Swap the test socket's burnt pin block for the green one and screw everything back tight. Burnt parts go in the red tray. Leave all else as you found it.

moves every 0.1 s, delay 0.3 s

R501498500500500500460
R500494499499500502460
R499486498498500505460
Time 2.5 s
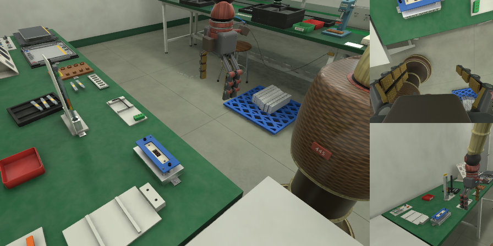C539 R522587406500600500453500588132e586435397

R496473496495499509500
R493460494492499514460
R491450494490499518460
R490446493489499520460
R488445492488499520460
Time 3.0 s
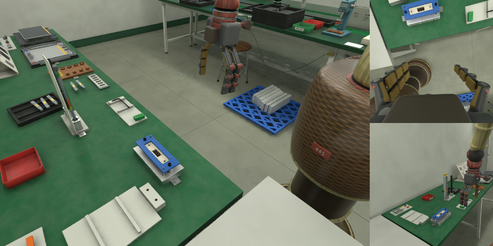C539 R519576404487599493452500588117e597429397

R488445492488499520460
R488446493488499520460
R489448493489499519460
R491458494491499516460
R494471496494499511468
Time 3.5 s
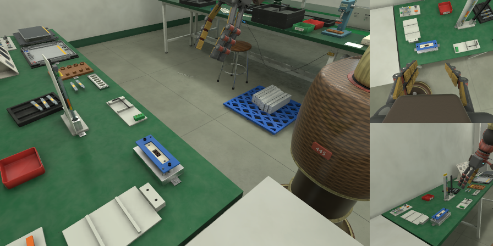C539 R513547400452583473450500587071e624424394

R497484498496499506500
hold
hold
hold
hold
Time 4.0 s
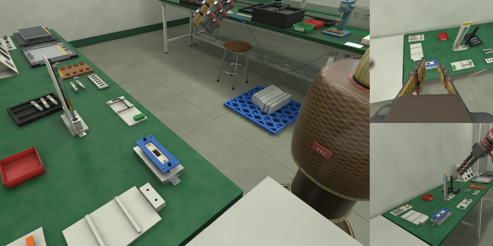C539 R510534398439571464449500586030e632425392

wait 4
R502497500
hold
hold
hold
B500499500
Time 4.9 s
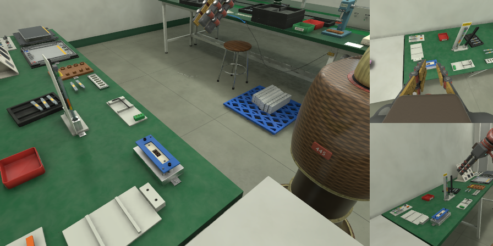C539 R510533399439571464449500586030e632424392

B501494500
B502485500
R500499502 B504475500
B505466500
B506457500
B507450501
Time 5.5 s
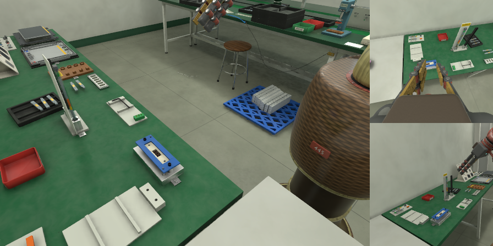C539 R508533401439571464449499586030e629424397

B508444501
B509439500
B510435500
B510434500
B510434501
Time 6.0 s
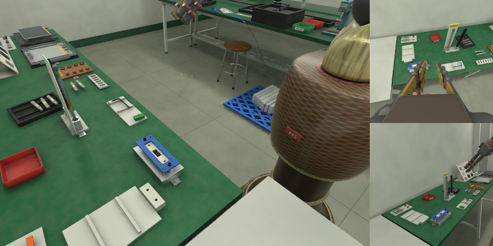C539 R492533423439571464449500586030e612424420

B509435501
B509439500
B508444500
B507450500
B506457500
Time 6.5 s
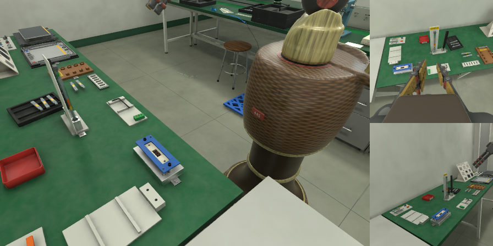C539 R470533452439571464449500586030e591424448

B505465500
B504474500
B502484500
hold
hold
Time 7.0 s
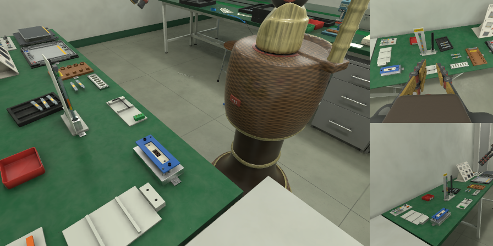C539 R456533471439571464449500586030e578424465

hold
hold
hold
R500499501
R502501500
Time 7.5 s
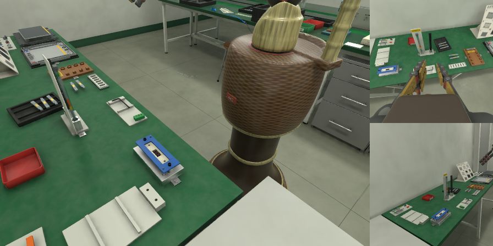C539 R455533472439570464449500586030e577424467

R502505499e500508500
R502511500e500514500
R502516500e499518500
R501519500e498519501
R501523500e497521501
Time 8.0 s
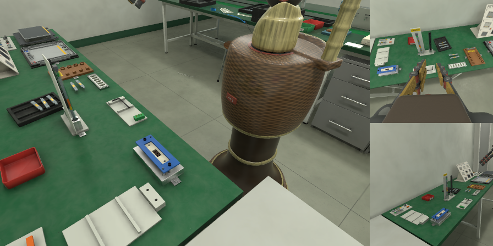C539 R455536473439571464449500586030e577428467

R501522500e497522501
R501519500e499521500
R501518500e500521500
R501520500e499522500
R501521500e499522500
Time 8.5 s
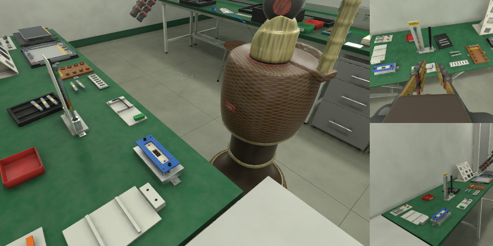C539 R454548473439571464449500586030e576439467

R501521500e499522500
R502520500e499522500
R502519501e500521500
R501519501e499521500
R501520500e499521500
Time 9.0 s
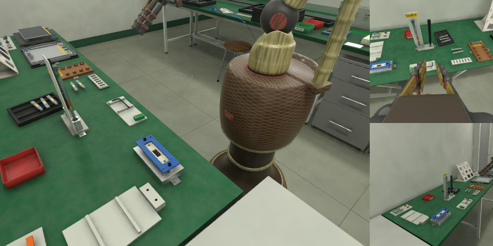C539 R454559473439571464449500586030e576451467

R501518500e500521500
R501518500e500520500
R501518500e499520500
R501518500e499520500
R501519500e499520500
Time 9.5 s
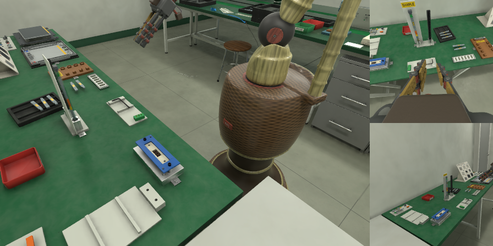C539 R455571473439571464449500586030e576462467

R501519500e499520500
R501519500e499520500
R501517500e500519500
R502516500e500519500
R501513500e501518499
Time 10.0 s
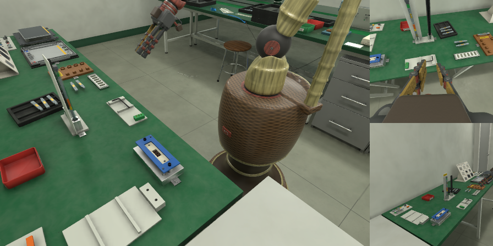C539 R454582473439571464449500586030e576473467

R501510500e502516499
R501504500e502510499
Re501504500
hold
hold
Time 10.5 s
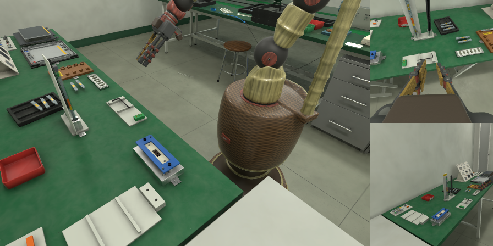C539 R455590473439571464449500586030e577481467

hold
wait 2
R501499500500499500510
R500499499503496501500
R498499498506491503500
R496499495511483504500
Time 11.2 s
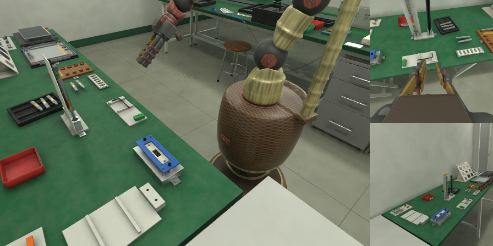C539 R455590473439571463448500586030e577481467

R495499494516476506500
R493498493518472507500
R493499492518471507500
R493498492519471507500
R494499492519470507500
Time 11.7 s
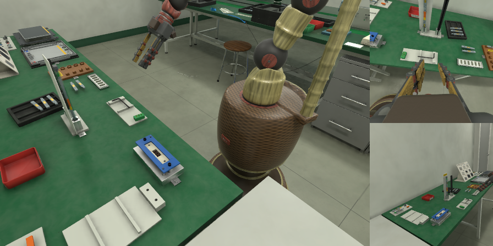C539 R452590470446575460424477560040e573482468

R494498492519470508500
R493499493519471508500
R493499493519471508500
R493499492519471507500
R493503492518473507500
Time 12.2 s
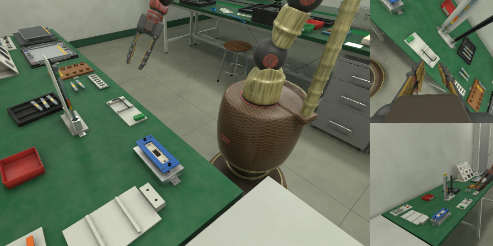C539 R448590466458583462411454499040e567484469

R493510492515477506500
R493525492510484504500
R492537492505492502500
R492547492502497501500e470513501
R492547492e470514501
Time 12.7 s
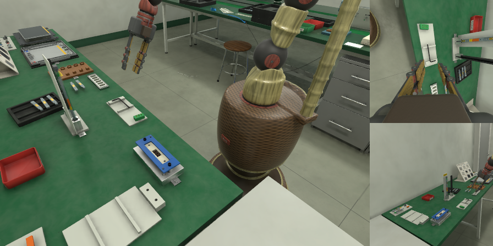C539 R443596461464589470429454447040e560486468

R495537494e476512501
R498523496
R500509499
hold
R501498500
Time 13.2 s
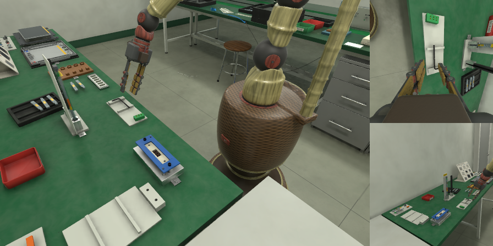C539 R439618458465589471431454444040e547492469

hold
hold
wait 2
R498499497500500500473
R495501494
R491506491500499500500
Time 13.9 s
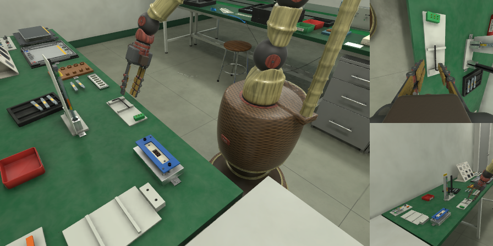C539 R439619458464589471431454444040e546492469

R490510489
R492512491
R495510494
R498507497500500501500
R499503498500500501478
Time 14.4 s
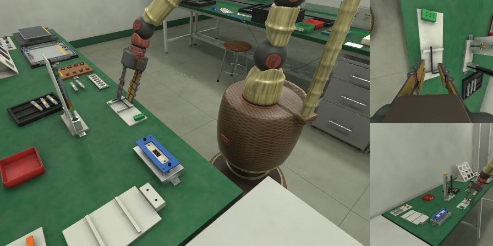C539 R434623453465589471431454444030e540495468

hold
hold
hold
hold
hold
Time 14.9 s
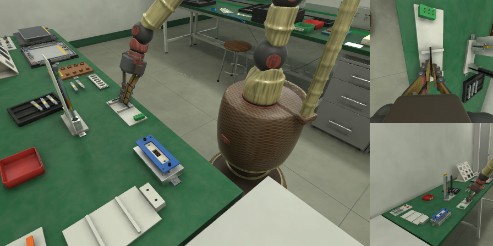C539 R433626452464589471431454444005e538497468

hold
hold
R501494500
R501489499
R503480496
R505472492
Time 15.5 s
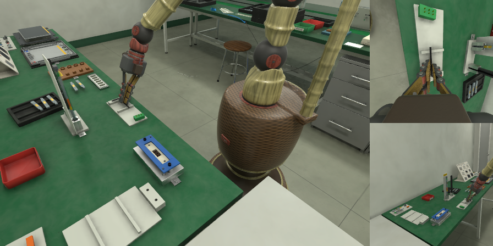C539 R433625452464589471431454444004e539496468

R509464483
R514463474500501498500
R517467465499505492500
R521476459498510485500
R523487455497515478500
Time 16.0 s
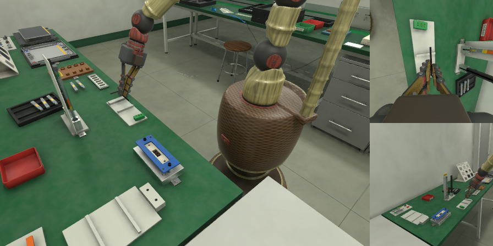C539 R437610445464589471431454444004e548489465

R525495452497519473500
R525498450496521471500
R526497450496521470500
R526497450496521470500
R526497450496521469500
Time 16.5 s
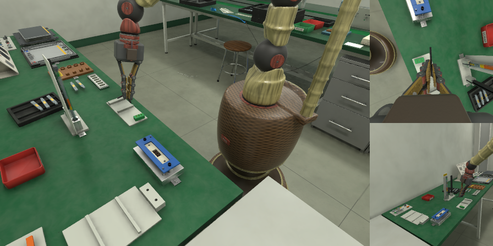C539 R449604421494596474405486470004e544487457

R527498450495522469500
R526497450495522470500
R526496449495522470500
R525496449495522469500
R525497449495522469500
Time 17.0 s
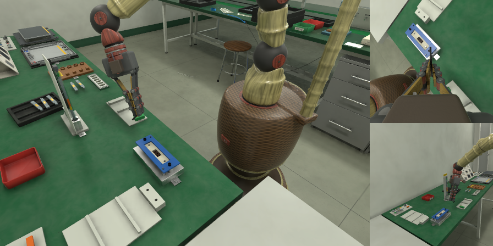C539 R462603393533586462408539508004e529494448

R525497450496522470500
R524498453496521472500
R521500457496519475500
R516505467497514482500
R511510478498508489500
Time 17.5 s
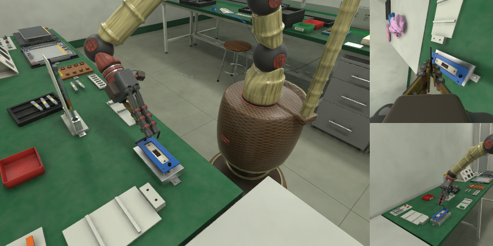C539 R475601366554559440451580534004e520501440

R506510488498504495500
R503508495
R501503499
hold
hold
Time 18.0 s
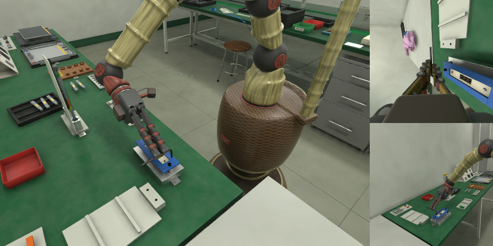C539 R480606355555546430472589536004e517506436

hold
hold
R500498502
hold
R500498502
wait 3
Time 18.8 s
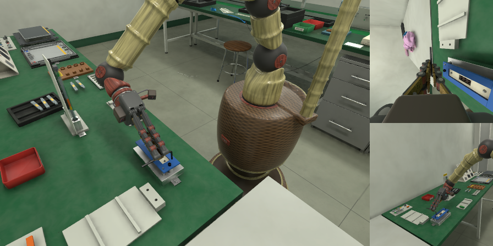C539 R480606355555546430471589536004e517506436

R499500500500502500500
R497502499500505500500
R496503499499506500500
R496502500499505500500
R497501500500503500500
hold
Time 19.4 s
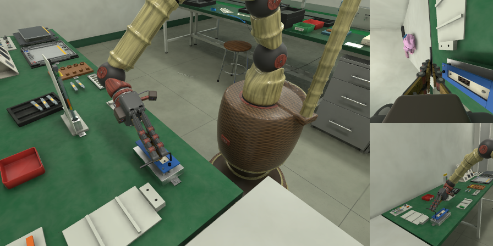C539 R479608354551546427474589538004e517506436

hold
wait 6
R501500502499500500500
R502502502498501499500
R502504501
R501503501500499500500
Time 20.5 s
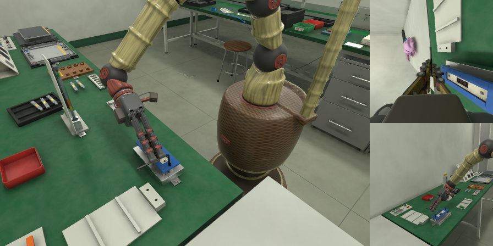C539 R478608354549546426475589538004e517506437

R500501500500495500500
R501501498500491501500
R501501497500489501500
R502501497500489501500
hold
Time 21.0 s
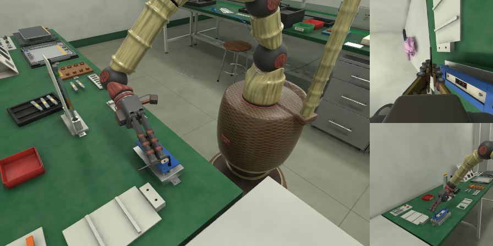C539 R479610354553544427475590536004e514510435

hold
R501498502499500501500
hold
hold
R500499501502503497500
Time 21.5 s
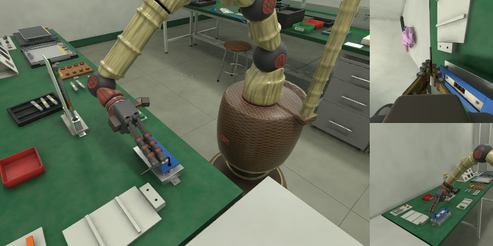C539 R479610353560545434469589532004e511512432

R499500501504507496510
R499500501503506497500
R500499501
hold
hold
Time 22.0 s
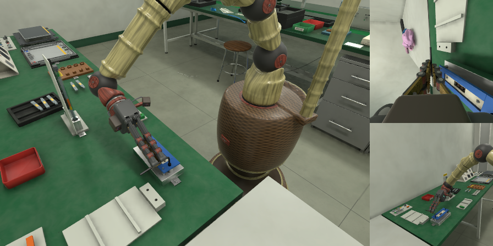C539 R478611353558545432475589537004e512511433

hold
R500498501500500500514
R501497501504499503500
R501497501509499507500
R503495501515498511500
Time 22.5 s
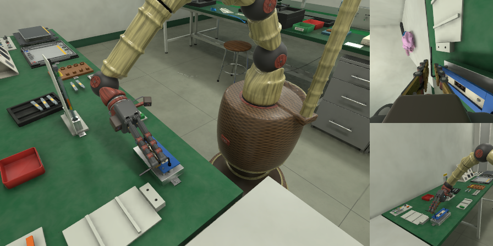C539 R478611353558545432476589538017e512512433

R504495502521497515500
R502494501524497519500
R503495501525497520500
R503496501526497519500
R504498500526497519500
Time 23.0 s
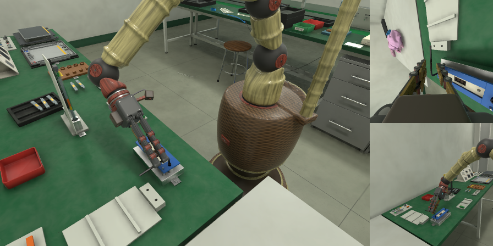C539 R479610353549570449459571558030e524501431

R504498499525497519500
R505499500524497518500
R503498500518498514500
R502499501512498509500
R501498502506499504500
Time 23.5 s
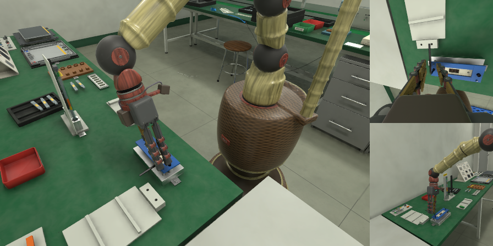C539 R481609352520598492439519577030e538495421

hold
hold
hold
hold
hold
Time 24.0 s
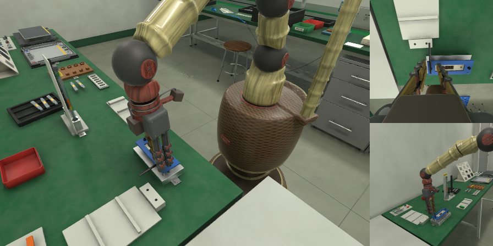C539 R482609352509599507436500577030e540495418

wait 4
R501499501499500501486
R502500500
R503500501499500502500
R503501501499500502500
hold
R501499501499500500471
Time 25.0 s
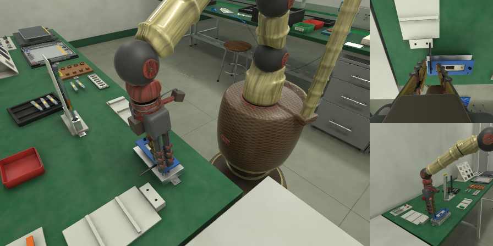C539 R483610352507600506436500577030e541495418

hold
hold
hold
hold
hold
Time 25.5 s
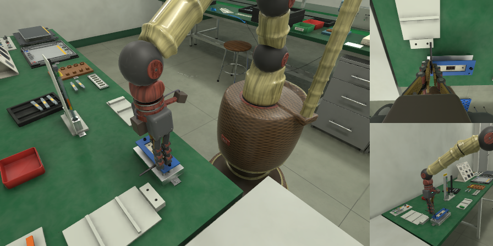C539 R483610352507600505436500577004e542494419

hold
R501497502499500502500
R501497502497500504500
R502497503496500504500
R502497502497498503500
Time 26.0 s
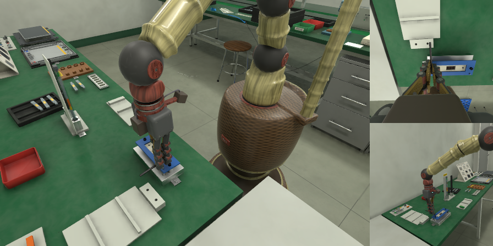C539 R483610352506600504437500577004e542494420

R503498500499487502500
R504498498500473501500
R506498498500459500500
R508498498500450500500
R509498500500447500500
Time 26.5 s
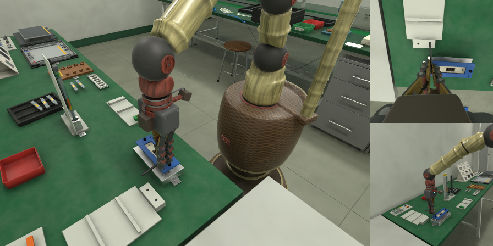C539 R484610352500600500422500563004e546491422

R509498501500446500500
R509498503500446500500
R508498505500446500500
R507498507500446500500
R506498508501446500500
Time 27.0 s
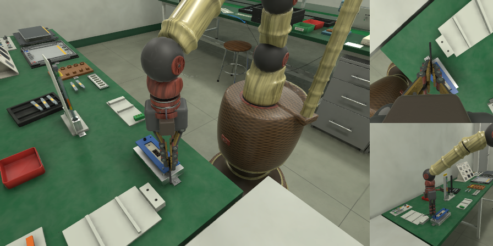C539 R489610351500600500404500471004e548490423

R504498509501446501500
R503498510500446501500
R500498511500446501500
R499498511500447501500
R497498509500455501500
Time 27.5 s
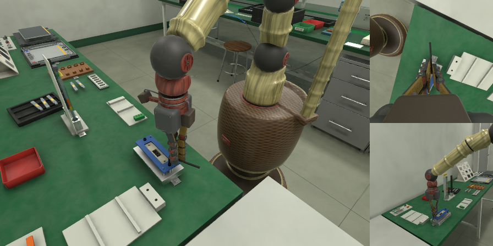C539 R493610355501600500473500404004e551489426

R497498507500465501500
R497497504500480501500
R498496501
R499494500
R499491500499503501500
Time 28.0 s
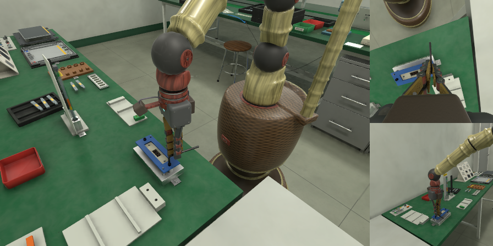C539 R492610359501600500544500410004e551488428

R500491498499514501500
R501494497500528501500
R500496496500541500500
R497495496500551500500
R494494499500554500500
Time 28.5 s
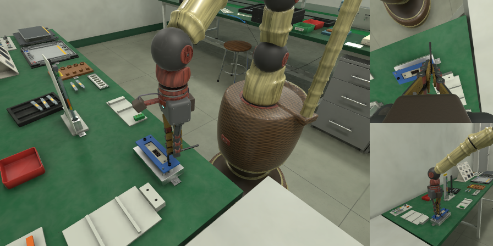C539 R492607358500600500525500403004e552487428

R491495501499555500500
R487495503499555500500
R485496505500555500500
R483496507500555500500
R481497510500555501500
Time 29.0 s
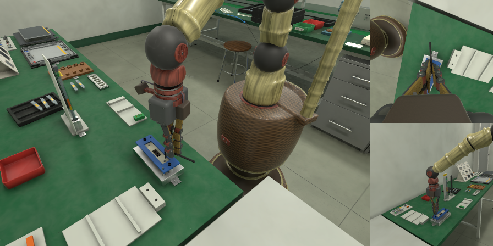C539 R488606357500600500433500426004e550488427

R480496513500555501500
R480497515500555500500
R479498518500555500500
R479498520500555500500
R481498521500555501500
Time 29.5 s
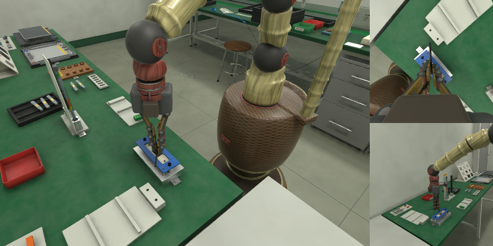C539 R478605362500600500402500520004e546489428

R483498522500555501500
R485499523500555501500
R486500524500555500500
R489501524500555500500
R492501522500555500500
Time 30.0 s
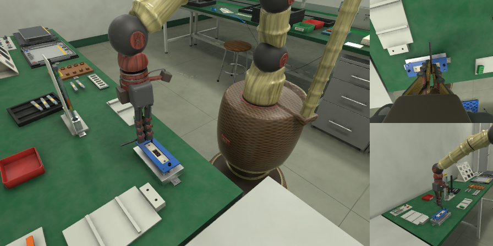C539 R467605373500600500468500595004e542489432

R496500520500555501500
R499501518500555501500
R502501515500555500500
R504501512500553500500
R504501508500546500500
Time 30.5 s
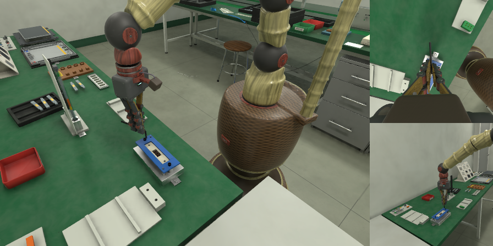C539 R463606384500600500565501576004e542488437

R505500505500535500500
R504500503500520500500
hold
R500499501500501500500
R500498501
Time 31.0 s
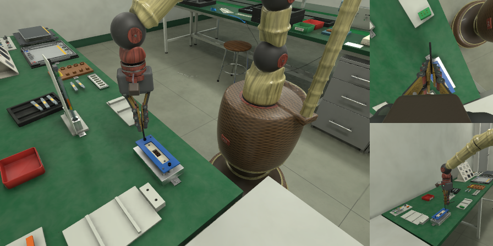C539 R465607387500600500599500513004e543487438

hold
hold
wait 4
R501501503499506501500
R502504504499510501500
R502504504
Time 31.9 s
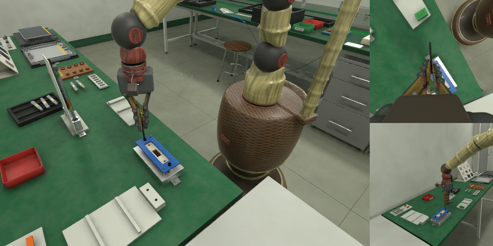C539 R465607387500600500599500512004e543487438

R501503502
R499501501500496500500
R499501501500491500500
R498501501500489500500
R499499501501489500500
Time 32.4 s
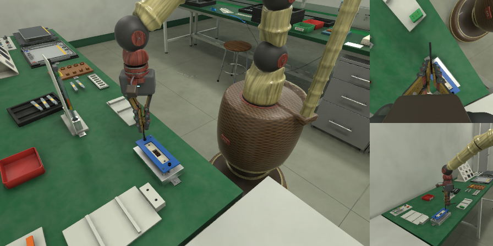C539 R466609388499600499600501504004e543487439

R499498501
R500499501500498501500
hold
hold
R498499501500485499500
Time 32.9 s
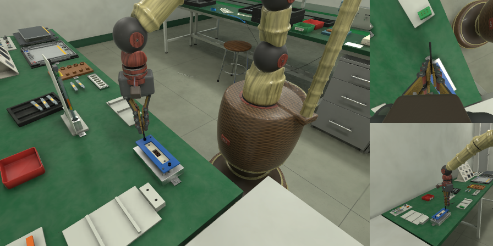C539 R465610388499600500598501519004e543488438

R495499499500469499500
R494498497500456500500
R493498495500448501500
R494498494500444501500
R496498493500442500500
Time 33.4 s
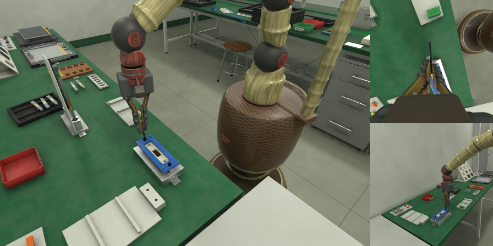C539 R463610387500600499588501548004e541489438

R498498492500442500500
R500499492500443500500
R503499492500443500500
R504498493500442500500
R507498494500442500500
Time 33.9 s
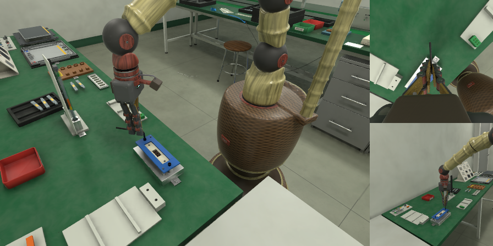C539 R461610382501600499490501600004e538491435

R508498495500442500500
R509499497501442499500
R510499499501442499500
R510498502500442500500
R510498504500442500500
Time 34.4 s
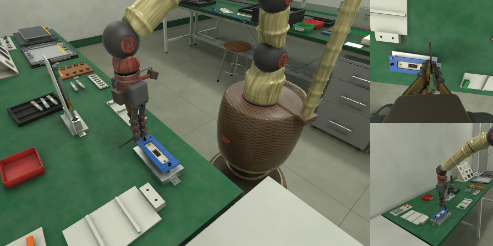C539 R464610378501600499412501548004e539491433

R509498507501443500500
R508498508501443500500
R507498510501442500500
R505498512501442501500
R503498512501443501500
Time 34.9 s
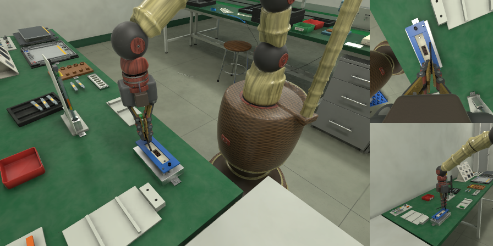C539 R469610378501600500416501445004e542489434

R501498512501444501500
R499498511501452501500
R498498509500463501500
R498498505500479501500
R499496503
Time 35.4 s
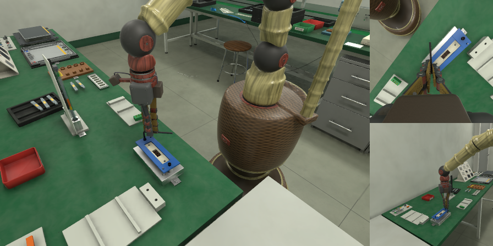C539 R472610383500600501507501400004e545487437

R499494501
R499492501500503501500
R500493498500515501500
R502496496500530500500
R501498493500544500500
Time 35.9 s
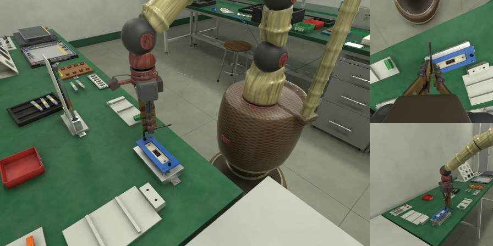C539 R471609385499600501533502405004e546487438

R499498491499554500500
R497498491499558500500
R495499493500558500500
R493499494500558500500
R491498495499558501500
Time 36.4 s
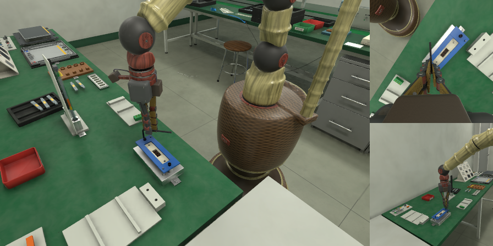C539 R471608381500600501461501408004e544488435

R491498498499559500500
R491498500500559500500
R490498502500558500500
R490499504500558500500
R491498506500559501500
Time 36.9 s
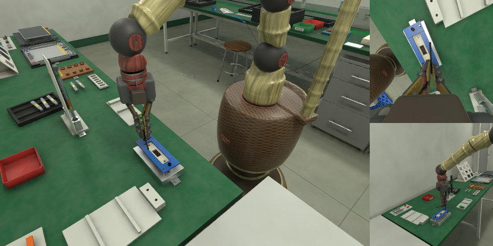C539 R466608378502600500400502493004e540490433

R493497508500559501500
R495497510499558501500
R496498511499558500500
R499498511500559500500
R501499511500559500500
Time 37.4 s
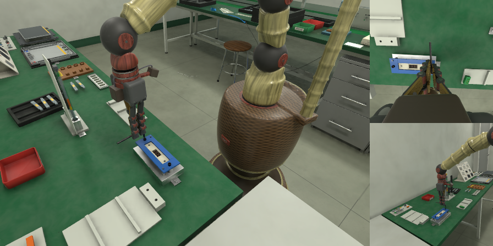C539 R462608380501600499448501585004e539490435

R503499511500558500500
R505498511500558500500
R507498510500559500500
R509498508500559500500
R510498505500559500500
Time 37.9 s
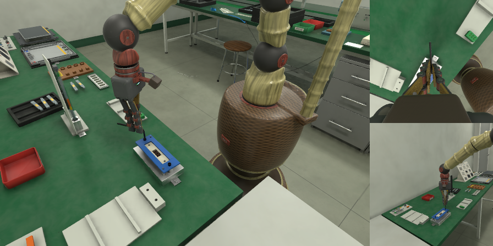C539 R462608386500600499552501585004e541489437

R510498503500557500500
R509499502500549500500
R507498500500537500500
R504498500500521500500
hold
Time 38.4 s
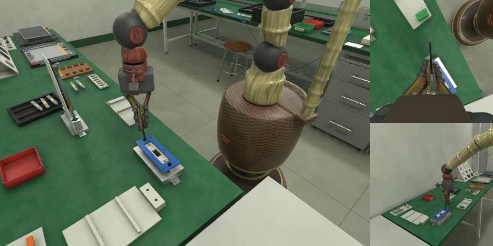C539 R466608388499600500600501494004e544487439

hold
R501498502500500500500
hold
hold
hold
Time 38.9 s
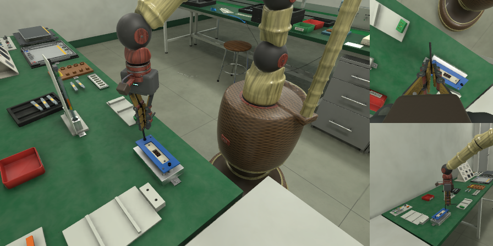C539 R468608388499600500595501468004e545487439

hold
hold
hold
R500498501
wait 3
R501501501499501502500
R501502501499500502500
R501502501500498502500
R499502501500495501500
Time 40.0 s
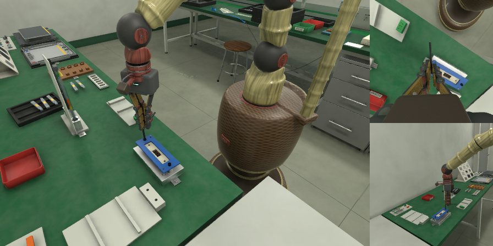C539 R468608388499600500595501468004e545487439

R499502501500493500500
R499501502500493500500
R499501501500496500500
R500501501
hold
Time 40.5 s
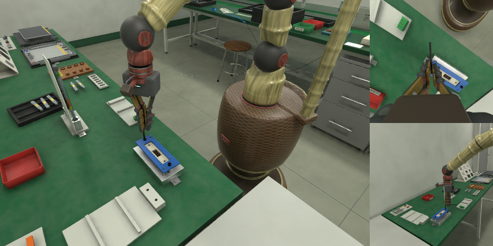C539 R467609388496600500597503475004e545487439

hold
R498498501499485500500
R495498501500469500500
R492498500500456500500
R491499499500448500500
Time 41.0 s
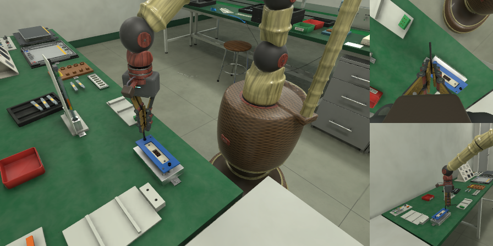C539 R467610388497600500598503480004e545487439

R491499497499444500500
R492498495500442500500
R494498493500442501500
R496498492500442501500
R498498492499442500500
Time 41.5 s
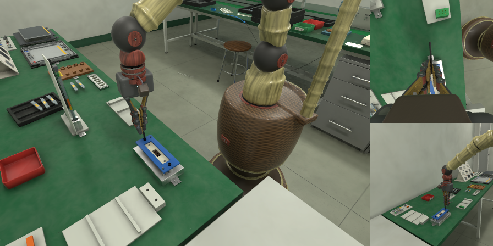C539 R462610387499600497576503565004e541489438

R500498491500442499500
R503498492500443500500
R505498493500443500500
R507498494500442499500
R508499495500442499500
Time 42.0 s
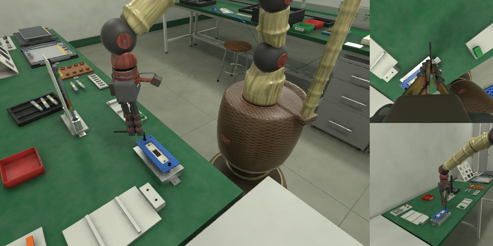C539 R461610381502600498478502597004e538491434

R510498498500442499500
R511498500500442500500
R511498502501442500500
R510499504501442499500
R509499507501442499500
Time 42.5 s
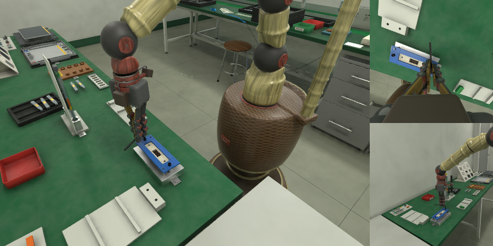C539 R465610377503600500401503515004e539491433

R509498509501442500500
R507499510501443501500
R505499511501443500500
R502498512501442500500
R501498513501444501500
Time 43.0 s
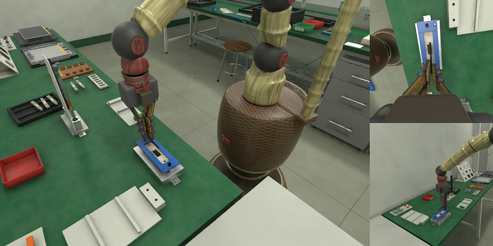C539 R470610379501600503432503426004e543489434

R499498511500452501500
R498498509500463501500
R498497505501479501500
R499496503
R499494502
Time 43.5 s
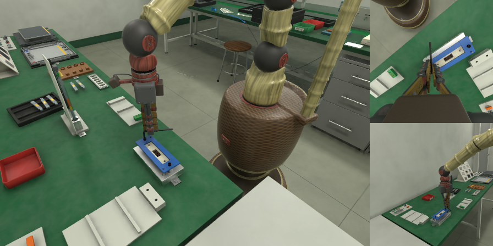C539 R472610384499600502524502403004e546487437

R499492501499503501500
R500493499499515501500
R502497496500530500500
R501499493500544500500
R499499491500553500500
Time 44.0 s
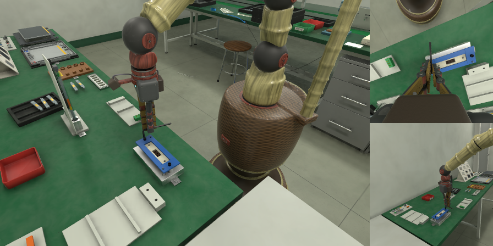C539 R471608385497600502531503405004e547487438

R497498491499557500500
R495498492499559500500
R493498494500559500500
R492498496500558500500
R491498497500558501500
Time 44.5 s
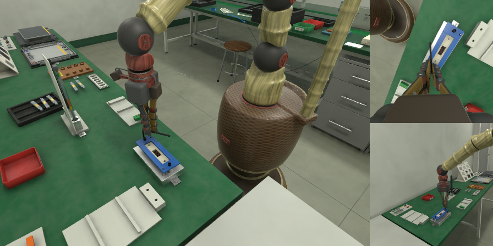C539 R470608380501600503445503417004e543489434

R490498499499559501500
R490498502499559500500
R490498505499559500500
R491498506500558500500
R493498508500558500500
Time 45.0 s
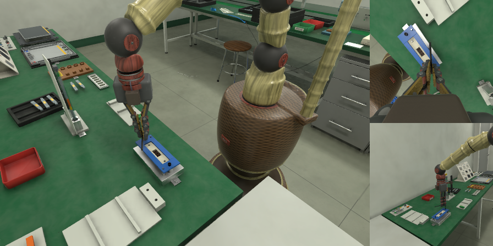C539 R465608378503600501401503512004e539491433

R495498510500559500500
R496498511500559501500
R498498511500558501500
R501499511500558500500
R503498511500559500500
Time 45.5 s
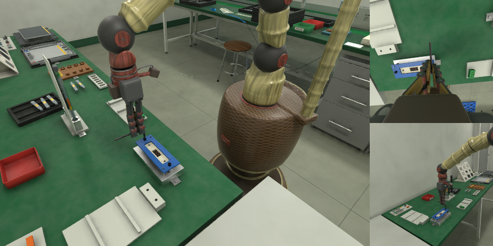C539 R461607382502600497476503597004e538490435

R505498511500559500500
R507498509499558500500
R509498508500558500500
R510498506500559500500
R511498503500557500500
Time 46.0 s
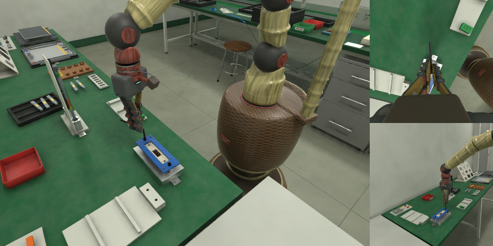C539 R462608387499600497568503573004e542488439

R509498501500549500500
R507499501500538500500
R504499501500521500500
R501498501500507500500
hold
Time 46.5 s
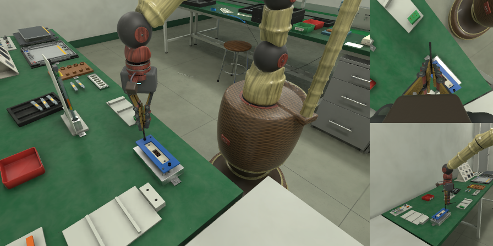C539 R467607388497600499598503482004e546486440

hold
hold
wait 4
R502500501500500501500
R502502501501500502500
R501503501501498502500
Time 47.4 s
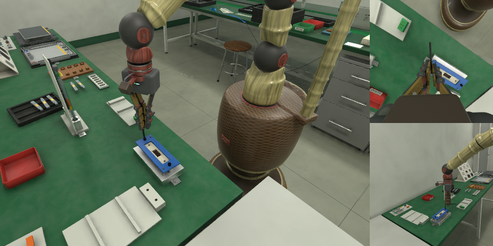C539 R468607388497600500596503471004e546486440

R500502501500495501500
R499501502500493500500
R499501502500493500500
hold
hold
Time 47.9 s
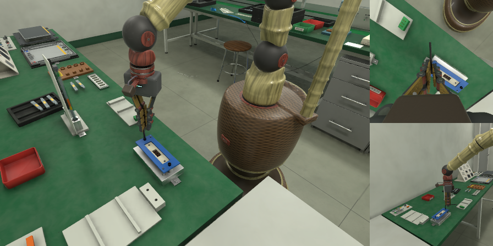C539 R468609388494600500597505477004e547486439

hold
R498499502500485499500
R495499502500469499500
R493499501500456500500
R492499499500447500500
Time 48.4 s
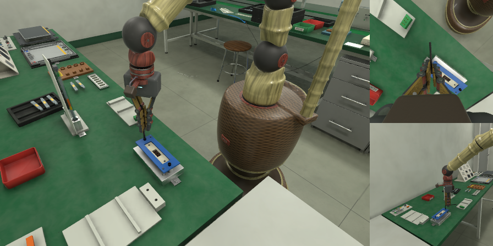C539 R467610388495600500599505489004e546487439

R492498497500443500500
R493499495500442500500
R495498493500442500500
R496499492500442500500
R499499492500442500500
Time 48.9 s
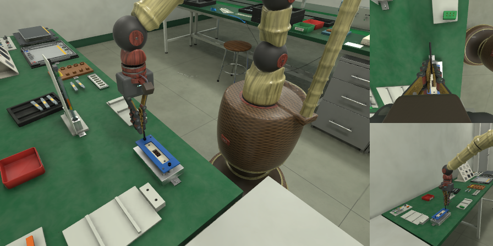C539 R462610387498600496566505575004e542488439

R501499492500442500500
R503499492500442500500
R505499493500442499500
R507499494500442499500
R509499495500442500500
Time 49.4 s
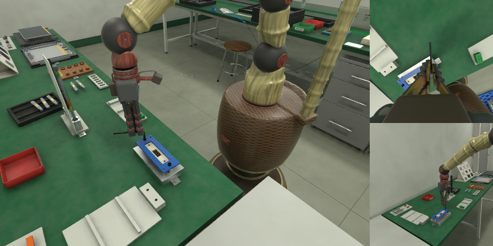C539 R461609381502600496465505593004e538491435

R511498498500442500500
R511499500501442499500
R511499502501442499500
R511499504501442500500
R510498507501442500500
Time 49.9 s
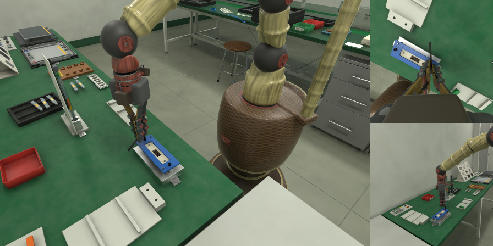C539 R465609377505600499401505512004e538491433

R509498509501442500500
R507498510501443500500
R505499511501443500500
R503498512501442500500
R501498512501444501500
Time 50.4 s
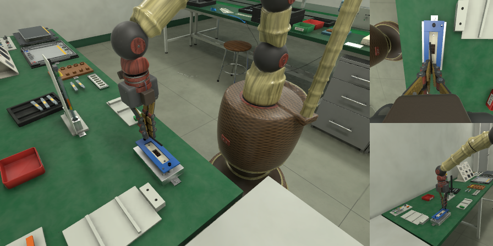C539 R471609380502600504443504418004e543489434

R500499511501452501500
R499498509501463501500
R499497505501479500500
R499496503
R500494502500499500500
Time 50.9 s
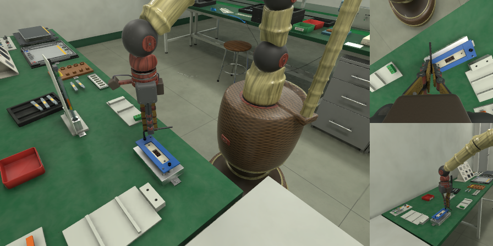C539 R471609384498600504532505405004e546487437

R500492501500502501500
R501493499500515501500
R502497495500530500500
R500499492500544500500
R499499491500553500500
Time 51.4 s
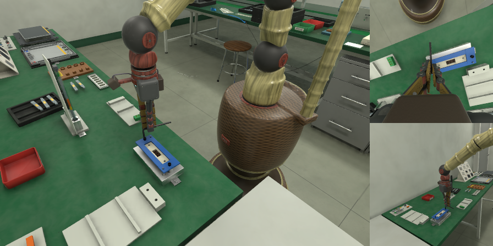C539 R471607385498600505529505404004e547487437

R497498492499557500500
R495498493499558501500
R493498494500559501500
R492498495500559500500
R491499498499559500500
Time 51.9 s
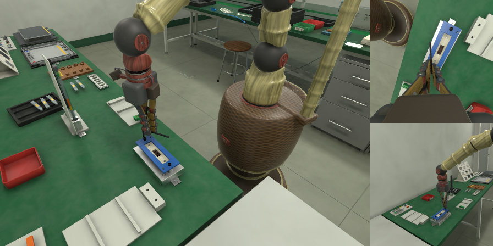C539 R470607380502600505438505422004e543489434

R490498500499558500500
R491498502500558500500
R491498504500559500500
R491498506500559501500
R492498508500558501500
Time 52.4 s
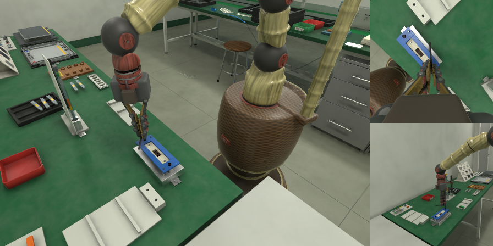C539 R465607378506600500402505520004e538491433

R495498510500558500500
R497498511499559500500
R499498512500559500500
R501498511500558500500
R503498510500558501500
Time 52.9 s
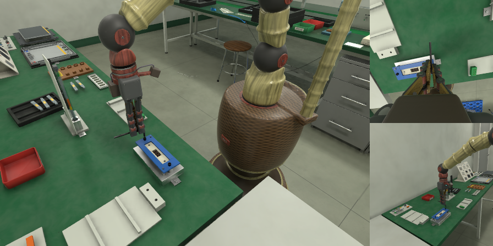C539 R461607382502600495473505596004e539490436

R505499510500559501500
R507498509500559500500
R509498508500558500500
R510498506500557500500
R510498503500555500500
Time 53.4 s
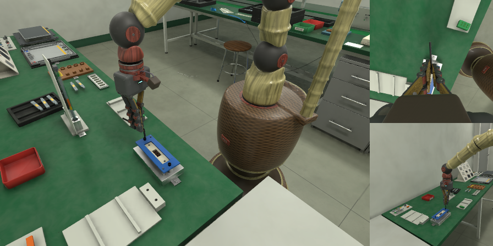C539 R463607387497600496574505567004e543487439

R509499502500548500500
R507499501500539500500
R504498501499523500500
R502498501499508500500
hold
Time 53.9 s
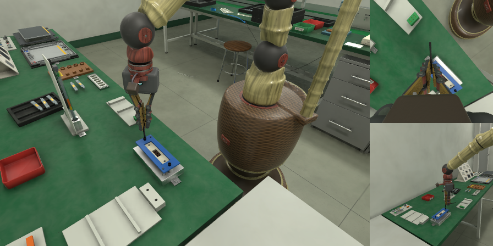C539 R468607388495600501598505481004e547486440

R500498501500500500500
hold
hold
hold
hold
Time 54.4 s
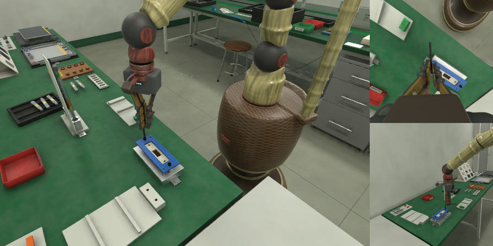C539 R468607388495600500596505474004e547486440

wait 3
R500501501
R500502501500500501500
R500503501500498501500
R500502501500495501500
R499501501500493500500
R499501502500493500500
hold
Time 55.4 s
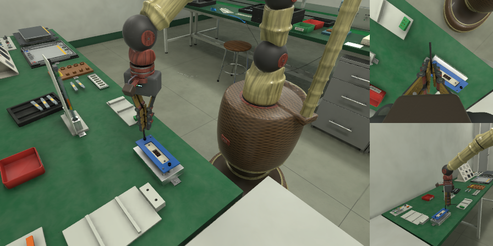C539 R468609388494600500597506477004e547486440

R501499501500499500500
hold
hold
R498499502500485500500
R495498502500469500500
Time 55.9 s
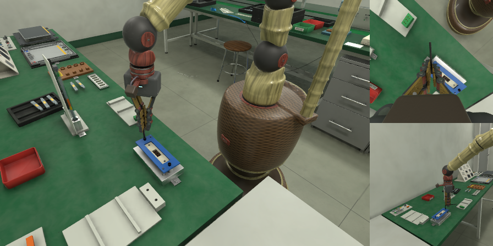C539 R467609388494600500598506483004e547487439

R492498501500457499500
R491498499500448500500
R491498497500443500500
R493498495500443501500
R494498493500443501500
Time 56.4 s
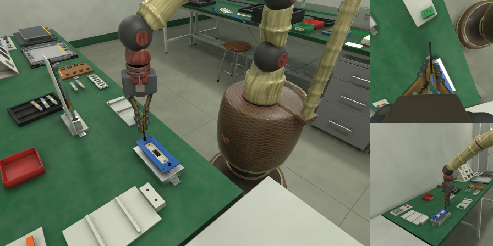C539 R464609388496600496590505543004e544487440

R496498492500442500500
R498498492500442500500
R500498492500443500500
R503498492500443500500
R505498492500442500500
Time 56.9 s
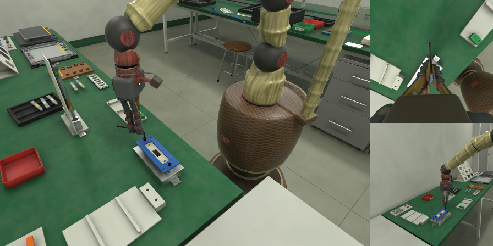C539 R461609383501600495505505600004e539490437

R507499494500442500500
R508499495500443499500
R509499497500443499500
R510498499500442499500
R511498502500442500500
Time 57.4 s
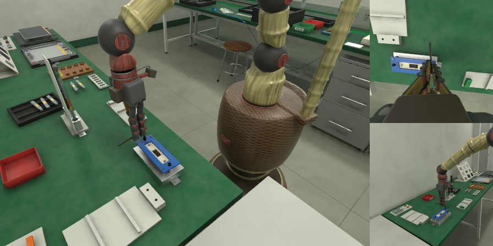C539 R463609378505600498415505552004e537492433

R511498504500442500500
R510498506501443500500
R508499508501443500500
R507498510501442500500
R505498511501442500500
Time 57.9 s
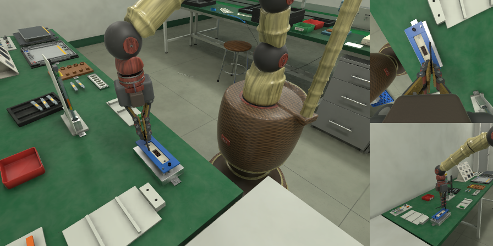C539 R469609378504600503414506449004e540491432

R503498512501443501500
R501498512500444501500
R499498511500452501500
R498498508501463500500
R498497505501479501500
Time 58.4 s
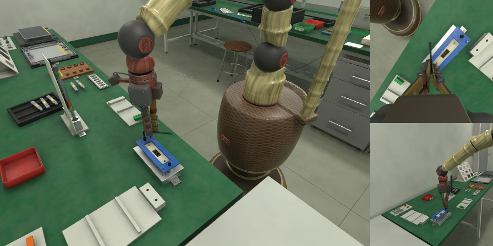C539 R472609383499600505503505400004e545488435

R499496502
R499494501
R500492501500503501500
R500494499500515501500
R501497496500530500500
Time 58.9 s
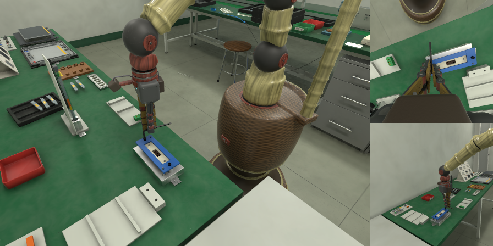C539 R471608385497600505538506408004e546487437

R500499493500544500500
R499498491499553500500
R498498491499557500500
R495498492499559500500
R493498494500559500500
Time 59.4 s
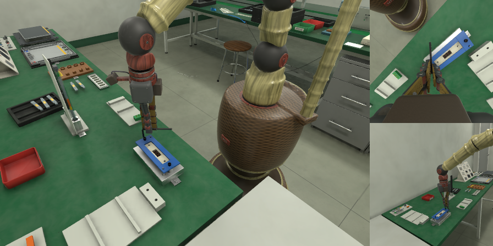C539 R471607381500600506477506403004e544488434

R492498496500558500500
R491498498500558501500
R491499500499559500500
R490498502499559500500
R490498504500558500500
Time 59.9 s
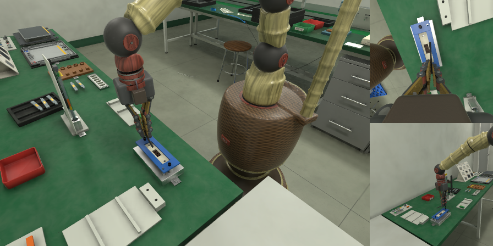C539 R467607378505600503403506476004e539491432

R491498506500558501500
R493498508500559501500
R495498510500559500500
R496498511500558500500
R499499512500558500500
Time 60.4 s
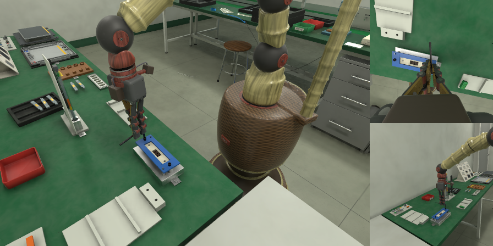C539 R462607380504600496435506576004e538491435

R501498512500558500500
R503497511500559501500
R505498510500559501500
R507498509500557500500
R509498507499556500500
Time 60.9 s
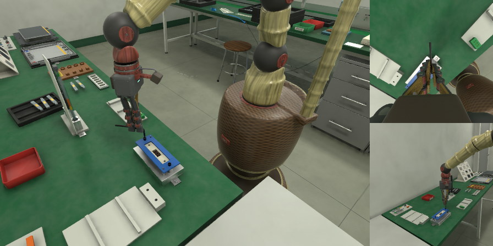C539 R461607385499600495538506592004e541488439

R510498505500556500500
R510499504500555500500
R509499502500549500500
R507498501500540500500
R505498500500524500500
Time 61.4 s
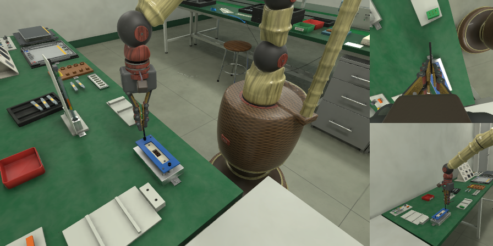C539 R466607388494600498599506512004e546486440

R502498501500509500500
hold
R500498501
hold
hold
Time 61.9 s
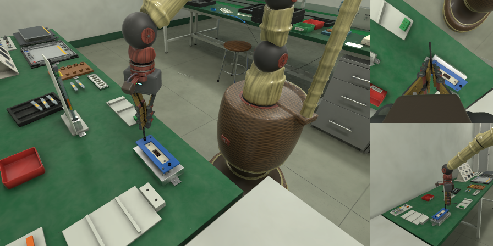C539 R468607388494600501596506473004e547486440

hold
R500499502500501500500
hold
hold
R501498501
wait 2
R501500501499500500500
R501501500499499501500
R500502501499497501500
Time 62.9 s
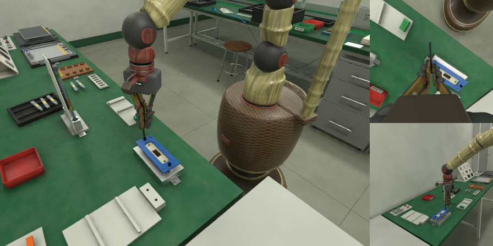C539 R468607388494600501596506473004e547486440

R500502501500495500500
R499501502500494500500
R499501502500493500500
hold
R501499501500498500500
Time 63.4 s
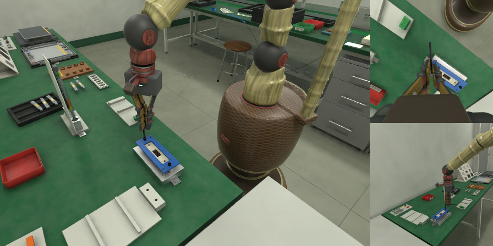C539 R468608388494600500597506478004e547486440

R501498501
hold
R500498501500498499500
R498498501500486499500
R495498501499471500500
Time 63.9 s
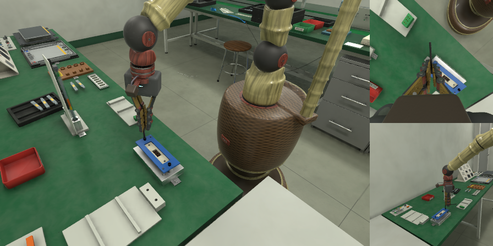C539 R467609388493600500598507483004e547486440

R493498500499458500500
R492498499500449500500
R492498496500444500500
R493498495500443500500
R494498493500442500500
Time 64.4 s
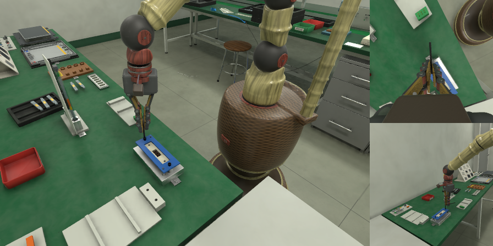C539 R464609388495600496591506541004e545487440

R496498492499442500500
R499498491499442500500
R501498491500442500500
R503498491500441500500
R505498492500441499500
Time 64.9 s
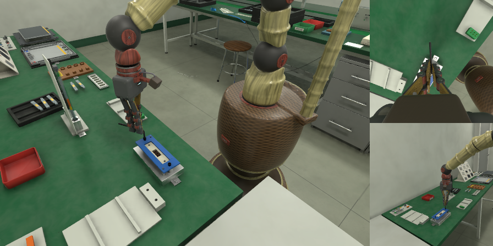C539 R461609384501600494517506598004e539490437

R507498494500442499500
R509498495500442500500
R510498497500442500500
R511498499500442499500
R511499502501442499500
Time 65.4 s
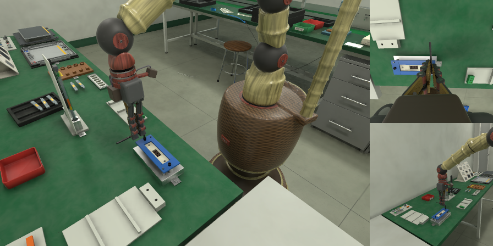C539 R463609379506600498421506561004e537492433

R511499504501442500500
R510498506501441500500
R509498508501442499500
R507498510501442500500
R505498511501443500500
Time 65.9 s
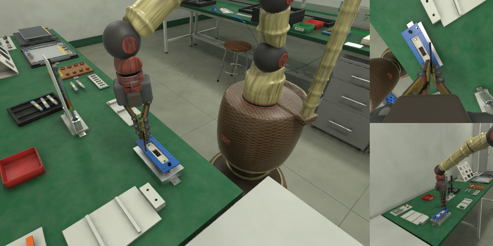C539 R468609378504600503410505458004e541491432

R503498510501450500500
R501498509501461500500
R501498506500477501500
R500497503500492501500
R500494501
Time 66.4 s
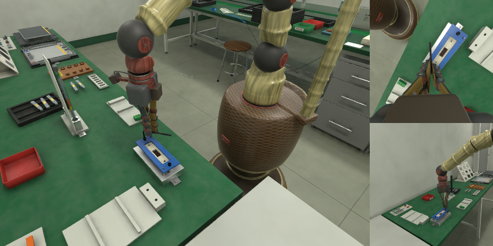C539 R472609382500600506487506401004e545488435

R500493501
R500494501
hold
hold
hold
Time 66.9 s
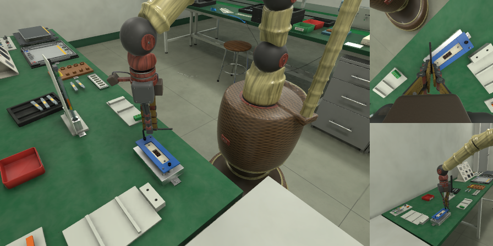C539 R471607382498600506500506400004e546488436

R500497499500514500500
R500496495500531500500
R500496490500545500500
R500496487499553500500
R500495486499557500500
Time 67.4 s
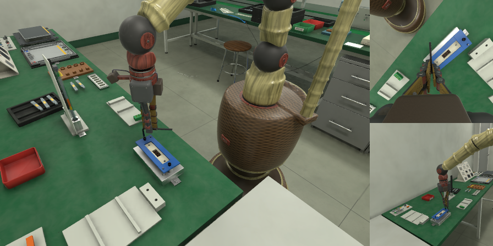C539 R471606381500600507478506403004e545488435

R500495487500558500500
R500496487500558500500
R500496487499558500500
R502496488499559500500
R503496489500559500500
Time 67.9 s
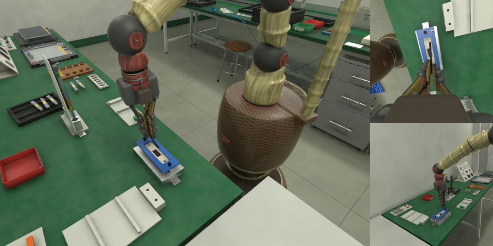C539 R471605373505600504405506470004e542490431

R504497490500558501500
R505498492499558501500
R507498494499558500500
R509499495499558500500
R511500496500557500500
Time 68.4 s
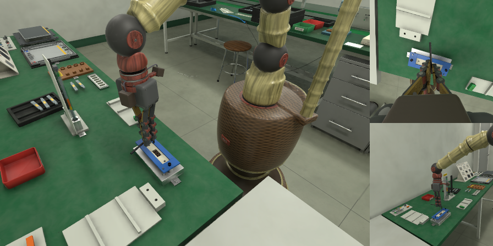C539 R473604366504600496438506578004e543490431

R512500497500556500500
R513500497499556500500
R514500498499556500500
R515500499500555500500
R515501498500554500500
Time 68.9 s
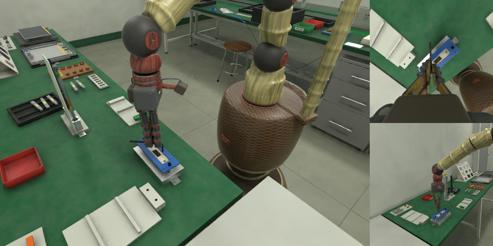C539 R478605364499600494529506596004e548488432

R514502498500554500500
R515502498499554500500
R513501499499550500500
R510501500500543500500
R506500500500530500500
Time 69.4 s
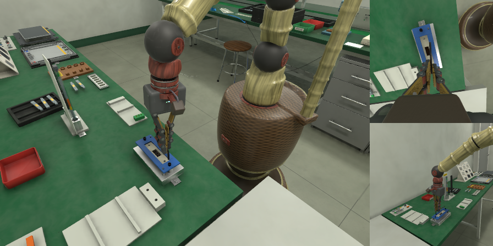C539 R486606362494600497596506526004e553486432

R503499500500514500500
hold
hold
hold
hold
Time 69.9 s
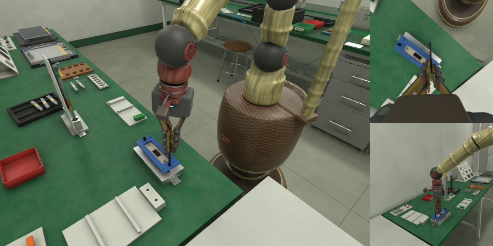C539 R489607362494600500598506481004e554486431

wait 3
R500502501499500499500
R499504501498500499500
R499504501498498500500
R500502501499495500500
R500501501500493500500
R499501502500493500500
R500501502500495500500
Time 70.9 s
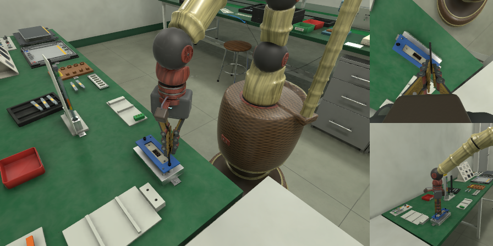C539 R489609362495600498598505483004e553487431

hold
hold
R498499501500485500500
R495499501500469500500
R492499499501457499500
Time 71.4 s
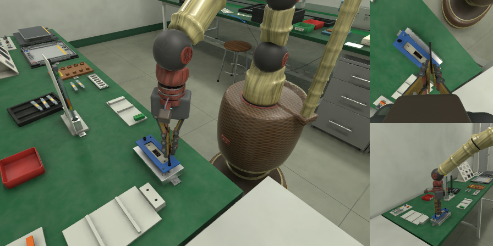C539 R488610362494600497599505491004e553487431

R491499498501449500500
R492499496500444500500
R493499494500443501500
R495499493500443501500
R497499492500442500500
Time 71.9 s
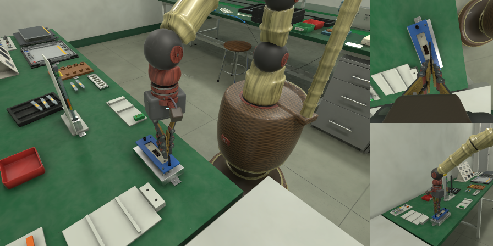C539 R484610361498600495581505558004e549488430

R499499491500441500500
R501499491500441500500
R504499491499441500500
R506499492499441500500
R508499494500441500500
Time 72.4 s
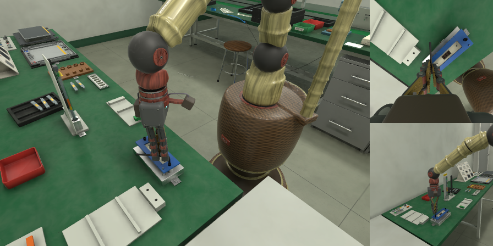C539 R482610356503600496487505599004e545491425

R509499495500440500500
R510499498500440499500
R511499500500441500500
R511499503500441500500
R511499505501441500500
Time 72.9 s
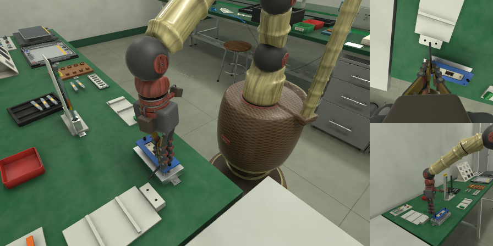C539 R486610351506600501405505532004e545493421

R509499507501441500500
R508498509501441500500
R506498511501441500500
R504498512501441500500
R501498513500441500500
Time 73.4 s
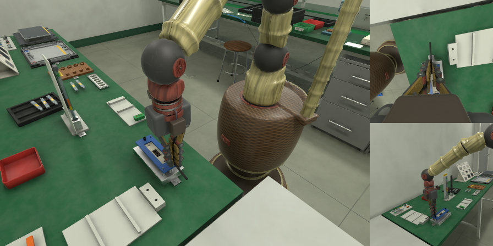C539 R491610352502600505429505430004e549491422

R499498513500441501500
R498499511501449501500
R497498508501459501500
R498498505501475500500
R499497503
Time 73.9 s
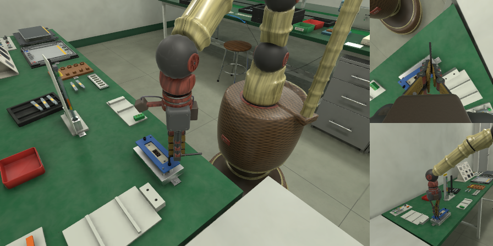C539 R493610358496600503530504405004e553488427

R500494501500499501500
R500492501
R501493499499512501500
R503497497500527500500
R502498494500541500500
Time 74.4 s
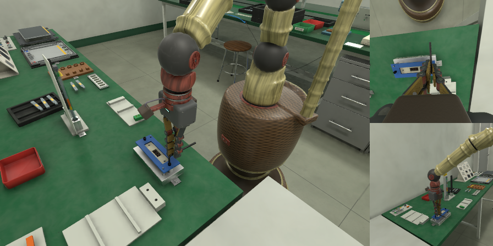C539 R492609359495600503557506418004e554487429

R501498491500552500500
R500498491499557500500
R498499491499558500500
R495498492499559500500
R493498493500559500500
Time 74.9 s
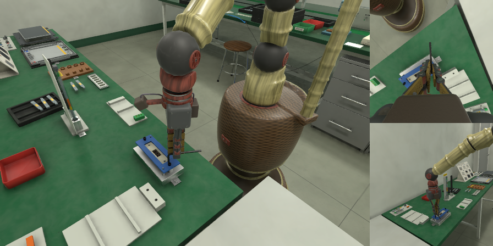C539 R493608355498600506492506400004e552489425

R492498495500558500500
R491498497500558500500
R490498499499559500500
R490498501499559501500
R490498504500558501500
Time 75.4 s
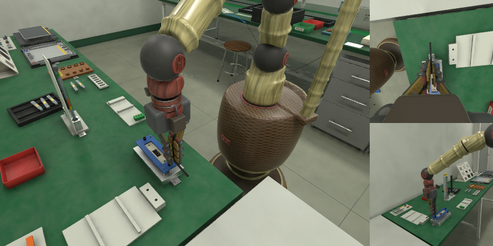C539 R489608351504600505408506461004e547492421

R491498506500558500500
R492498508499558500500
R493498510499559500500
R496498511500559500500
R498498512500558500500
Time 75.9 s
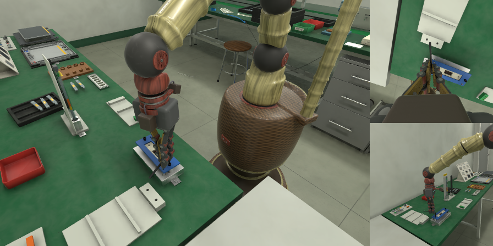C539 R484608352506600499424505565004e545492424

R501498512500558500500
R503498512500559500500
R505498511500559500500
R507498509500558500500
R509498508500557500500
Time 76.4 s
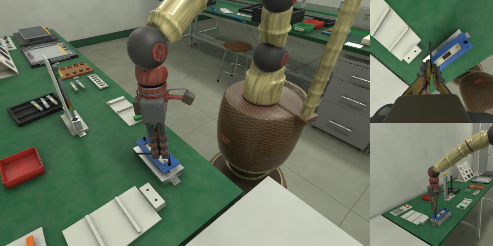C539 R482608358502600494523505597004e548489429

R510498506500556500500
R509498504500550500500
R507498502500541500500
R505498502500526500500
R502499502500511500500
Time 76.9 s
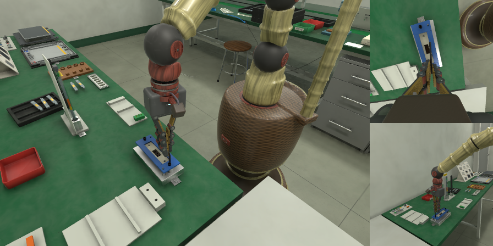C539 R486608362496600496596505527004e553487432

R501498501
hold
hold
hold
hold
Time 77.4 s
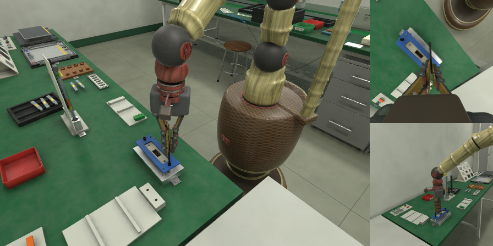C539 R488607362495600498600505495004e553486432

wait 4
R500500502
R499502502
R499503501500498500500
R499502501500496500500
R499501501500494500500
R499501502500493500500
R499501502500495500500
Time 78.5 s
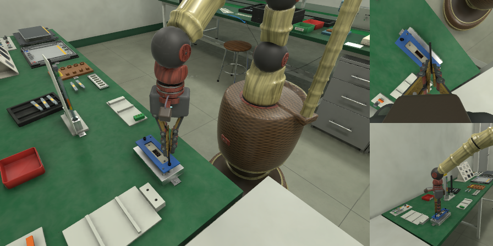C539 R488609362495600498600505497004e553487431

hold
hold
R498499501500486500500
R495498500500470500500
R493498498500457500500
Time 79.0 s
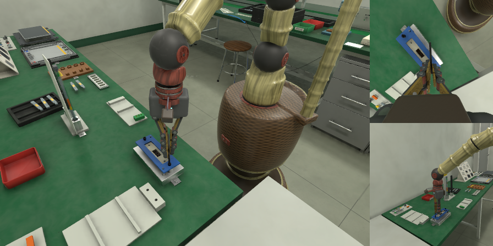C539 R487610362496600497600505505004e552487431

R492498497501448501500
R493498495500444501500
R494498493500443500500
R496498492500443500500
R498498491500442500500
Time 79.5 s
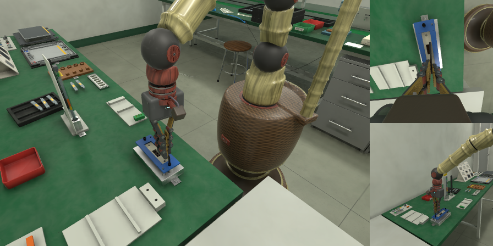C539 R484610360499600495572504569004e549489429

R501498491499442500500
R503498491499443500500
R505498492499443500500
R507498493500443500500
R509498495500443500500
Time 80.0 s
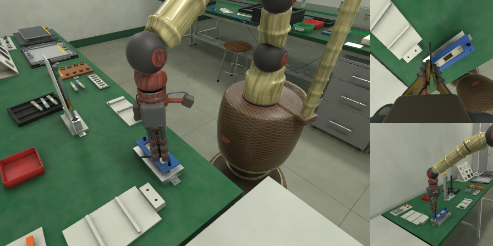C539 R482610355504600497474504596004e545492424

R510499497500443499500
R510499499500443499500
R511499502500443499500
R511498504500443500500
R510498506501443500500
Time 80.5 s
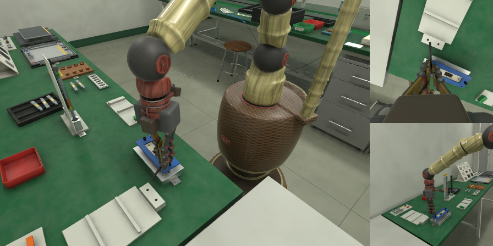C539 R486609351505600501403504523004e545493421

R509499508501442500500
R507498510501442500500
R505498511501443500500
R503498512501443500500
R501498513501443500500
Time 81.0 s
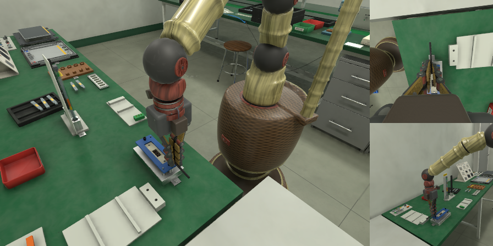C539 R492609352501600505434504425004e550491423

R499498512500445501500
R497498510500453501500
R497498508501463501500
R498497505501479500500
R499496503
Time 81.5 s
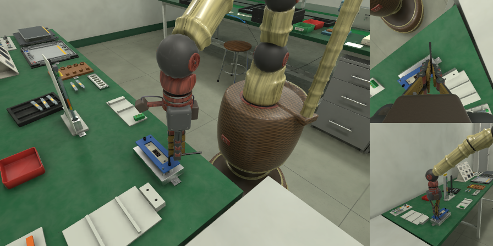C539 R493609358496600503531504405004e553488428

R500494502
R500492501500503501500
R501493499500515501500
R503497496500529501500
R502499493500544500500
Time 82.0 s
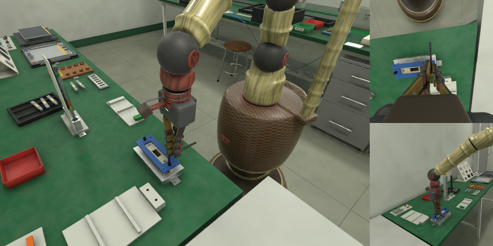C539 R492608359496600503555505416004e554487429

R501499491499554500500
R499498490499557500500
R498498491500558500500
R495498492500559500500
R493498494499559500500
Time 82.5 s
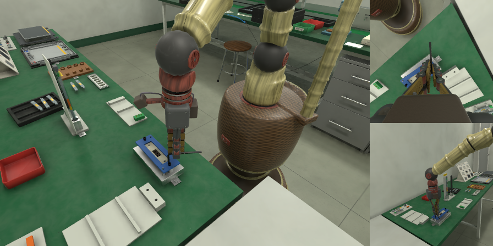C539 R493608355498600505485505401004e552489425

R491498495499558500500
R490498498500558500500
R490498500500558500500
R490498502500559501500
R490497504500559501500
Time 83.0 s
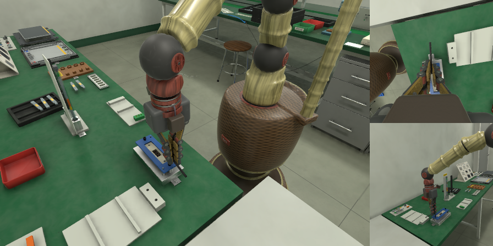C539 R489607351504600504405505468004e547492421

R491498506499558500500
R493498508499558500500
R494498510500559500500
R497498511500559500500
R499499512500558500500
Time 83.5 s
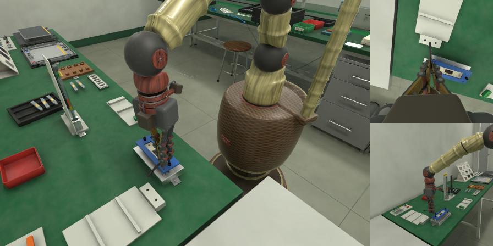C539 R484607352506600498428505570004e545492424

R501498513500558500500
R503498512500559500500
R506497510500559500500
R507498509500558500500
R509498508500557500500
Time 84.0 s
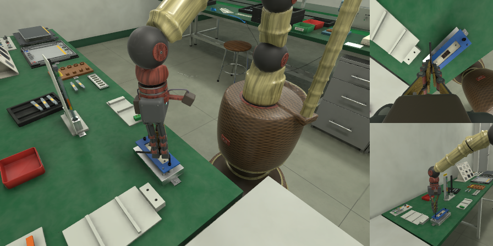C539 R482607358502600494530505595004e548489429

R509498506500555500500
R509498504500548500500
R508499502500539500500
R505499501500523500500
R501498501500508500500
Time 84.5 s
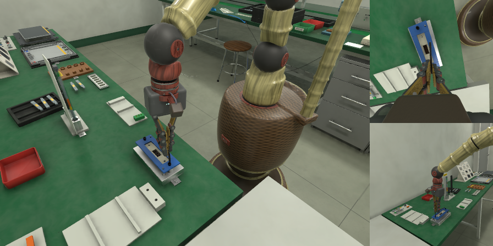C539 R486607362496600496598505521004e553486432

R500498501
hold
R501498501500500500500
hold
hold
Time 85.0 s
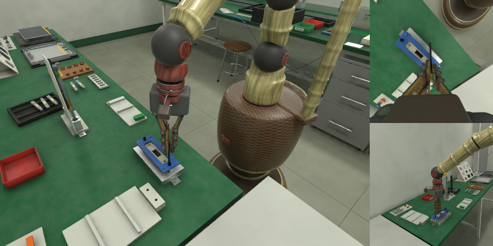C539 R488607362495600498600505493004e553486432

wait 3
R500501502
R500503502499500501500
R500504502499498501500
R499502501499496500500
R499501502500494500500
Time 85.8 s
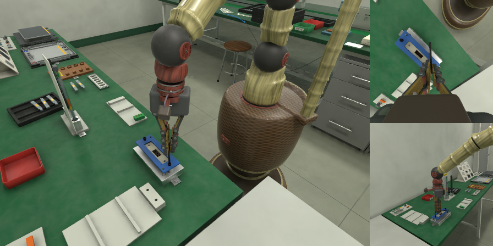C539 R488608362495600497600505493004e553487432

R499501502501493500500
R499499502501495500500
R500500502500498500500
hold
hold
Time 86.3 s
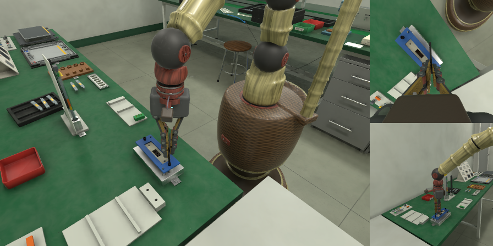C539 R487609362495600496600505503004e553487431

R497499501501486500500
R495499500501470500500
R493499498501457500500
R492499497500450501500
R492499495500445501500
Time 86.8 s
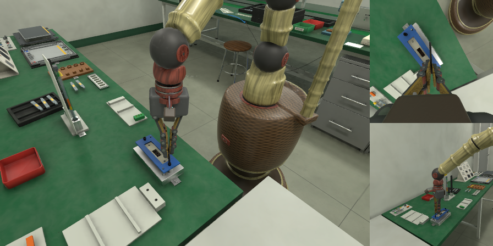C539 R486609362496600495597505524004e552487431

R493499494500443500500
R495499492500443500500
R497499491500443501500
R500499491499442501500
R502499491499442501500
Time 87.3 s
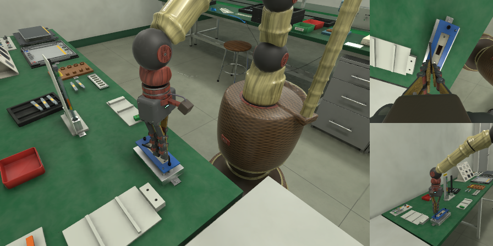C539 R482609358503600494531505595004e546490428

R504499492500443500500
R506499493500443500500
R508499495500442500500
R510499496499442500500
R511499499500442500500
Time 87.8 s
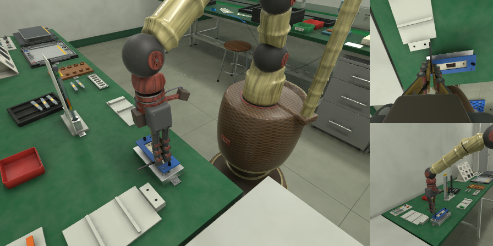C539 R483609352507600499431505572004e543493422

R511499501500442500500
R511499504500443500500
R510499506501443500500
R509499508501442500500
R508499510501442500500
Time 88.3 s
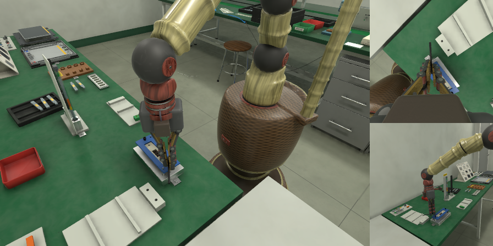C539 R489609351503600504407505463004e547492421

R505499511501443500500
R503499512501443500500
R501499513501442500500
R499499513501443501500
R497499511500452501500
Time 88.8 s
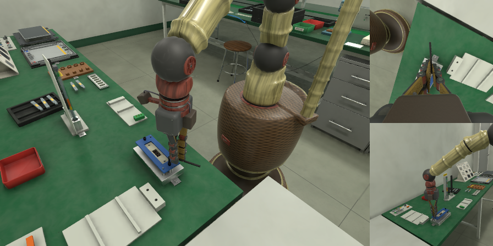C539 R493609355498600505489505401004e551490424

R497499508500462501500
R497498505501478501500
R499497503501492501500
R499494501
R500492501499502501500
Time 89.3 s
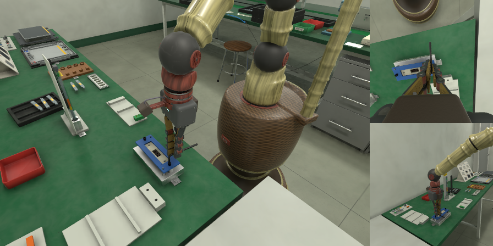C539 R492609359495600503554505416004e554488428

R501493499499514501500
R502496497500528500500
R502498493500542500500
R501499490500553500500
R500498490500558500500
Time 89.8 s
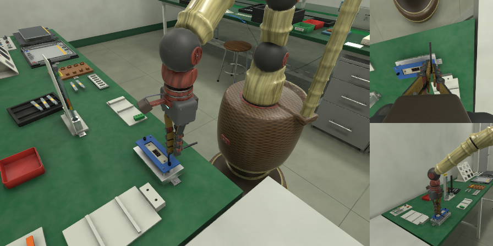C539 R493607358495600504536505407004e554487428

R498498491500558500500
R495498492499558501500
R493498494499559501500
R491498496499559500500
R490498497499558500500
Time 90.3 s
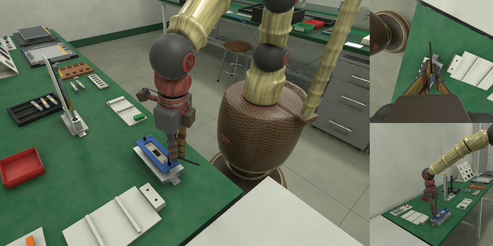C539 R492607353501600507438506422004e550491422

R490498500500558500500
R490498501500559500500
R490498504499559500500
R491498507499558500500
R493498509500558500500
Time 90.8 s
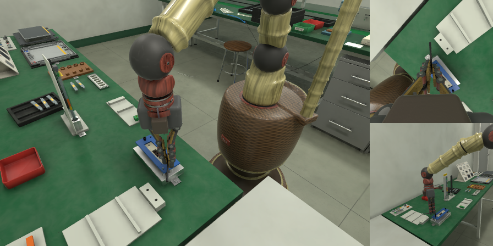C539 R486607351506600503402505520004e545493421

R494497510500559500500
R496498510500559501500
R499499512500558500500
R501498512500558500500
R503498512500558500500
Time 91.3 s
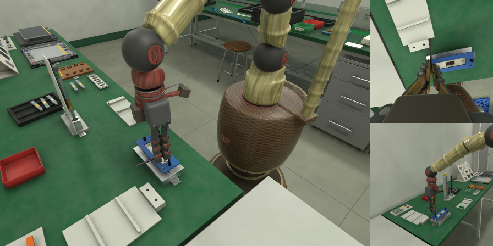C539 R482607355505600496474506596004e545491426

R505497511500559500500
R507498509500559500500
R509498507500557500500
R510498506500555500500
R509498504500549500500
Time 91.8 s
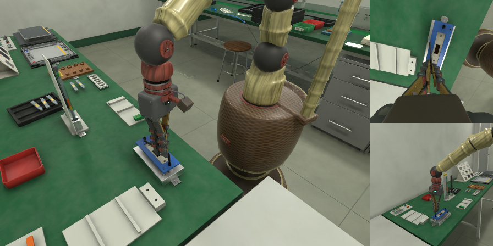C539 R484607360498600494574505567004e550488431

R508499502500540500500
R505499501500525500500
hold
hold
R500498502500500500500
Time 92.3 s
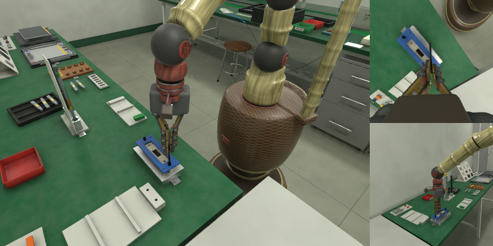C539 R488607362494600497600505494004e554486432

hold
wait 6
R501500501
R501502501
R500502501499498500500
R499501501499495500500
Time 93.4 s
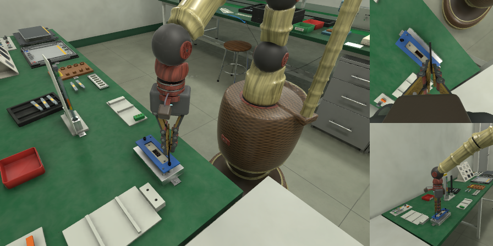C539 R488607362494600497600505493004e554486432

R499501501500494500500
R499501501500493500500
hold
hold
hold
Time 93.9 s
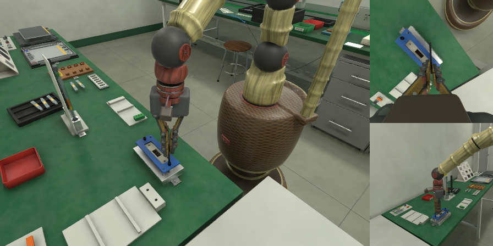C539 R488609362495600496600505501004e553487431

R498499501500485501500
R495499500500469500500
R493499499500458500500
R492499497500450500500
R492498495500445500500
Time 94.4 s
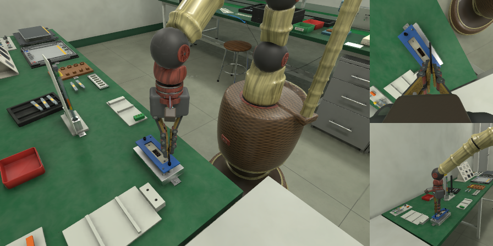C539 R486609362496600495597506525004e552487431

R493499493500443500500
R496499492499442501500
R498498491499442501500
R500498491500443500500
R502498491500443500500
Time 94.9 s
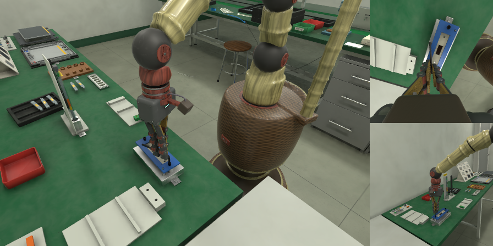C539 R482609358502600494530505595004e546490428

R505498492499442500500
R507498493499442500500
R509498495500443500500
R510499496500443499500
R511499499500442499500
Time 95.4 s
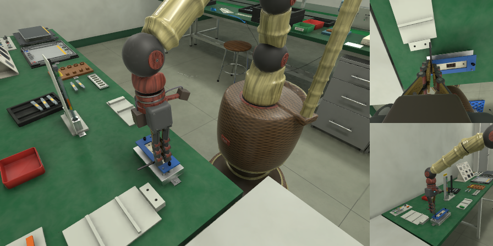C539 R483609352506600499430505571004e544493423

R511498501500442499500
R511498504501442500500
R510498506501443500500
R509498508501443500500
R508498510501442499500
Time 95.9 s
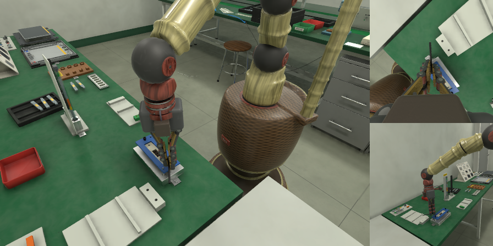C539 R489609351504600505404505472004e547493421

R505498511501442500500
R503498512501443500500
R501498513500443500500
R499498513500444500500
R497498511501451501500
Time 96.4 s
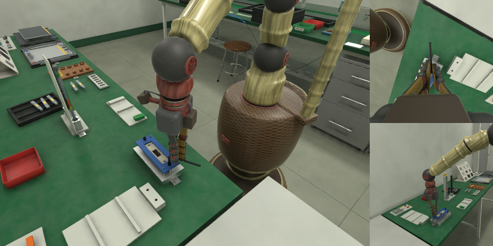C539 R493609355498600506480505402004e552490424

R497498508501462501500
R498497505500478501500
R499496503500492501500
R499494502
R500492501500502500500
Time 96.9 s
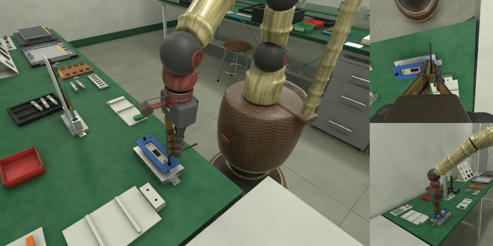C539 R492609359494600502555505416004e554487429

R501494499500514500500
R503497496500528500500
R502499493500542500500
R501498491500552500500
R500498491500557500500
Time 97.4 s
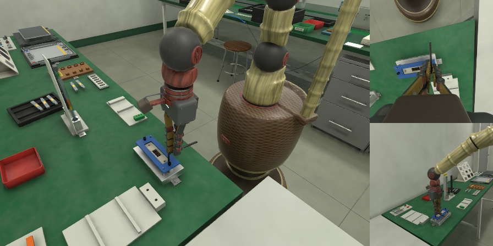C539 R493607358494600504537506407004e554487428

R498498491500559500500
R495498492499559501500
R493498493499558501500
R492498495499558500500
R491498497499559500500
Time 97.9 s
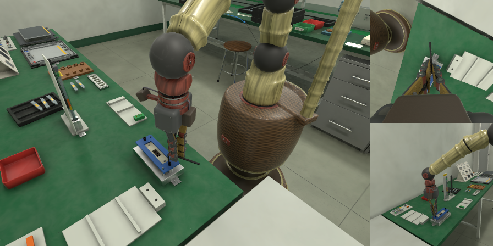C539 R491607352501600507430506429004e550491422

R490499500500559500500
R490498502500558500500
R490498504500558500500
R491498506499559500500
R492498508499559501500
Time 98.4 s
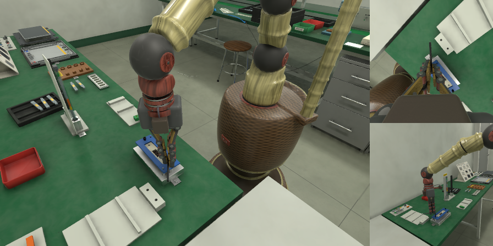C539 R486607351506600503402506519004e545493421

R493497510500558501500
R496498511500558500500
R499499512500559500500
R501498512500559500500
R503498512500558500500
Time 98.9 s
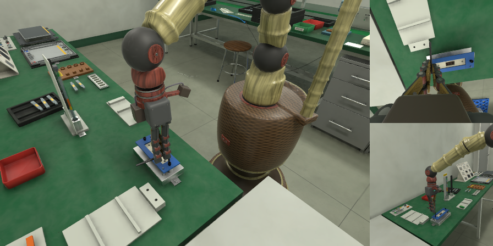C539 R482607355505600496472506596004e545491426

R505498511500558500500
R507498509500558500500
R509498507500557500500
R510498506500556500500
R509498504500549500500
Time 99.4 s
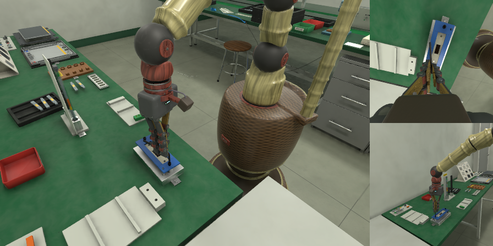C539 R484607360499600494573505568004e550487431

R507498502500540500500
R505498501500525500500
hold
hold
hold
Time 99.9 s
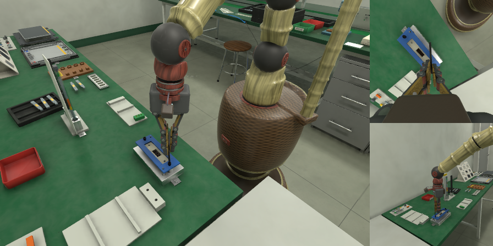C539 R488607362494600497600505495004e554486432

hold
R500498502500501500500
hold
hold
hold
R500501501
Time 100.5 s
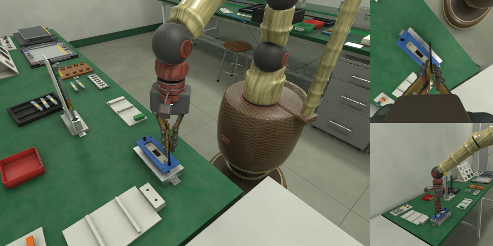C539 R488607362494600497600505493004e554486432

R500502501499499500500
R500503502499497500500
R499502502499495500500
R499501501500493500500
R499500501500493500500
hold
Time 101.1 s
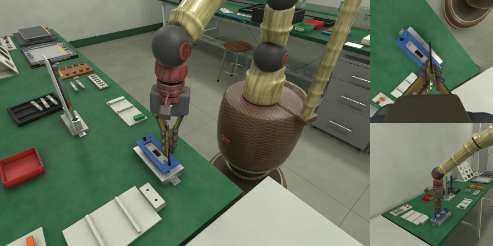C539 R488608362495600496600505498004e553486432

R500499502500499500500
hold
hold
R498498501500485500500
R495498500500470501500
R493498498501458500500
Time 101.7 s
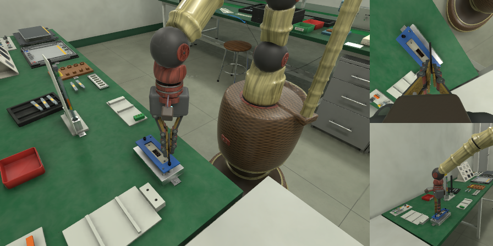C539 R487609362495600495600505504004e553487432

R492498497501450501500
R492499495500445501500
R493499493499444500500
R495499492500443500500
R498498491500443501500
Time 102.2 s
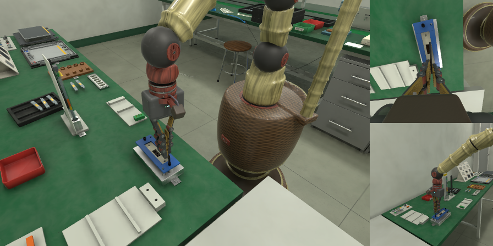C539 R484609360499600494574505567004e549488430

R500498491499443501500
R502498491499442500500
R504499491500442500500
R506499492500443500500
R508498494500443500500
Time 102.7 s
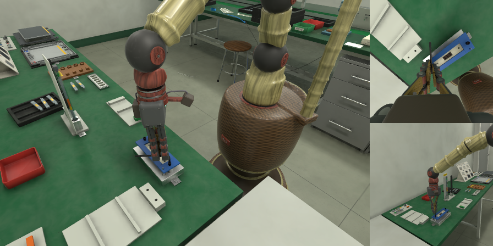C539 R482609355505600496477505597004e544492425

R509498496500443500500
R510498499500443500500
R511498501500443500500
R511498503500443500500
R510498505500443500500
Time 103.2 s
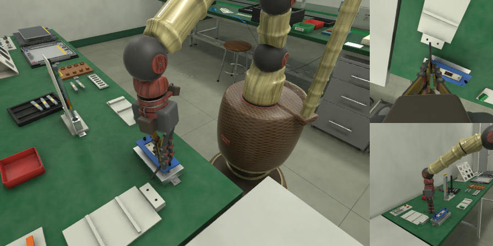C539 R486609351506600503404505526004e545493420

R509498508501442500500
R508498510501442500500
R506498511501443500500
R504498512501443500500
R501498512500443501500
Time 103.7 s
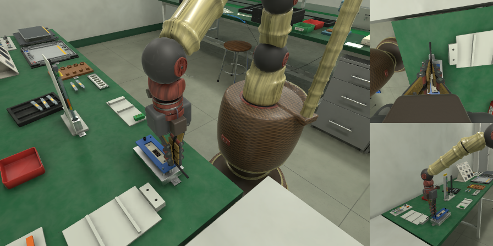C539 R492609352501600506432505427004e550491422

R499498512500444501500
R498498511500452501500
R497498508501462500500
R497497505501478500500
R499496503500492501500
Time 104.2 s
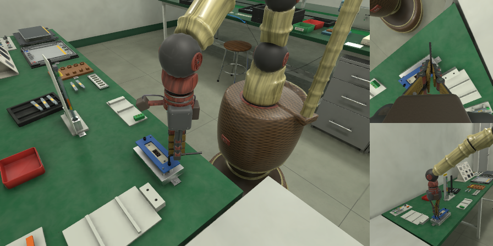C539 R493609358495600503530505405004e554488428

R500494502
R500492501500502501500
R501494499500513500500
R502497496500527499500
R502499493500541500500
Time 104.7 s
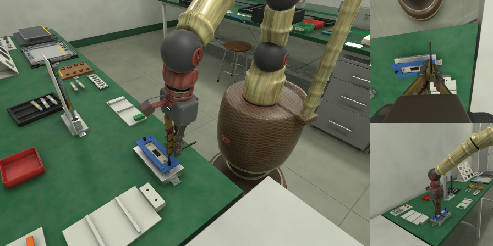C539 R492608359493600502555506416004e555487429

R502499491499551500500
R500498491499555500500
R498497491500556500500
R495498492500556500500
R494499494500557500500
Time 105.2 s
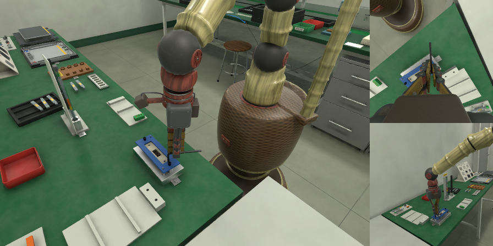C539 R493607355496600506490505401004e552489425

R492498495499557500500
R491498497499556501500
R490498499500556501500
R490498501500556500500
R491497503499556500500
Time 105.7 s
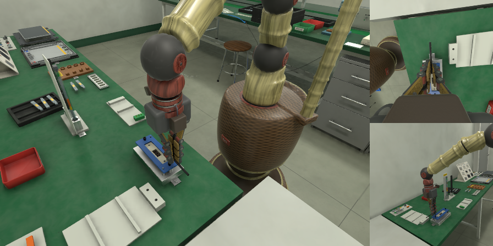C539 R489607351503600506408506460004e547492421

R491498506499556500500
R492498507500556500500
R493498509500557500500
R496498510500557501500
R497498511500556501500
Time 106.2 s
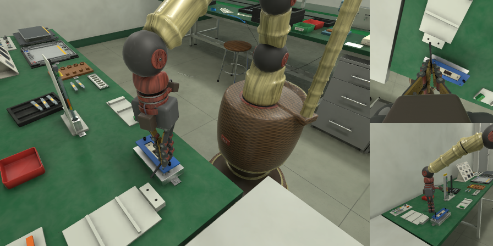C539 R484607352507600500420506560004e544492423

R499498512500556500500
R501498511499555500500
R503499510500548500500
R504498508500537500500
R502498504500522500500
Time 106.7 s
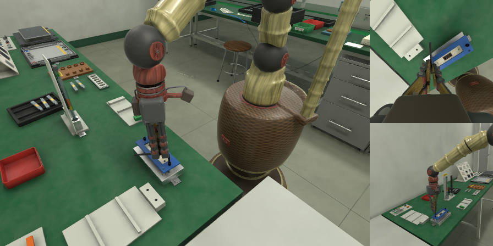C539 R482607357503600494513505599004e547489429

hold
hold
R501498501500500500500
hold
hold
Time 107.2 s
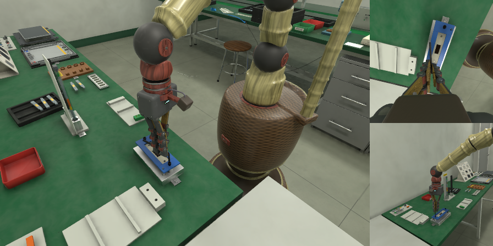C539 R483607359500600493556505582004e549488430

hold
hold
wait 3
R500501501
R500503501
R500503501500498500500
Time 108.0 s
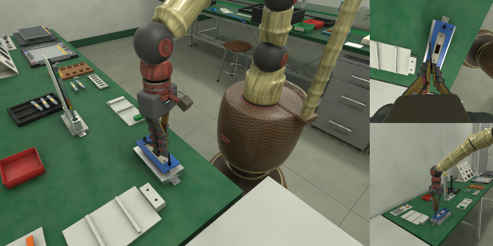C539 R483607359500600493556505582004e549488430

R500501500500496500500
R499501500500494500500
R499501500500493500500
R500500500499495500500
hold
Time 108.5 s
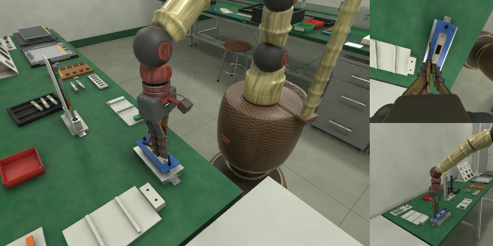C539 R483609359501600494552505585004e548489429

hold
R500498500500489501500
R499498498500477500500
R498498495500467500500
R498499493500460500500
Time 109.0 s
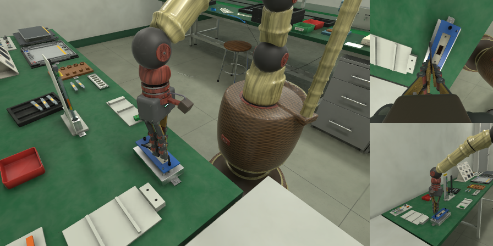C539 R482609359501600493542506590004e547489429

R500498493500457500500
R501498493500458500500
R502498495500464501500
R502498497500472500500
R500499499501488498500
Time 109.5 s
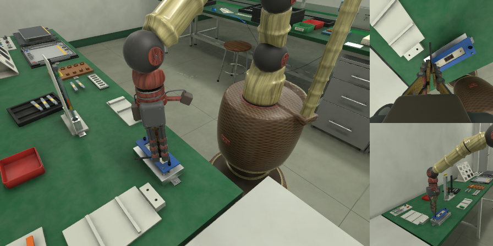C539 R482609354506600496472505596004e544492425

R498500501502503496510
R498499502502506497500
hold
hold
hold
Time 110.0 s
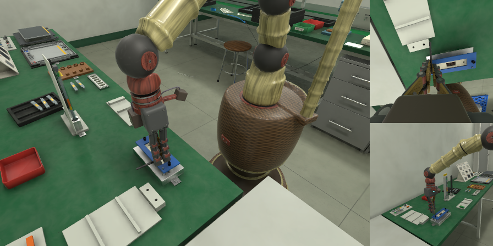C539 R482609353511599500454505589004e541494422

hold
R500498501499500500514
R499498501496500498500
R499498502491501495500
R498498503484502491500
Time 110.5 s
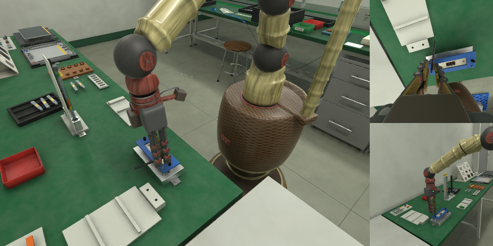C539 R482609353510599499455505589019e541494422

R496498504479503488500
R495497504475503486500
R495498503473503485500
R496499502473503485500
R497501502474504486500
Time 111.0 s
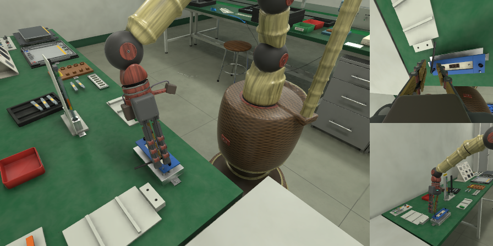C539 R480609354527591469462540584030e536494430

R497502502474504486500
R498502502475503487500
R498501502481502490500
R499499501487502493500
R500498501
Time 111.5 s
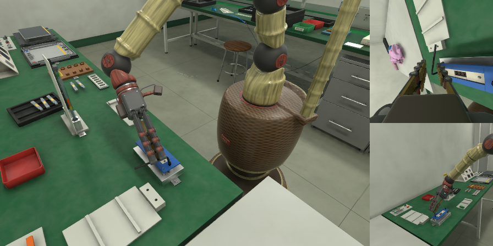C539 R478610355543557430482581556030e523503437

R501499501498500499500
hold
hold
hold
hold
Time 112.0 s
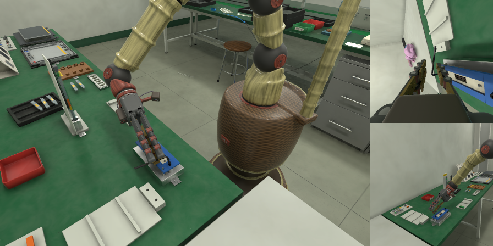C539 R477610355545546423488588546030e518507438

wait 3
R500499501500504499486
R500500502501508498500
R500501502501510497500
R500501502501510497500
R500500502501506498472
R500498501500502500500
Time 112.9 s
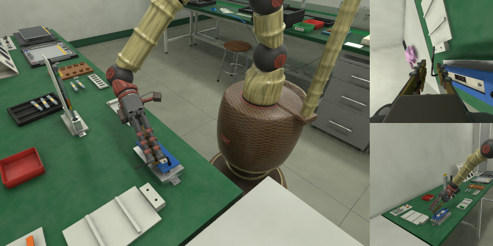C539 R477610355540546421493588547030e520505440

hold
hold
hold
hold
hold
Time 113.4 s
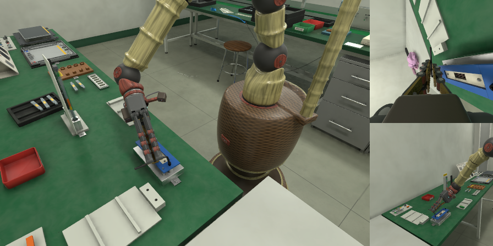C539 R477611356535545418499588548005e522504440

hold
R502497501499500504500
R504496502497500508500
R504496502496500510500
R504497502497499509500
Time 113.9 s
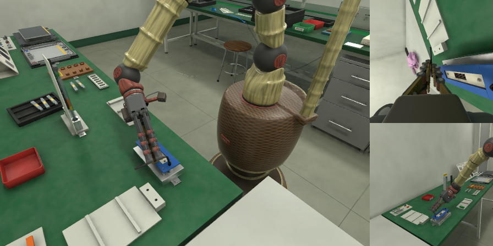C539 R477611355535546418498588548004e522504440

R503497499498493506500
R502498496499486502500
R501499494500480499500
R502499493500476499500
R503499493499474500500
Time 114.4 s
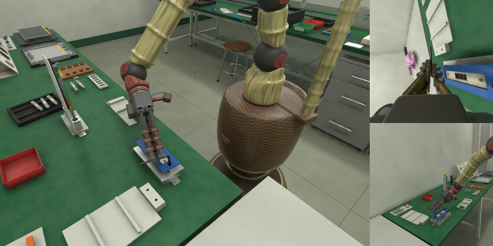C539 R478610355536546419480589542004e523504440

R504498494499474500500
R504498495500478500500
R504498496500483500500
R503497499499491500500
R501496501
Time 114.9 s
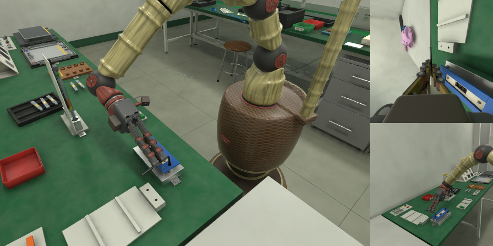C539 R479610352567546441466589531004e510517429

R501494502
R501493501
R500494500
hold
hold
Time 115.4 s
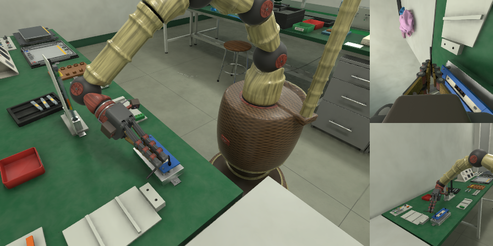C539 R480609351573546449463589526004e509518427

hold
hold
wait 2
R501498502
R500494503
R499490507500499502500
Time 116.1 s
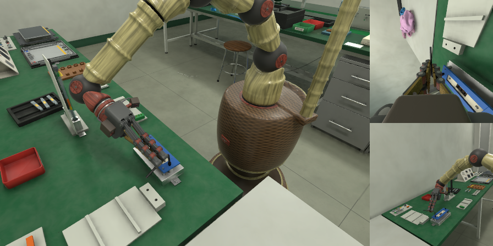C539 R480608351573546449463589526004e508518427

R498487517500496506500
R499486529499493511500
R498490543499489519500
R496496554499485525500
R489499557500482528500
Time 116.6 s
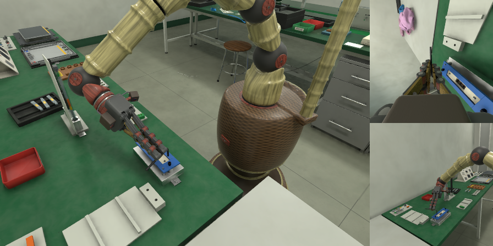C539 R479604357571552452454585524004e512513430

R481501557500481529500
R474501555500481530500
R469501555500482530500
R467500555500482531500
R467500554500481531500
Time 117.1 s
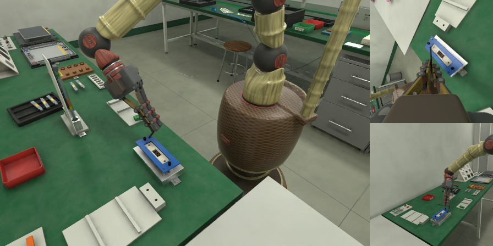C539 R472604386548582469414551501004e526499442

R468500553500481531500
R467500553499482531500
R467499554499482531500
R467499554500482530500
R468502552500484529500
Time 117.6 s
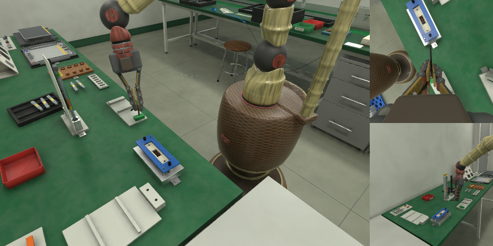C539 R454605415506597476405498469004e542490454

R470506551500486526500e508502516
R474515548500490518500
R478524543501494511500
R485530532
R491528521
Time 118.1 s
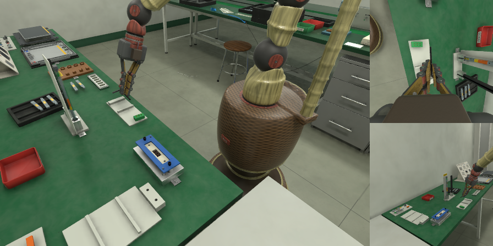C539 R438608443468590471428457446004e549490464

R497520510
R500512503500500501500
R502505500500500501500
hold
hold
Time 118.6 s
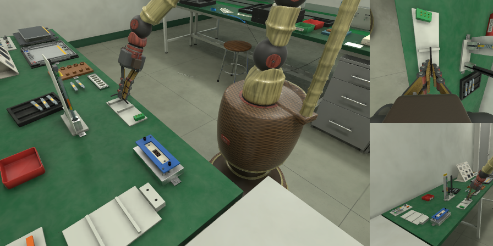C539 R433621453465589471431454444004e541496468

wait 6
R501498499
hold
hold
hold
R502499500499500500500
R502501500498499500500
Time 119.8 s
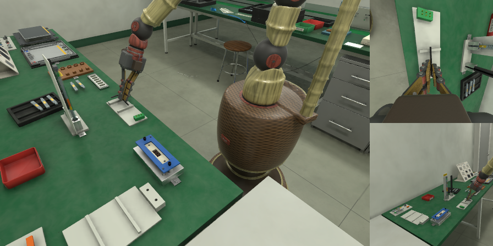C539 R433622453464589471431454444004e541496467

R501503500498499499500
R501505500497499499500
R501504500497498499500
R501503500
R501502500
R502502499
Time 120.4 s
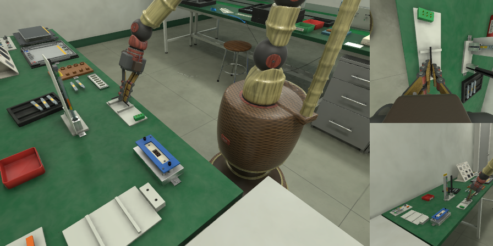C539 R433624452466588467432453445004e539498469

R501501499
R501500499
R501501500
hold
R501498500500500500500
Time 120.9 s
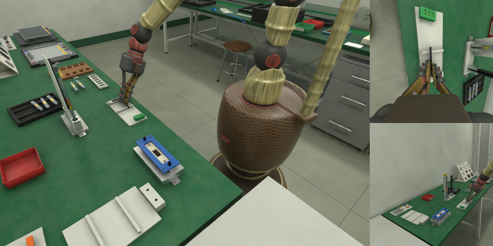C539 R433626452466588466432452444004e538499469

hold
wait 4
R502498500500500500510
R502498500500500500507
hold
hold
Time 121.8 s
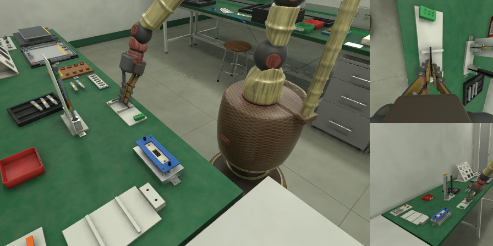C539 R433626453466588466432452444004e538499469

hold
hold
hold
R502494501
R504489503
R506481504
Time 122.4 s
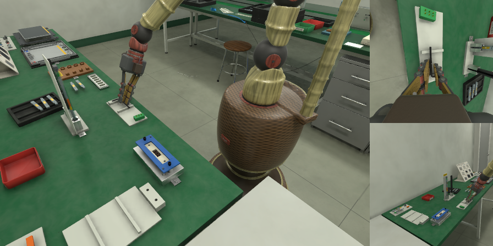C539 R433626453466588466432452444013e538499469

R506476504500500500540
R505472500500500500540
R507472493501500499540
R511474479502500498540
R518479465503500497540
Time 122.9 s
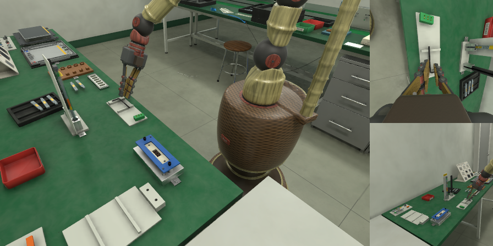C539 R436616454466588465432452444013e544495469

R524487454505500495540
R527494447506500493540
R528498444507500493540
R528499444507500493540
R528498444506501492540
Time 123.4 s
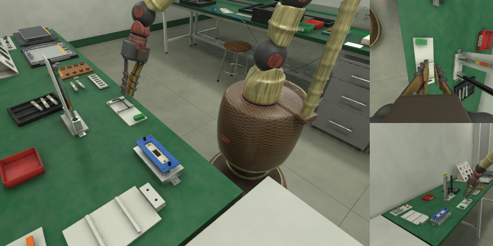C539 R445608434473592473429462441021e553488462

R529499445506501492537
R528499445506500492500
R529499445506500492500
R528498444506500493500
R528499445506500493500
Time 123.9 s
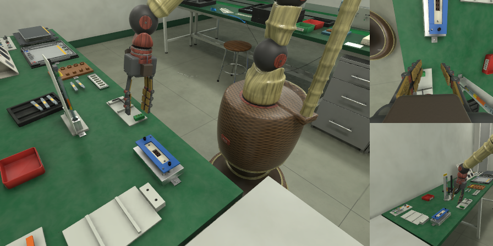C539 R460608404486598487424480438065e553487451

R526501448505500493500
R524504454504500493500
R517505468503501495500
R510505482501500497500
R504502493
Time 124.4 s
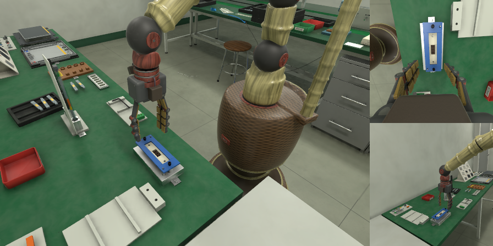C539 R475609375498600499422498437075e548490435

hold
hold
hold
hold
hold
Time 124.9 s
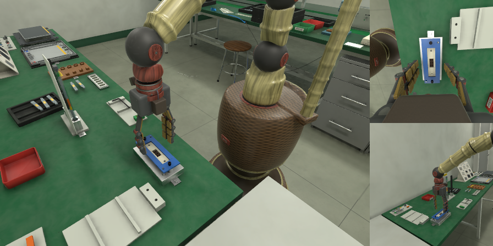C539 R477610369500600500422500437075e547492432

hold
hold
hold
R500498503
hold
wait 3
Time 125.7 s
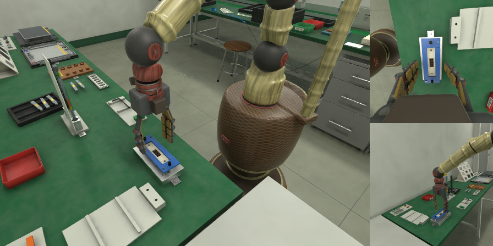C539 R477610370500600500422500437075e547492432

R500500501
R500503501500501500500
R501508501
R501511501
R501512501
R500509501
R500505502500500500474
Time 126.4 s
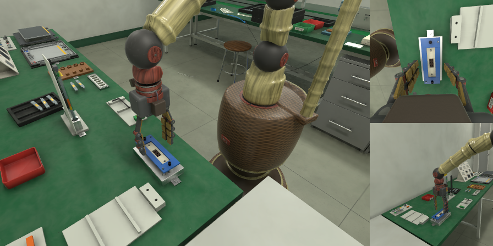C539 R477613370500600500422501438075e545493431

hold
R501499501
hold
hold
hold
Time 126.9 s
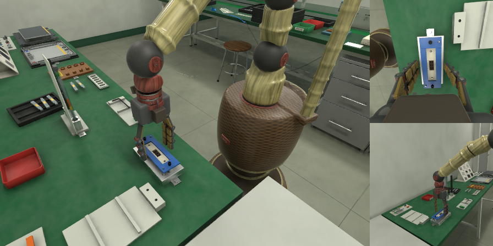C539 R477617370501600501422501438075e544494430

hold
hold
hold
hold
hold
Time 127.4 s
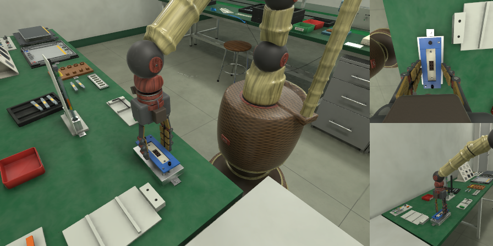C539 R477617370500600501422501438058e544494430

R500497502
R500495502
R501493501
R501492501
R500492501
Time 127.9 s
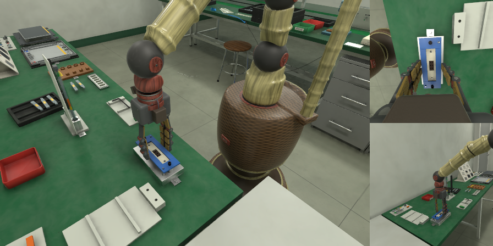C539 R477617370501600500422501438057e544494430

R500492501
R500494501
hold
hold
R500495501
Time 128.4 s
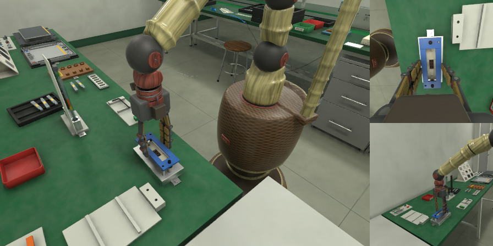C539 R477614370501600501422501438057e545493431

R498492501
R487489501
R473490500
R457495498499501500500
R449503497
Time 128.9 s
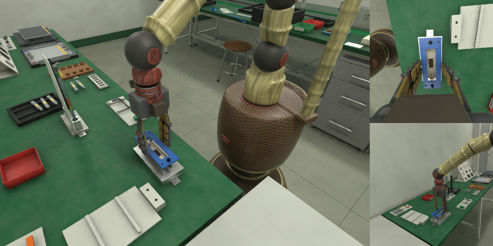C539 R475612370500600501422501438057e544493431

R454514498
R465523499
R479526500
R491525500
R498521501
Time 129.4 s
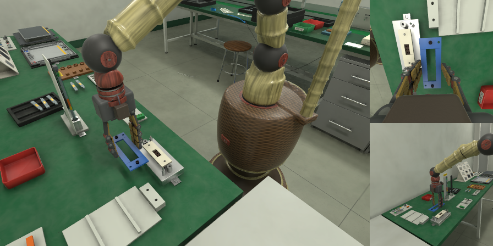C539 R452617368502600500421501438057e528503425

R501516501
R501509501
R501503501500500501517
hold
R500498501500500500500
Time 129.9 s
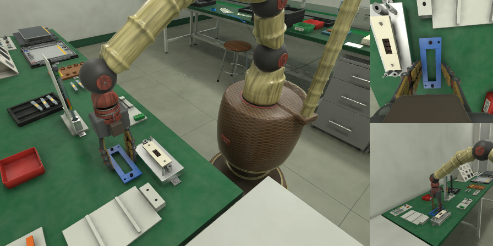C539 R449628368500600500421500438057e524508422

hold
hold
hold
R502498502
hold
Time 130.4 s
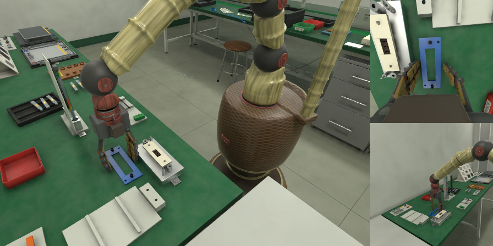C539 R449628368500600500421500438074e524508422

hold
hold
hold
hold
hold
hold
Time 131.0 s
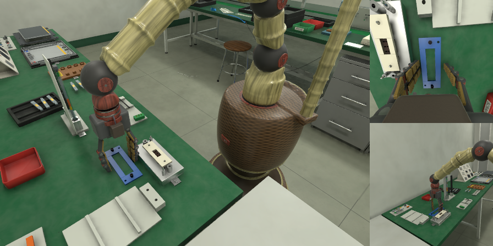C539 R449628368500600500421500438074e524508422

R501495501
R501492501
R502485502
R505479502500500500478
R511471502
R520467502
R532469503
R540477504
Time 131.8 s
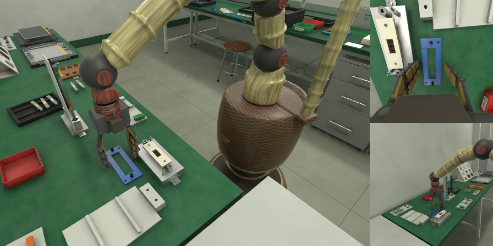C539 R450621368500600500421500438074e528503424

R544488504500499499500
R543498504
R532502503
R519502503
R508501502
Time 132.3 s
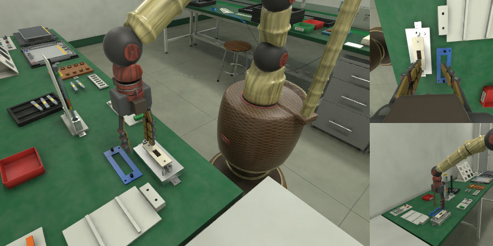C539 R470610369499600500422499438052e544493431

hold
hold
hold
R501498501
hold
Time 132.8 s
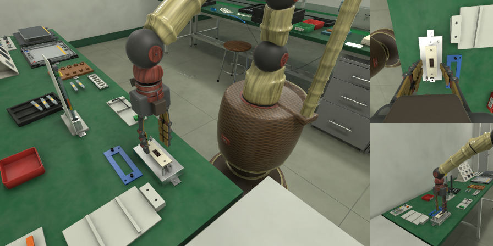C539 R477612370500600500422500438052e546492432

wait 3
R500499501
R501503501
R501508500
R501512500
R501513500
R501510501
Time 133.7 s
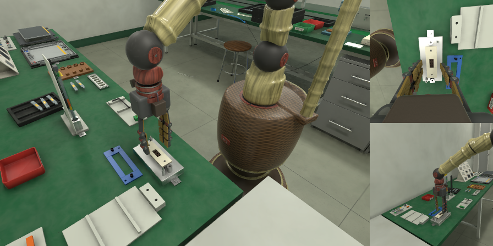C539 R477614370500600500422500438052e545493431

R501505501500499501475
R500501501
hold
hold
hold
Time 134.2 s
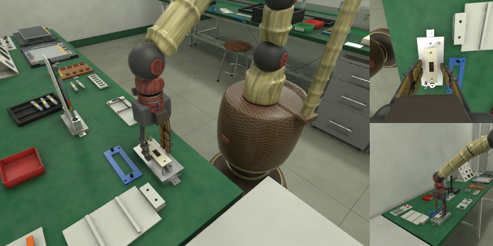C539 R477619369500600500422500437051e544494429

hold
hold
hold
hold
hold
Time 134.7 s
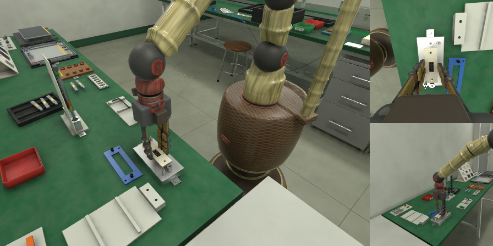C539 R477619369500600500422500437035e544494429

R501495501
R500491501
R499485501
R495482499
R483484493
R469490486500501499500
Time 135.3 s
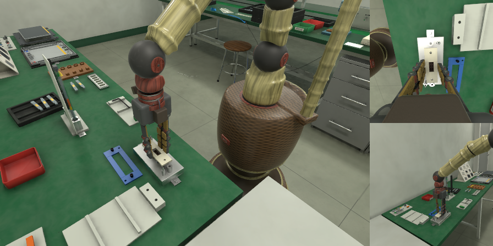C539 R477616369499600500422500437035e545493430

R455495480
R447498476
R446500476
R448502477
R456511480
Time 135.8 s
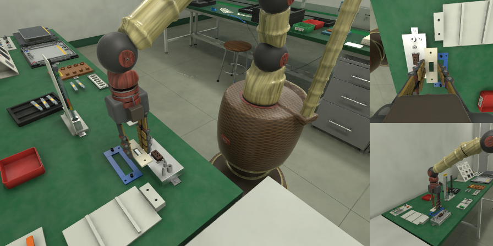C539 R458611360501600501422502438035e532501422

R465520485499501502500
R479526492
R491525496
R499521500499500501500
R501516501
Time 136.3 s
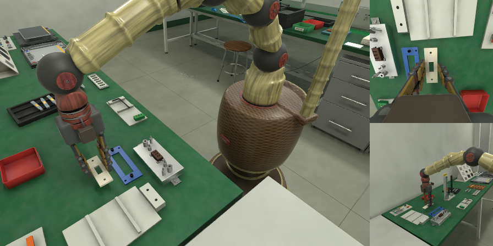C539 R437620351501600501421501438035e516517412

R501508501
R501503501499500500517
R501500501
R501499501500500500500
hold
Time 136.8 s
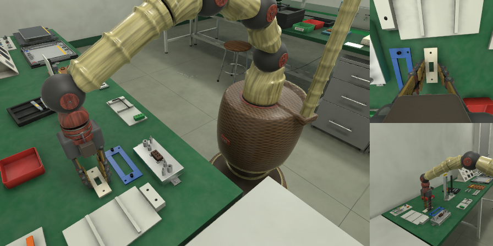C539 R436628350500600500421500438035e514521411

hold
hold
hold
hold
hold
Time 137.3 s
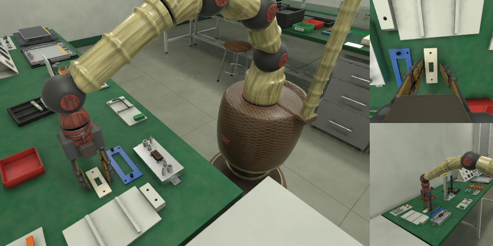C539 R436628350500600500421500438052e514521411

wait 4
R500497502
R500495502
R501491501
R503484502
R506476503500500500484
R513468507
R523465512
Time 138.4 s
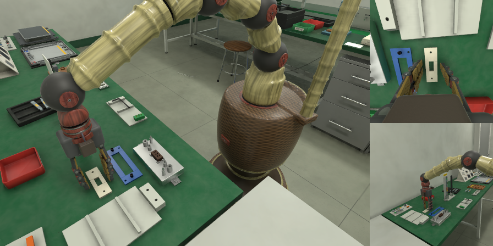C539 R436625350500600500421500438052e515519412

R534470517
R544480522
R550491524500499499500
R552497525
R550501525
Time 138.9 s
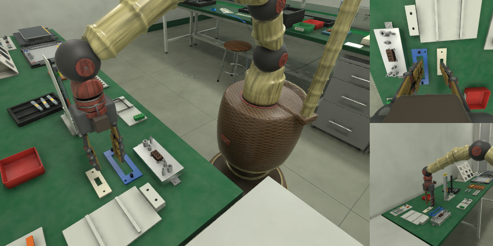C539 R451611357499600499421499438044e528503420

R545504523
R532506516501499499500
R519506509
R508503504
hold
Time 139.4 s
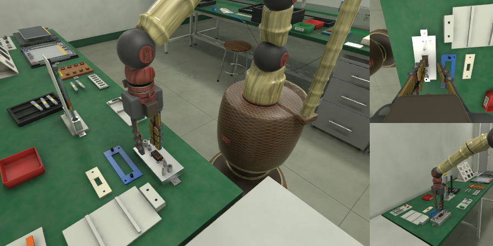C539 R475612368499600499422499437036e545492431

hold
hold
hold
hold
hold
hold
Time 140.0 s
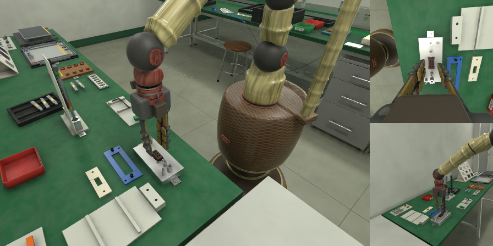C539 R477613369500600500422500437036e546492431

R501500502
R501504502500501500500
R500508501
R500511501
R500512501
R500509502
R500505502499501501475
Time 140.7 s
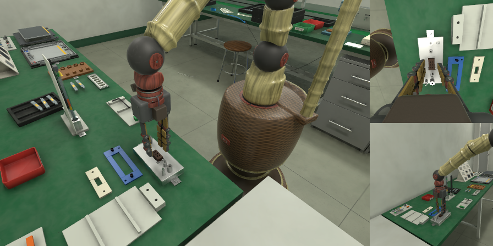C539 R477617369500600500422500438036e544493430

R501501501
R501499501500500500500
hold
hold
hold
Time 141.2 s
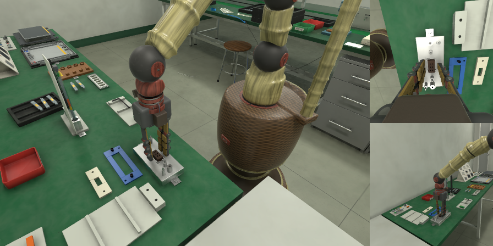C539 R477620369500600500421500438032e544494429

hold
hold
hold
hold
R501495501
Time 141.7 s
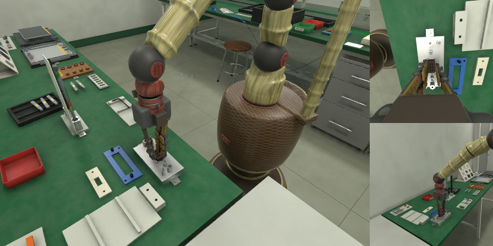C539 R477620369500600500421500438019e544494429

R500491501
R500485501
R497481501500501500500
R487480498499505500500
R475483495497511500500
R459490491495520501500
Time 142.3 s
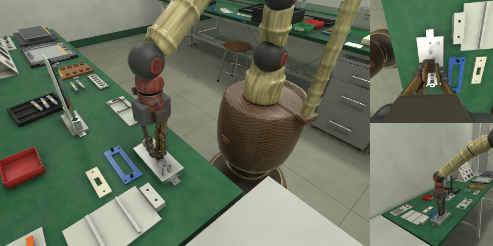C539 R477616369500600500421500438019e545493430

R447494488494527502500
R441497486493530502500
R439498486493532503500
R439498487493532503500
R440498488492532503500
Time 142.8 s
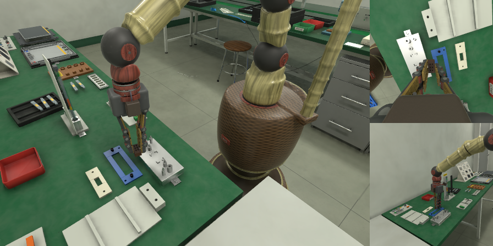C539 R457610364498600493405496468019e533498427

R439498492492532503500
R438498497492532503500
R437498503492532503500
R438498507492532504500
R438497508493532504500
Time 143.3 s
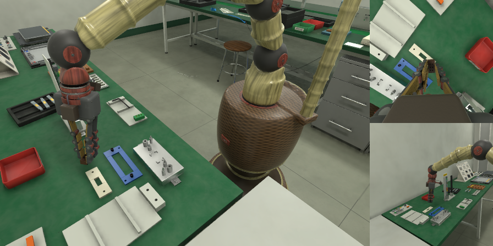C539 R423610358488598485404493528019e515511423

R438498508493532503500
R441500507493530503500
R448503507494526503500
R463503505496518503500
R479503503498510502500
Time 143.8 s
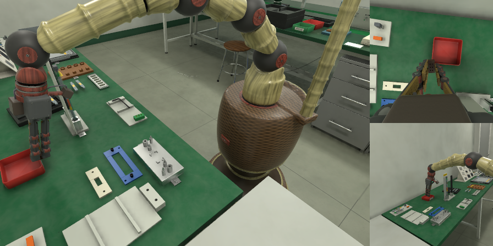C539 R390610362475596484437497577019e498529421

R492500501
hold
R502498501
hold
hold
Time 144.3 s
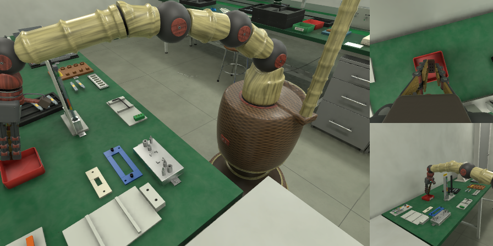C539 R375613363469594485456500590019e491540420

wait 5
R502498501
hold
hold
R502498502
hold
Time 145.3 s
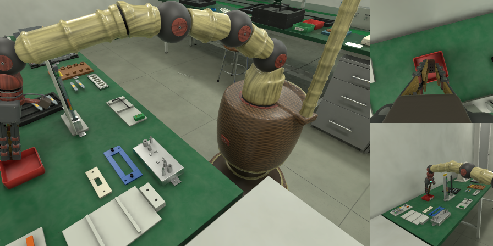C539 R375613363469594486456499590019e491540420

R502501501
R501506500
R501513499
R500519498
R501520498
R501515499
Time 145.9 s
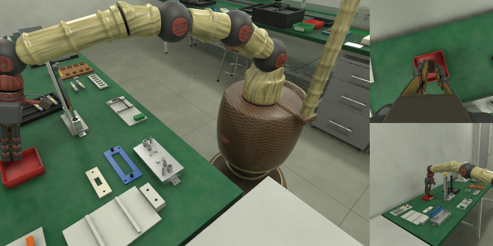C539 R375615363469594486456499590019e491541420

R501507500
R501502501
R502501501499500500512
hold
hold
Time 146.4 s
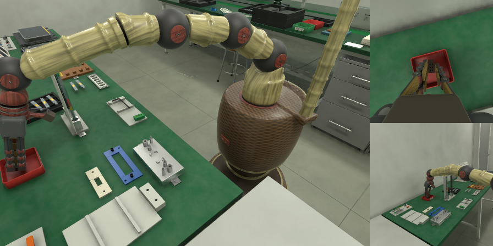C539 R375623362469594486456499590019e490545419

R501498501
hold
hold
hold
hold
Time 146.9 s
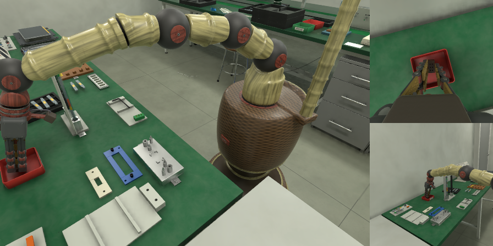C539 R375624361469594485456500590023e490545419

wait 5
R501497502
R501494502
R502488501
R502480501
R504474502500500500505
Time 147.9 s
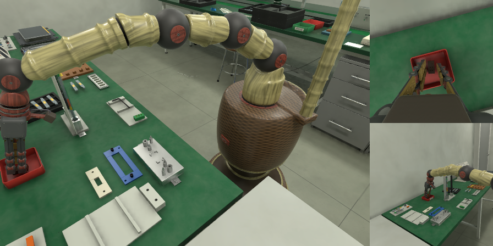C539 R375623362469594485456500590031e490544419

R513473506
R525477509501500499500
R538483510502499497500
R548491510503498496500
R555497511503498495500
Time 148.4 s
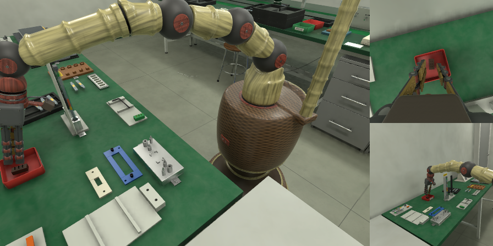C539 R382611364470594486456500590036e495533421

R560499512503498494500
R562499513503498494500
R562499513503498494500
R558498518503498494500
R552499525503498493500
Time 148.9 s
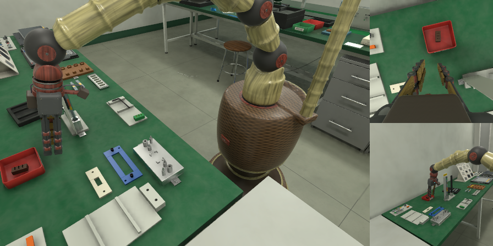C539 R410610369477597489453499588036e514511426

R543499537504498493500
R532499549504498493500
R526499557503498494500
R524499560503499494500
R524499560504499494500
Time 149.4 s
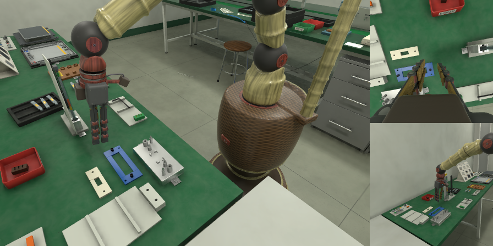C539 R437610388488599494449499586036e529498435

R523499559504498494500
R522504555503498494500
R522510549503499495500
R518514535
R512515520
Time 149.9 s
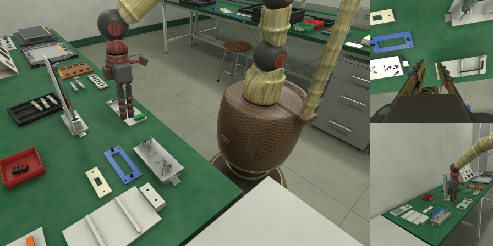C539 R448611415497600498446500584036e537491448

R507510509501499499500
R502503503
R501499501
hold
hold
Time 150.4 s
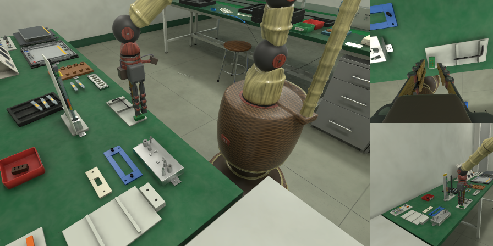C539 R454617426500600500445500584036e539490451

hold
hold
hold
hold
R500499500
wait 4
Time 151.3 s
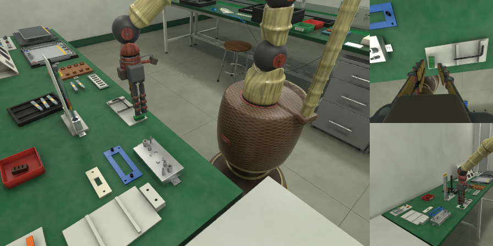C539 R454618425500600500445500584036e539490451

R500499500
R500504500
R499509500500501500500
R499512500
R499513500
R500510501
R501506501500500500475
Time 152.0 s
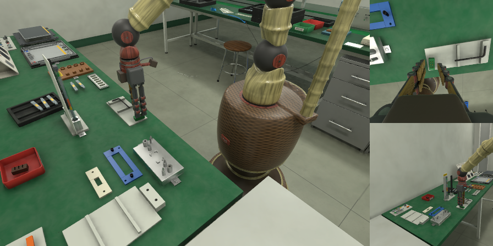C539 R453621425500600500446500584036e536492450

hold
hold
hold
hold
hold
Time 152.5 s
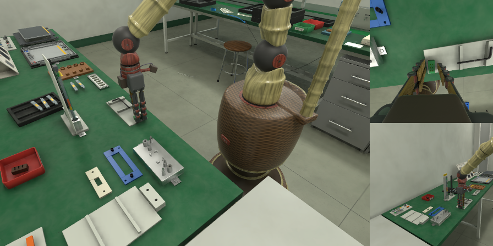C539 R453625425500600500446500584032e535493450

hold
hold
hold
hold
R501496501
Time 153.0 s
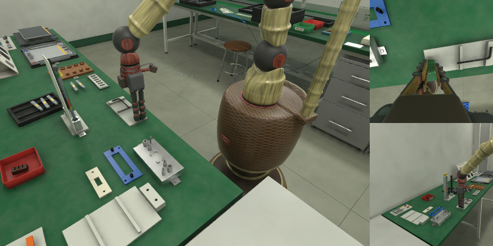C539 R453625425500600500446500584019e535493450

R501492501
R501486500
R501481498
R504474493500501500500
R507470487500503500500
R511473477500511500500
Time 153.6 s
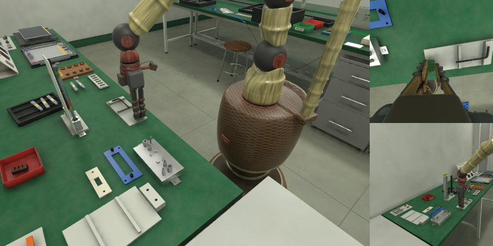C539 R453621425500600500446500584019e537491451

R515480467500520500500
R517489460500528500500
R519495458499533500500
R519498457499536500500
R519498457499536500500
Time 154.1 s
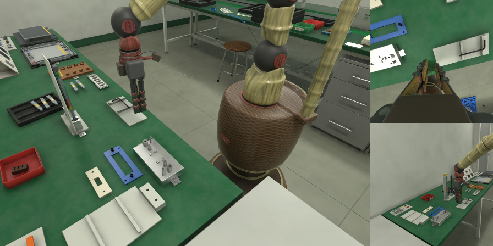C539 R458609413499600501466499594019e544488447

R519499457499536500500
R520500458498537500500
R520499458498537500500
R519499459499535500500
R515503466499530499500
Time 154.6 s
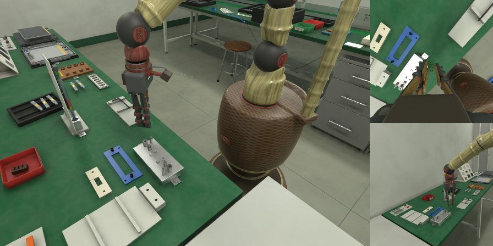C539 R469608389499600501532499595019e546488439

R512508474499524499500
R507512485499514500500
R504516495499506500500
R501514501
R500509502
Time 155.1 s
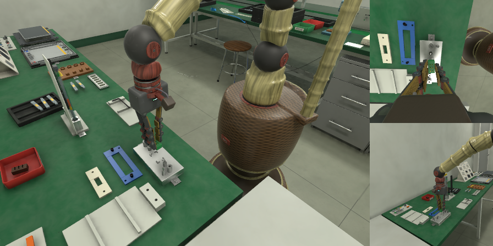C539 R477611370500600501577499564019e545491430

hold
hold
hold
hold
hold
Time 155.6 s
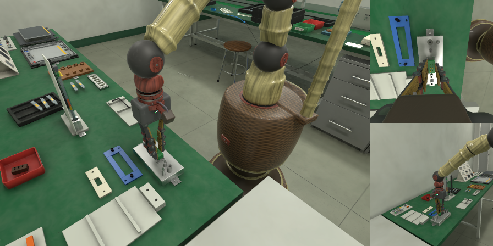C539 R477617369500600500578499562019e544493429

hold
R500498502
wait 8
R499499501
R498500502
R499501502
R500502502
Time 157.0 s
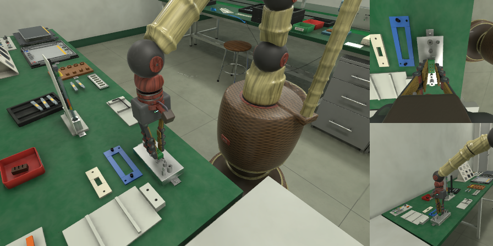C539 R477617369500600500578500562019e544493429

R501502501
R501502501
R501502501
R500502501
R500501501
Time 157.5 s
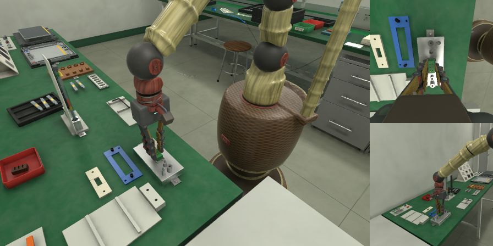C539 R477619369500600500578500562019e543493429

R500502501
Re501507500
R500498501499500501500
hold
hold
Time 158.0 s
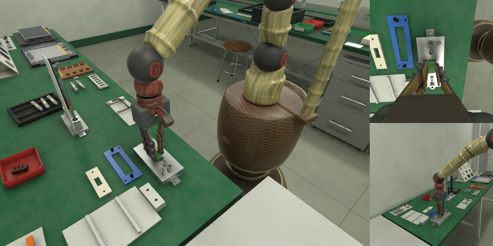C539 R477620370501600501578499562019e543494429

R500498501500500500515
hold
hold
hold
hold
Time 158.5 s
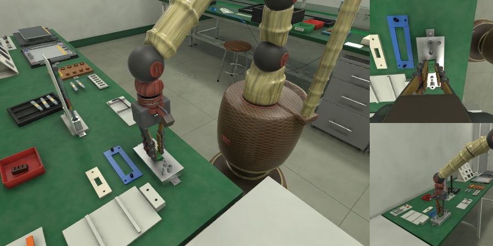C539 R477620370500600500578500562019e543494429

hold
hold
hold
R501498501
R501495501
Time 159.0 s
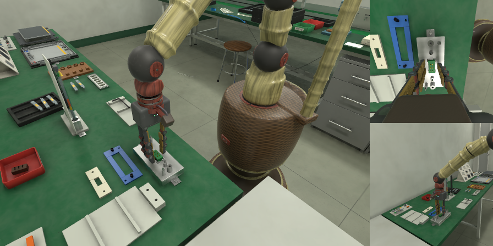C539 R477620370500600500578500562034e543494429

R500490501
R499483501
R497479500500500500518
R486480494
R473485488
R459492481
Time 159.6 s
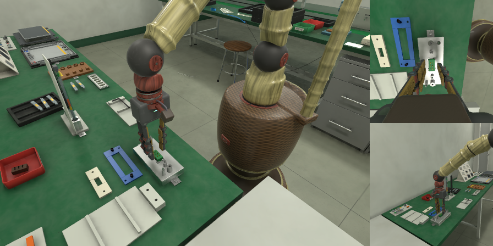C539 R475613369499600500578501562034e545493431

R449496476500501500500
R446500475
R448503476
R455512479
R464521484
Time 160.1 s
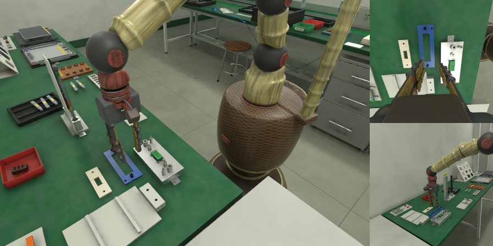C539 R453611358501600501579499561049e529502421

R477523490
R488517495
R496507499
hold
hold
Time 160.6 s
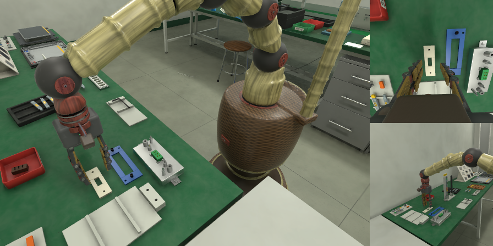C539 R436621350501600501579499561052e515517412

hold
hold
hold
hold
hold
R501499501
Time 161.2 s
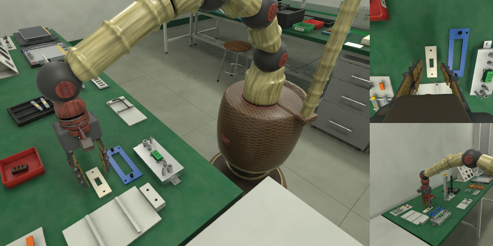C539 R436621350500600500579500561052e515518412

R500504502
R500509502
R500513502
R500513502
R500509502
R500504502500499500475
hold
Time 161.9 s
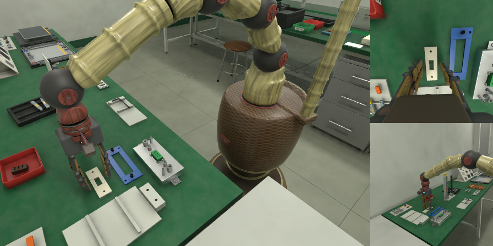C539 R436627351500600500579500561052e514520412

R501499501
hold
hold
hold
hold
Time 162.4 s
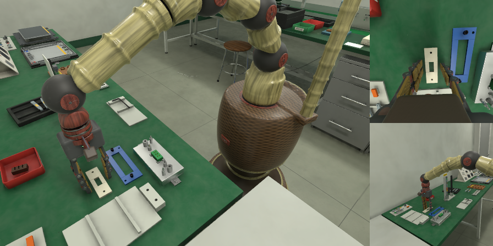C539 R436628351500600500578500562047e514521411

hold
hold
hold
hold
hold
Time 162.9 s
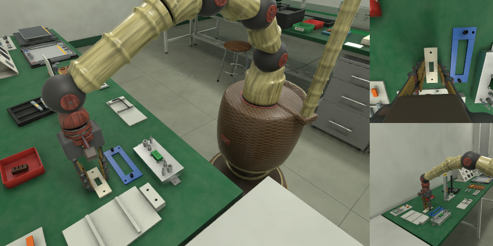C539 R436628351500600500578500562035e514521411

R500496501500500500490
R501492501
R501485501
R503478503
R508470505
R517467509
R530470515
R541477520
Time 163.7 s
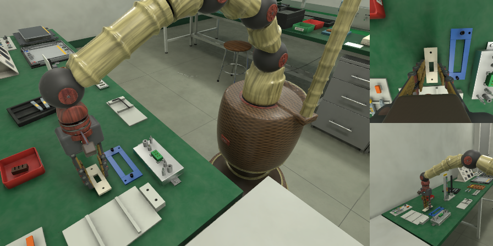C539 R437622351500600500578500562035e517516413

R549486524
R553494526
R553499526
R550501524
R537506519
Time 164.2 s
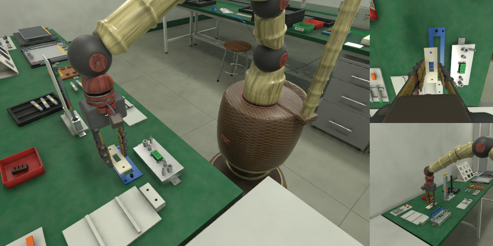C539 R457610360499600500578501562035e535498424

R523509512
R511510506
R503506502
R501502502
hold
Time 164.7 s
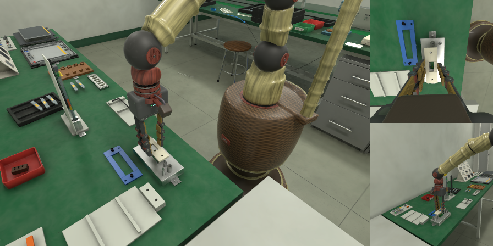C539 R477614369499600500578500562035e545492430

hold
R500499501
hold
hold
hold
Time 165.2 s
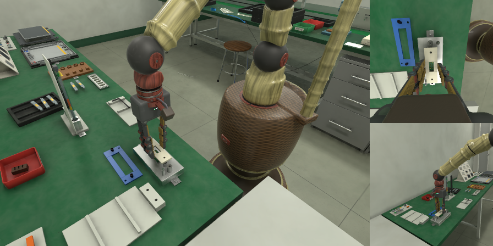C539 R477615370500600500578500562035e545492430

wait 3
R501498501
R501499500499500500500
R501501500
R501502501
R501502501
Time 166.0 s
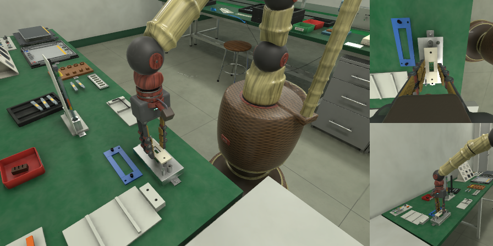C539 R477615369500600500578500562035e545493430

R500502501
R501503501
R501504501
R500502501
R500500501
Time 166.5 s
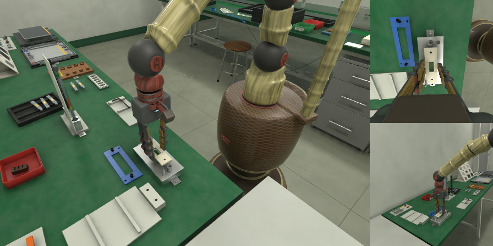C539 R477618369500600500578500562035e544493430

R501499501
Re498506498
hold
hold
R501499501500501499515
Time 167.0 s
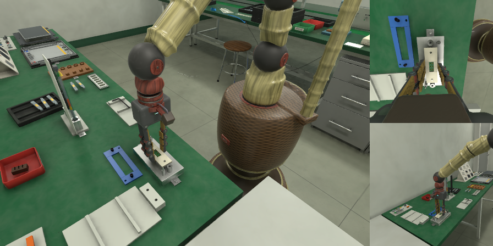C539 R477619369500600500578500562035e544494430

hold
hold
hold
R500498501
hold
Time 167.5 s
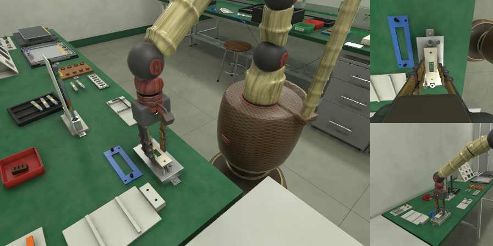C539 R477619369500600500579500562038e544494429

hold
R500496501
R500492501
R498486501
R495482501500500501524
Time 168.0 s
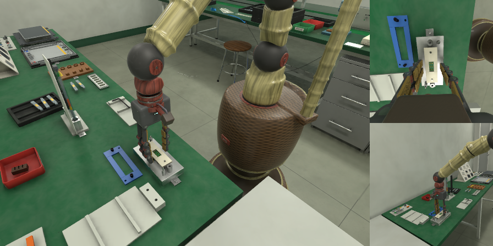C539 R477618369501600500579500562050e544494430

R484482500
R472486499
R460495499500500499500
R454504499
R458514499
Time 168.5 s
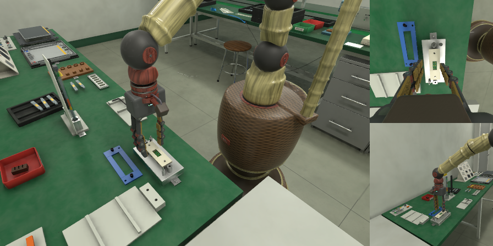C539 R470611369500600500579500561051e542494430

R467521500
R479520500
R488515500
R496507501
hold
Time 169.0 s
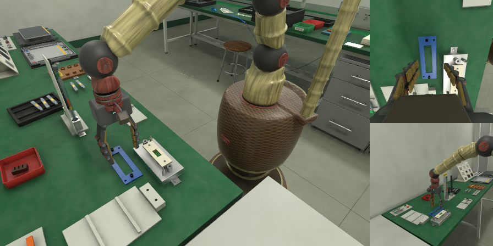C539 R450619368501600500579499561074e527504424

hold
hold
hold
hold
hold
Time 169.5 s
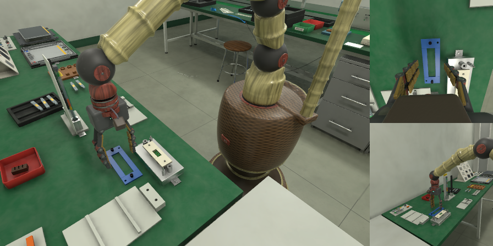C539 R449621368500600500579500562074e526505424

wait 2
R501503501
R501509501
R501513501
R500512501
R500508501
R501506501500500500475
hold
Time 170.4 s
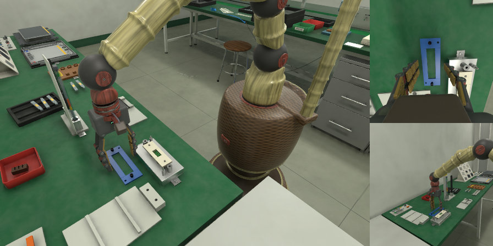C539 R449626368501600500579499562074e524507423

hold
hold
hold
hold
hold
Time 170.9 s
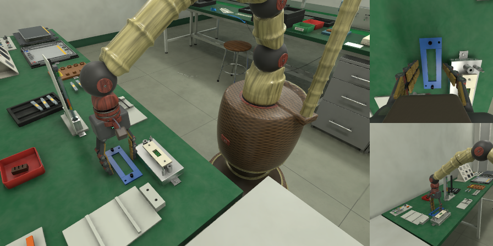C539 R449628368501600500579499562074e524508422

hold
hold
hold
hold
hold
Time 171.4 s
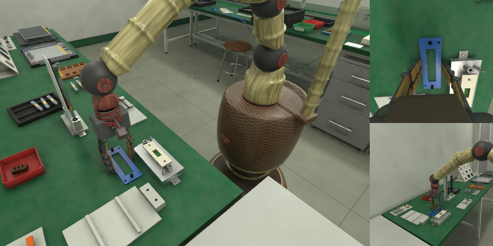C539 R449628368501600500579499562057e524508422

R500496502
R500493502
R500487501
R502482501
R506475501
R512470502
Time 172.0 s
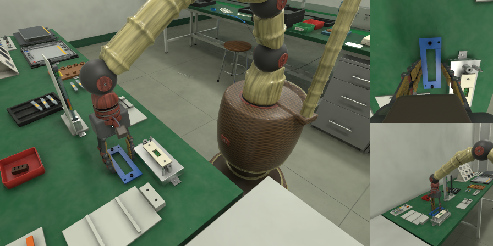C539 R449626368501600500579499562057e524507423

R523469503
R533473503
R542482504500500500500
R546491504
R540499504
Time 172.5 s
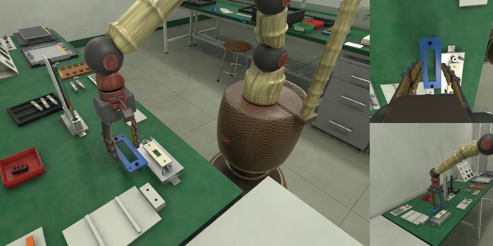C539 R458613369500600500579500562057e534498427

R529503503500499499500
R516505502
R507504501
hold
hold
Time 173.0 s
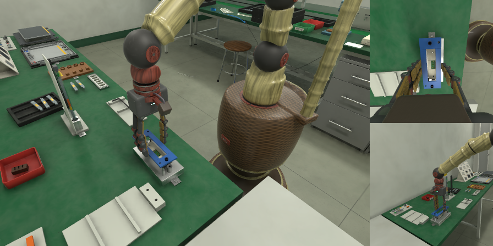C539 R476612370500600500578500562057e546492431

hold
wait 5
R501499501
R501500501
R500501501
R500501501
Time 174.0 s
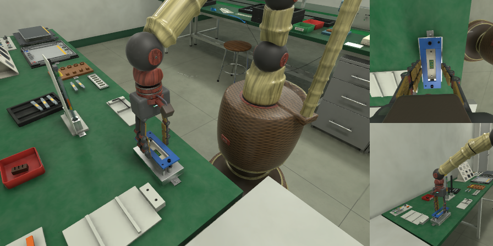C539 R477613369500600500578500562057e546492431

R500502501
R501502501
R501502501
R500501501
R500501502
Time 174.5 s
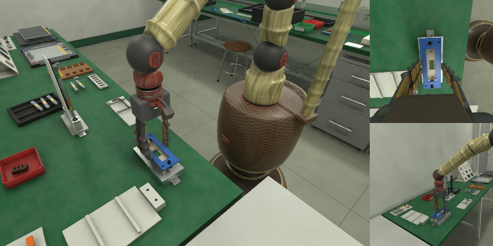C539 R477615369500600500578500562057e545493430

R500501502
R501501502
R500502501
hold
hold
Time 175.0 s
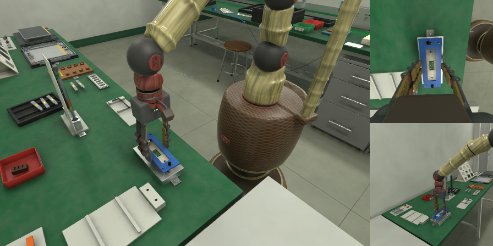C539 R477616369501600499578500562057e544493430

hold
R501498501500500501500
hold
hold
R500497502
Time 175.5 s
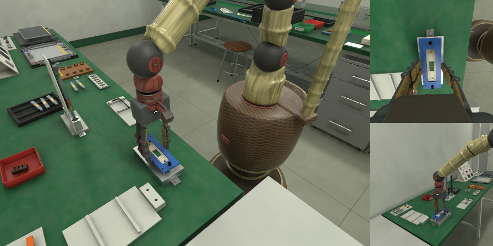C539 R477617369500600500578500562057e544493430

R500495502
R500491501
R500488501
R500486501
R500484501
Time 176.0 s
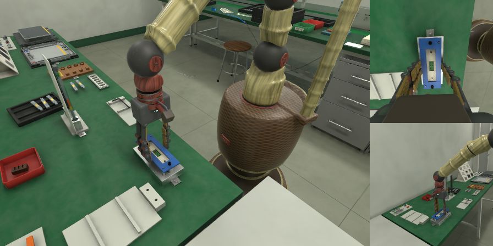C539 R477617369501600499578500562057e544493430

hold
R500497502
hold
hold
hold
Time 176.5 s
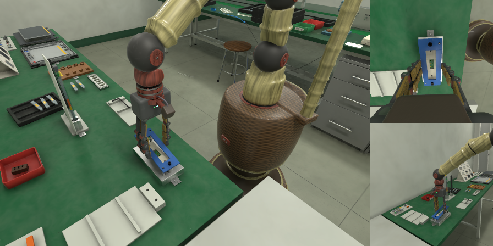C539 R477613369500600500578500562057e546492431

hold
hold
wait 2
R500498502499500500500
R500499503498500499500
R500501503497501498500
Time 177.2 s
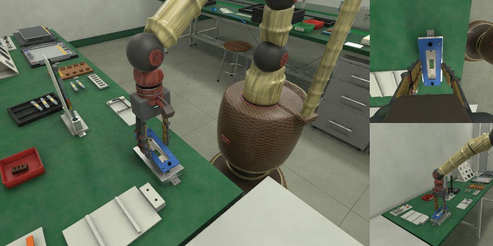C539 R477613369500600500578500562057e546492431

R500503503497501497500
R500503502497500497500
R500503502497500498500
R500502502498500498500
R501501502498500498500
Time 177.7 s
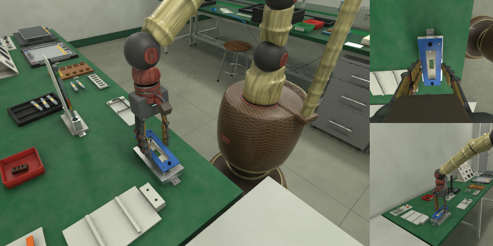C539 R477614370504600494578500562057e544492432

hold
hold
hold
hold
hold
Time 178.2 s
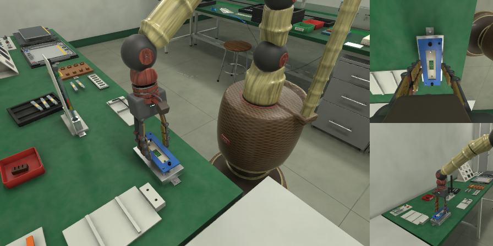C539 R477616370506599492578500562057e543493433

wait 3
R500498502
R500499502499500500500
R499499502499500499500
R499499502499500499500
R499500502498500499500
R500500502498501499500
R500500502499500499500
R500500502499500499500
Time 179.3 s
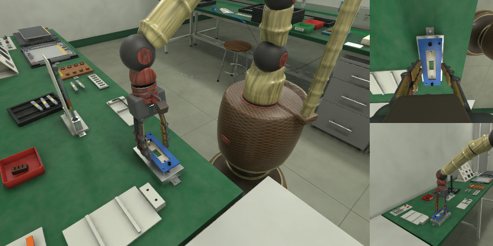C539 R476616370508599490578500562057e542493433

R500500502499500499500
R500499501499500499500
R500499501
R500499502499500500500
R500499502
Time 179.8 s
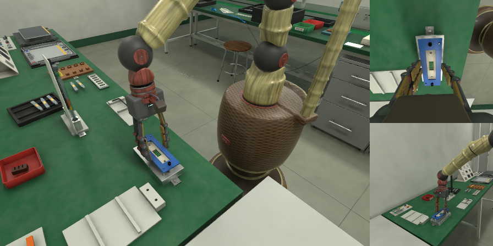C539 R476617370511599487578500562057e541494433

R500499502499500499500
hold
R500499501
Re500505500
hold
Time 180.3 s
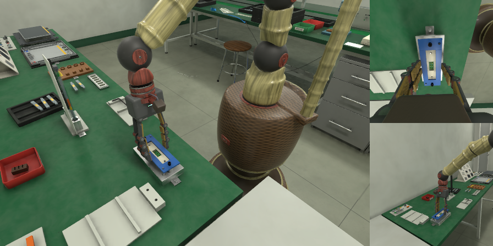C539 R476618370512598485578500562057e540494434

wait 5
R500499502500500500515
hold
hold
hold
hold
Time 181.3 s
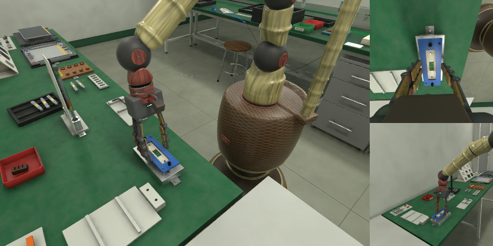C539 R476618370512598485578500562057e541494434

hold
hold
hold
R501497501
R501494501
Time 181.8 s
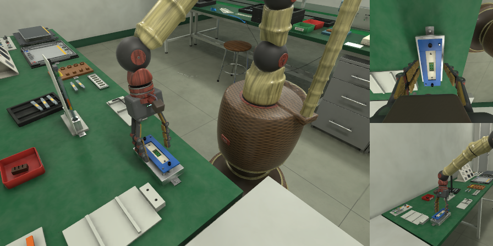C539 R476618370512598485578500562072e541494434

R500488501
R500482502
R498477506500498500460
R496474512500495500460
R492476519502488499460
R489483526504478498500
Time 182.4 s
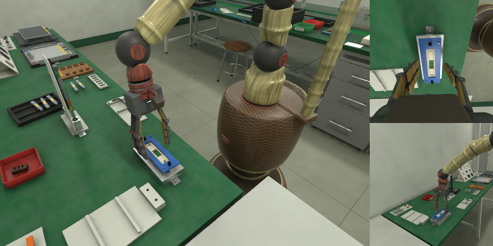C539 R476612371512598485578500562072e543492436

R487492531505469498500
R486497532506464499460
R486499533507463500500
R487499533507462501500
R487499533506462502500
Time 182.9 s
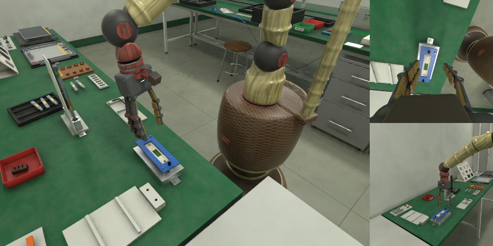C539 R471604383517598496549495587060e539492437

R486498533506462502500
R485498533506462503500
R485499532506462504500
R486499532505461505500
R486499532504461506500
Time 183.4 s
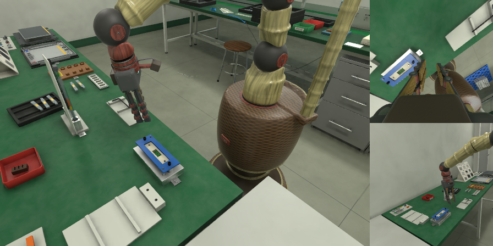C539 R463604400510598517481485597031e539492438

R486498532503462506500
R485498531502462506500
R485499531501461507500
R486499531501461507500
R487499530500463507500
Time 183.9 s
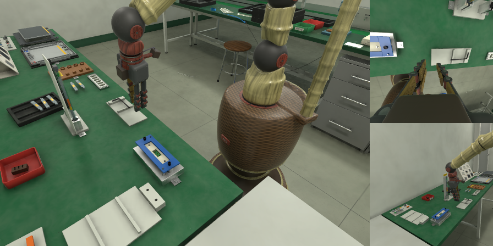C539 R454604419483596522421473555031e548487447

R488499527499466506500
R489498525499469505500
R490498522499473504500e504499513
R491499520498476504500e500501511
R492499519498477503500e497502510
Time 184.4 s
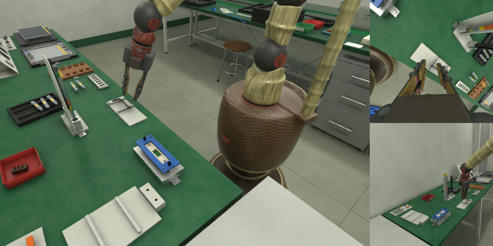C539 R448604433464593504407464501031e558483457

R492499520498477503500
R492502520498477503500
R491504520498477503500
R490513522498481503500
R490524524499486502500
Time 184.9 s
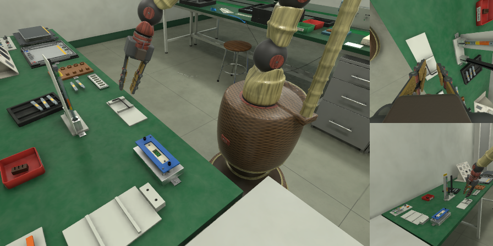C539 R442604443462591483417458462031e556485463

R493526520500492501500
R495520514
R499509507
hold
R502498499
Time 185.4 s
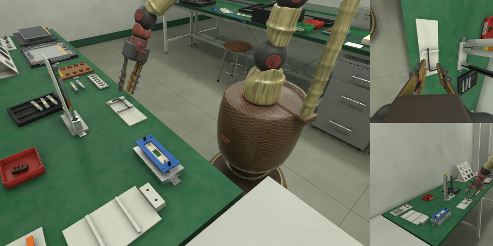C539 R437615455465589471431454444031e546491468

R501499499
hold
hold
hold
hold
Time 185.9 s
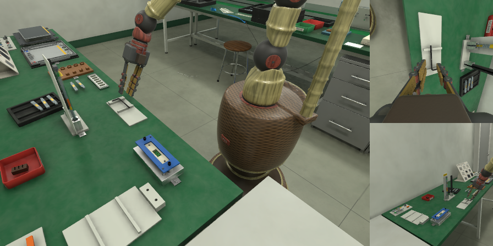C539 R437616456464589471431454444031e545492468

hold
R502498499
R503498498
Re508516499
Re507516500
hold
R500499500500500500482
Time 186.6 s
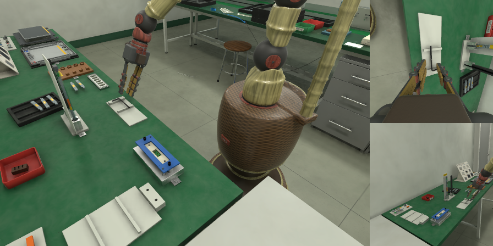C539 R437616455464589471431454444031e546492468

R499502499
R498505498
R497510496
R495514494
R495515494499501500500
R496511496
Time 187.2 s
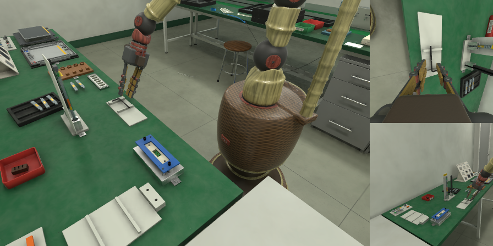C539 R436619454465589471431454443025e543493468

R498506497
R499503498500500501487
hold
hold
hold
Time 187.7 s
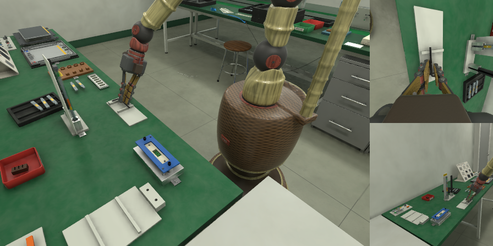C539 R433626452465589471431454444013e539496468

hold
hold
hold
hold
hold
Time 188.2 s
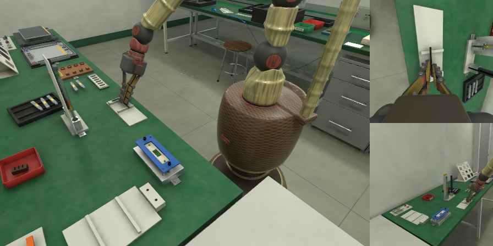C539 R433626452464589471431454444005e539496468

hold
R501494500
R502487499
R503477495
R506469489
R511462479500500499500
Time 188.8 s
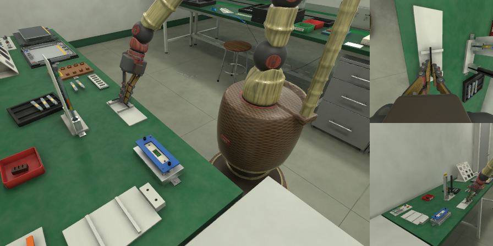C539 R433623452464589471431454444004e540495467

R516460469500502496500
R522468460500507489500
R528480453499512480500
R532490449499517473500
R535495447499520469500
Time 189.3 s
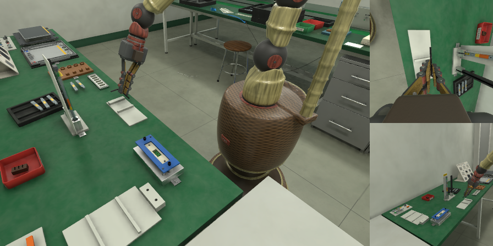C539 R440606439469591473425459448004e551487463

R537497447498521467500
R537498446498521467500
R537497446498521467500
R537497445498522466500
R533497444497522466500
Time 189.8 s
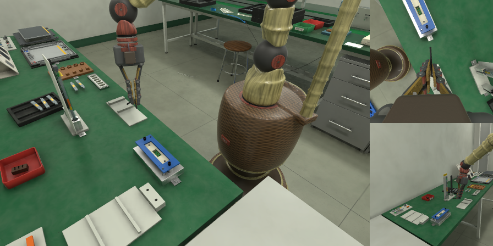C539 R458603410512596475402507481004e540488453

R528497443497521467500
R521496441498521467500
R516496439498522467500
R512498440497521469500
R511499445497519472500
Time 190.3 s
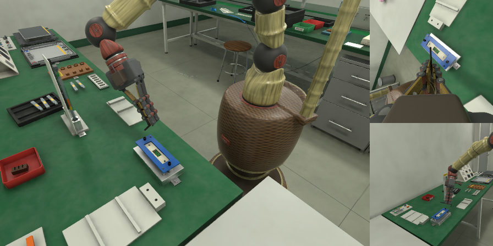C539 R474601380553575460423562516004e523498441

R509504457498515479500
R507509470499510487500
R504509484499505494500
R502508493499502498500
R501504499
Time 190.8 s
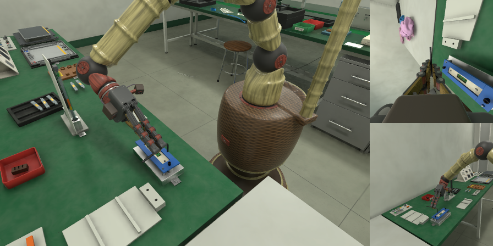C539 R479603354566548442464588532004e513510432

hold
hold
hold
hold
hold
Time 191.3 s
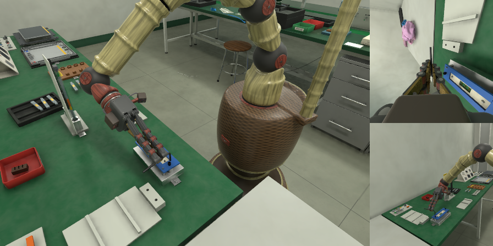C539 R480606351565546440466589531004e512511430

R499499502
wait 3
R500501501
R499503501499499500500
hold
R500500502
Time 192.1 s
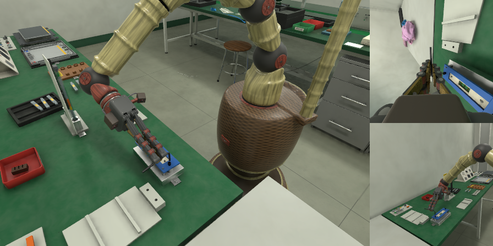C539 R479606352565546440466589531004e511512430

R501498502
hold
hold
hold
hold
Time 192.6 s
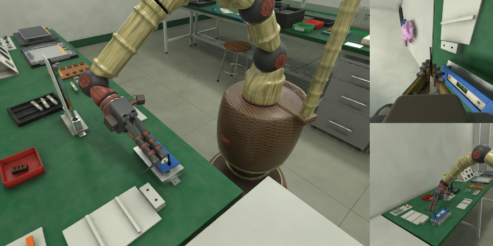C539 R479607352566546440466589530004e510513430

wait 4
R500500501501500500500
R500501501
R500502502500501500500
R500502502500503500500
R500501503500504500500
R500500503500505501500
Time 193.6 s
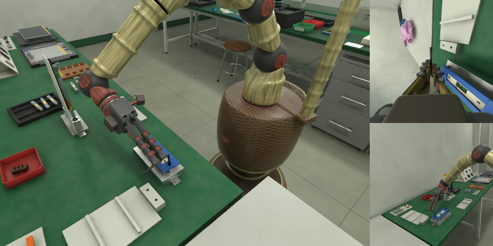C539 R479609352566546441466589532004e510513430

hold
hold
hold
R500499502500505500500
R499498504500511500500
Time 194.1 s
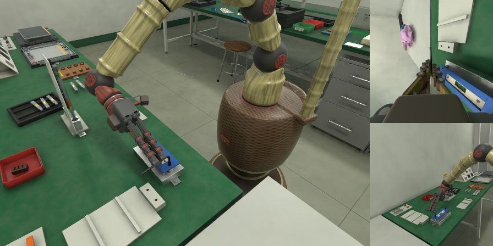C539 R479609352562547437468588534004e512512432

R499498507500516500500
R499498507500518500500
R500499507500520500500
R500499507500520501500
R500499507500517501500
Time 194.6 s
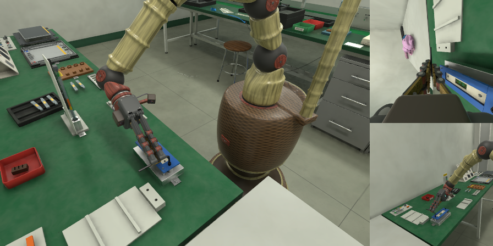C539 R478609354547546425476589540004e517506437

R500499505501511499500
R499500501502502496500
R499500498502494495510
R499500498501494496500
R500499500
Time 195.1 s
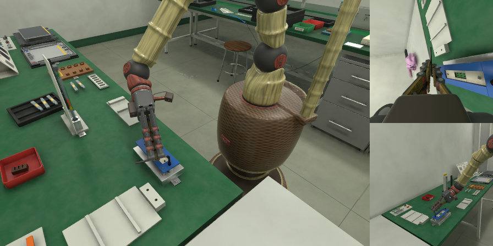C539 R478610356527547416488588545004e525500441

hold
hold
hold
R500498501501500501514
R501498501505499502500
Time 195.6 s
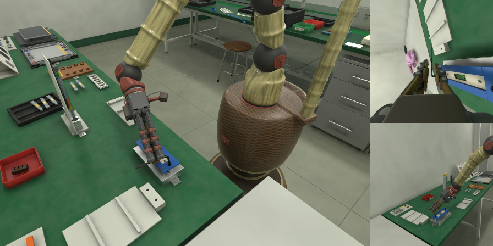C539 R478610356534546418489588545016e522502440

R502497501510499503500
R502496500517498506500
R503495500524497508500
R503494500528497510500
R503495500529497510500
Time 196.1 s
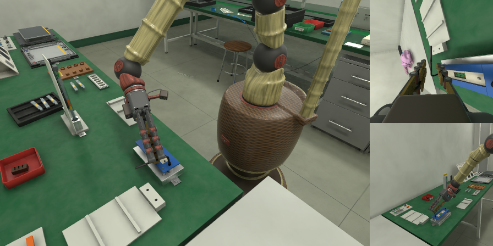C539 R478610356533560427484580558030e527498439

R503496499530498510500
R503498498530498510500
R504498498529497510500
R504499499527497509500
R503498499521498508500
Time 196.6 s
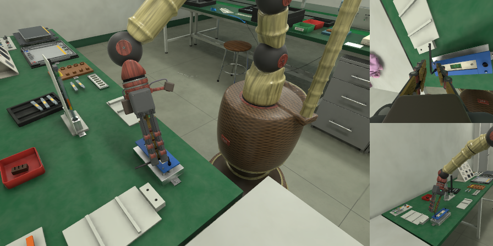C539 R480608355521593470470535589030e538491430

R502498500514499505500
R502498502507499502500
hold
R501499502500500500500
hold
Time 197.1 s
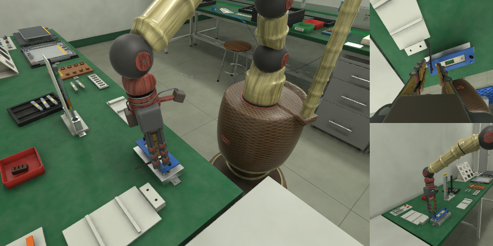C539 R481608354510599504465500594030e540493420

hold
hold
R500498501
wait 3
R501499501500500500486
R501500500500499499500
R501500500501498498500
R500500500
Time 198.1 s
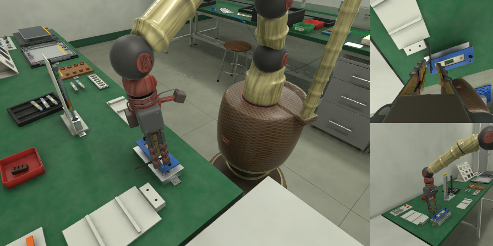C539 R481608354511599504465500594030e540493420

R500500500500500499472
hold
R501498502
hold
hold
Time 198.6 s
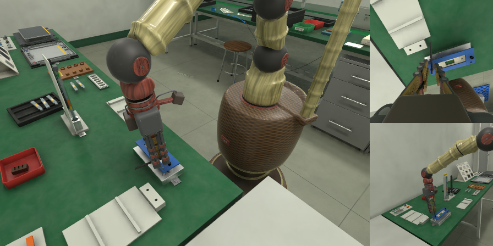C539 R481609353513599505463500593009e538495419

hold
hold
R501498502500500501500
R502497502499500504500
R503497502498499506500
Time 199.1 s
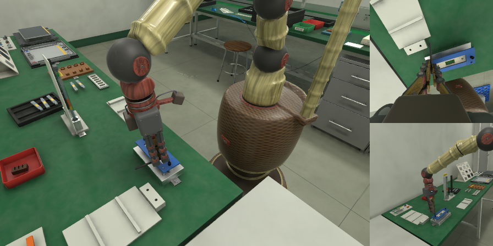C539 R481609353513599505463500593004e539494419

R504497503497499507500
R503497503497502507500
R502498505499513504500
R500499506500526501500
R500499508500538499500
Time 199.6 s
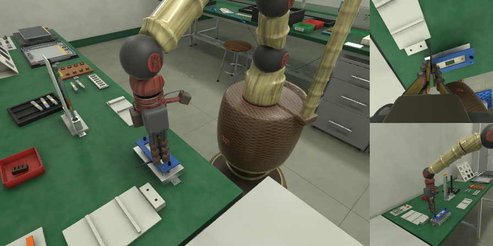C539 R482609354502600501463500593004e545490423

R501499510500547499500
R503499510500551500500
R505499510500551500500
R506499508500551500500
R507499507500551499500
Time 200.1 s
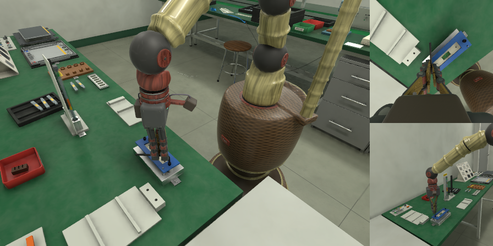C539 R482609357500600500525500597004e546489426

R509499505500551499500
R510499504499552499500
R510499502499552500500
R510499500499550499500
R508499498499543499500
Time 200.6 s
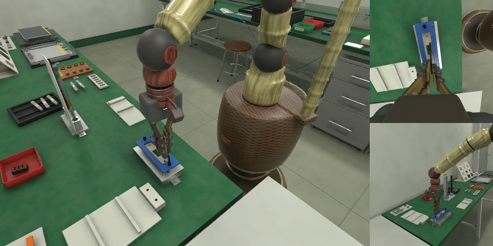C539 R485609361499600501594500535004e549487428

R506499498499533500500
R503498498499518500500
R500497498499506500500
R499494499
R499492499499498500500
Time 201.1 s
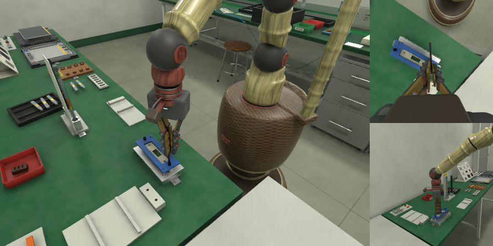C539 R490609361500600501592501461004e551487429

R497492500498486500500
R494493502499471500500
R490495505500457500500
R487495505500447500500
R486495505500443500500
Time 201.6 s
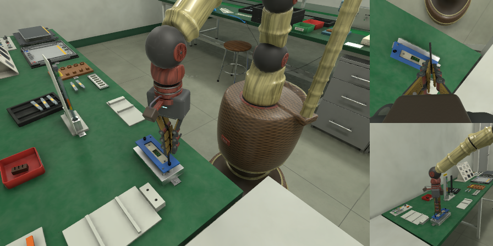C539 R489607361500600500596500472004e551486429

R485494504500443500500
R485495504500443500500
R485496504500443500500
R486496504500442500500
R488496505500442500500
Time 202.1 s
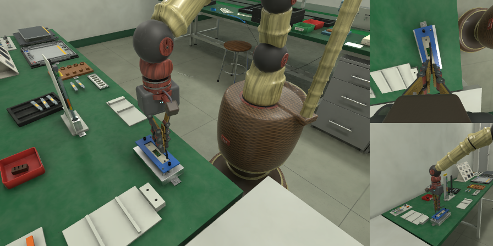C539 R481605363500600500576500566004e547487429

R490496505500443500500
R491497505500443501500
R492498506500442501500
R494498508500442500500
R496498510501442500500
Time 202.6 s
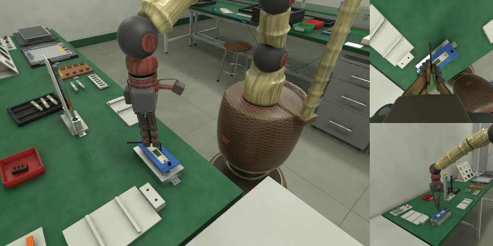C539 R474604365500600500478500598004e544488429

R498499511500442500500
R500499512500443500500
R500499514500443500500
R500500515501442500500
R501501516501442500500
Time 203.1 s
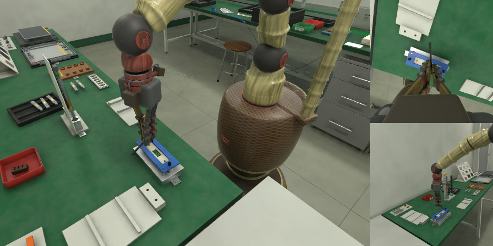C539 R472604369500600500403500526004e544488431

R501501517500442500500
R501500517500443500500
R500500517500443500500
R500502515500444500500
R499502512500452500500
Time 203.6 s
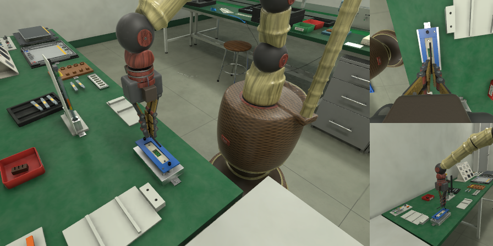C539 R472605377500600500432500427004e546486435

R499501509501463500500
R500499506501479500500
R501498503500492500500
R501498501
hold
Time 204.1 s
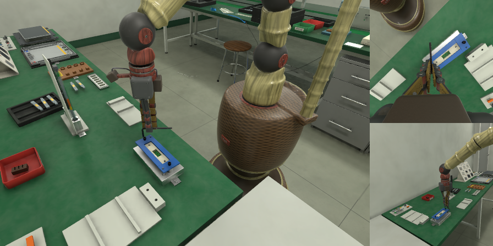C539 R471606383500600501510501401004e546486437

hold
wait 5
R501500502501501500500
R502502502501502501500
R502503501501502501500
R502502501501502500500
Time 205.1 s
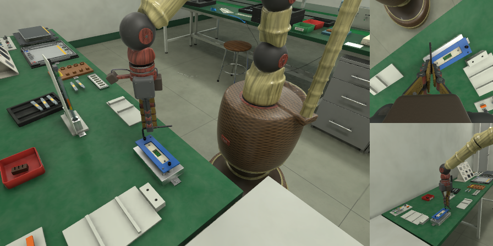C539 R471606383500600501513501401004e546486437

R501501501500504500500
R500500500499505500500
hold
R500499501500501500500
hold
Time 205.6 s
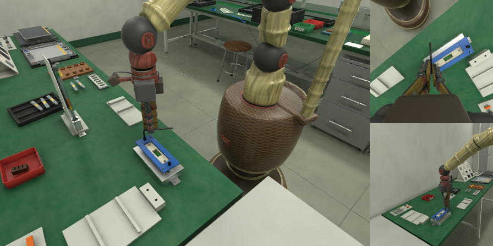C539 R472608383499600502507502400004e546486437

hold
R500498498500515500500
R500498495500531500500
R498498493500545501500
R496498492499554501500
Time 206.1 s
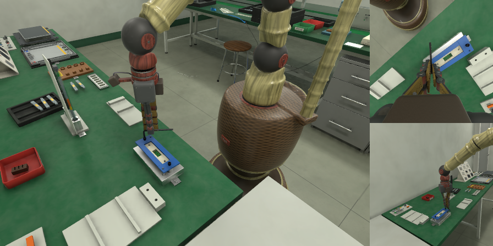C539 R472609383500600502503502400004e545487436

R494498493499558501500
R492498495499559501500
R490498497500560501500
R489498499500560500500
R489498502500559500500
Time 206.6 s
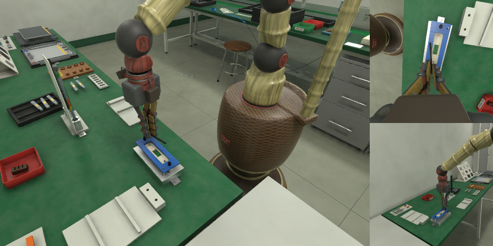C539 R470609378501600502422502438004e542488433

R490499505500559501500
R491499507501560501500
R492499509501560500500
R494499511501559499500
R496499513501559500500
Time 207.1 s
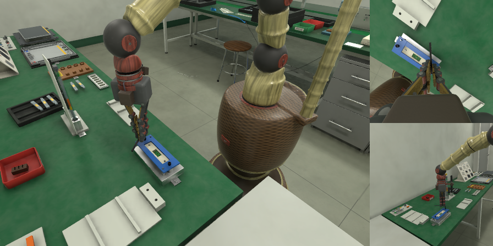C539 R464609377502600498410502543004e539490433

R499499514501559500500
R502499514500559499500
R504499513500560499500
R507499512501560499500
R509499510501559499500
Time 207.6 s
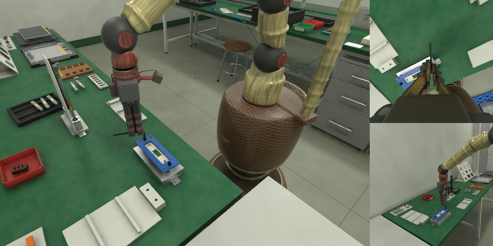C539 R461609383500600497499503600004e539489436

R510499509500559499500
R512499507499559499500
R512499504499559499500
R513499501499559499500
R512499499499558499500
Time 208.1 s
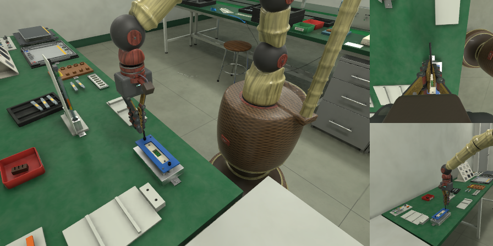C539 R464609388497600499590503544004e543487439

R510499498499550499500
R508499497499538499500
R505498499499521499500
R502497500
R501494501500501500500
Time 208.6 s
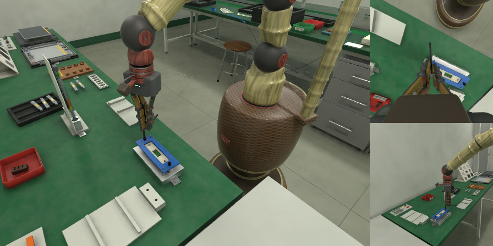C539 R469609388498600501585503447004e546486439

R501492501500497500500
R498494503499485500500
R495497505500471500500
R492499504500456500500
R491499503500446500500
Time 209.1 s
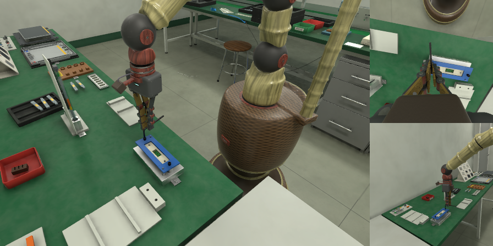C539 R470607387498600501581502441004e547485439

R490498501500443500500
R490498499500442500500
R491498497500441500500
R492498495500441500500
R493498493500442500500
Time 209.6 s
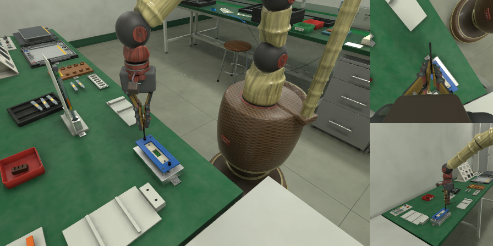C539 R465607388498600499596502526004e543487439

R495499491500442500500
R498498491500441500500
R500498491500441500500
R502498491500442500500
R504498491499442500500
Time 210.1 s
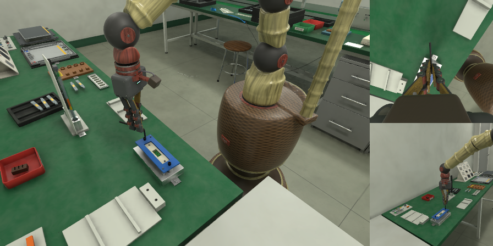C539 R461607384500600498520502598004e539489436

R507498492499441500500
R509499495500441500500
R510499497500441500500
R511498498500442500500
R511498500500442500500
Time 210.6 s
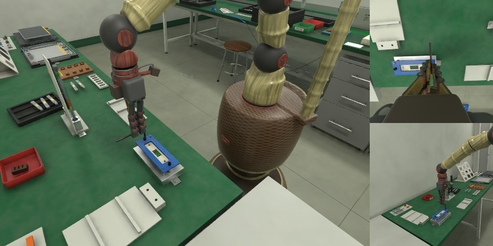C539 R463607378502600499422502562004e539490433

R511497503500441500500
R510498505500441500500
R509498507500442500500
R508498509500442500500
R506498510500443499500
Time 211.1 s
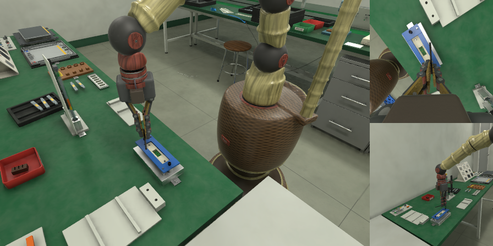C539 R469607378501600501409502458004e543488434

R504499510500451500500
R502499508500462500500
R501499505501479500500
R500498502500493500500
hold
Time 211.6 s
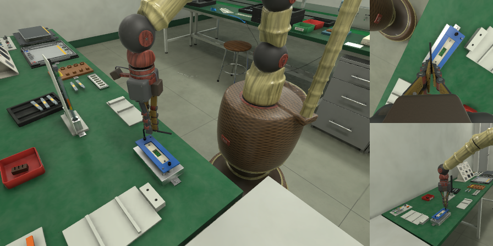C539 R472607382500600502485502401004e546486437

R501498502500500500500
hold
R500498501
hold
hold
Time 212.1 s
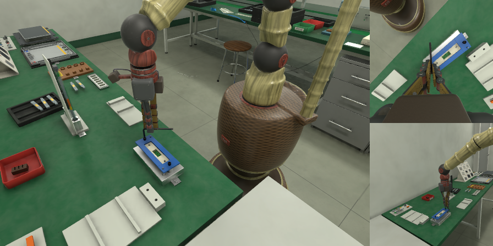C539 R472607383499600502498502400004e546486437

hold
Re496496497
hold
hold
hold
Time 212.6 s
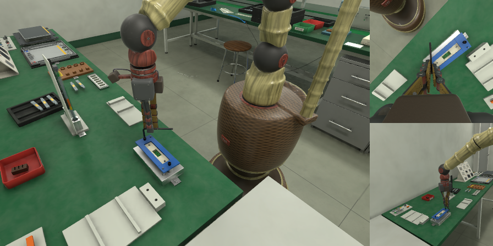C539 R472607383499600502498502400004e546486437

hold
R501500501499499500500
R501502501499500500500
R500503500499502500500
R500502500500504500500
R500501500500507500500
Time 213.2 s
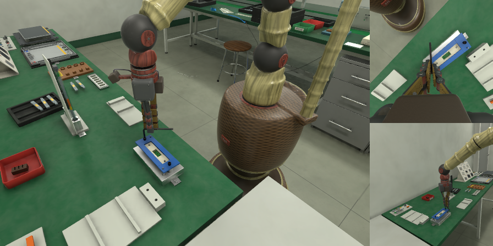C539 R472607383500600502498502400004e546486437

R501501500500507500500
R501500501500504500500
hold
hold
hold
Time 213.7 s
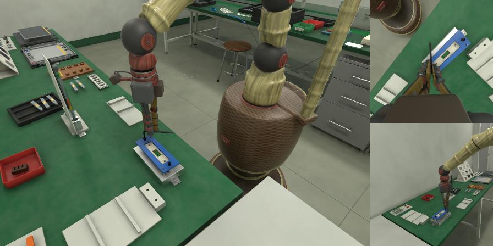C539 R472609382499600502488502401004e545486436

R500499498500515500500
R499499495500531500500
R497499493500544500500
R494498493499552500500
R492498494499556500500
R491499496499557501500
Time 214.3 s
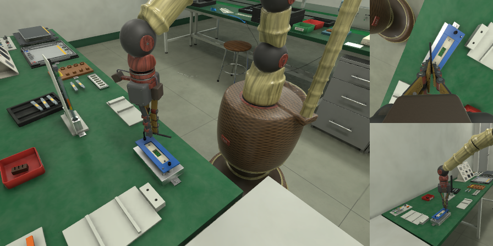C539 R471609380500600502450502413004e544487434

R490499498500558501500
R490499500500558501500
R490499503500558501500
R490499505500557501500
R491499508500557500500
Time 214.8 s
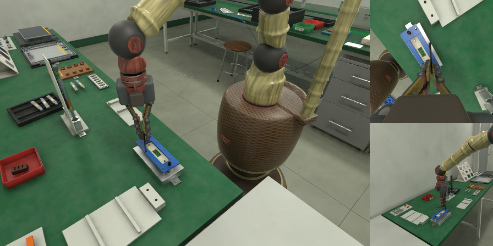C539 R466609377502600501400502502004e540490432

R493499510500558500500
R495499511501558500500
R497499512501557500500
R500499513501557500500
R502499513501558500500
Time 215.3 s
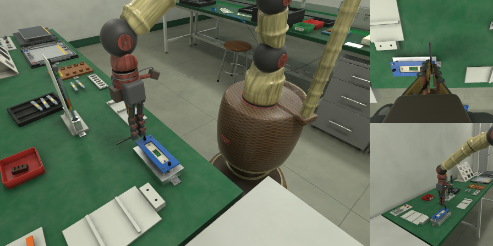C539 R461609380501600498455502589004e538490434

R505499513500558499500
R507499512500557499500
R509499510500557499500
R510499508500557499500
R512499506500557499500
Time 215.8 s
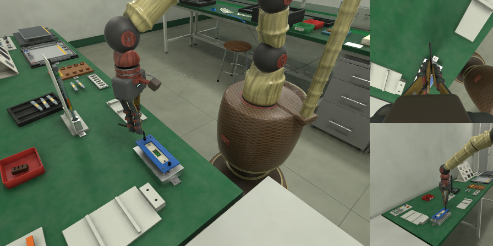C539 R462609386499600498557502582004e540488437

R512499504500557499500
R512499501499558499500
R512499499499556499500
R510499497500548500500
R507499497500537500500
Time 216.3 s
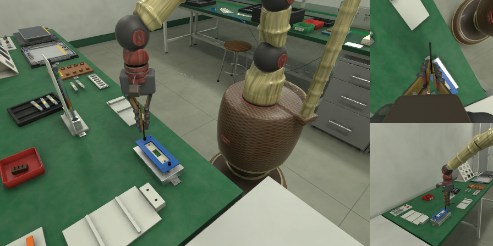C539 R467609388498600500599502488004e544486439

R504498499499520499500
R502497500
R501494501499501500500
R501492501500498500500
R498493502500485500500
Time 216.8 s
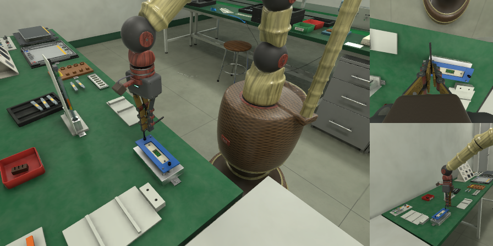C539 R470609387499600501578501437004e546486439

R495497504500470500500
R492499504500456500500
R490499503500447500500
R490498501500443500500
R490498500500442500500
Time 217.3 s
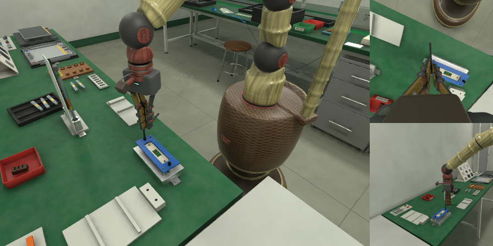C539 R468607388499600500596501473004e545486439

R490498497500441500500
R491498495500441500500
R494498493500441500500
R496498491500442500500
R498499491500442500500
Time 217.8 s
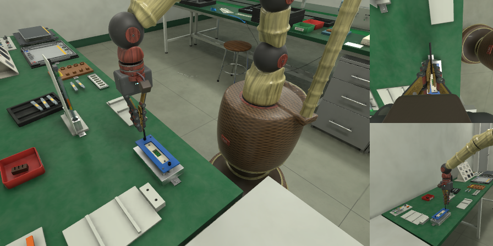C539 R462607386500600499568501573004e541488438

R499499491500441500500
R502498491500441500500
R505498491500442500500
R507498492500442500500
R508498494500441499500
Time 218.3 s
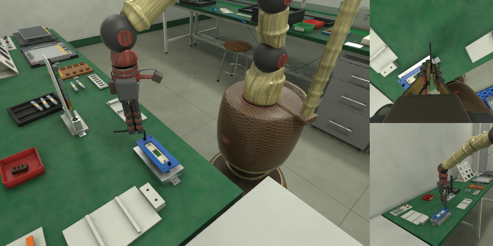C539 R461607381501600499466501594004e539490434

R510498496500441499500
R511498498500441500500
R512498501500442500500
R511498503500442500500
R510498505500441499500
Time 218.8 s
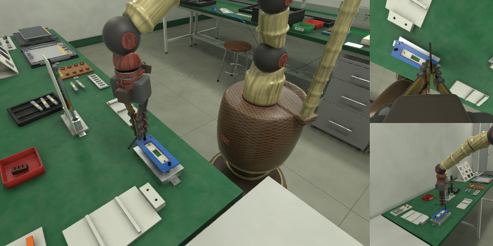C539 R466607377501600501401501512004e540489433

R509498507500441499500
R508498509500442500500
R506498510500443500500
R504498510500451500500
R502499508500462500500
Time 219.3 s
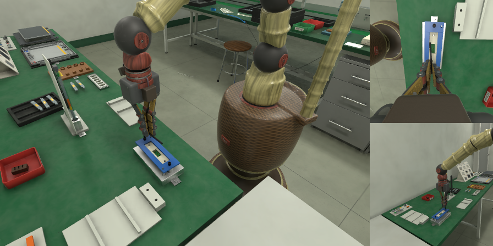C539 R471607380500600502444502417004e545487435

R501499505500479500500
R500498502500493500500
R500498501
hold
hold
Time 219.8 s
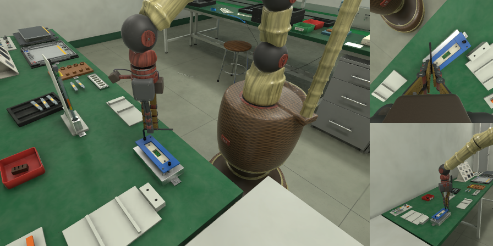C539 R472607383499600502497502400004e546486437

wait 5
R501500502499500499500
R501501502
R500502501499502499500
R500502500500504500500
R501502500500506500500
R501501500500507500500
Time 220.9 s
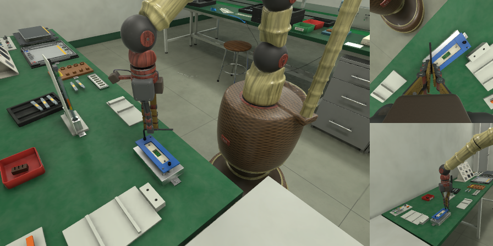C539 R472608383500600501497501400004e546487437

R501499500500505500500
hold
hold
R500498499499514500500
R499498496499530500500
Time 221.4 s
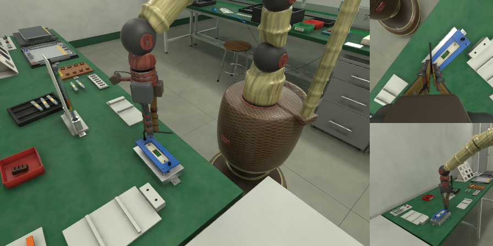C539 R472609382500600501487501401004e545487436

R497498494500544500500
R495498493500553500500
R492498494499557500500
R491498496499557500500
R490499498500557501500
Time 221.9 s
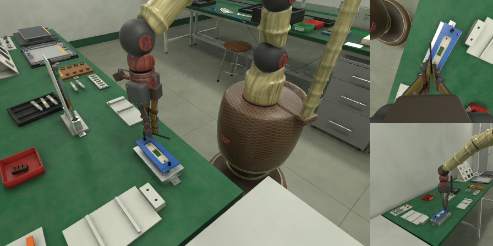C539 R471609380501600501441501419004e544488434

R490499500500558501500
R490499503500558501500
R490499506500557500500
R491499508500557500500
R493499510501558500500
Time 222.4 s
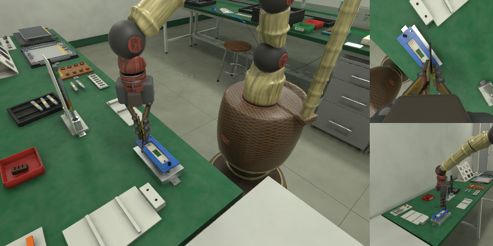C539 R466609377501600499401501514004e540490433

R495499511501558500500
R497499512501557500500
R500499513501557500500
R502499513501557500500
R505499513500557499500
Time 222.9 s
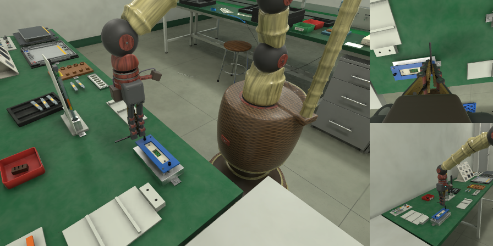C539 R461609381500600498466502594004e539490435

R507499512500557499500
R509499510500558499500
R511499508500558499500
R512499506500557499500
R512499504500557499500
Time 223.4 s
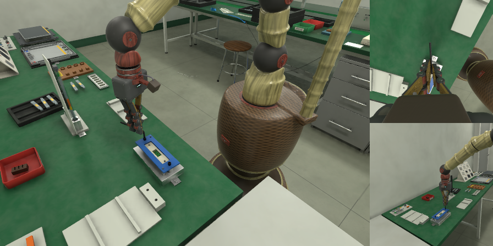C539 R462609386498600499566502575004e541488438

R512499501499557499500
R512499499499556499500
R510499498499548499500
R508499498500536499500
R505498499500520499500
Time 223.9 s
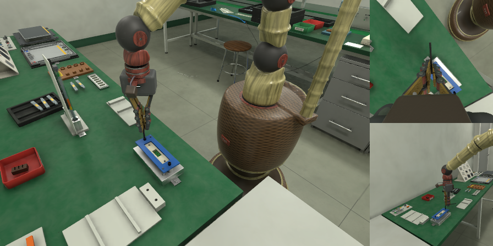C539 R468609388499600500597502477004e545487439

R502497500
R501494501499501499500
R501492502499497500500
R499493503499485500500
R496497504500471500500
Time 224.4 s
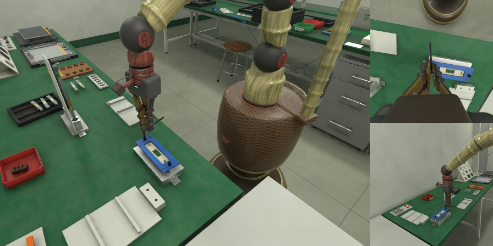C539 R470609387500600501577501437004e545487438

R492499504500456500500
R489499503500446500500
R489498501500443500500
R490498499500442500500
R491498497500441500500
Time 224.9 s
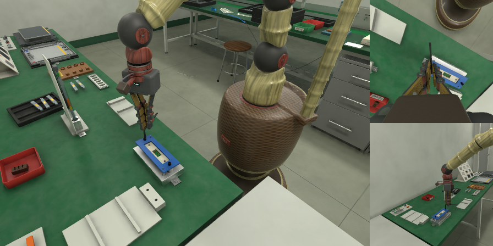C539 R468607388500600500599500483004e544487439

R492498495500441500500
R494498493500442500500
R496498491500442500500
R498498491500441500500
R500499491500441500500
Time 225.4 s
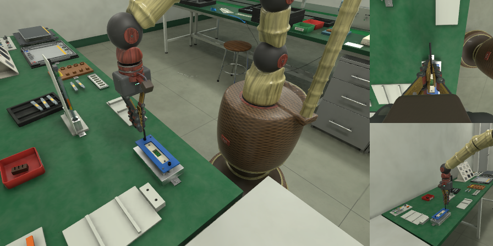C539 R462607386500600500560500580004e540489437

R502499491499442500500
R504498491499442500500
R507498492500441500500
R509498494500441500500
R510498496500442500500
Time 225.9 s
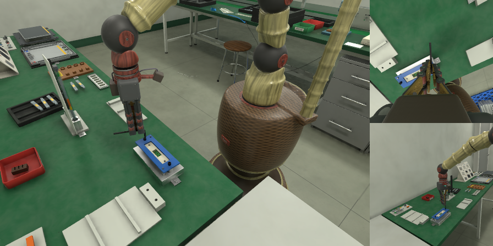C539 R462607380500600499447501585004e539490434

R510498498500442500500
R511498501500441500500
R511498503500441499500
R510498505500442499500
R509499507500442500500
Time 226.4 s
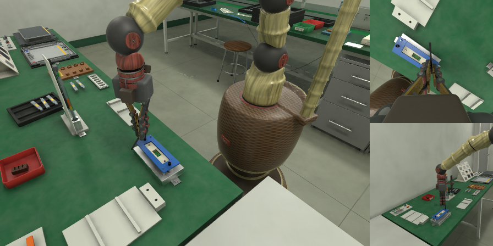C539 R467607377500600500400500502004e542489434

R508498509500441500500
R506498510500443500500
R504498510500451500500
R502498508500462500500
R501498505500479500500
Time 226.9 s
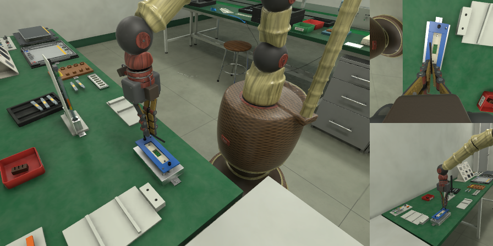C539 R471607380501600501453501412004e545487436

R500499503500493500500
hold
hold
R501498501500500500500
hold
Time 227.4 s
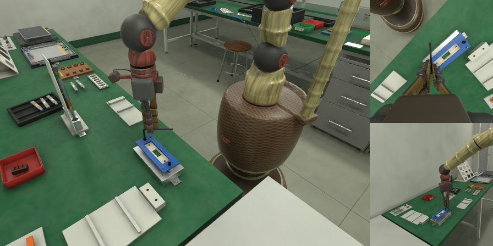C539 R472607383500600501497501400004e546487437

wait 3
R500500501
R500502501499500500500
R500503501499502500500
R500502500499504500500
R500501500500506500500
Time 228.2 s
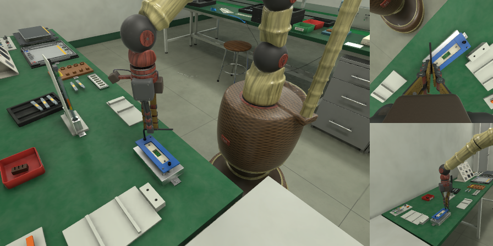C539 R472608383500600501497501400004e546487437

R500501500500507500500
R501500500500505500500
hold
hold
hold
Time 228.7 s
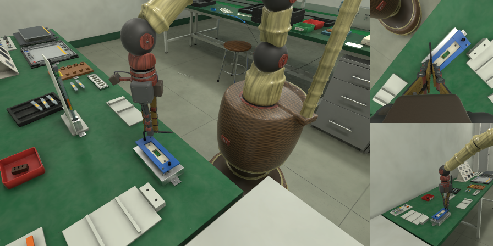C539 R472609382500600500488500401004e545487437

R500499499499514499500
R499499496499530500500
R497499494500544500500
R495499493500553500500
R492499494499557500500
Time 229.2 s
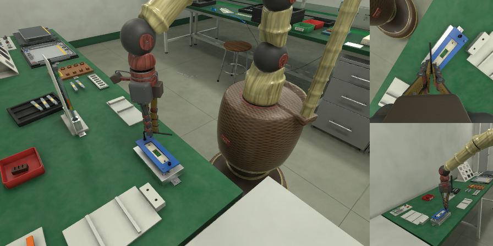C539 R472609381500600500466500406004e545488436

R491499496499557500500
R490499498499557501500
R490499500500558501500
R490499503500558501500
R490499505500558500500
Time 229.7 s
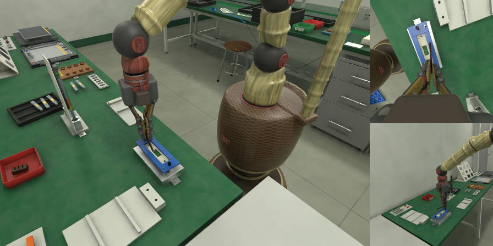C539 R468609377501600499402501481004e542490433

R491499508500557500500
R493499510500557501500
R495499511501558501500
R497499512501558500500
R500499513500557499500
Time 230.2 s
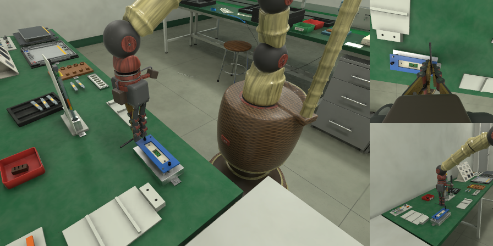C539 R462609379499600499437501578004e539490434

R502499513500557499500
R505499512501558499500
R507499511501558499500
R509499510500557499500
R510499508500557499500
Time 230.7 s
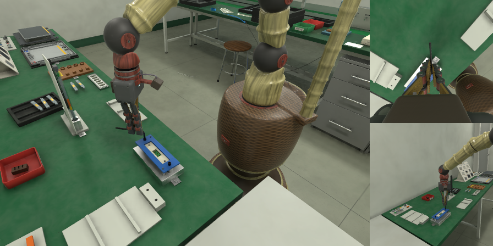C539 R461609385499600500540501592004e540490436

R512499506500557499500
R512499504500557499500
R513499501499557499500
R512499499499556499500
R510499498499548499500
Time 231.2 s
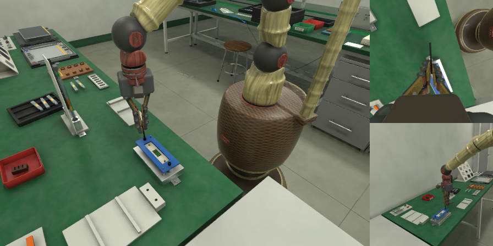C539 R466609388499600501600501509004e543488438

R507499497500537499500
R504498498500521499500
R502497500
R501495501
R501492501499497500500
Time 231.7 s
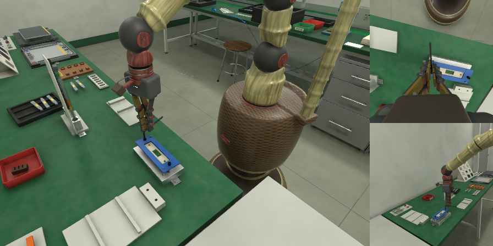C539 R470609387500600501577501437004e545487438

R499493502500485500500
R495496504500470500500
R492499504500456500500
R490498503500446500500
R490498501500442500500
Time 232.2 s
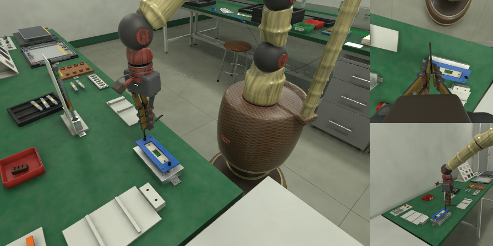C539 R469608388500600501593500463004e545487439

R490498500500442500500
R491499498500442500500
R492498495500442500500
R493498493500441500500
R495498492500441500500
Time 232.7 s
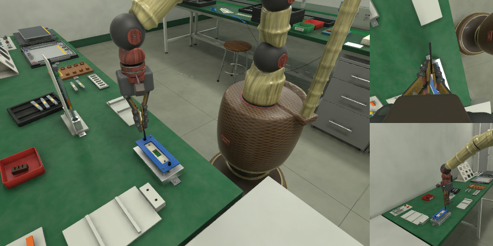C539 R464608387500600501583500555004e542488438

R498498491500441500500
R500497490500442500500
R502498490500442500500
R504499491500441500500
R507499493499441500500
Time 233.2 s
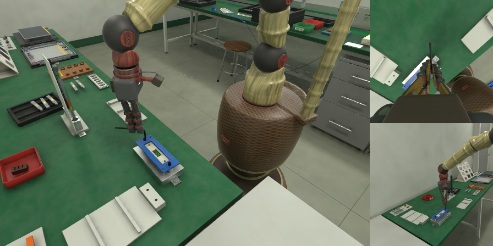C539 R461607382499600500489499599004e540490435

R508498495499442500500
R510497497500442500500
R511498498501441500500
R511498500500441500500
R511498502500442499500
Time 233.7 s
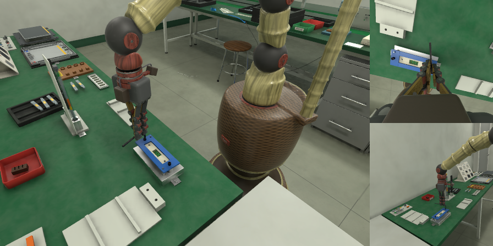C539 R465607378499600499406500535004e541490434

R510498505500442499500
R509499508500441500500
R508498510500441500500
R506498510500443500500
R504499509500451500500
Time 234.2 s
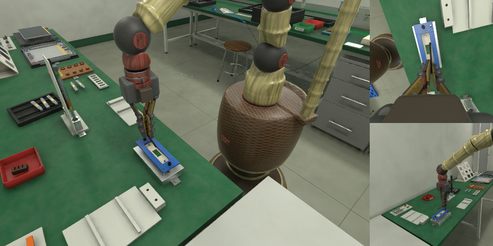C539 R470608379500600499426500432004e544488435

R502499508500462500500
R501498505500479500500
R500498502500493500500
R500498501
hold
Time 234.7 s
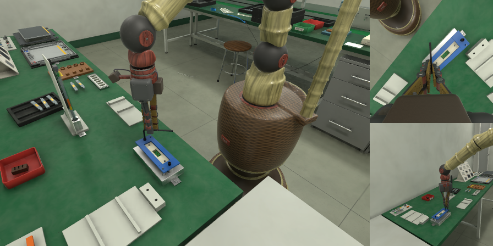C539 R472608383501600500495500400004e546487437

R501498501500500500500
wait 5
R500500502
R500502502499500500500
R500502501499502500500
R500501500500505500500
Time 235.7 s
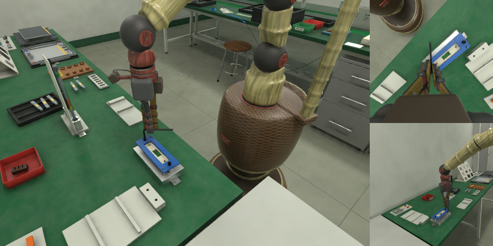C539 R472608383501600500496500400004e546487437

R500501499500507500500
R500501500500507500500
R500500500
Re495495496
hold
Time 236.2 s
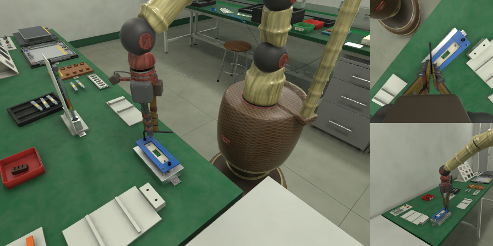C539 R472609382501600500488500401004e545488437

R500499501499501500500
hold
hold
R500499499500513500500
R499499496500529500500
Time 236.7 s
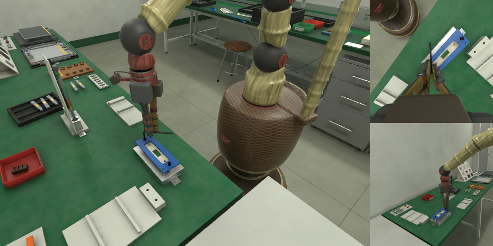C539 R472609382501600499486499401004e545487437

R497499494500542500500
R495499494500551500500
R493499494499555501500
R492499496499556501500
R491499498499556501500
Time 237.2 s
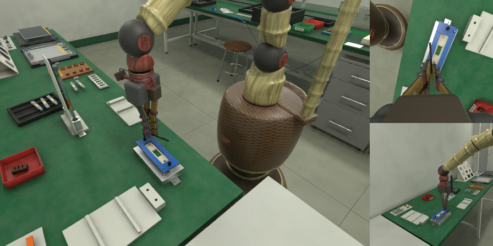C539 R471609379501600500433500425004e543488435

R490499500500556500500
R490499503500556500500
R491499505500556501500
R492499507500555501500
R493499509501555500500
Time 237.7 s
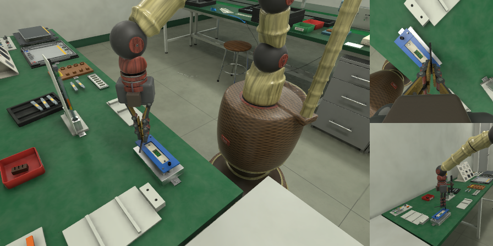C539 R465609377500600499402500520004e540489433

R494499510501556500500
R496499512501556500500
R499499513500556500500
R501499513500556500500
R503500512501555499500
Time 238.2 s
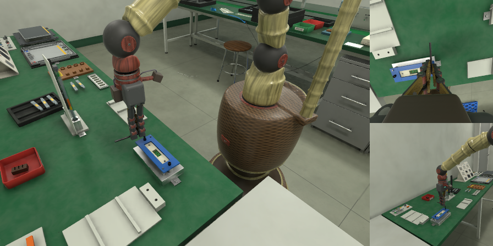C539 R461609381499600500469500595004e539490434

R505500511501554499500
R506500509500546499500
R506499507500537499500
R505499505500525499500
R505499503500516499500
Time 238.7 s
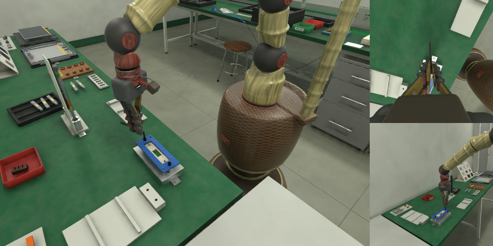C539 R462609386499600501562500578004e540489436

R505499503500515499500
R505499503500517499500
R505499503500518499500
R505499503500519499500
R505499502500519499500
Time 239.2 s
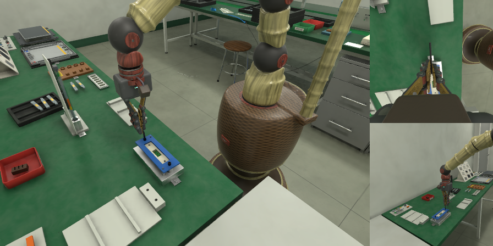C539 R463609387500600501587500549004e541488437

R505499502500519500500
R505499502499519500500
R505499502499519500500
R505499501500519499500
R505499501500519499500
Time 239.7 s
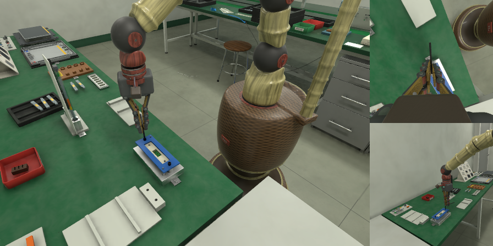C539 R465609388500600501599500516004e542488438

R504499501500515499500
R503499501500510499500
R503499500500508500500
R503499500500507500500
R503499500500507500500
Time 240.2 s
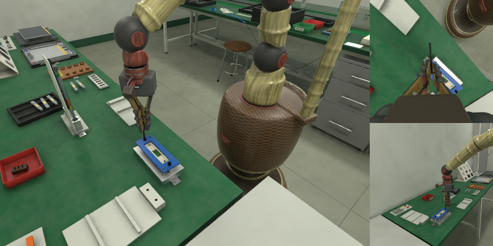C539 R467609388501600501599500489004e543487438

R503499501500507499500
R502499501500507499500
R502499501500506499500
R502499501500505500500
R502499500500505500500
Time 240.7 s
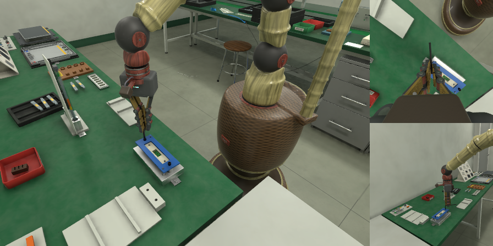C539 R467609388501600501598500478004e543487438

R502499500500505500500
R502499500500505500500
R502499501500504500500
Re493497495
hold
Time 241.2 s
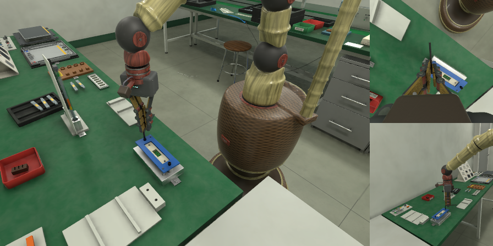C539 R468610388500600501596500472004e544487438

hold
R501499501500497499500
R500499501500493499500
R500498501500494500500
R501497501500497500500
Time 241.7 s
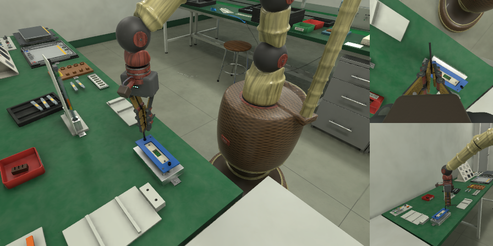C539 R468610388501600500597500474004e543486438

R501494501
R500492501500497499500
R498493501500486499500
R495496500500472500500
R494496498500458500500
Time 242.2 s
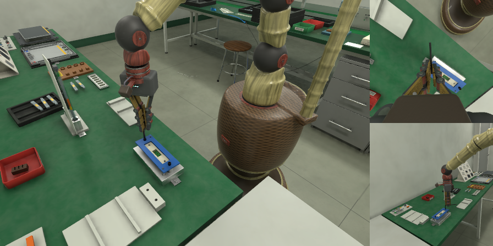C539 R467608388501600501598499482004e543486438

R495495494500448500500
R496494490500445500500
R498495487500444500500
R501496484499444500500
R504496482499444500500
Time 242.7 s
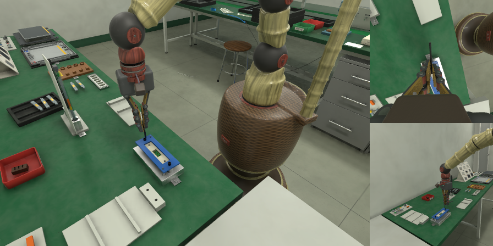C539 R465606385500600501584499555004e542487437

R507495480500444500500
R510495478500443500500
R513496477500443500500
R515497477500444499500
R518497478500444499500
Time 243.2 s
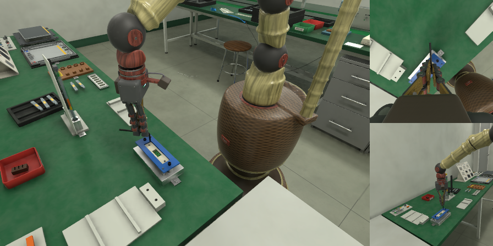C539 R467605374499600501493499600004e542488432

R519498480499444500500
R521498482499444500500
R522498484500444500500
R521499486500444500500
R521499488500444499500
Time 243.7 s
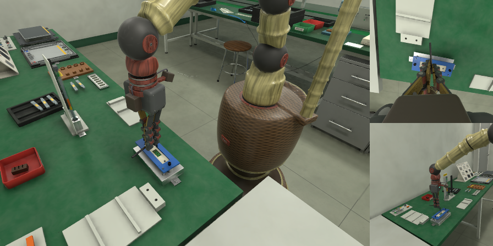C539 R477604362499600500410499543004e546488428

R520499492500444499500
R519500495500443500500
R517501498500443500500
R514501501500444499500
R510501504500444499500
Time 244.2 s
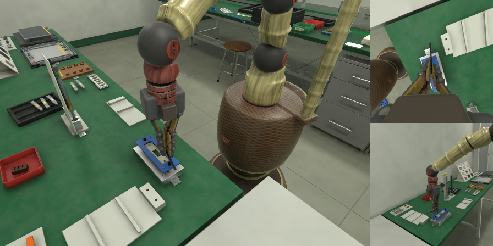C539 R488605356499600500418499442004e550487427

R507501506500445499500
R504501507500453500500
R501500506500464500500
R500499504500480500500
R500499502500493500500
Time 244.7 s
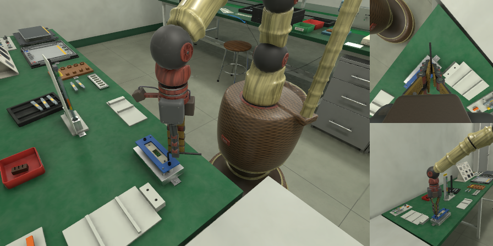C539 R493606357501600500505500400004e552486428

hold
hold
hold
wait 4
R501500501
R502502501
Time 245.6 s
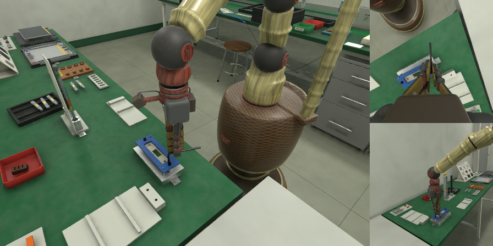C539 R493607358501600500523500403004e552486428

R502503501500502499500
R501502500499505499500
R501502500499507500500
R501501500500507500500
hold
R501499501
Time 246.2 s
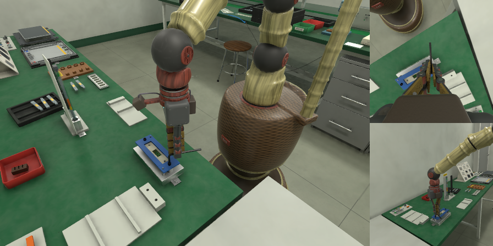C539 R493608357501600499518499402004e552487428

hold
hold
R501499499500515499500
R501499496500531499500
R499499493500544500500
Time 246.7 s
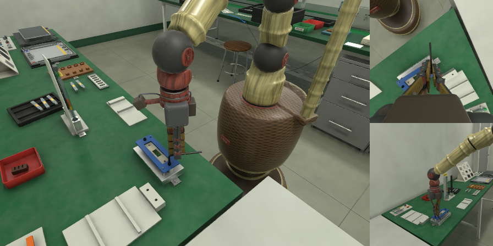C539 R493609357501600500513499401004e552487428

R497499492500553500500
R495499492499557500500
R493499494499558500500
R492499496499558501500
R491499498500558501500
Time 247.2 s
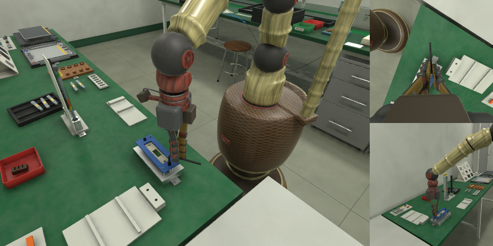C539 R493609353501600500444500417004e550488425

R490499500500558500500
R489499503500558500500
R490499505500558501500
R491499508500558501500
R493499510500558500500
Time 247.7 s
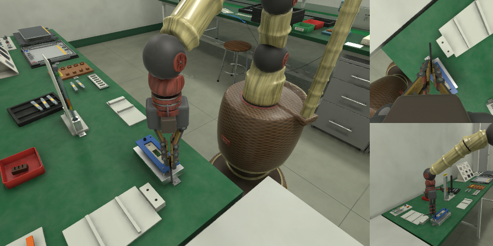C539 R487609350500600499401500511004e548490423

R494500511501558500500
R497500512501558499500
R499500513501558499500
R502500514501558500500
R504500513501558500500
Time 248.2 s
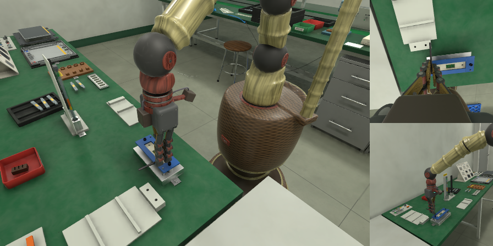C539 R483609354498600500464500593004e546490424

R507500512500558499500
R509500511500558499500
R510500509500557499500
R511500506500557499500
R512500504500558499500
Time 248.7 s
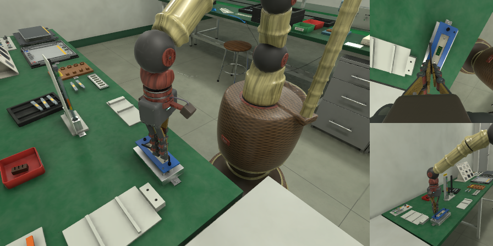C539 R483609360499600501566500575004e548488427

R512500502500556499500
R510500500500548499500
R508499500500537499500
R505499500499521499500
R503497501
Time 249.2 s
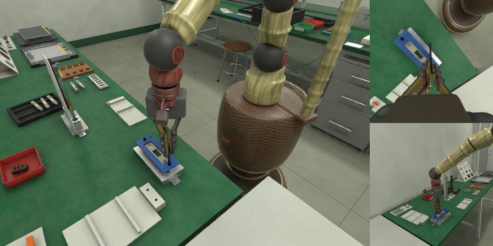C539 R489609362500600501598500479004e551487429

R501495501
R501493501500497499500
R499493502500485500500
R495495503500470500500
R492497502500456500500
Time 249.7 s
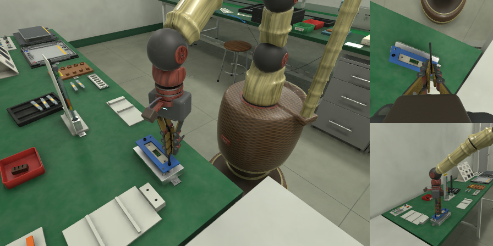C539 R490608361501600501589499455004e551487429

R490499501500447500500
R490499499500443500500
R490498497500441500500
R492497494500441500500
R494498493500442500500
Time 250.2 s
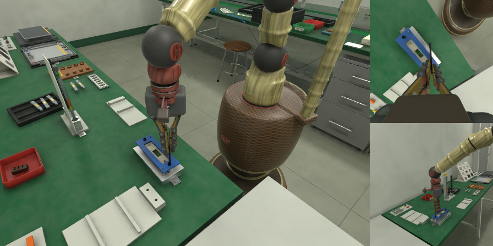C539 R487607361501600501597499525004e549488428

R496498492500442500500
R498498491500441500500
R500498491499441500500
R502498491499441500500
R504498492500442500500
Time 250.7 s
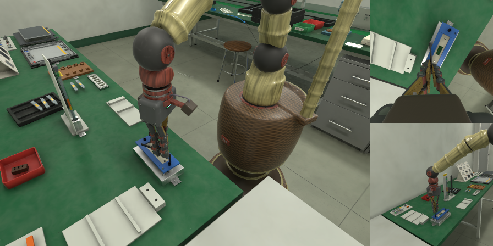C539 R483607357499600501522499598004e547490425

R506498493500442500500
R509499494500441500500
R510499496500441500500
R511498499500442500500
R511498501500442500500
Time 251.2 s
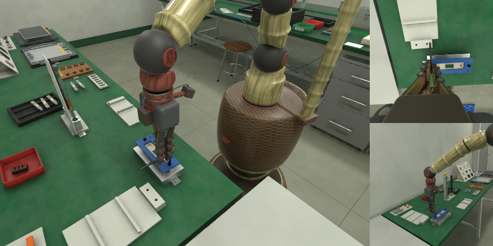C539 R485607352499600500423499564004e548490424

R511498503500441500500
R510497505500441500500
R509498507500442499500
R508498509500442499500
R505498510500441500500
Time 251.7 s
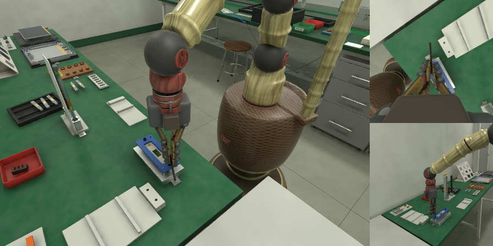C539 R490607352499600499408499460004e551489425

R504498511500443500500
R502499510500451500500
R500498508500462500500
R500498505500479500500
R500498503500493500500
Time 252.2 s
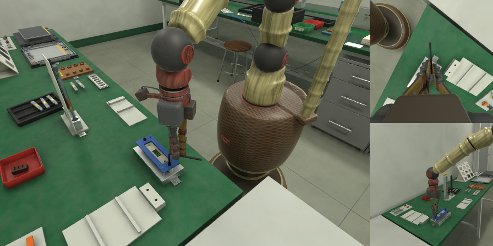C539 R493607356501600499491499400004e552487428

hold
hold
R501498501500500500500
hold
hold
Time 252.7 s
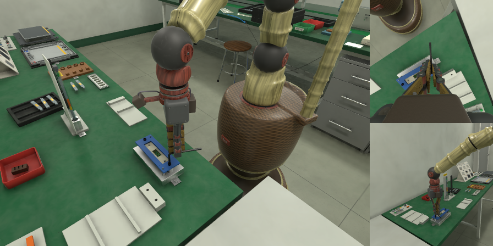C539 R493607357501600500518499402004e552487428

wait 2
R500500501
R499501501
R499502501500502500500
R500502500500505500500
R501501500500507500500
R501501500500507500500
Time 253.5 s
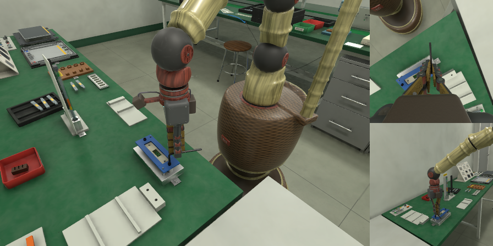C539 R493608357501600500518500402004e552487428

hold
hold
R500499498500515500500
R500499495500531500500
R499499493500544500500
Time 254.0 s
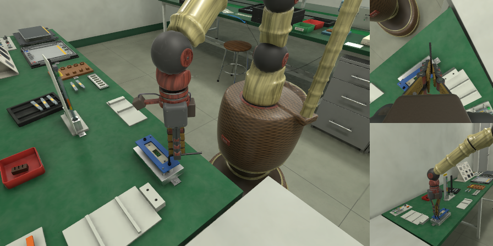C539 R493609357501600500508500400004e552488427

R497499492499552500500
R495499493499556501500
R493499494499557501500
R491499496499558500500
R490499498499558500500
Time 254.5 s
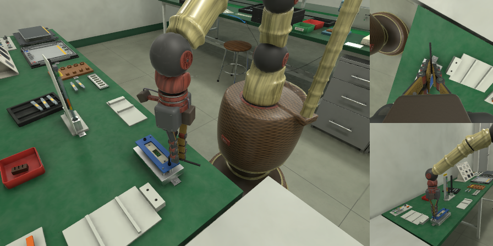C539 R492609353501600499441500420004e550489425

R490499501500557501500
R490499503500557501500
R491499506500558501500
R492499508500558500500
R493499510500557500500
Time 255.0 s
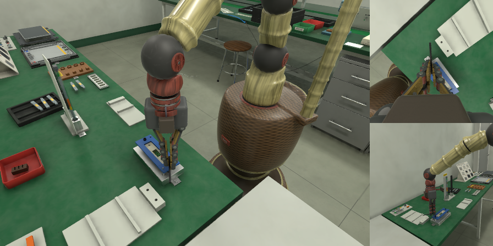C539 R487609350500600499401500514004e548490423

R495499511501557500500
R498499512501558500500
R500499512501558500500
R502499513500557499500
R504500512500557499500
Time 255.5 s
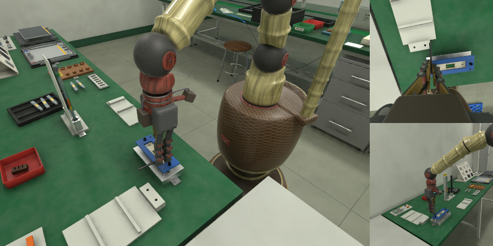C539 R483609354498600499466500594004e547490424

R507499511500558499500
R509499510500557499500
R510499508500557499500
R511499506500558499500
R512499503500558499500
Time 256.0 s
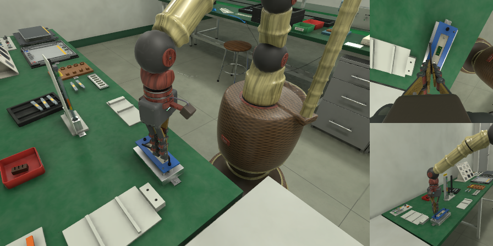C539 R483609360498600501567500574004e548489427

R512500502499556499500
R510500500499547499500
R508499499499536499500
R505498499500521499500
R502497500
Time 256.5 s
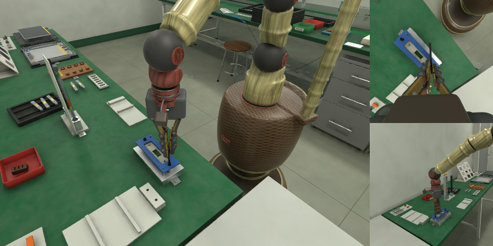C539 R489609362500600501598500478004e551488429

R501495501
R501492501499497500500
R499493502499485500500
R496496503499470500500
R492499502500456500500
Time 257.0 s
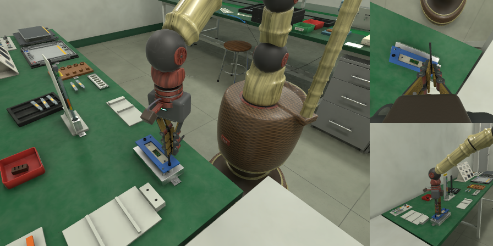C539 R490608361501600502589500454004e551487429

R490499501500447500500
R490498499500443500500
R491497497500442500500
R492498495500441500500
R493499493500441500500
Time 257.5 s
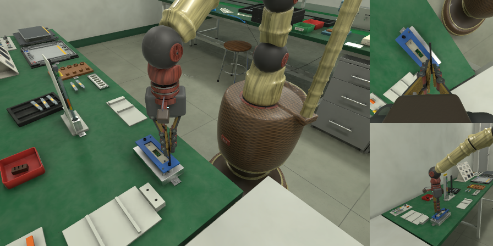C539 R486608361500600501597499525004e549488428

R496498492500442500500
R498498491500442501500
R500498491500441500500
R502498491500441500500
R505498492500442500500
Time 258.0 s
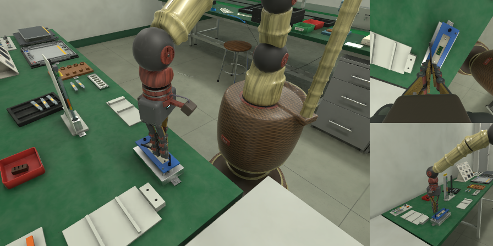C539 R483607357499600501522499597004e547490425

R507498493500442500500
R508498495500441500500
R509498496500441500500
R510498498500441500500
R511498501500442499500
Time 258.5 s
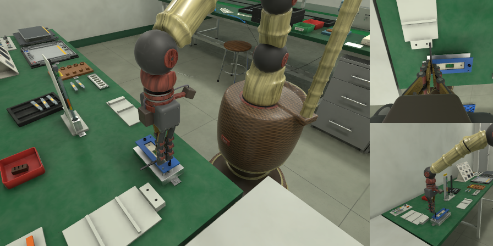C539 R485607352498600500423499564004e548490424

R511498504500442499500
R510499505500441500500
R509498507500441500500
R508498508500442500500
R506498510500442500500
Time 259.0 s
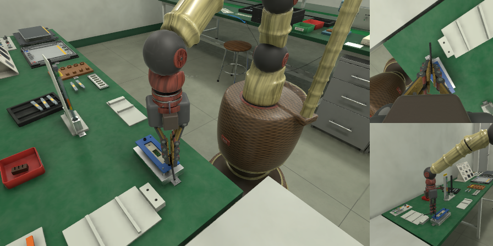C539 R490607352500600499408500461004e550489425

R503498511500443500500
R501498510500451500500
R501498508500462500500
R500498505501478500500
hold
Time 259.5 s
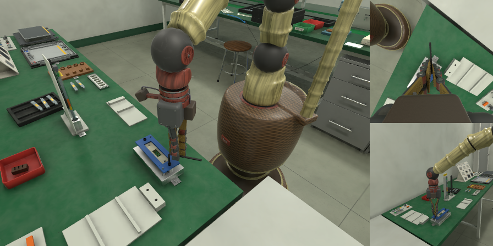C539 R493607356501600499491499400004e552488428

hold
Re496495496
R501498501499500500500
hold
hold
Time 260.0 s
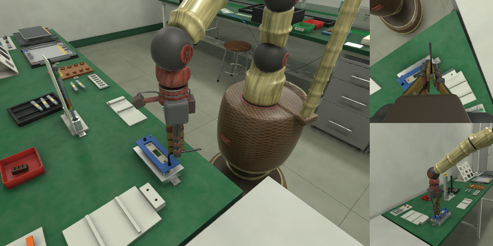C539 R493607357501600500518500402004e552487428

hold
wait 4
R500500502
R501501502
R501502501500502500500
R501502500500505501500
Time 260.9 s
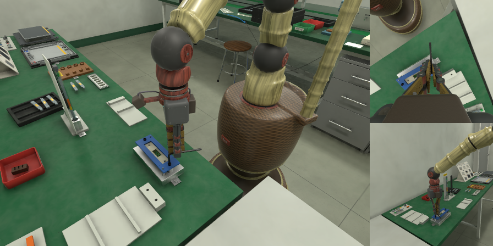C539 R493607357501600500518499402004e552487428

R500501500500507500500
R501500500500507500500
R501500501500505500500
R501499501
hold
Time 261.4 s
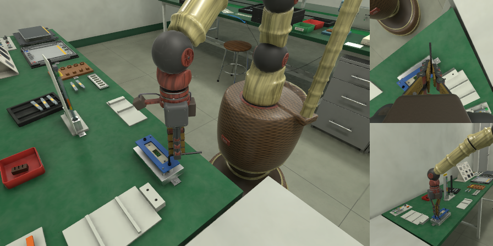C539 R493609357501600500509500400004e552487427

hold
R500498499500514500500
R500498496500530500500
R498498493500543500500
R496498492500552500500
R494499493499557500500
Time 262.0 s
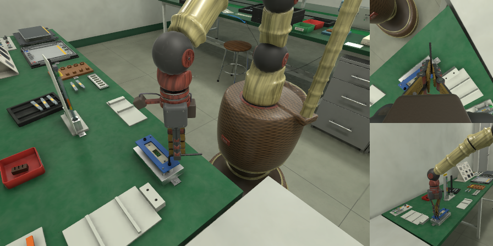C539 R493609356501600500493500400004e551487426

R493499494499557501500
R491499496500557501500
R490499498500557501500
R490499501500558501500
R490499504500557501500
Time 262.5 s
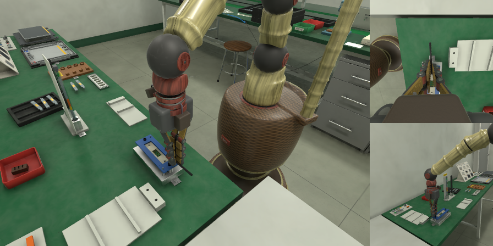C539 R491609351501600499412500452004e549489423

R490499506500557500500
R491499508500558500500
R493499510501558500500
R495499511501557500500
R497499512501557500500
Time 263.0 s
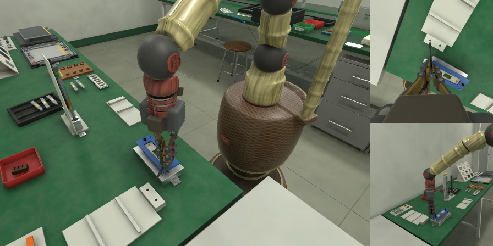C539 R485609351500600498416501554004e547490423

R500499513501557500500
R502499513501557500500
R504499513500557499500
R506499512500557499500
R508499511500557499500
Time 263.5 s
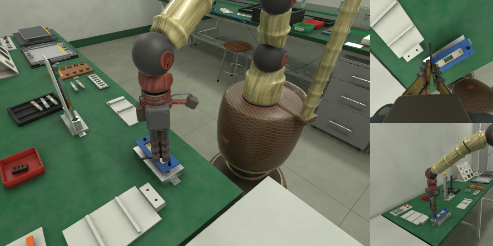C539 R482609356498600500508500600004e547490425

R510499508500557499500
R511499506500557499500
R512499504500557499500
R512499502499556499500
R510499500499548499500
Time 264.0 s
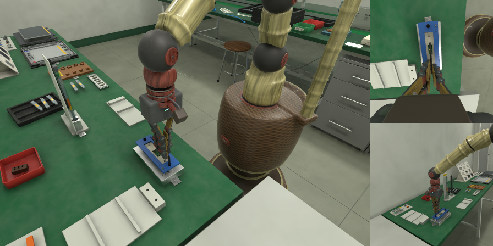C539 R485609361499600501591501540004e549488428

R508499499500537499500
R505498500500520499500
R502497501
R501494501499501500500
R501492501500498500500
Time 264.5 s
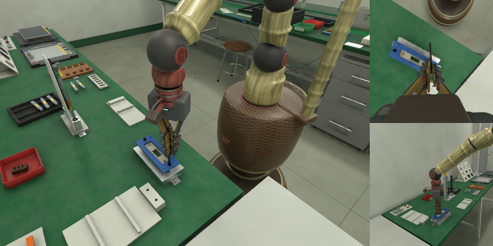C539 R490609361500600502590500457004e551487429

R498493502500485500500
R495497503500470500500
R492499502500456500500
R490499501500447500500
R490498499500443500500
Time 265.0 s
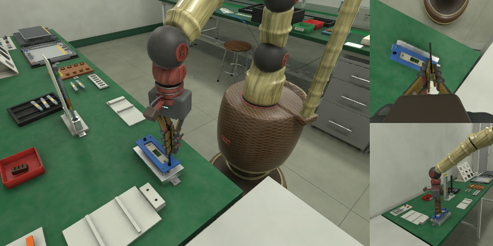C539 R489607361500600501595500470004e551487429

R491498497500442500500
R492498495500441500500
R494498493500441500500
R496498492500442500500
R498498491500442500500
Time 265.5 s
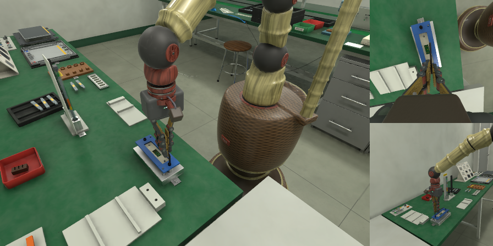C539 R484608360499600501576500564004e548488427

R500498491500441500500
R502498491500441500500
R505498492500442500500
R507498493500442500500
R508498494500441500500
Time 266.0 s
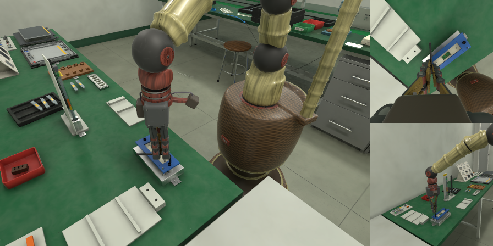C539 R483607355499600500477500597004e547490424

R509498496500441500500
R510498499500441499500
R511498501500442499500
R511498503500442500500
R510498505500441500500
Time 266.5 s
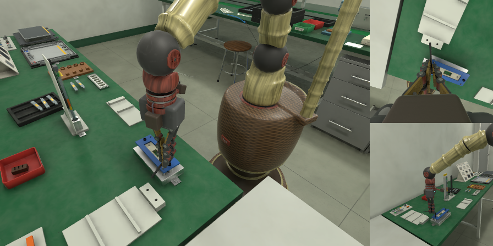C539 R487607351499600499403499524004e548490424

R509498507500441500500
R508499509500442499500
R506498510500442499500
R504497511500443500500
R502498510500451500500
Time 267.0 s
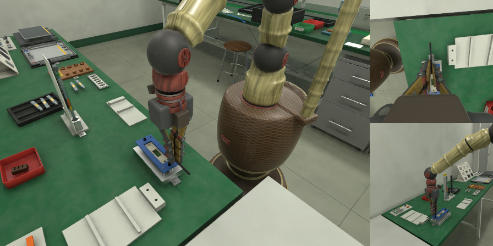C539 R492607353500600500435500424004e551488426

R500499508500462500500
R499499505500478500500
R500498503
hold
hold
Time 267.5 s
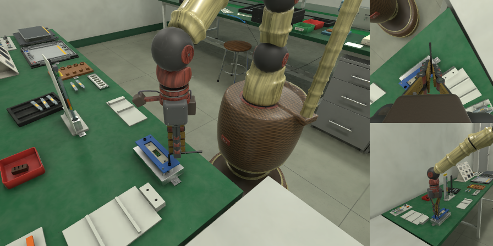C539 R493607357501600500516500401004e552487428

hold
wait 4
R501500501
R501502500
R501503500500502500500
R501502500500504501500
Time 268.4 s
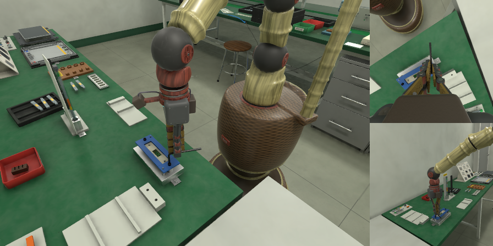C539 R493607357501600500519500402004e552487428

R501501500500506501500
R501500500499507500500
R500500500499505499500
hold
hold
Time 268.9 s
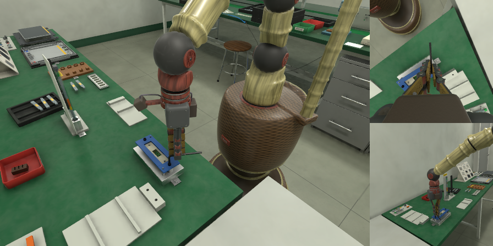C539 R493609357500600500511500401004e552488427

R501499498500514500500
R500498496500530500500
R499498493500543500500
R497498492500552500500
R495498493499557500500
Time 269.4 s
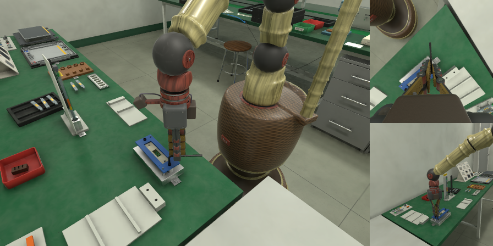C539 R493609356501600500487500401004e552488426

R493498494499558500500
R492498496499557501500
R491499498500557501500
R490499500500557501500
R490499503500557500500
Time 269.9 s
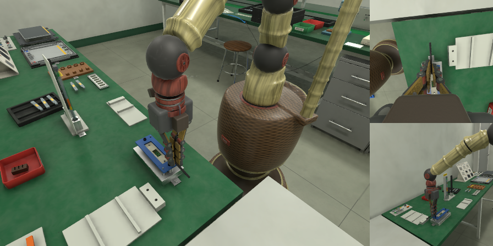C539 R490609351501600499408500460004e549490423

R491499505500558500500
R492499507500558500500
R494499509500557500500
R495499511501557500500
R498499512501558500500
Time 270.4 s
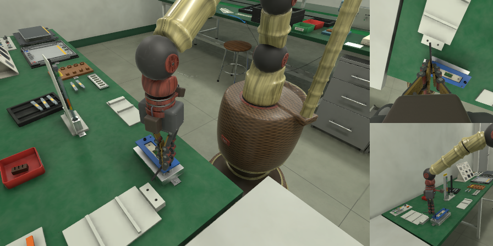C539 R484609351500600499422501562004e547491423

R500499513501558499500
R502499513500557499500
R505499513500557499500
R507499511500557499500
R509499510500557499500
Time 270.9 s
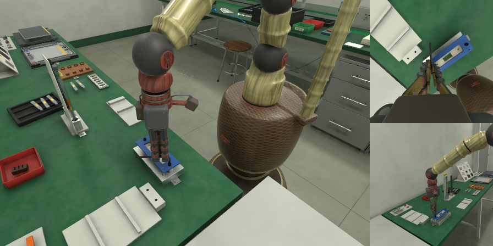C539 R482609357499600499518501598004e547490426

R511499508500557499500
R512499506500557499500
R512499503499557498500
R512499502499556499500
R510499500499548499500
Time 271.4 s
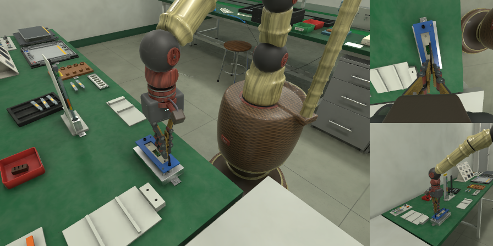C539 R486609361498600501595501531004e550488428

R508499499499537499500
R505498499499521499500
R503497500
R502494501
R501492501500497500500
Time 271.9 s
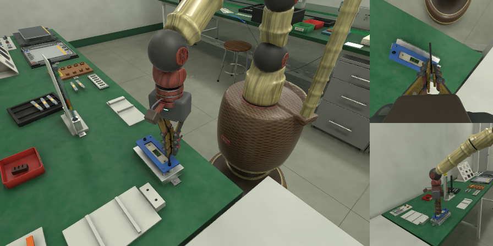C539 R490609361500600501590500456004e551488429

R499494502500485500500
R495497502500471500500
R492498502500458499500
R490498501500449500500
R490498499500445500500
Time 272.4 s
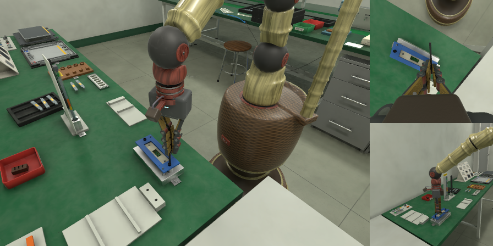C539 R489608361500600501597500476004e551487429

R492498497500444500500
R493498495500443500500
R493498494500443500500
R495498493500444500500
R498498492500444500500
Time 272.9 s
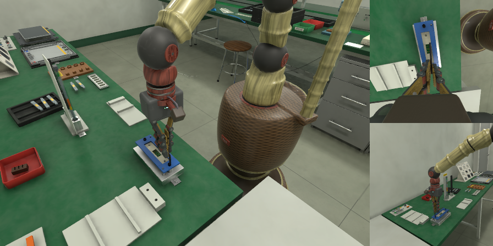C539 R484608360500600501572500569004e548489427

R500498491500443500500
R501498491500443500500
R503498492499444500500
R506498493499444500500
R508498494500444500500
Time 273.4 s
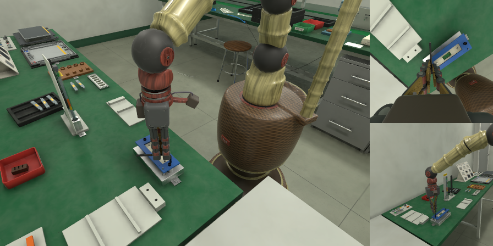C539 R483608354499600500474499597004e547490424

R509498495500444500500
R509498497500444500500
R510498500500444500500
R511498502500443500500
R510498503500445500500
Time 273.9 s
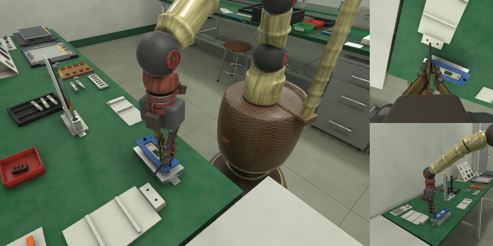C539 R487607351500600499403500526004e548490423

R508499504500453500500
R506498504500464500500
R504498503500479500500
Re495497494
hold
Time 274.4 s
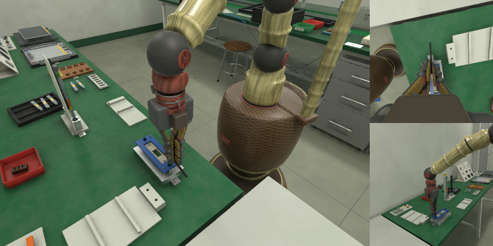C539 R491608352500600499421500439004e551489425

hold
hold
R500498502500500500500
hold
hold
hold
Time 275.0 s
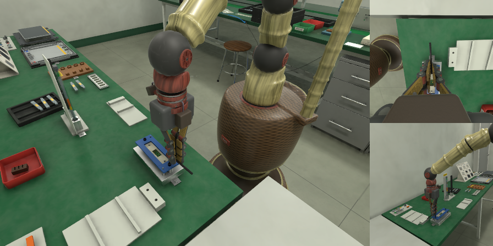C539 R492607352500600500425500434004e551488425

R501500501
R500501501500500501500
R500502501500502501500
R500502501500505501500
R499501500500507500500
R499501501500507500500
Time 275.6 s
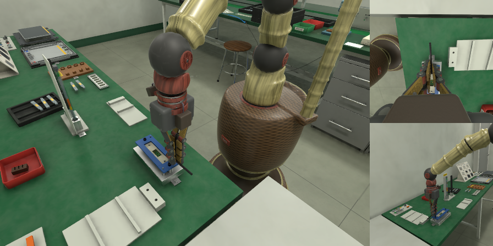C539 R492608352499600500424499435004e550489424

R499500501500505500500
hold
hold
hold
hold
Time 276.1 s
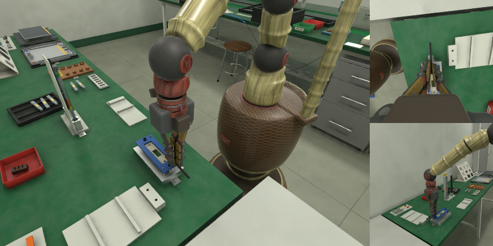C539 R491610352499600500418500443004e550489424

R498498500500513500500
R496498499500527500500
R493498499500539500500
R492498500500548501500
R491498502500552501500
R491498503500551500500
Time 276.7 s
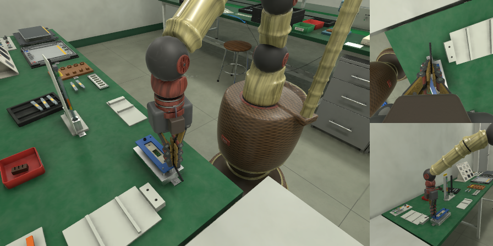C539 R489609351500600500403500475004e549490423

R493498504500544500500
R495499505501534500500
R497498504501524500500
R499498504501516500500
R499498504500515500500
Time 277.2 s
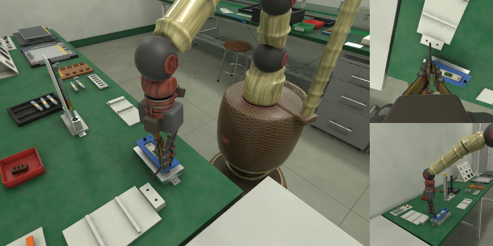C539 R485609351500600500417500555004e546491422

R499498504500517500500
R499499505501518500500
R499499505501519500500
R500499505501519500500
R500499505500519500500
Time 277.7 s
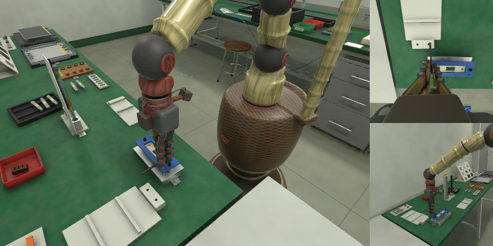C539 R483609352500600500439500579004e546491423

R500499505500519499500
R500499505500519499500
R501499505501519499500
R501498505501519500500
R501498505500519500500
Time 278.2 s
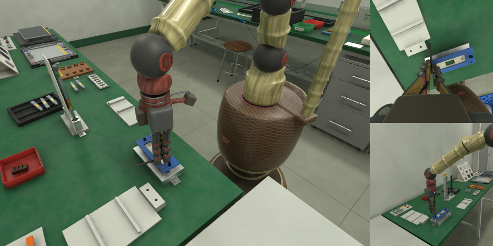C539 R482609354500600500471500596004e545491423

R502499505500518499500
R502499504500516499500
R502499504501513499500
R502499503501508499500
hold
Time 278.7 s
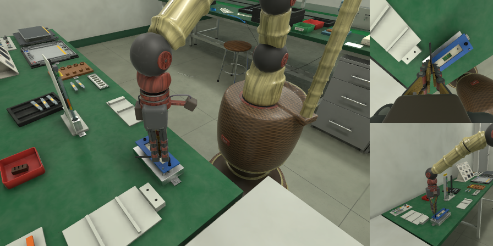C539 R482609356500600500503500600004e546490424

R502498501500501500500
hold
hold
R502499502500505499500
R502499503500510499500
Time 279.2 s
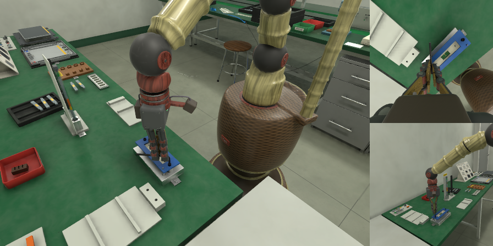C539 R482609356500600501510499600004e546490424

R502499504500514499500
R502499504500517500500
R503499504500518500500
R503499504500518500500
R503499504500519499500
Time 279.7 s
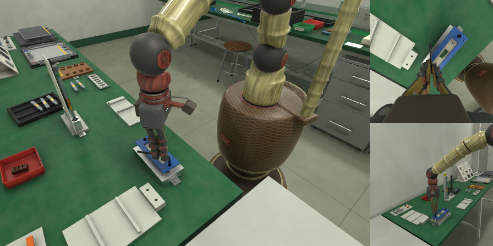C539 R482609357500600500528500596004e546490425

R503499504500518499500
R503499503500513500500
R503498502500508500500
R502499501500506500500
R502499501500505499500
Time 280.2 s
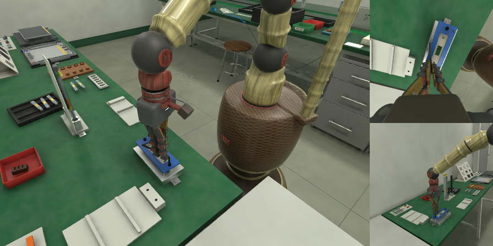C539 R483609359500600500554500584004e547489426

R502499501500505499500
R502498501500505500500
hold
hold
R501498500500497500500
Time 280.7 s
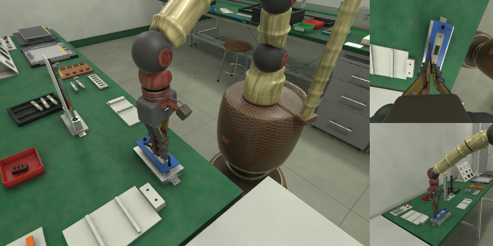C539 R483609359501600500559499581004e547489426

R501498499500493500500
R501497500
R501496500499498499500
R501494500
R501492500499497500500
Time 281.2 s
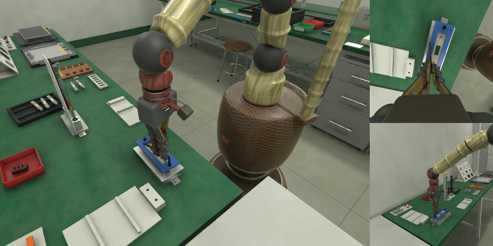C539 R483609359500600501555499583004e547489426

R501493498500488500500
R499496497500476500500
R498499495500465500500
R499499493500458500500
R500498492500454500500
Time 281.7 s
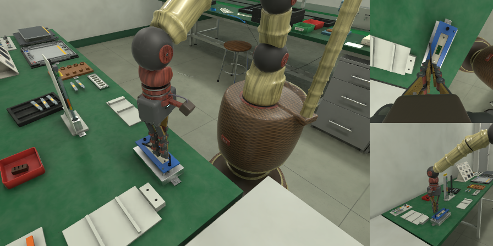C539 R483607358501600500538499592004e547489426

R501497493500455500500
R502498495500462500500
R503498497500470500500
R502498499500483500500
hold
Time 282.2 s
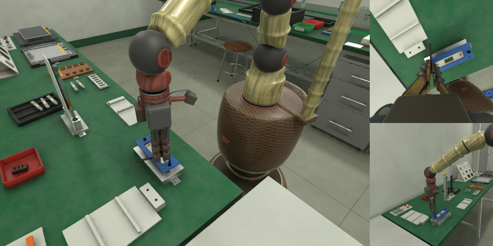C539 R483608354500600501462499592004e546491423

hold
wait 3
R501498501500499500500
hold
R500498501
hold
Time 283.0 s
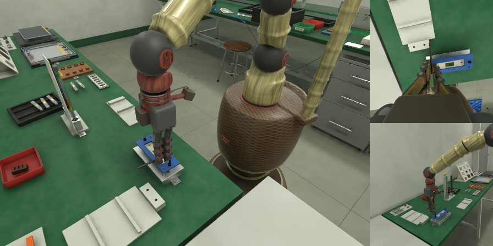C539 R483607353500600501448499585004e546491423

hold
R500500501499500500500
R499502501499501499500
R499502502499503499500
R499502502500505500500
R500501502500507500500
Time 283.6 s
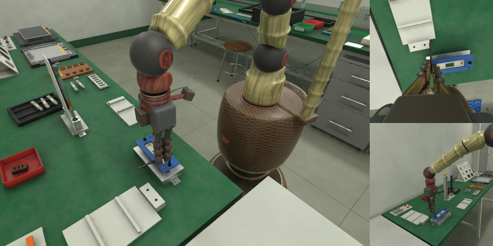C539 R483608353501600500448500585004e545491423

R500501502500507500500
Re496498497
hold
R500499501500501501500
hold
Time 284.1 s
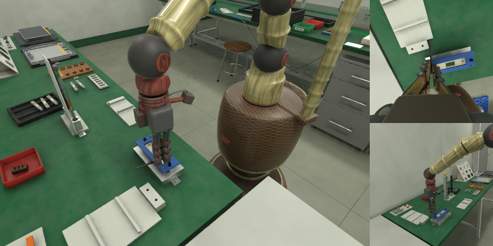C539 R482609353501600500456500590004e545491422

hold
R499499501500497498500
R499500500502495495510
hold
hold
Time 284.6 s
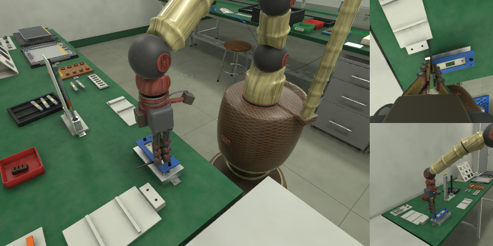C539 R482609353502600501455500589004e544491422

hold
hold
hold
R500498501499499500514
R499498501496500498500
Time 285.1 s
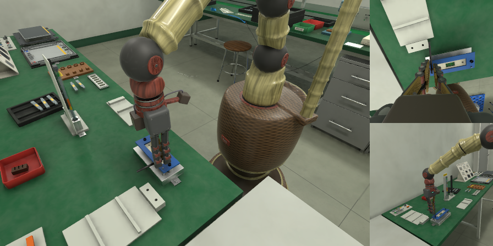C539 R482610353505600503453500588016e542493421

R498497502491501494500
R497497503484502490500
R496497504478502486500
R495497504474503484500
R495498503473503484500
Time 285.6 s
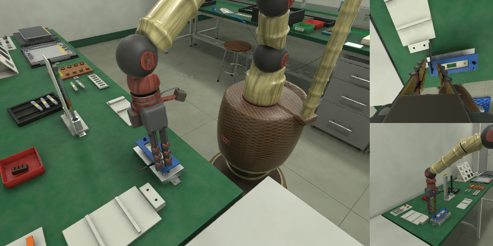C539 R481610353514599489455516588030e540492425

R496499502473503484500
R497502502473503483500
R497503501473503484500
R497502502474503485500
R498501502480502488500
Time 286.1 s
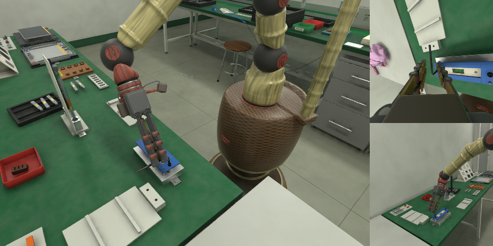C539 R479610354538574445471566569030e528497434

R499500502487502492500
R500499501493501496500
hold
hold
hold
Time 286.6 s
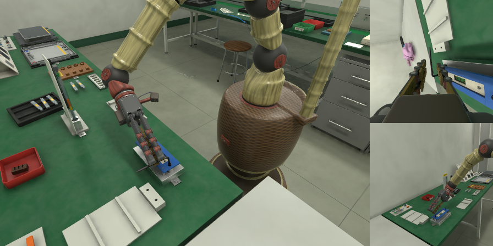C539 R477611355547546424487588545030e516506437

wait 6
R501498500500499501486
R502499499499498502500
R502500498499498502500
R502500499499498502500
R501498500499498501472
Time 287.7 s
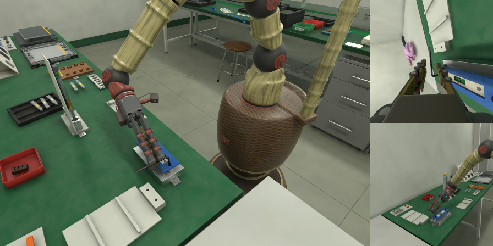C539 R478611354547546425485588545030e516507437

hold
R500498501500500500500
hold
hold
hold
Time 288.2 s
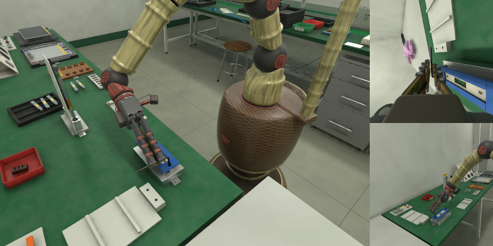C539 R478611354548546425483589543005e515507436

hold
hold
R501498501499500502500
R502498502498500504500
R502497502497500505500
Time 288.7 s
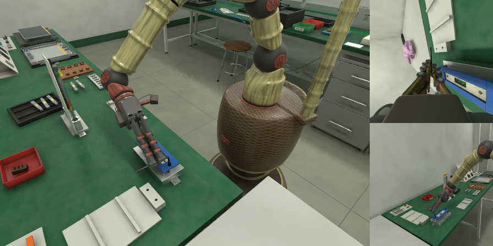C539 R478611354548546425483588543004e515507436

R502497502497500505500
R501495501
R501493501
R500490503
R498488507500499501500
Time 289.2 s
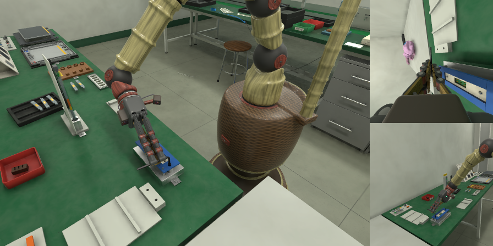C539 R478610354545546423477589540004e518505437

R494486516501495506500
R489487527502490512500
R483492539503484520500
R479497547504479526500
R477499552505477529500
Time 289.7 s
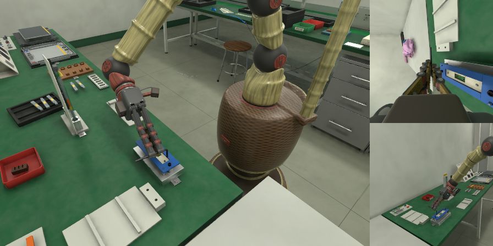C539 R476605360546552428466585539004e520502440

R477500553506477530500
R477501553506477531500
R477501552507476531500
R476501552507476531500
R476500552506476531500
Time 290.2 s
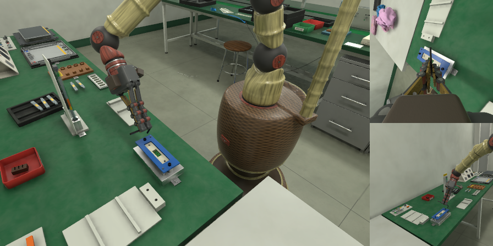C539 R464605387535579450416551520004e526496448

R476500553506476531500
R476500553506477531500e524487514
R476500552506477531500e524489514
R476500552507477531500e522492515
R477502551507478529500
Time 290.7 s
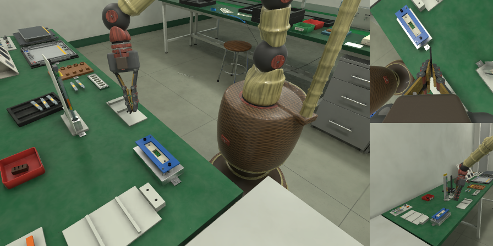C539 R451606415502595468402496481004e539488456

R477504550505480526500
R479513548504486519500
R481521544503492512500
R486526533502497506500
R491526522
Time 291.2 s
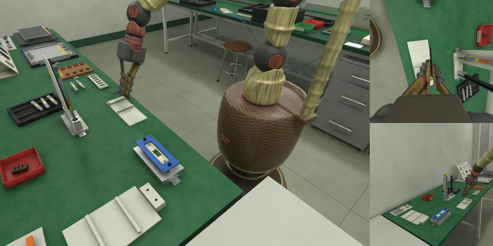C539 R438609442468590470427457447004e547487464

R497520510
R501513503
R502505500
hold
hold
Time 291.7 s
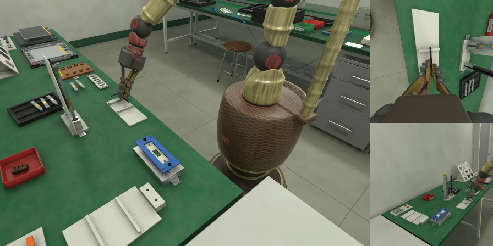C539 R433621453464589471431454444004e539493468

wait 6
R502498499
R502498498
hold
hold
hold
R501499500
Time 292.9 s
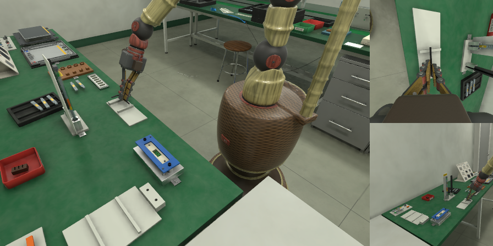C539 R433622452464589471431454444004e539493467

R500501500
R500503500
R501503500
R501503500
R501502500501500499500
R501502500
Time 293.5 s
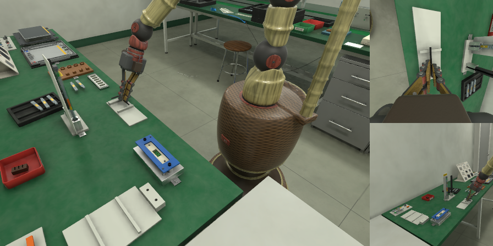C539 R433623452464589471431454444004e538494468

R500502499
R501501500
R501501500
R502501500
R501501500
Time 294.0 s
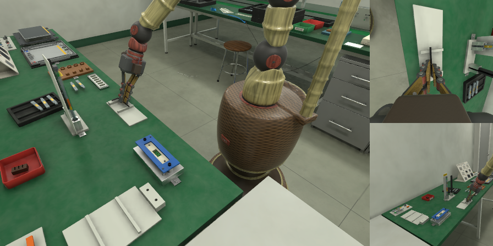C539 R433626452465589472430455444004e537495467

hold
R501500499
R501498499
hold
hold
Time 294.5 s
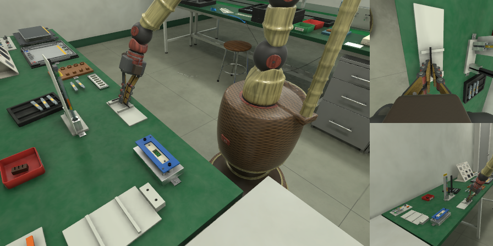C539 R433626452465589472431455444004e537495467

hold
hold
hold
R502499500500500500510
R502499500500500500507
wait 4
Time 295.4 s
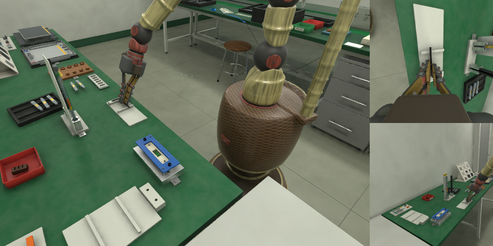C539 R433626452465589472431455444004e537495467

hold
hold
R501496501
R503493502
R504485503
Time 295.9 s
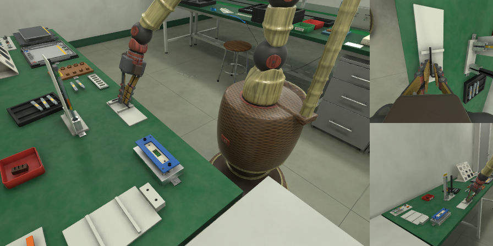C539 R433626452465589472431455444013e537495467

R506477503
R506471504500500500540
R507469504500500500540
R507468505500500500540
R509470506500500500540
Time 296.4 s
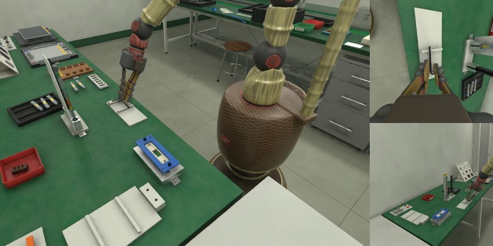C539 R435619454465589471431455444013e542491468

R509471508500500500540
R510474508500500500540
R509478506500500500540
R507484504500499500540
R504491502500499499540
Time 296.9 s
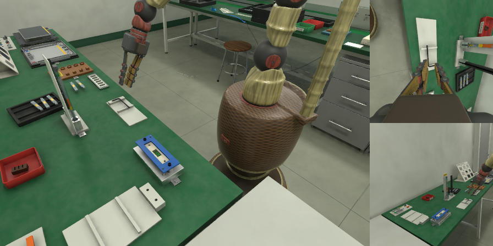C539 R439603457465589472431455444027e553486468

R501496501500500500540
R501498500500500500532
hold
R501498500
hold
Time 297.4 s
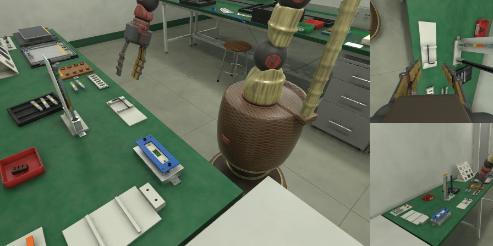C539 R441598459465589471431455444072e556484468

hold
hold
hold
hold
hold
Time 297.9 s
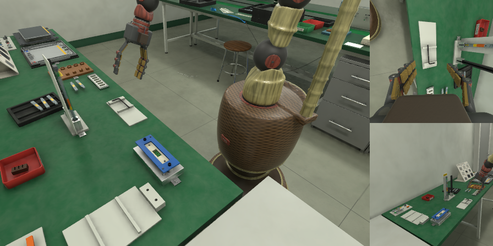C539 R441598459465589471431455444090e556484468

hold
hold
hold
hold
hold
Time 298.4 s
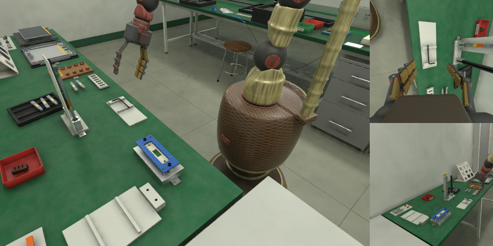C539 R441598459465589471431455444090e556484468

done
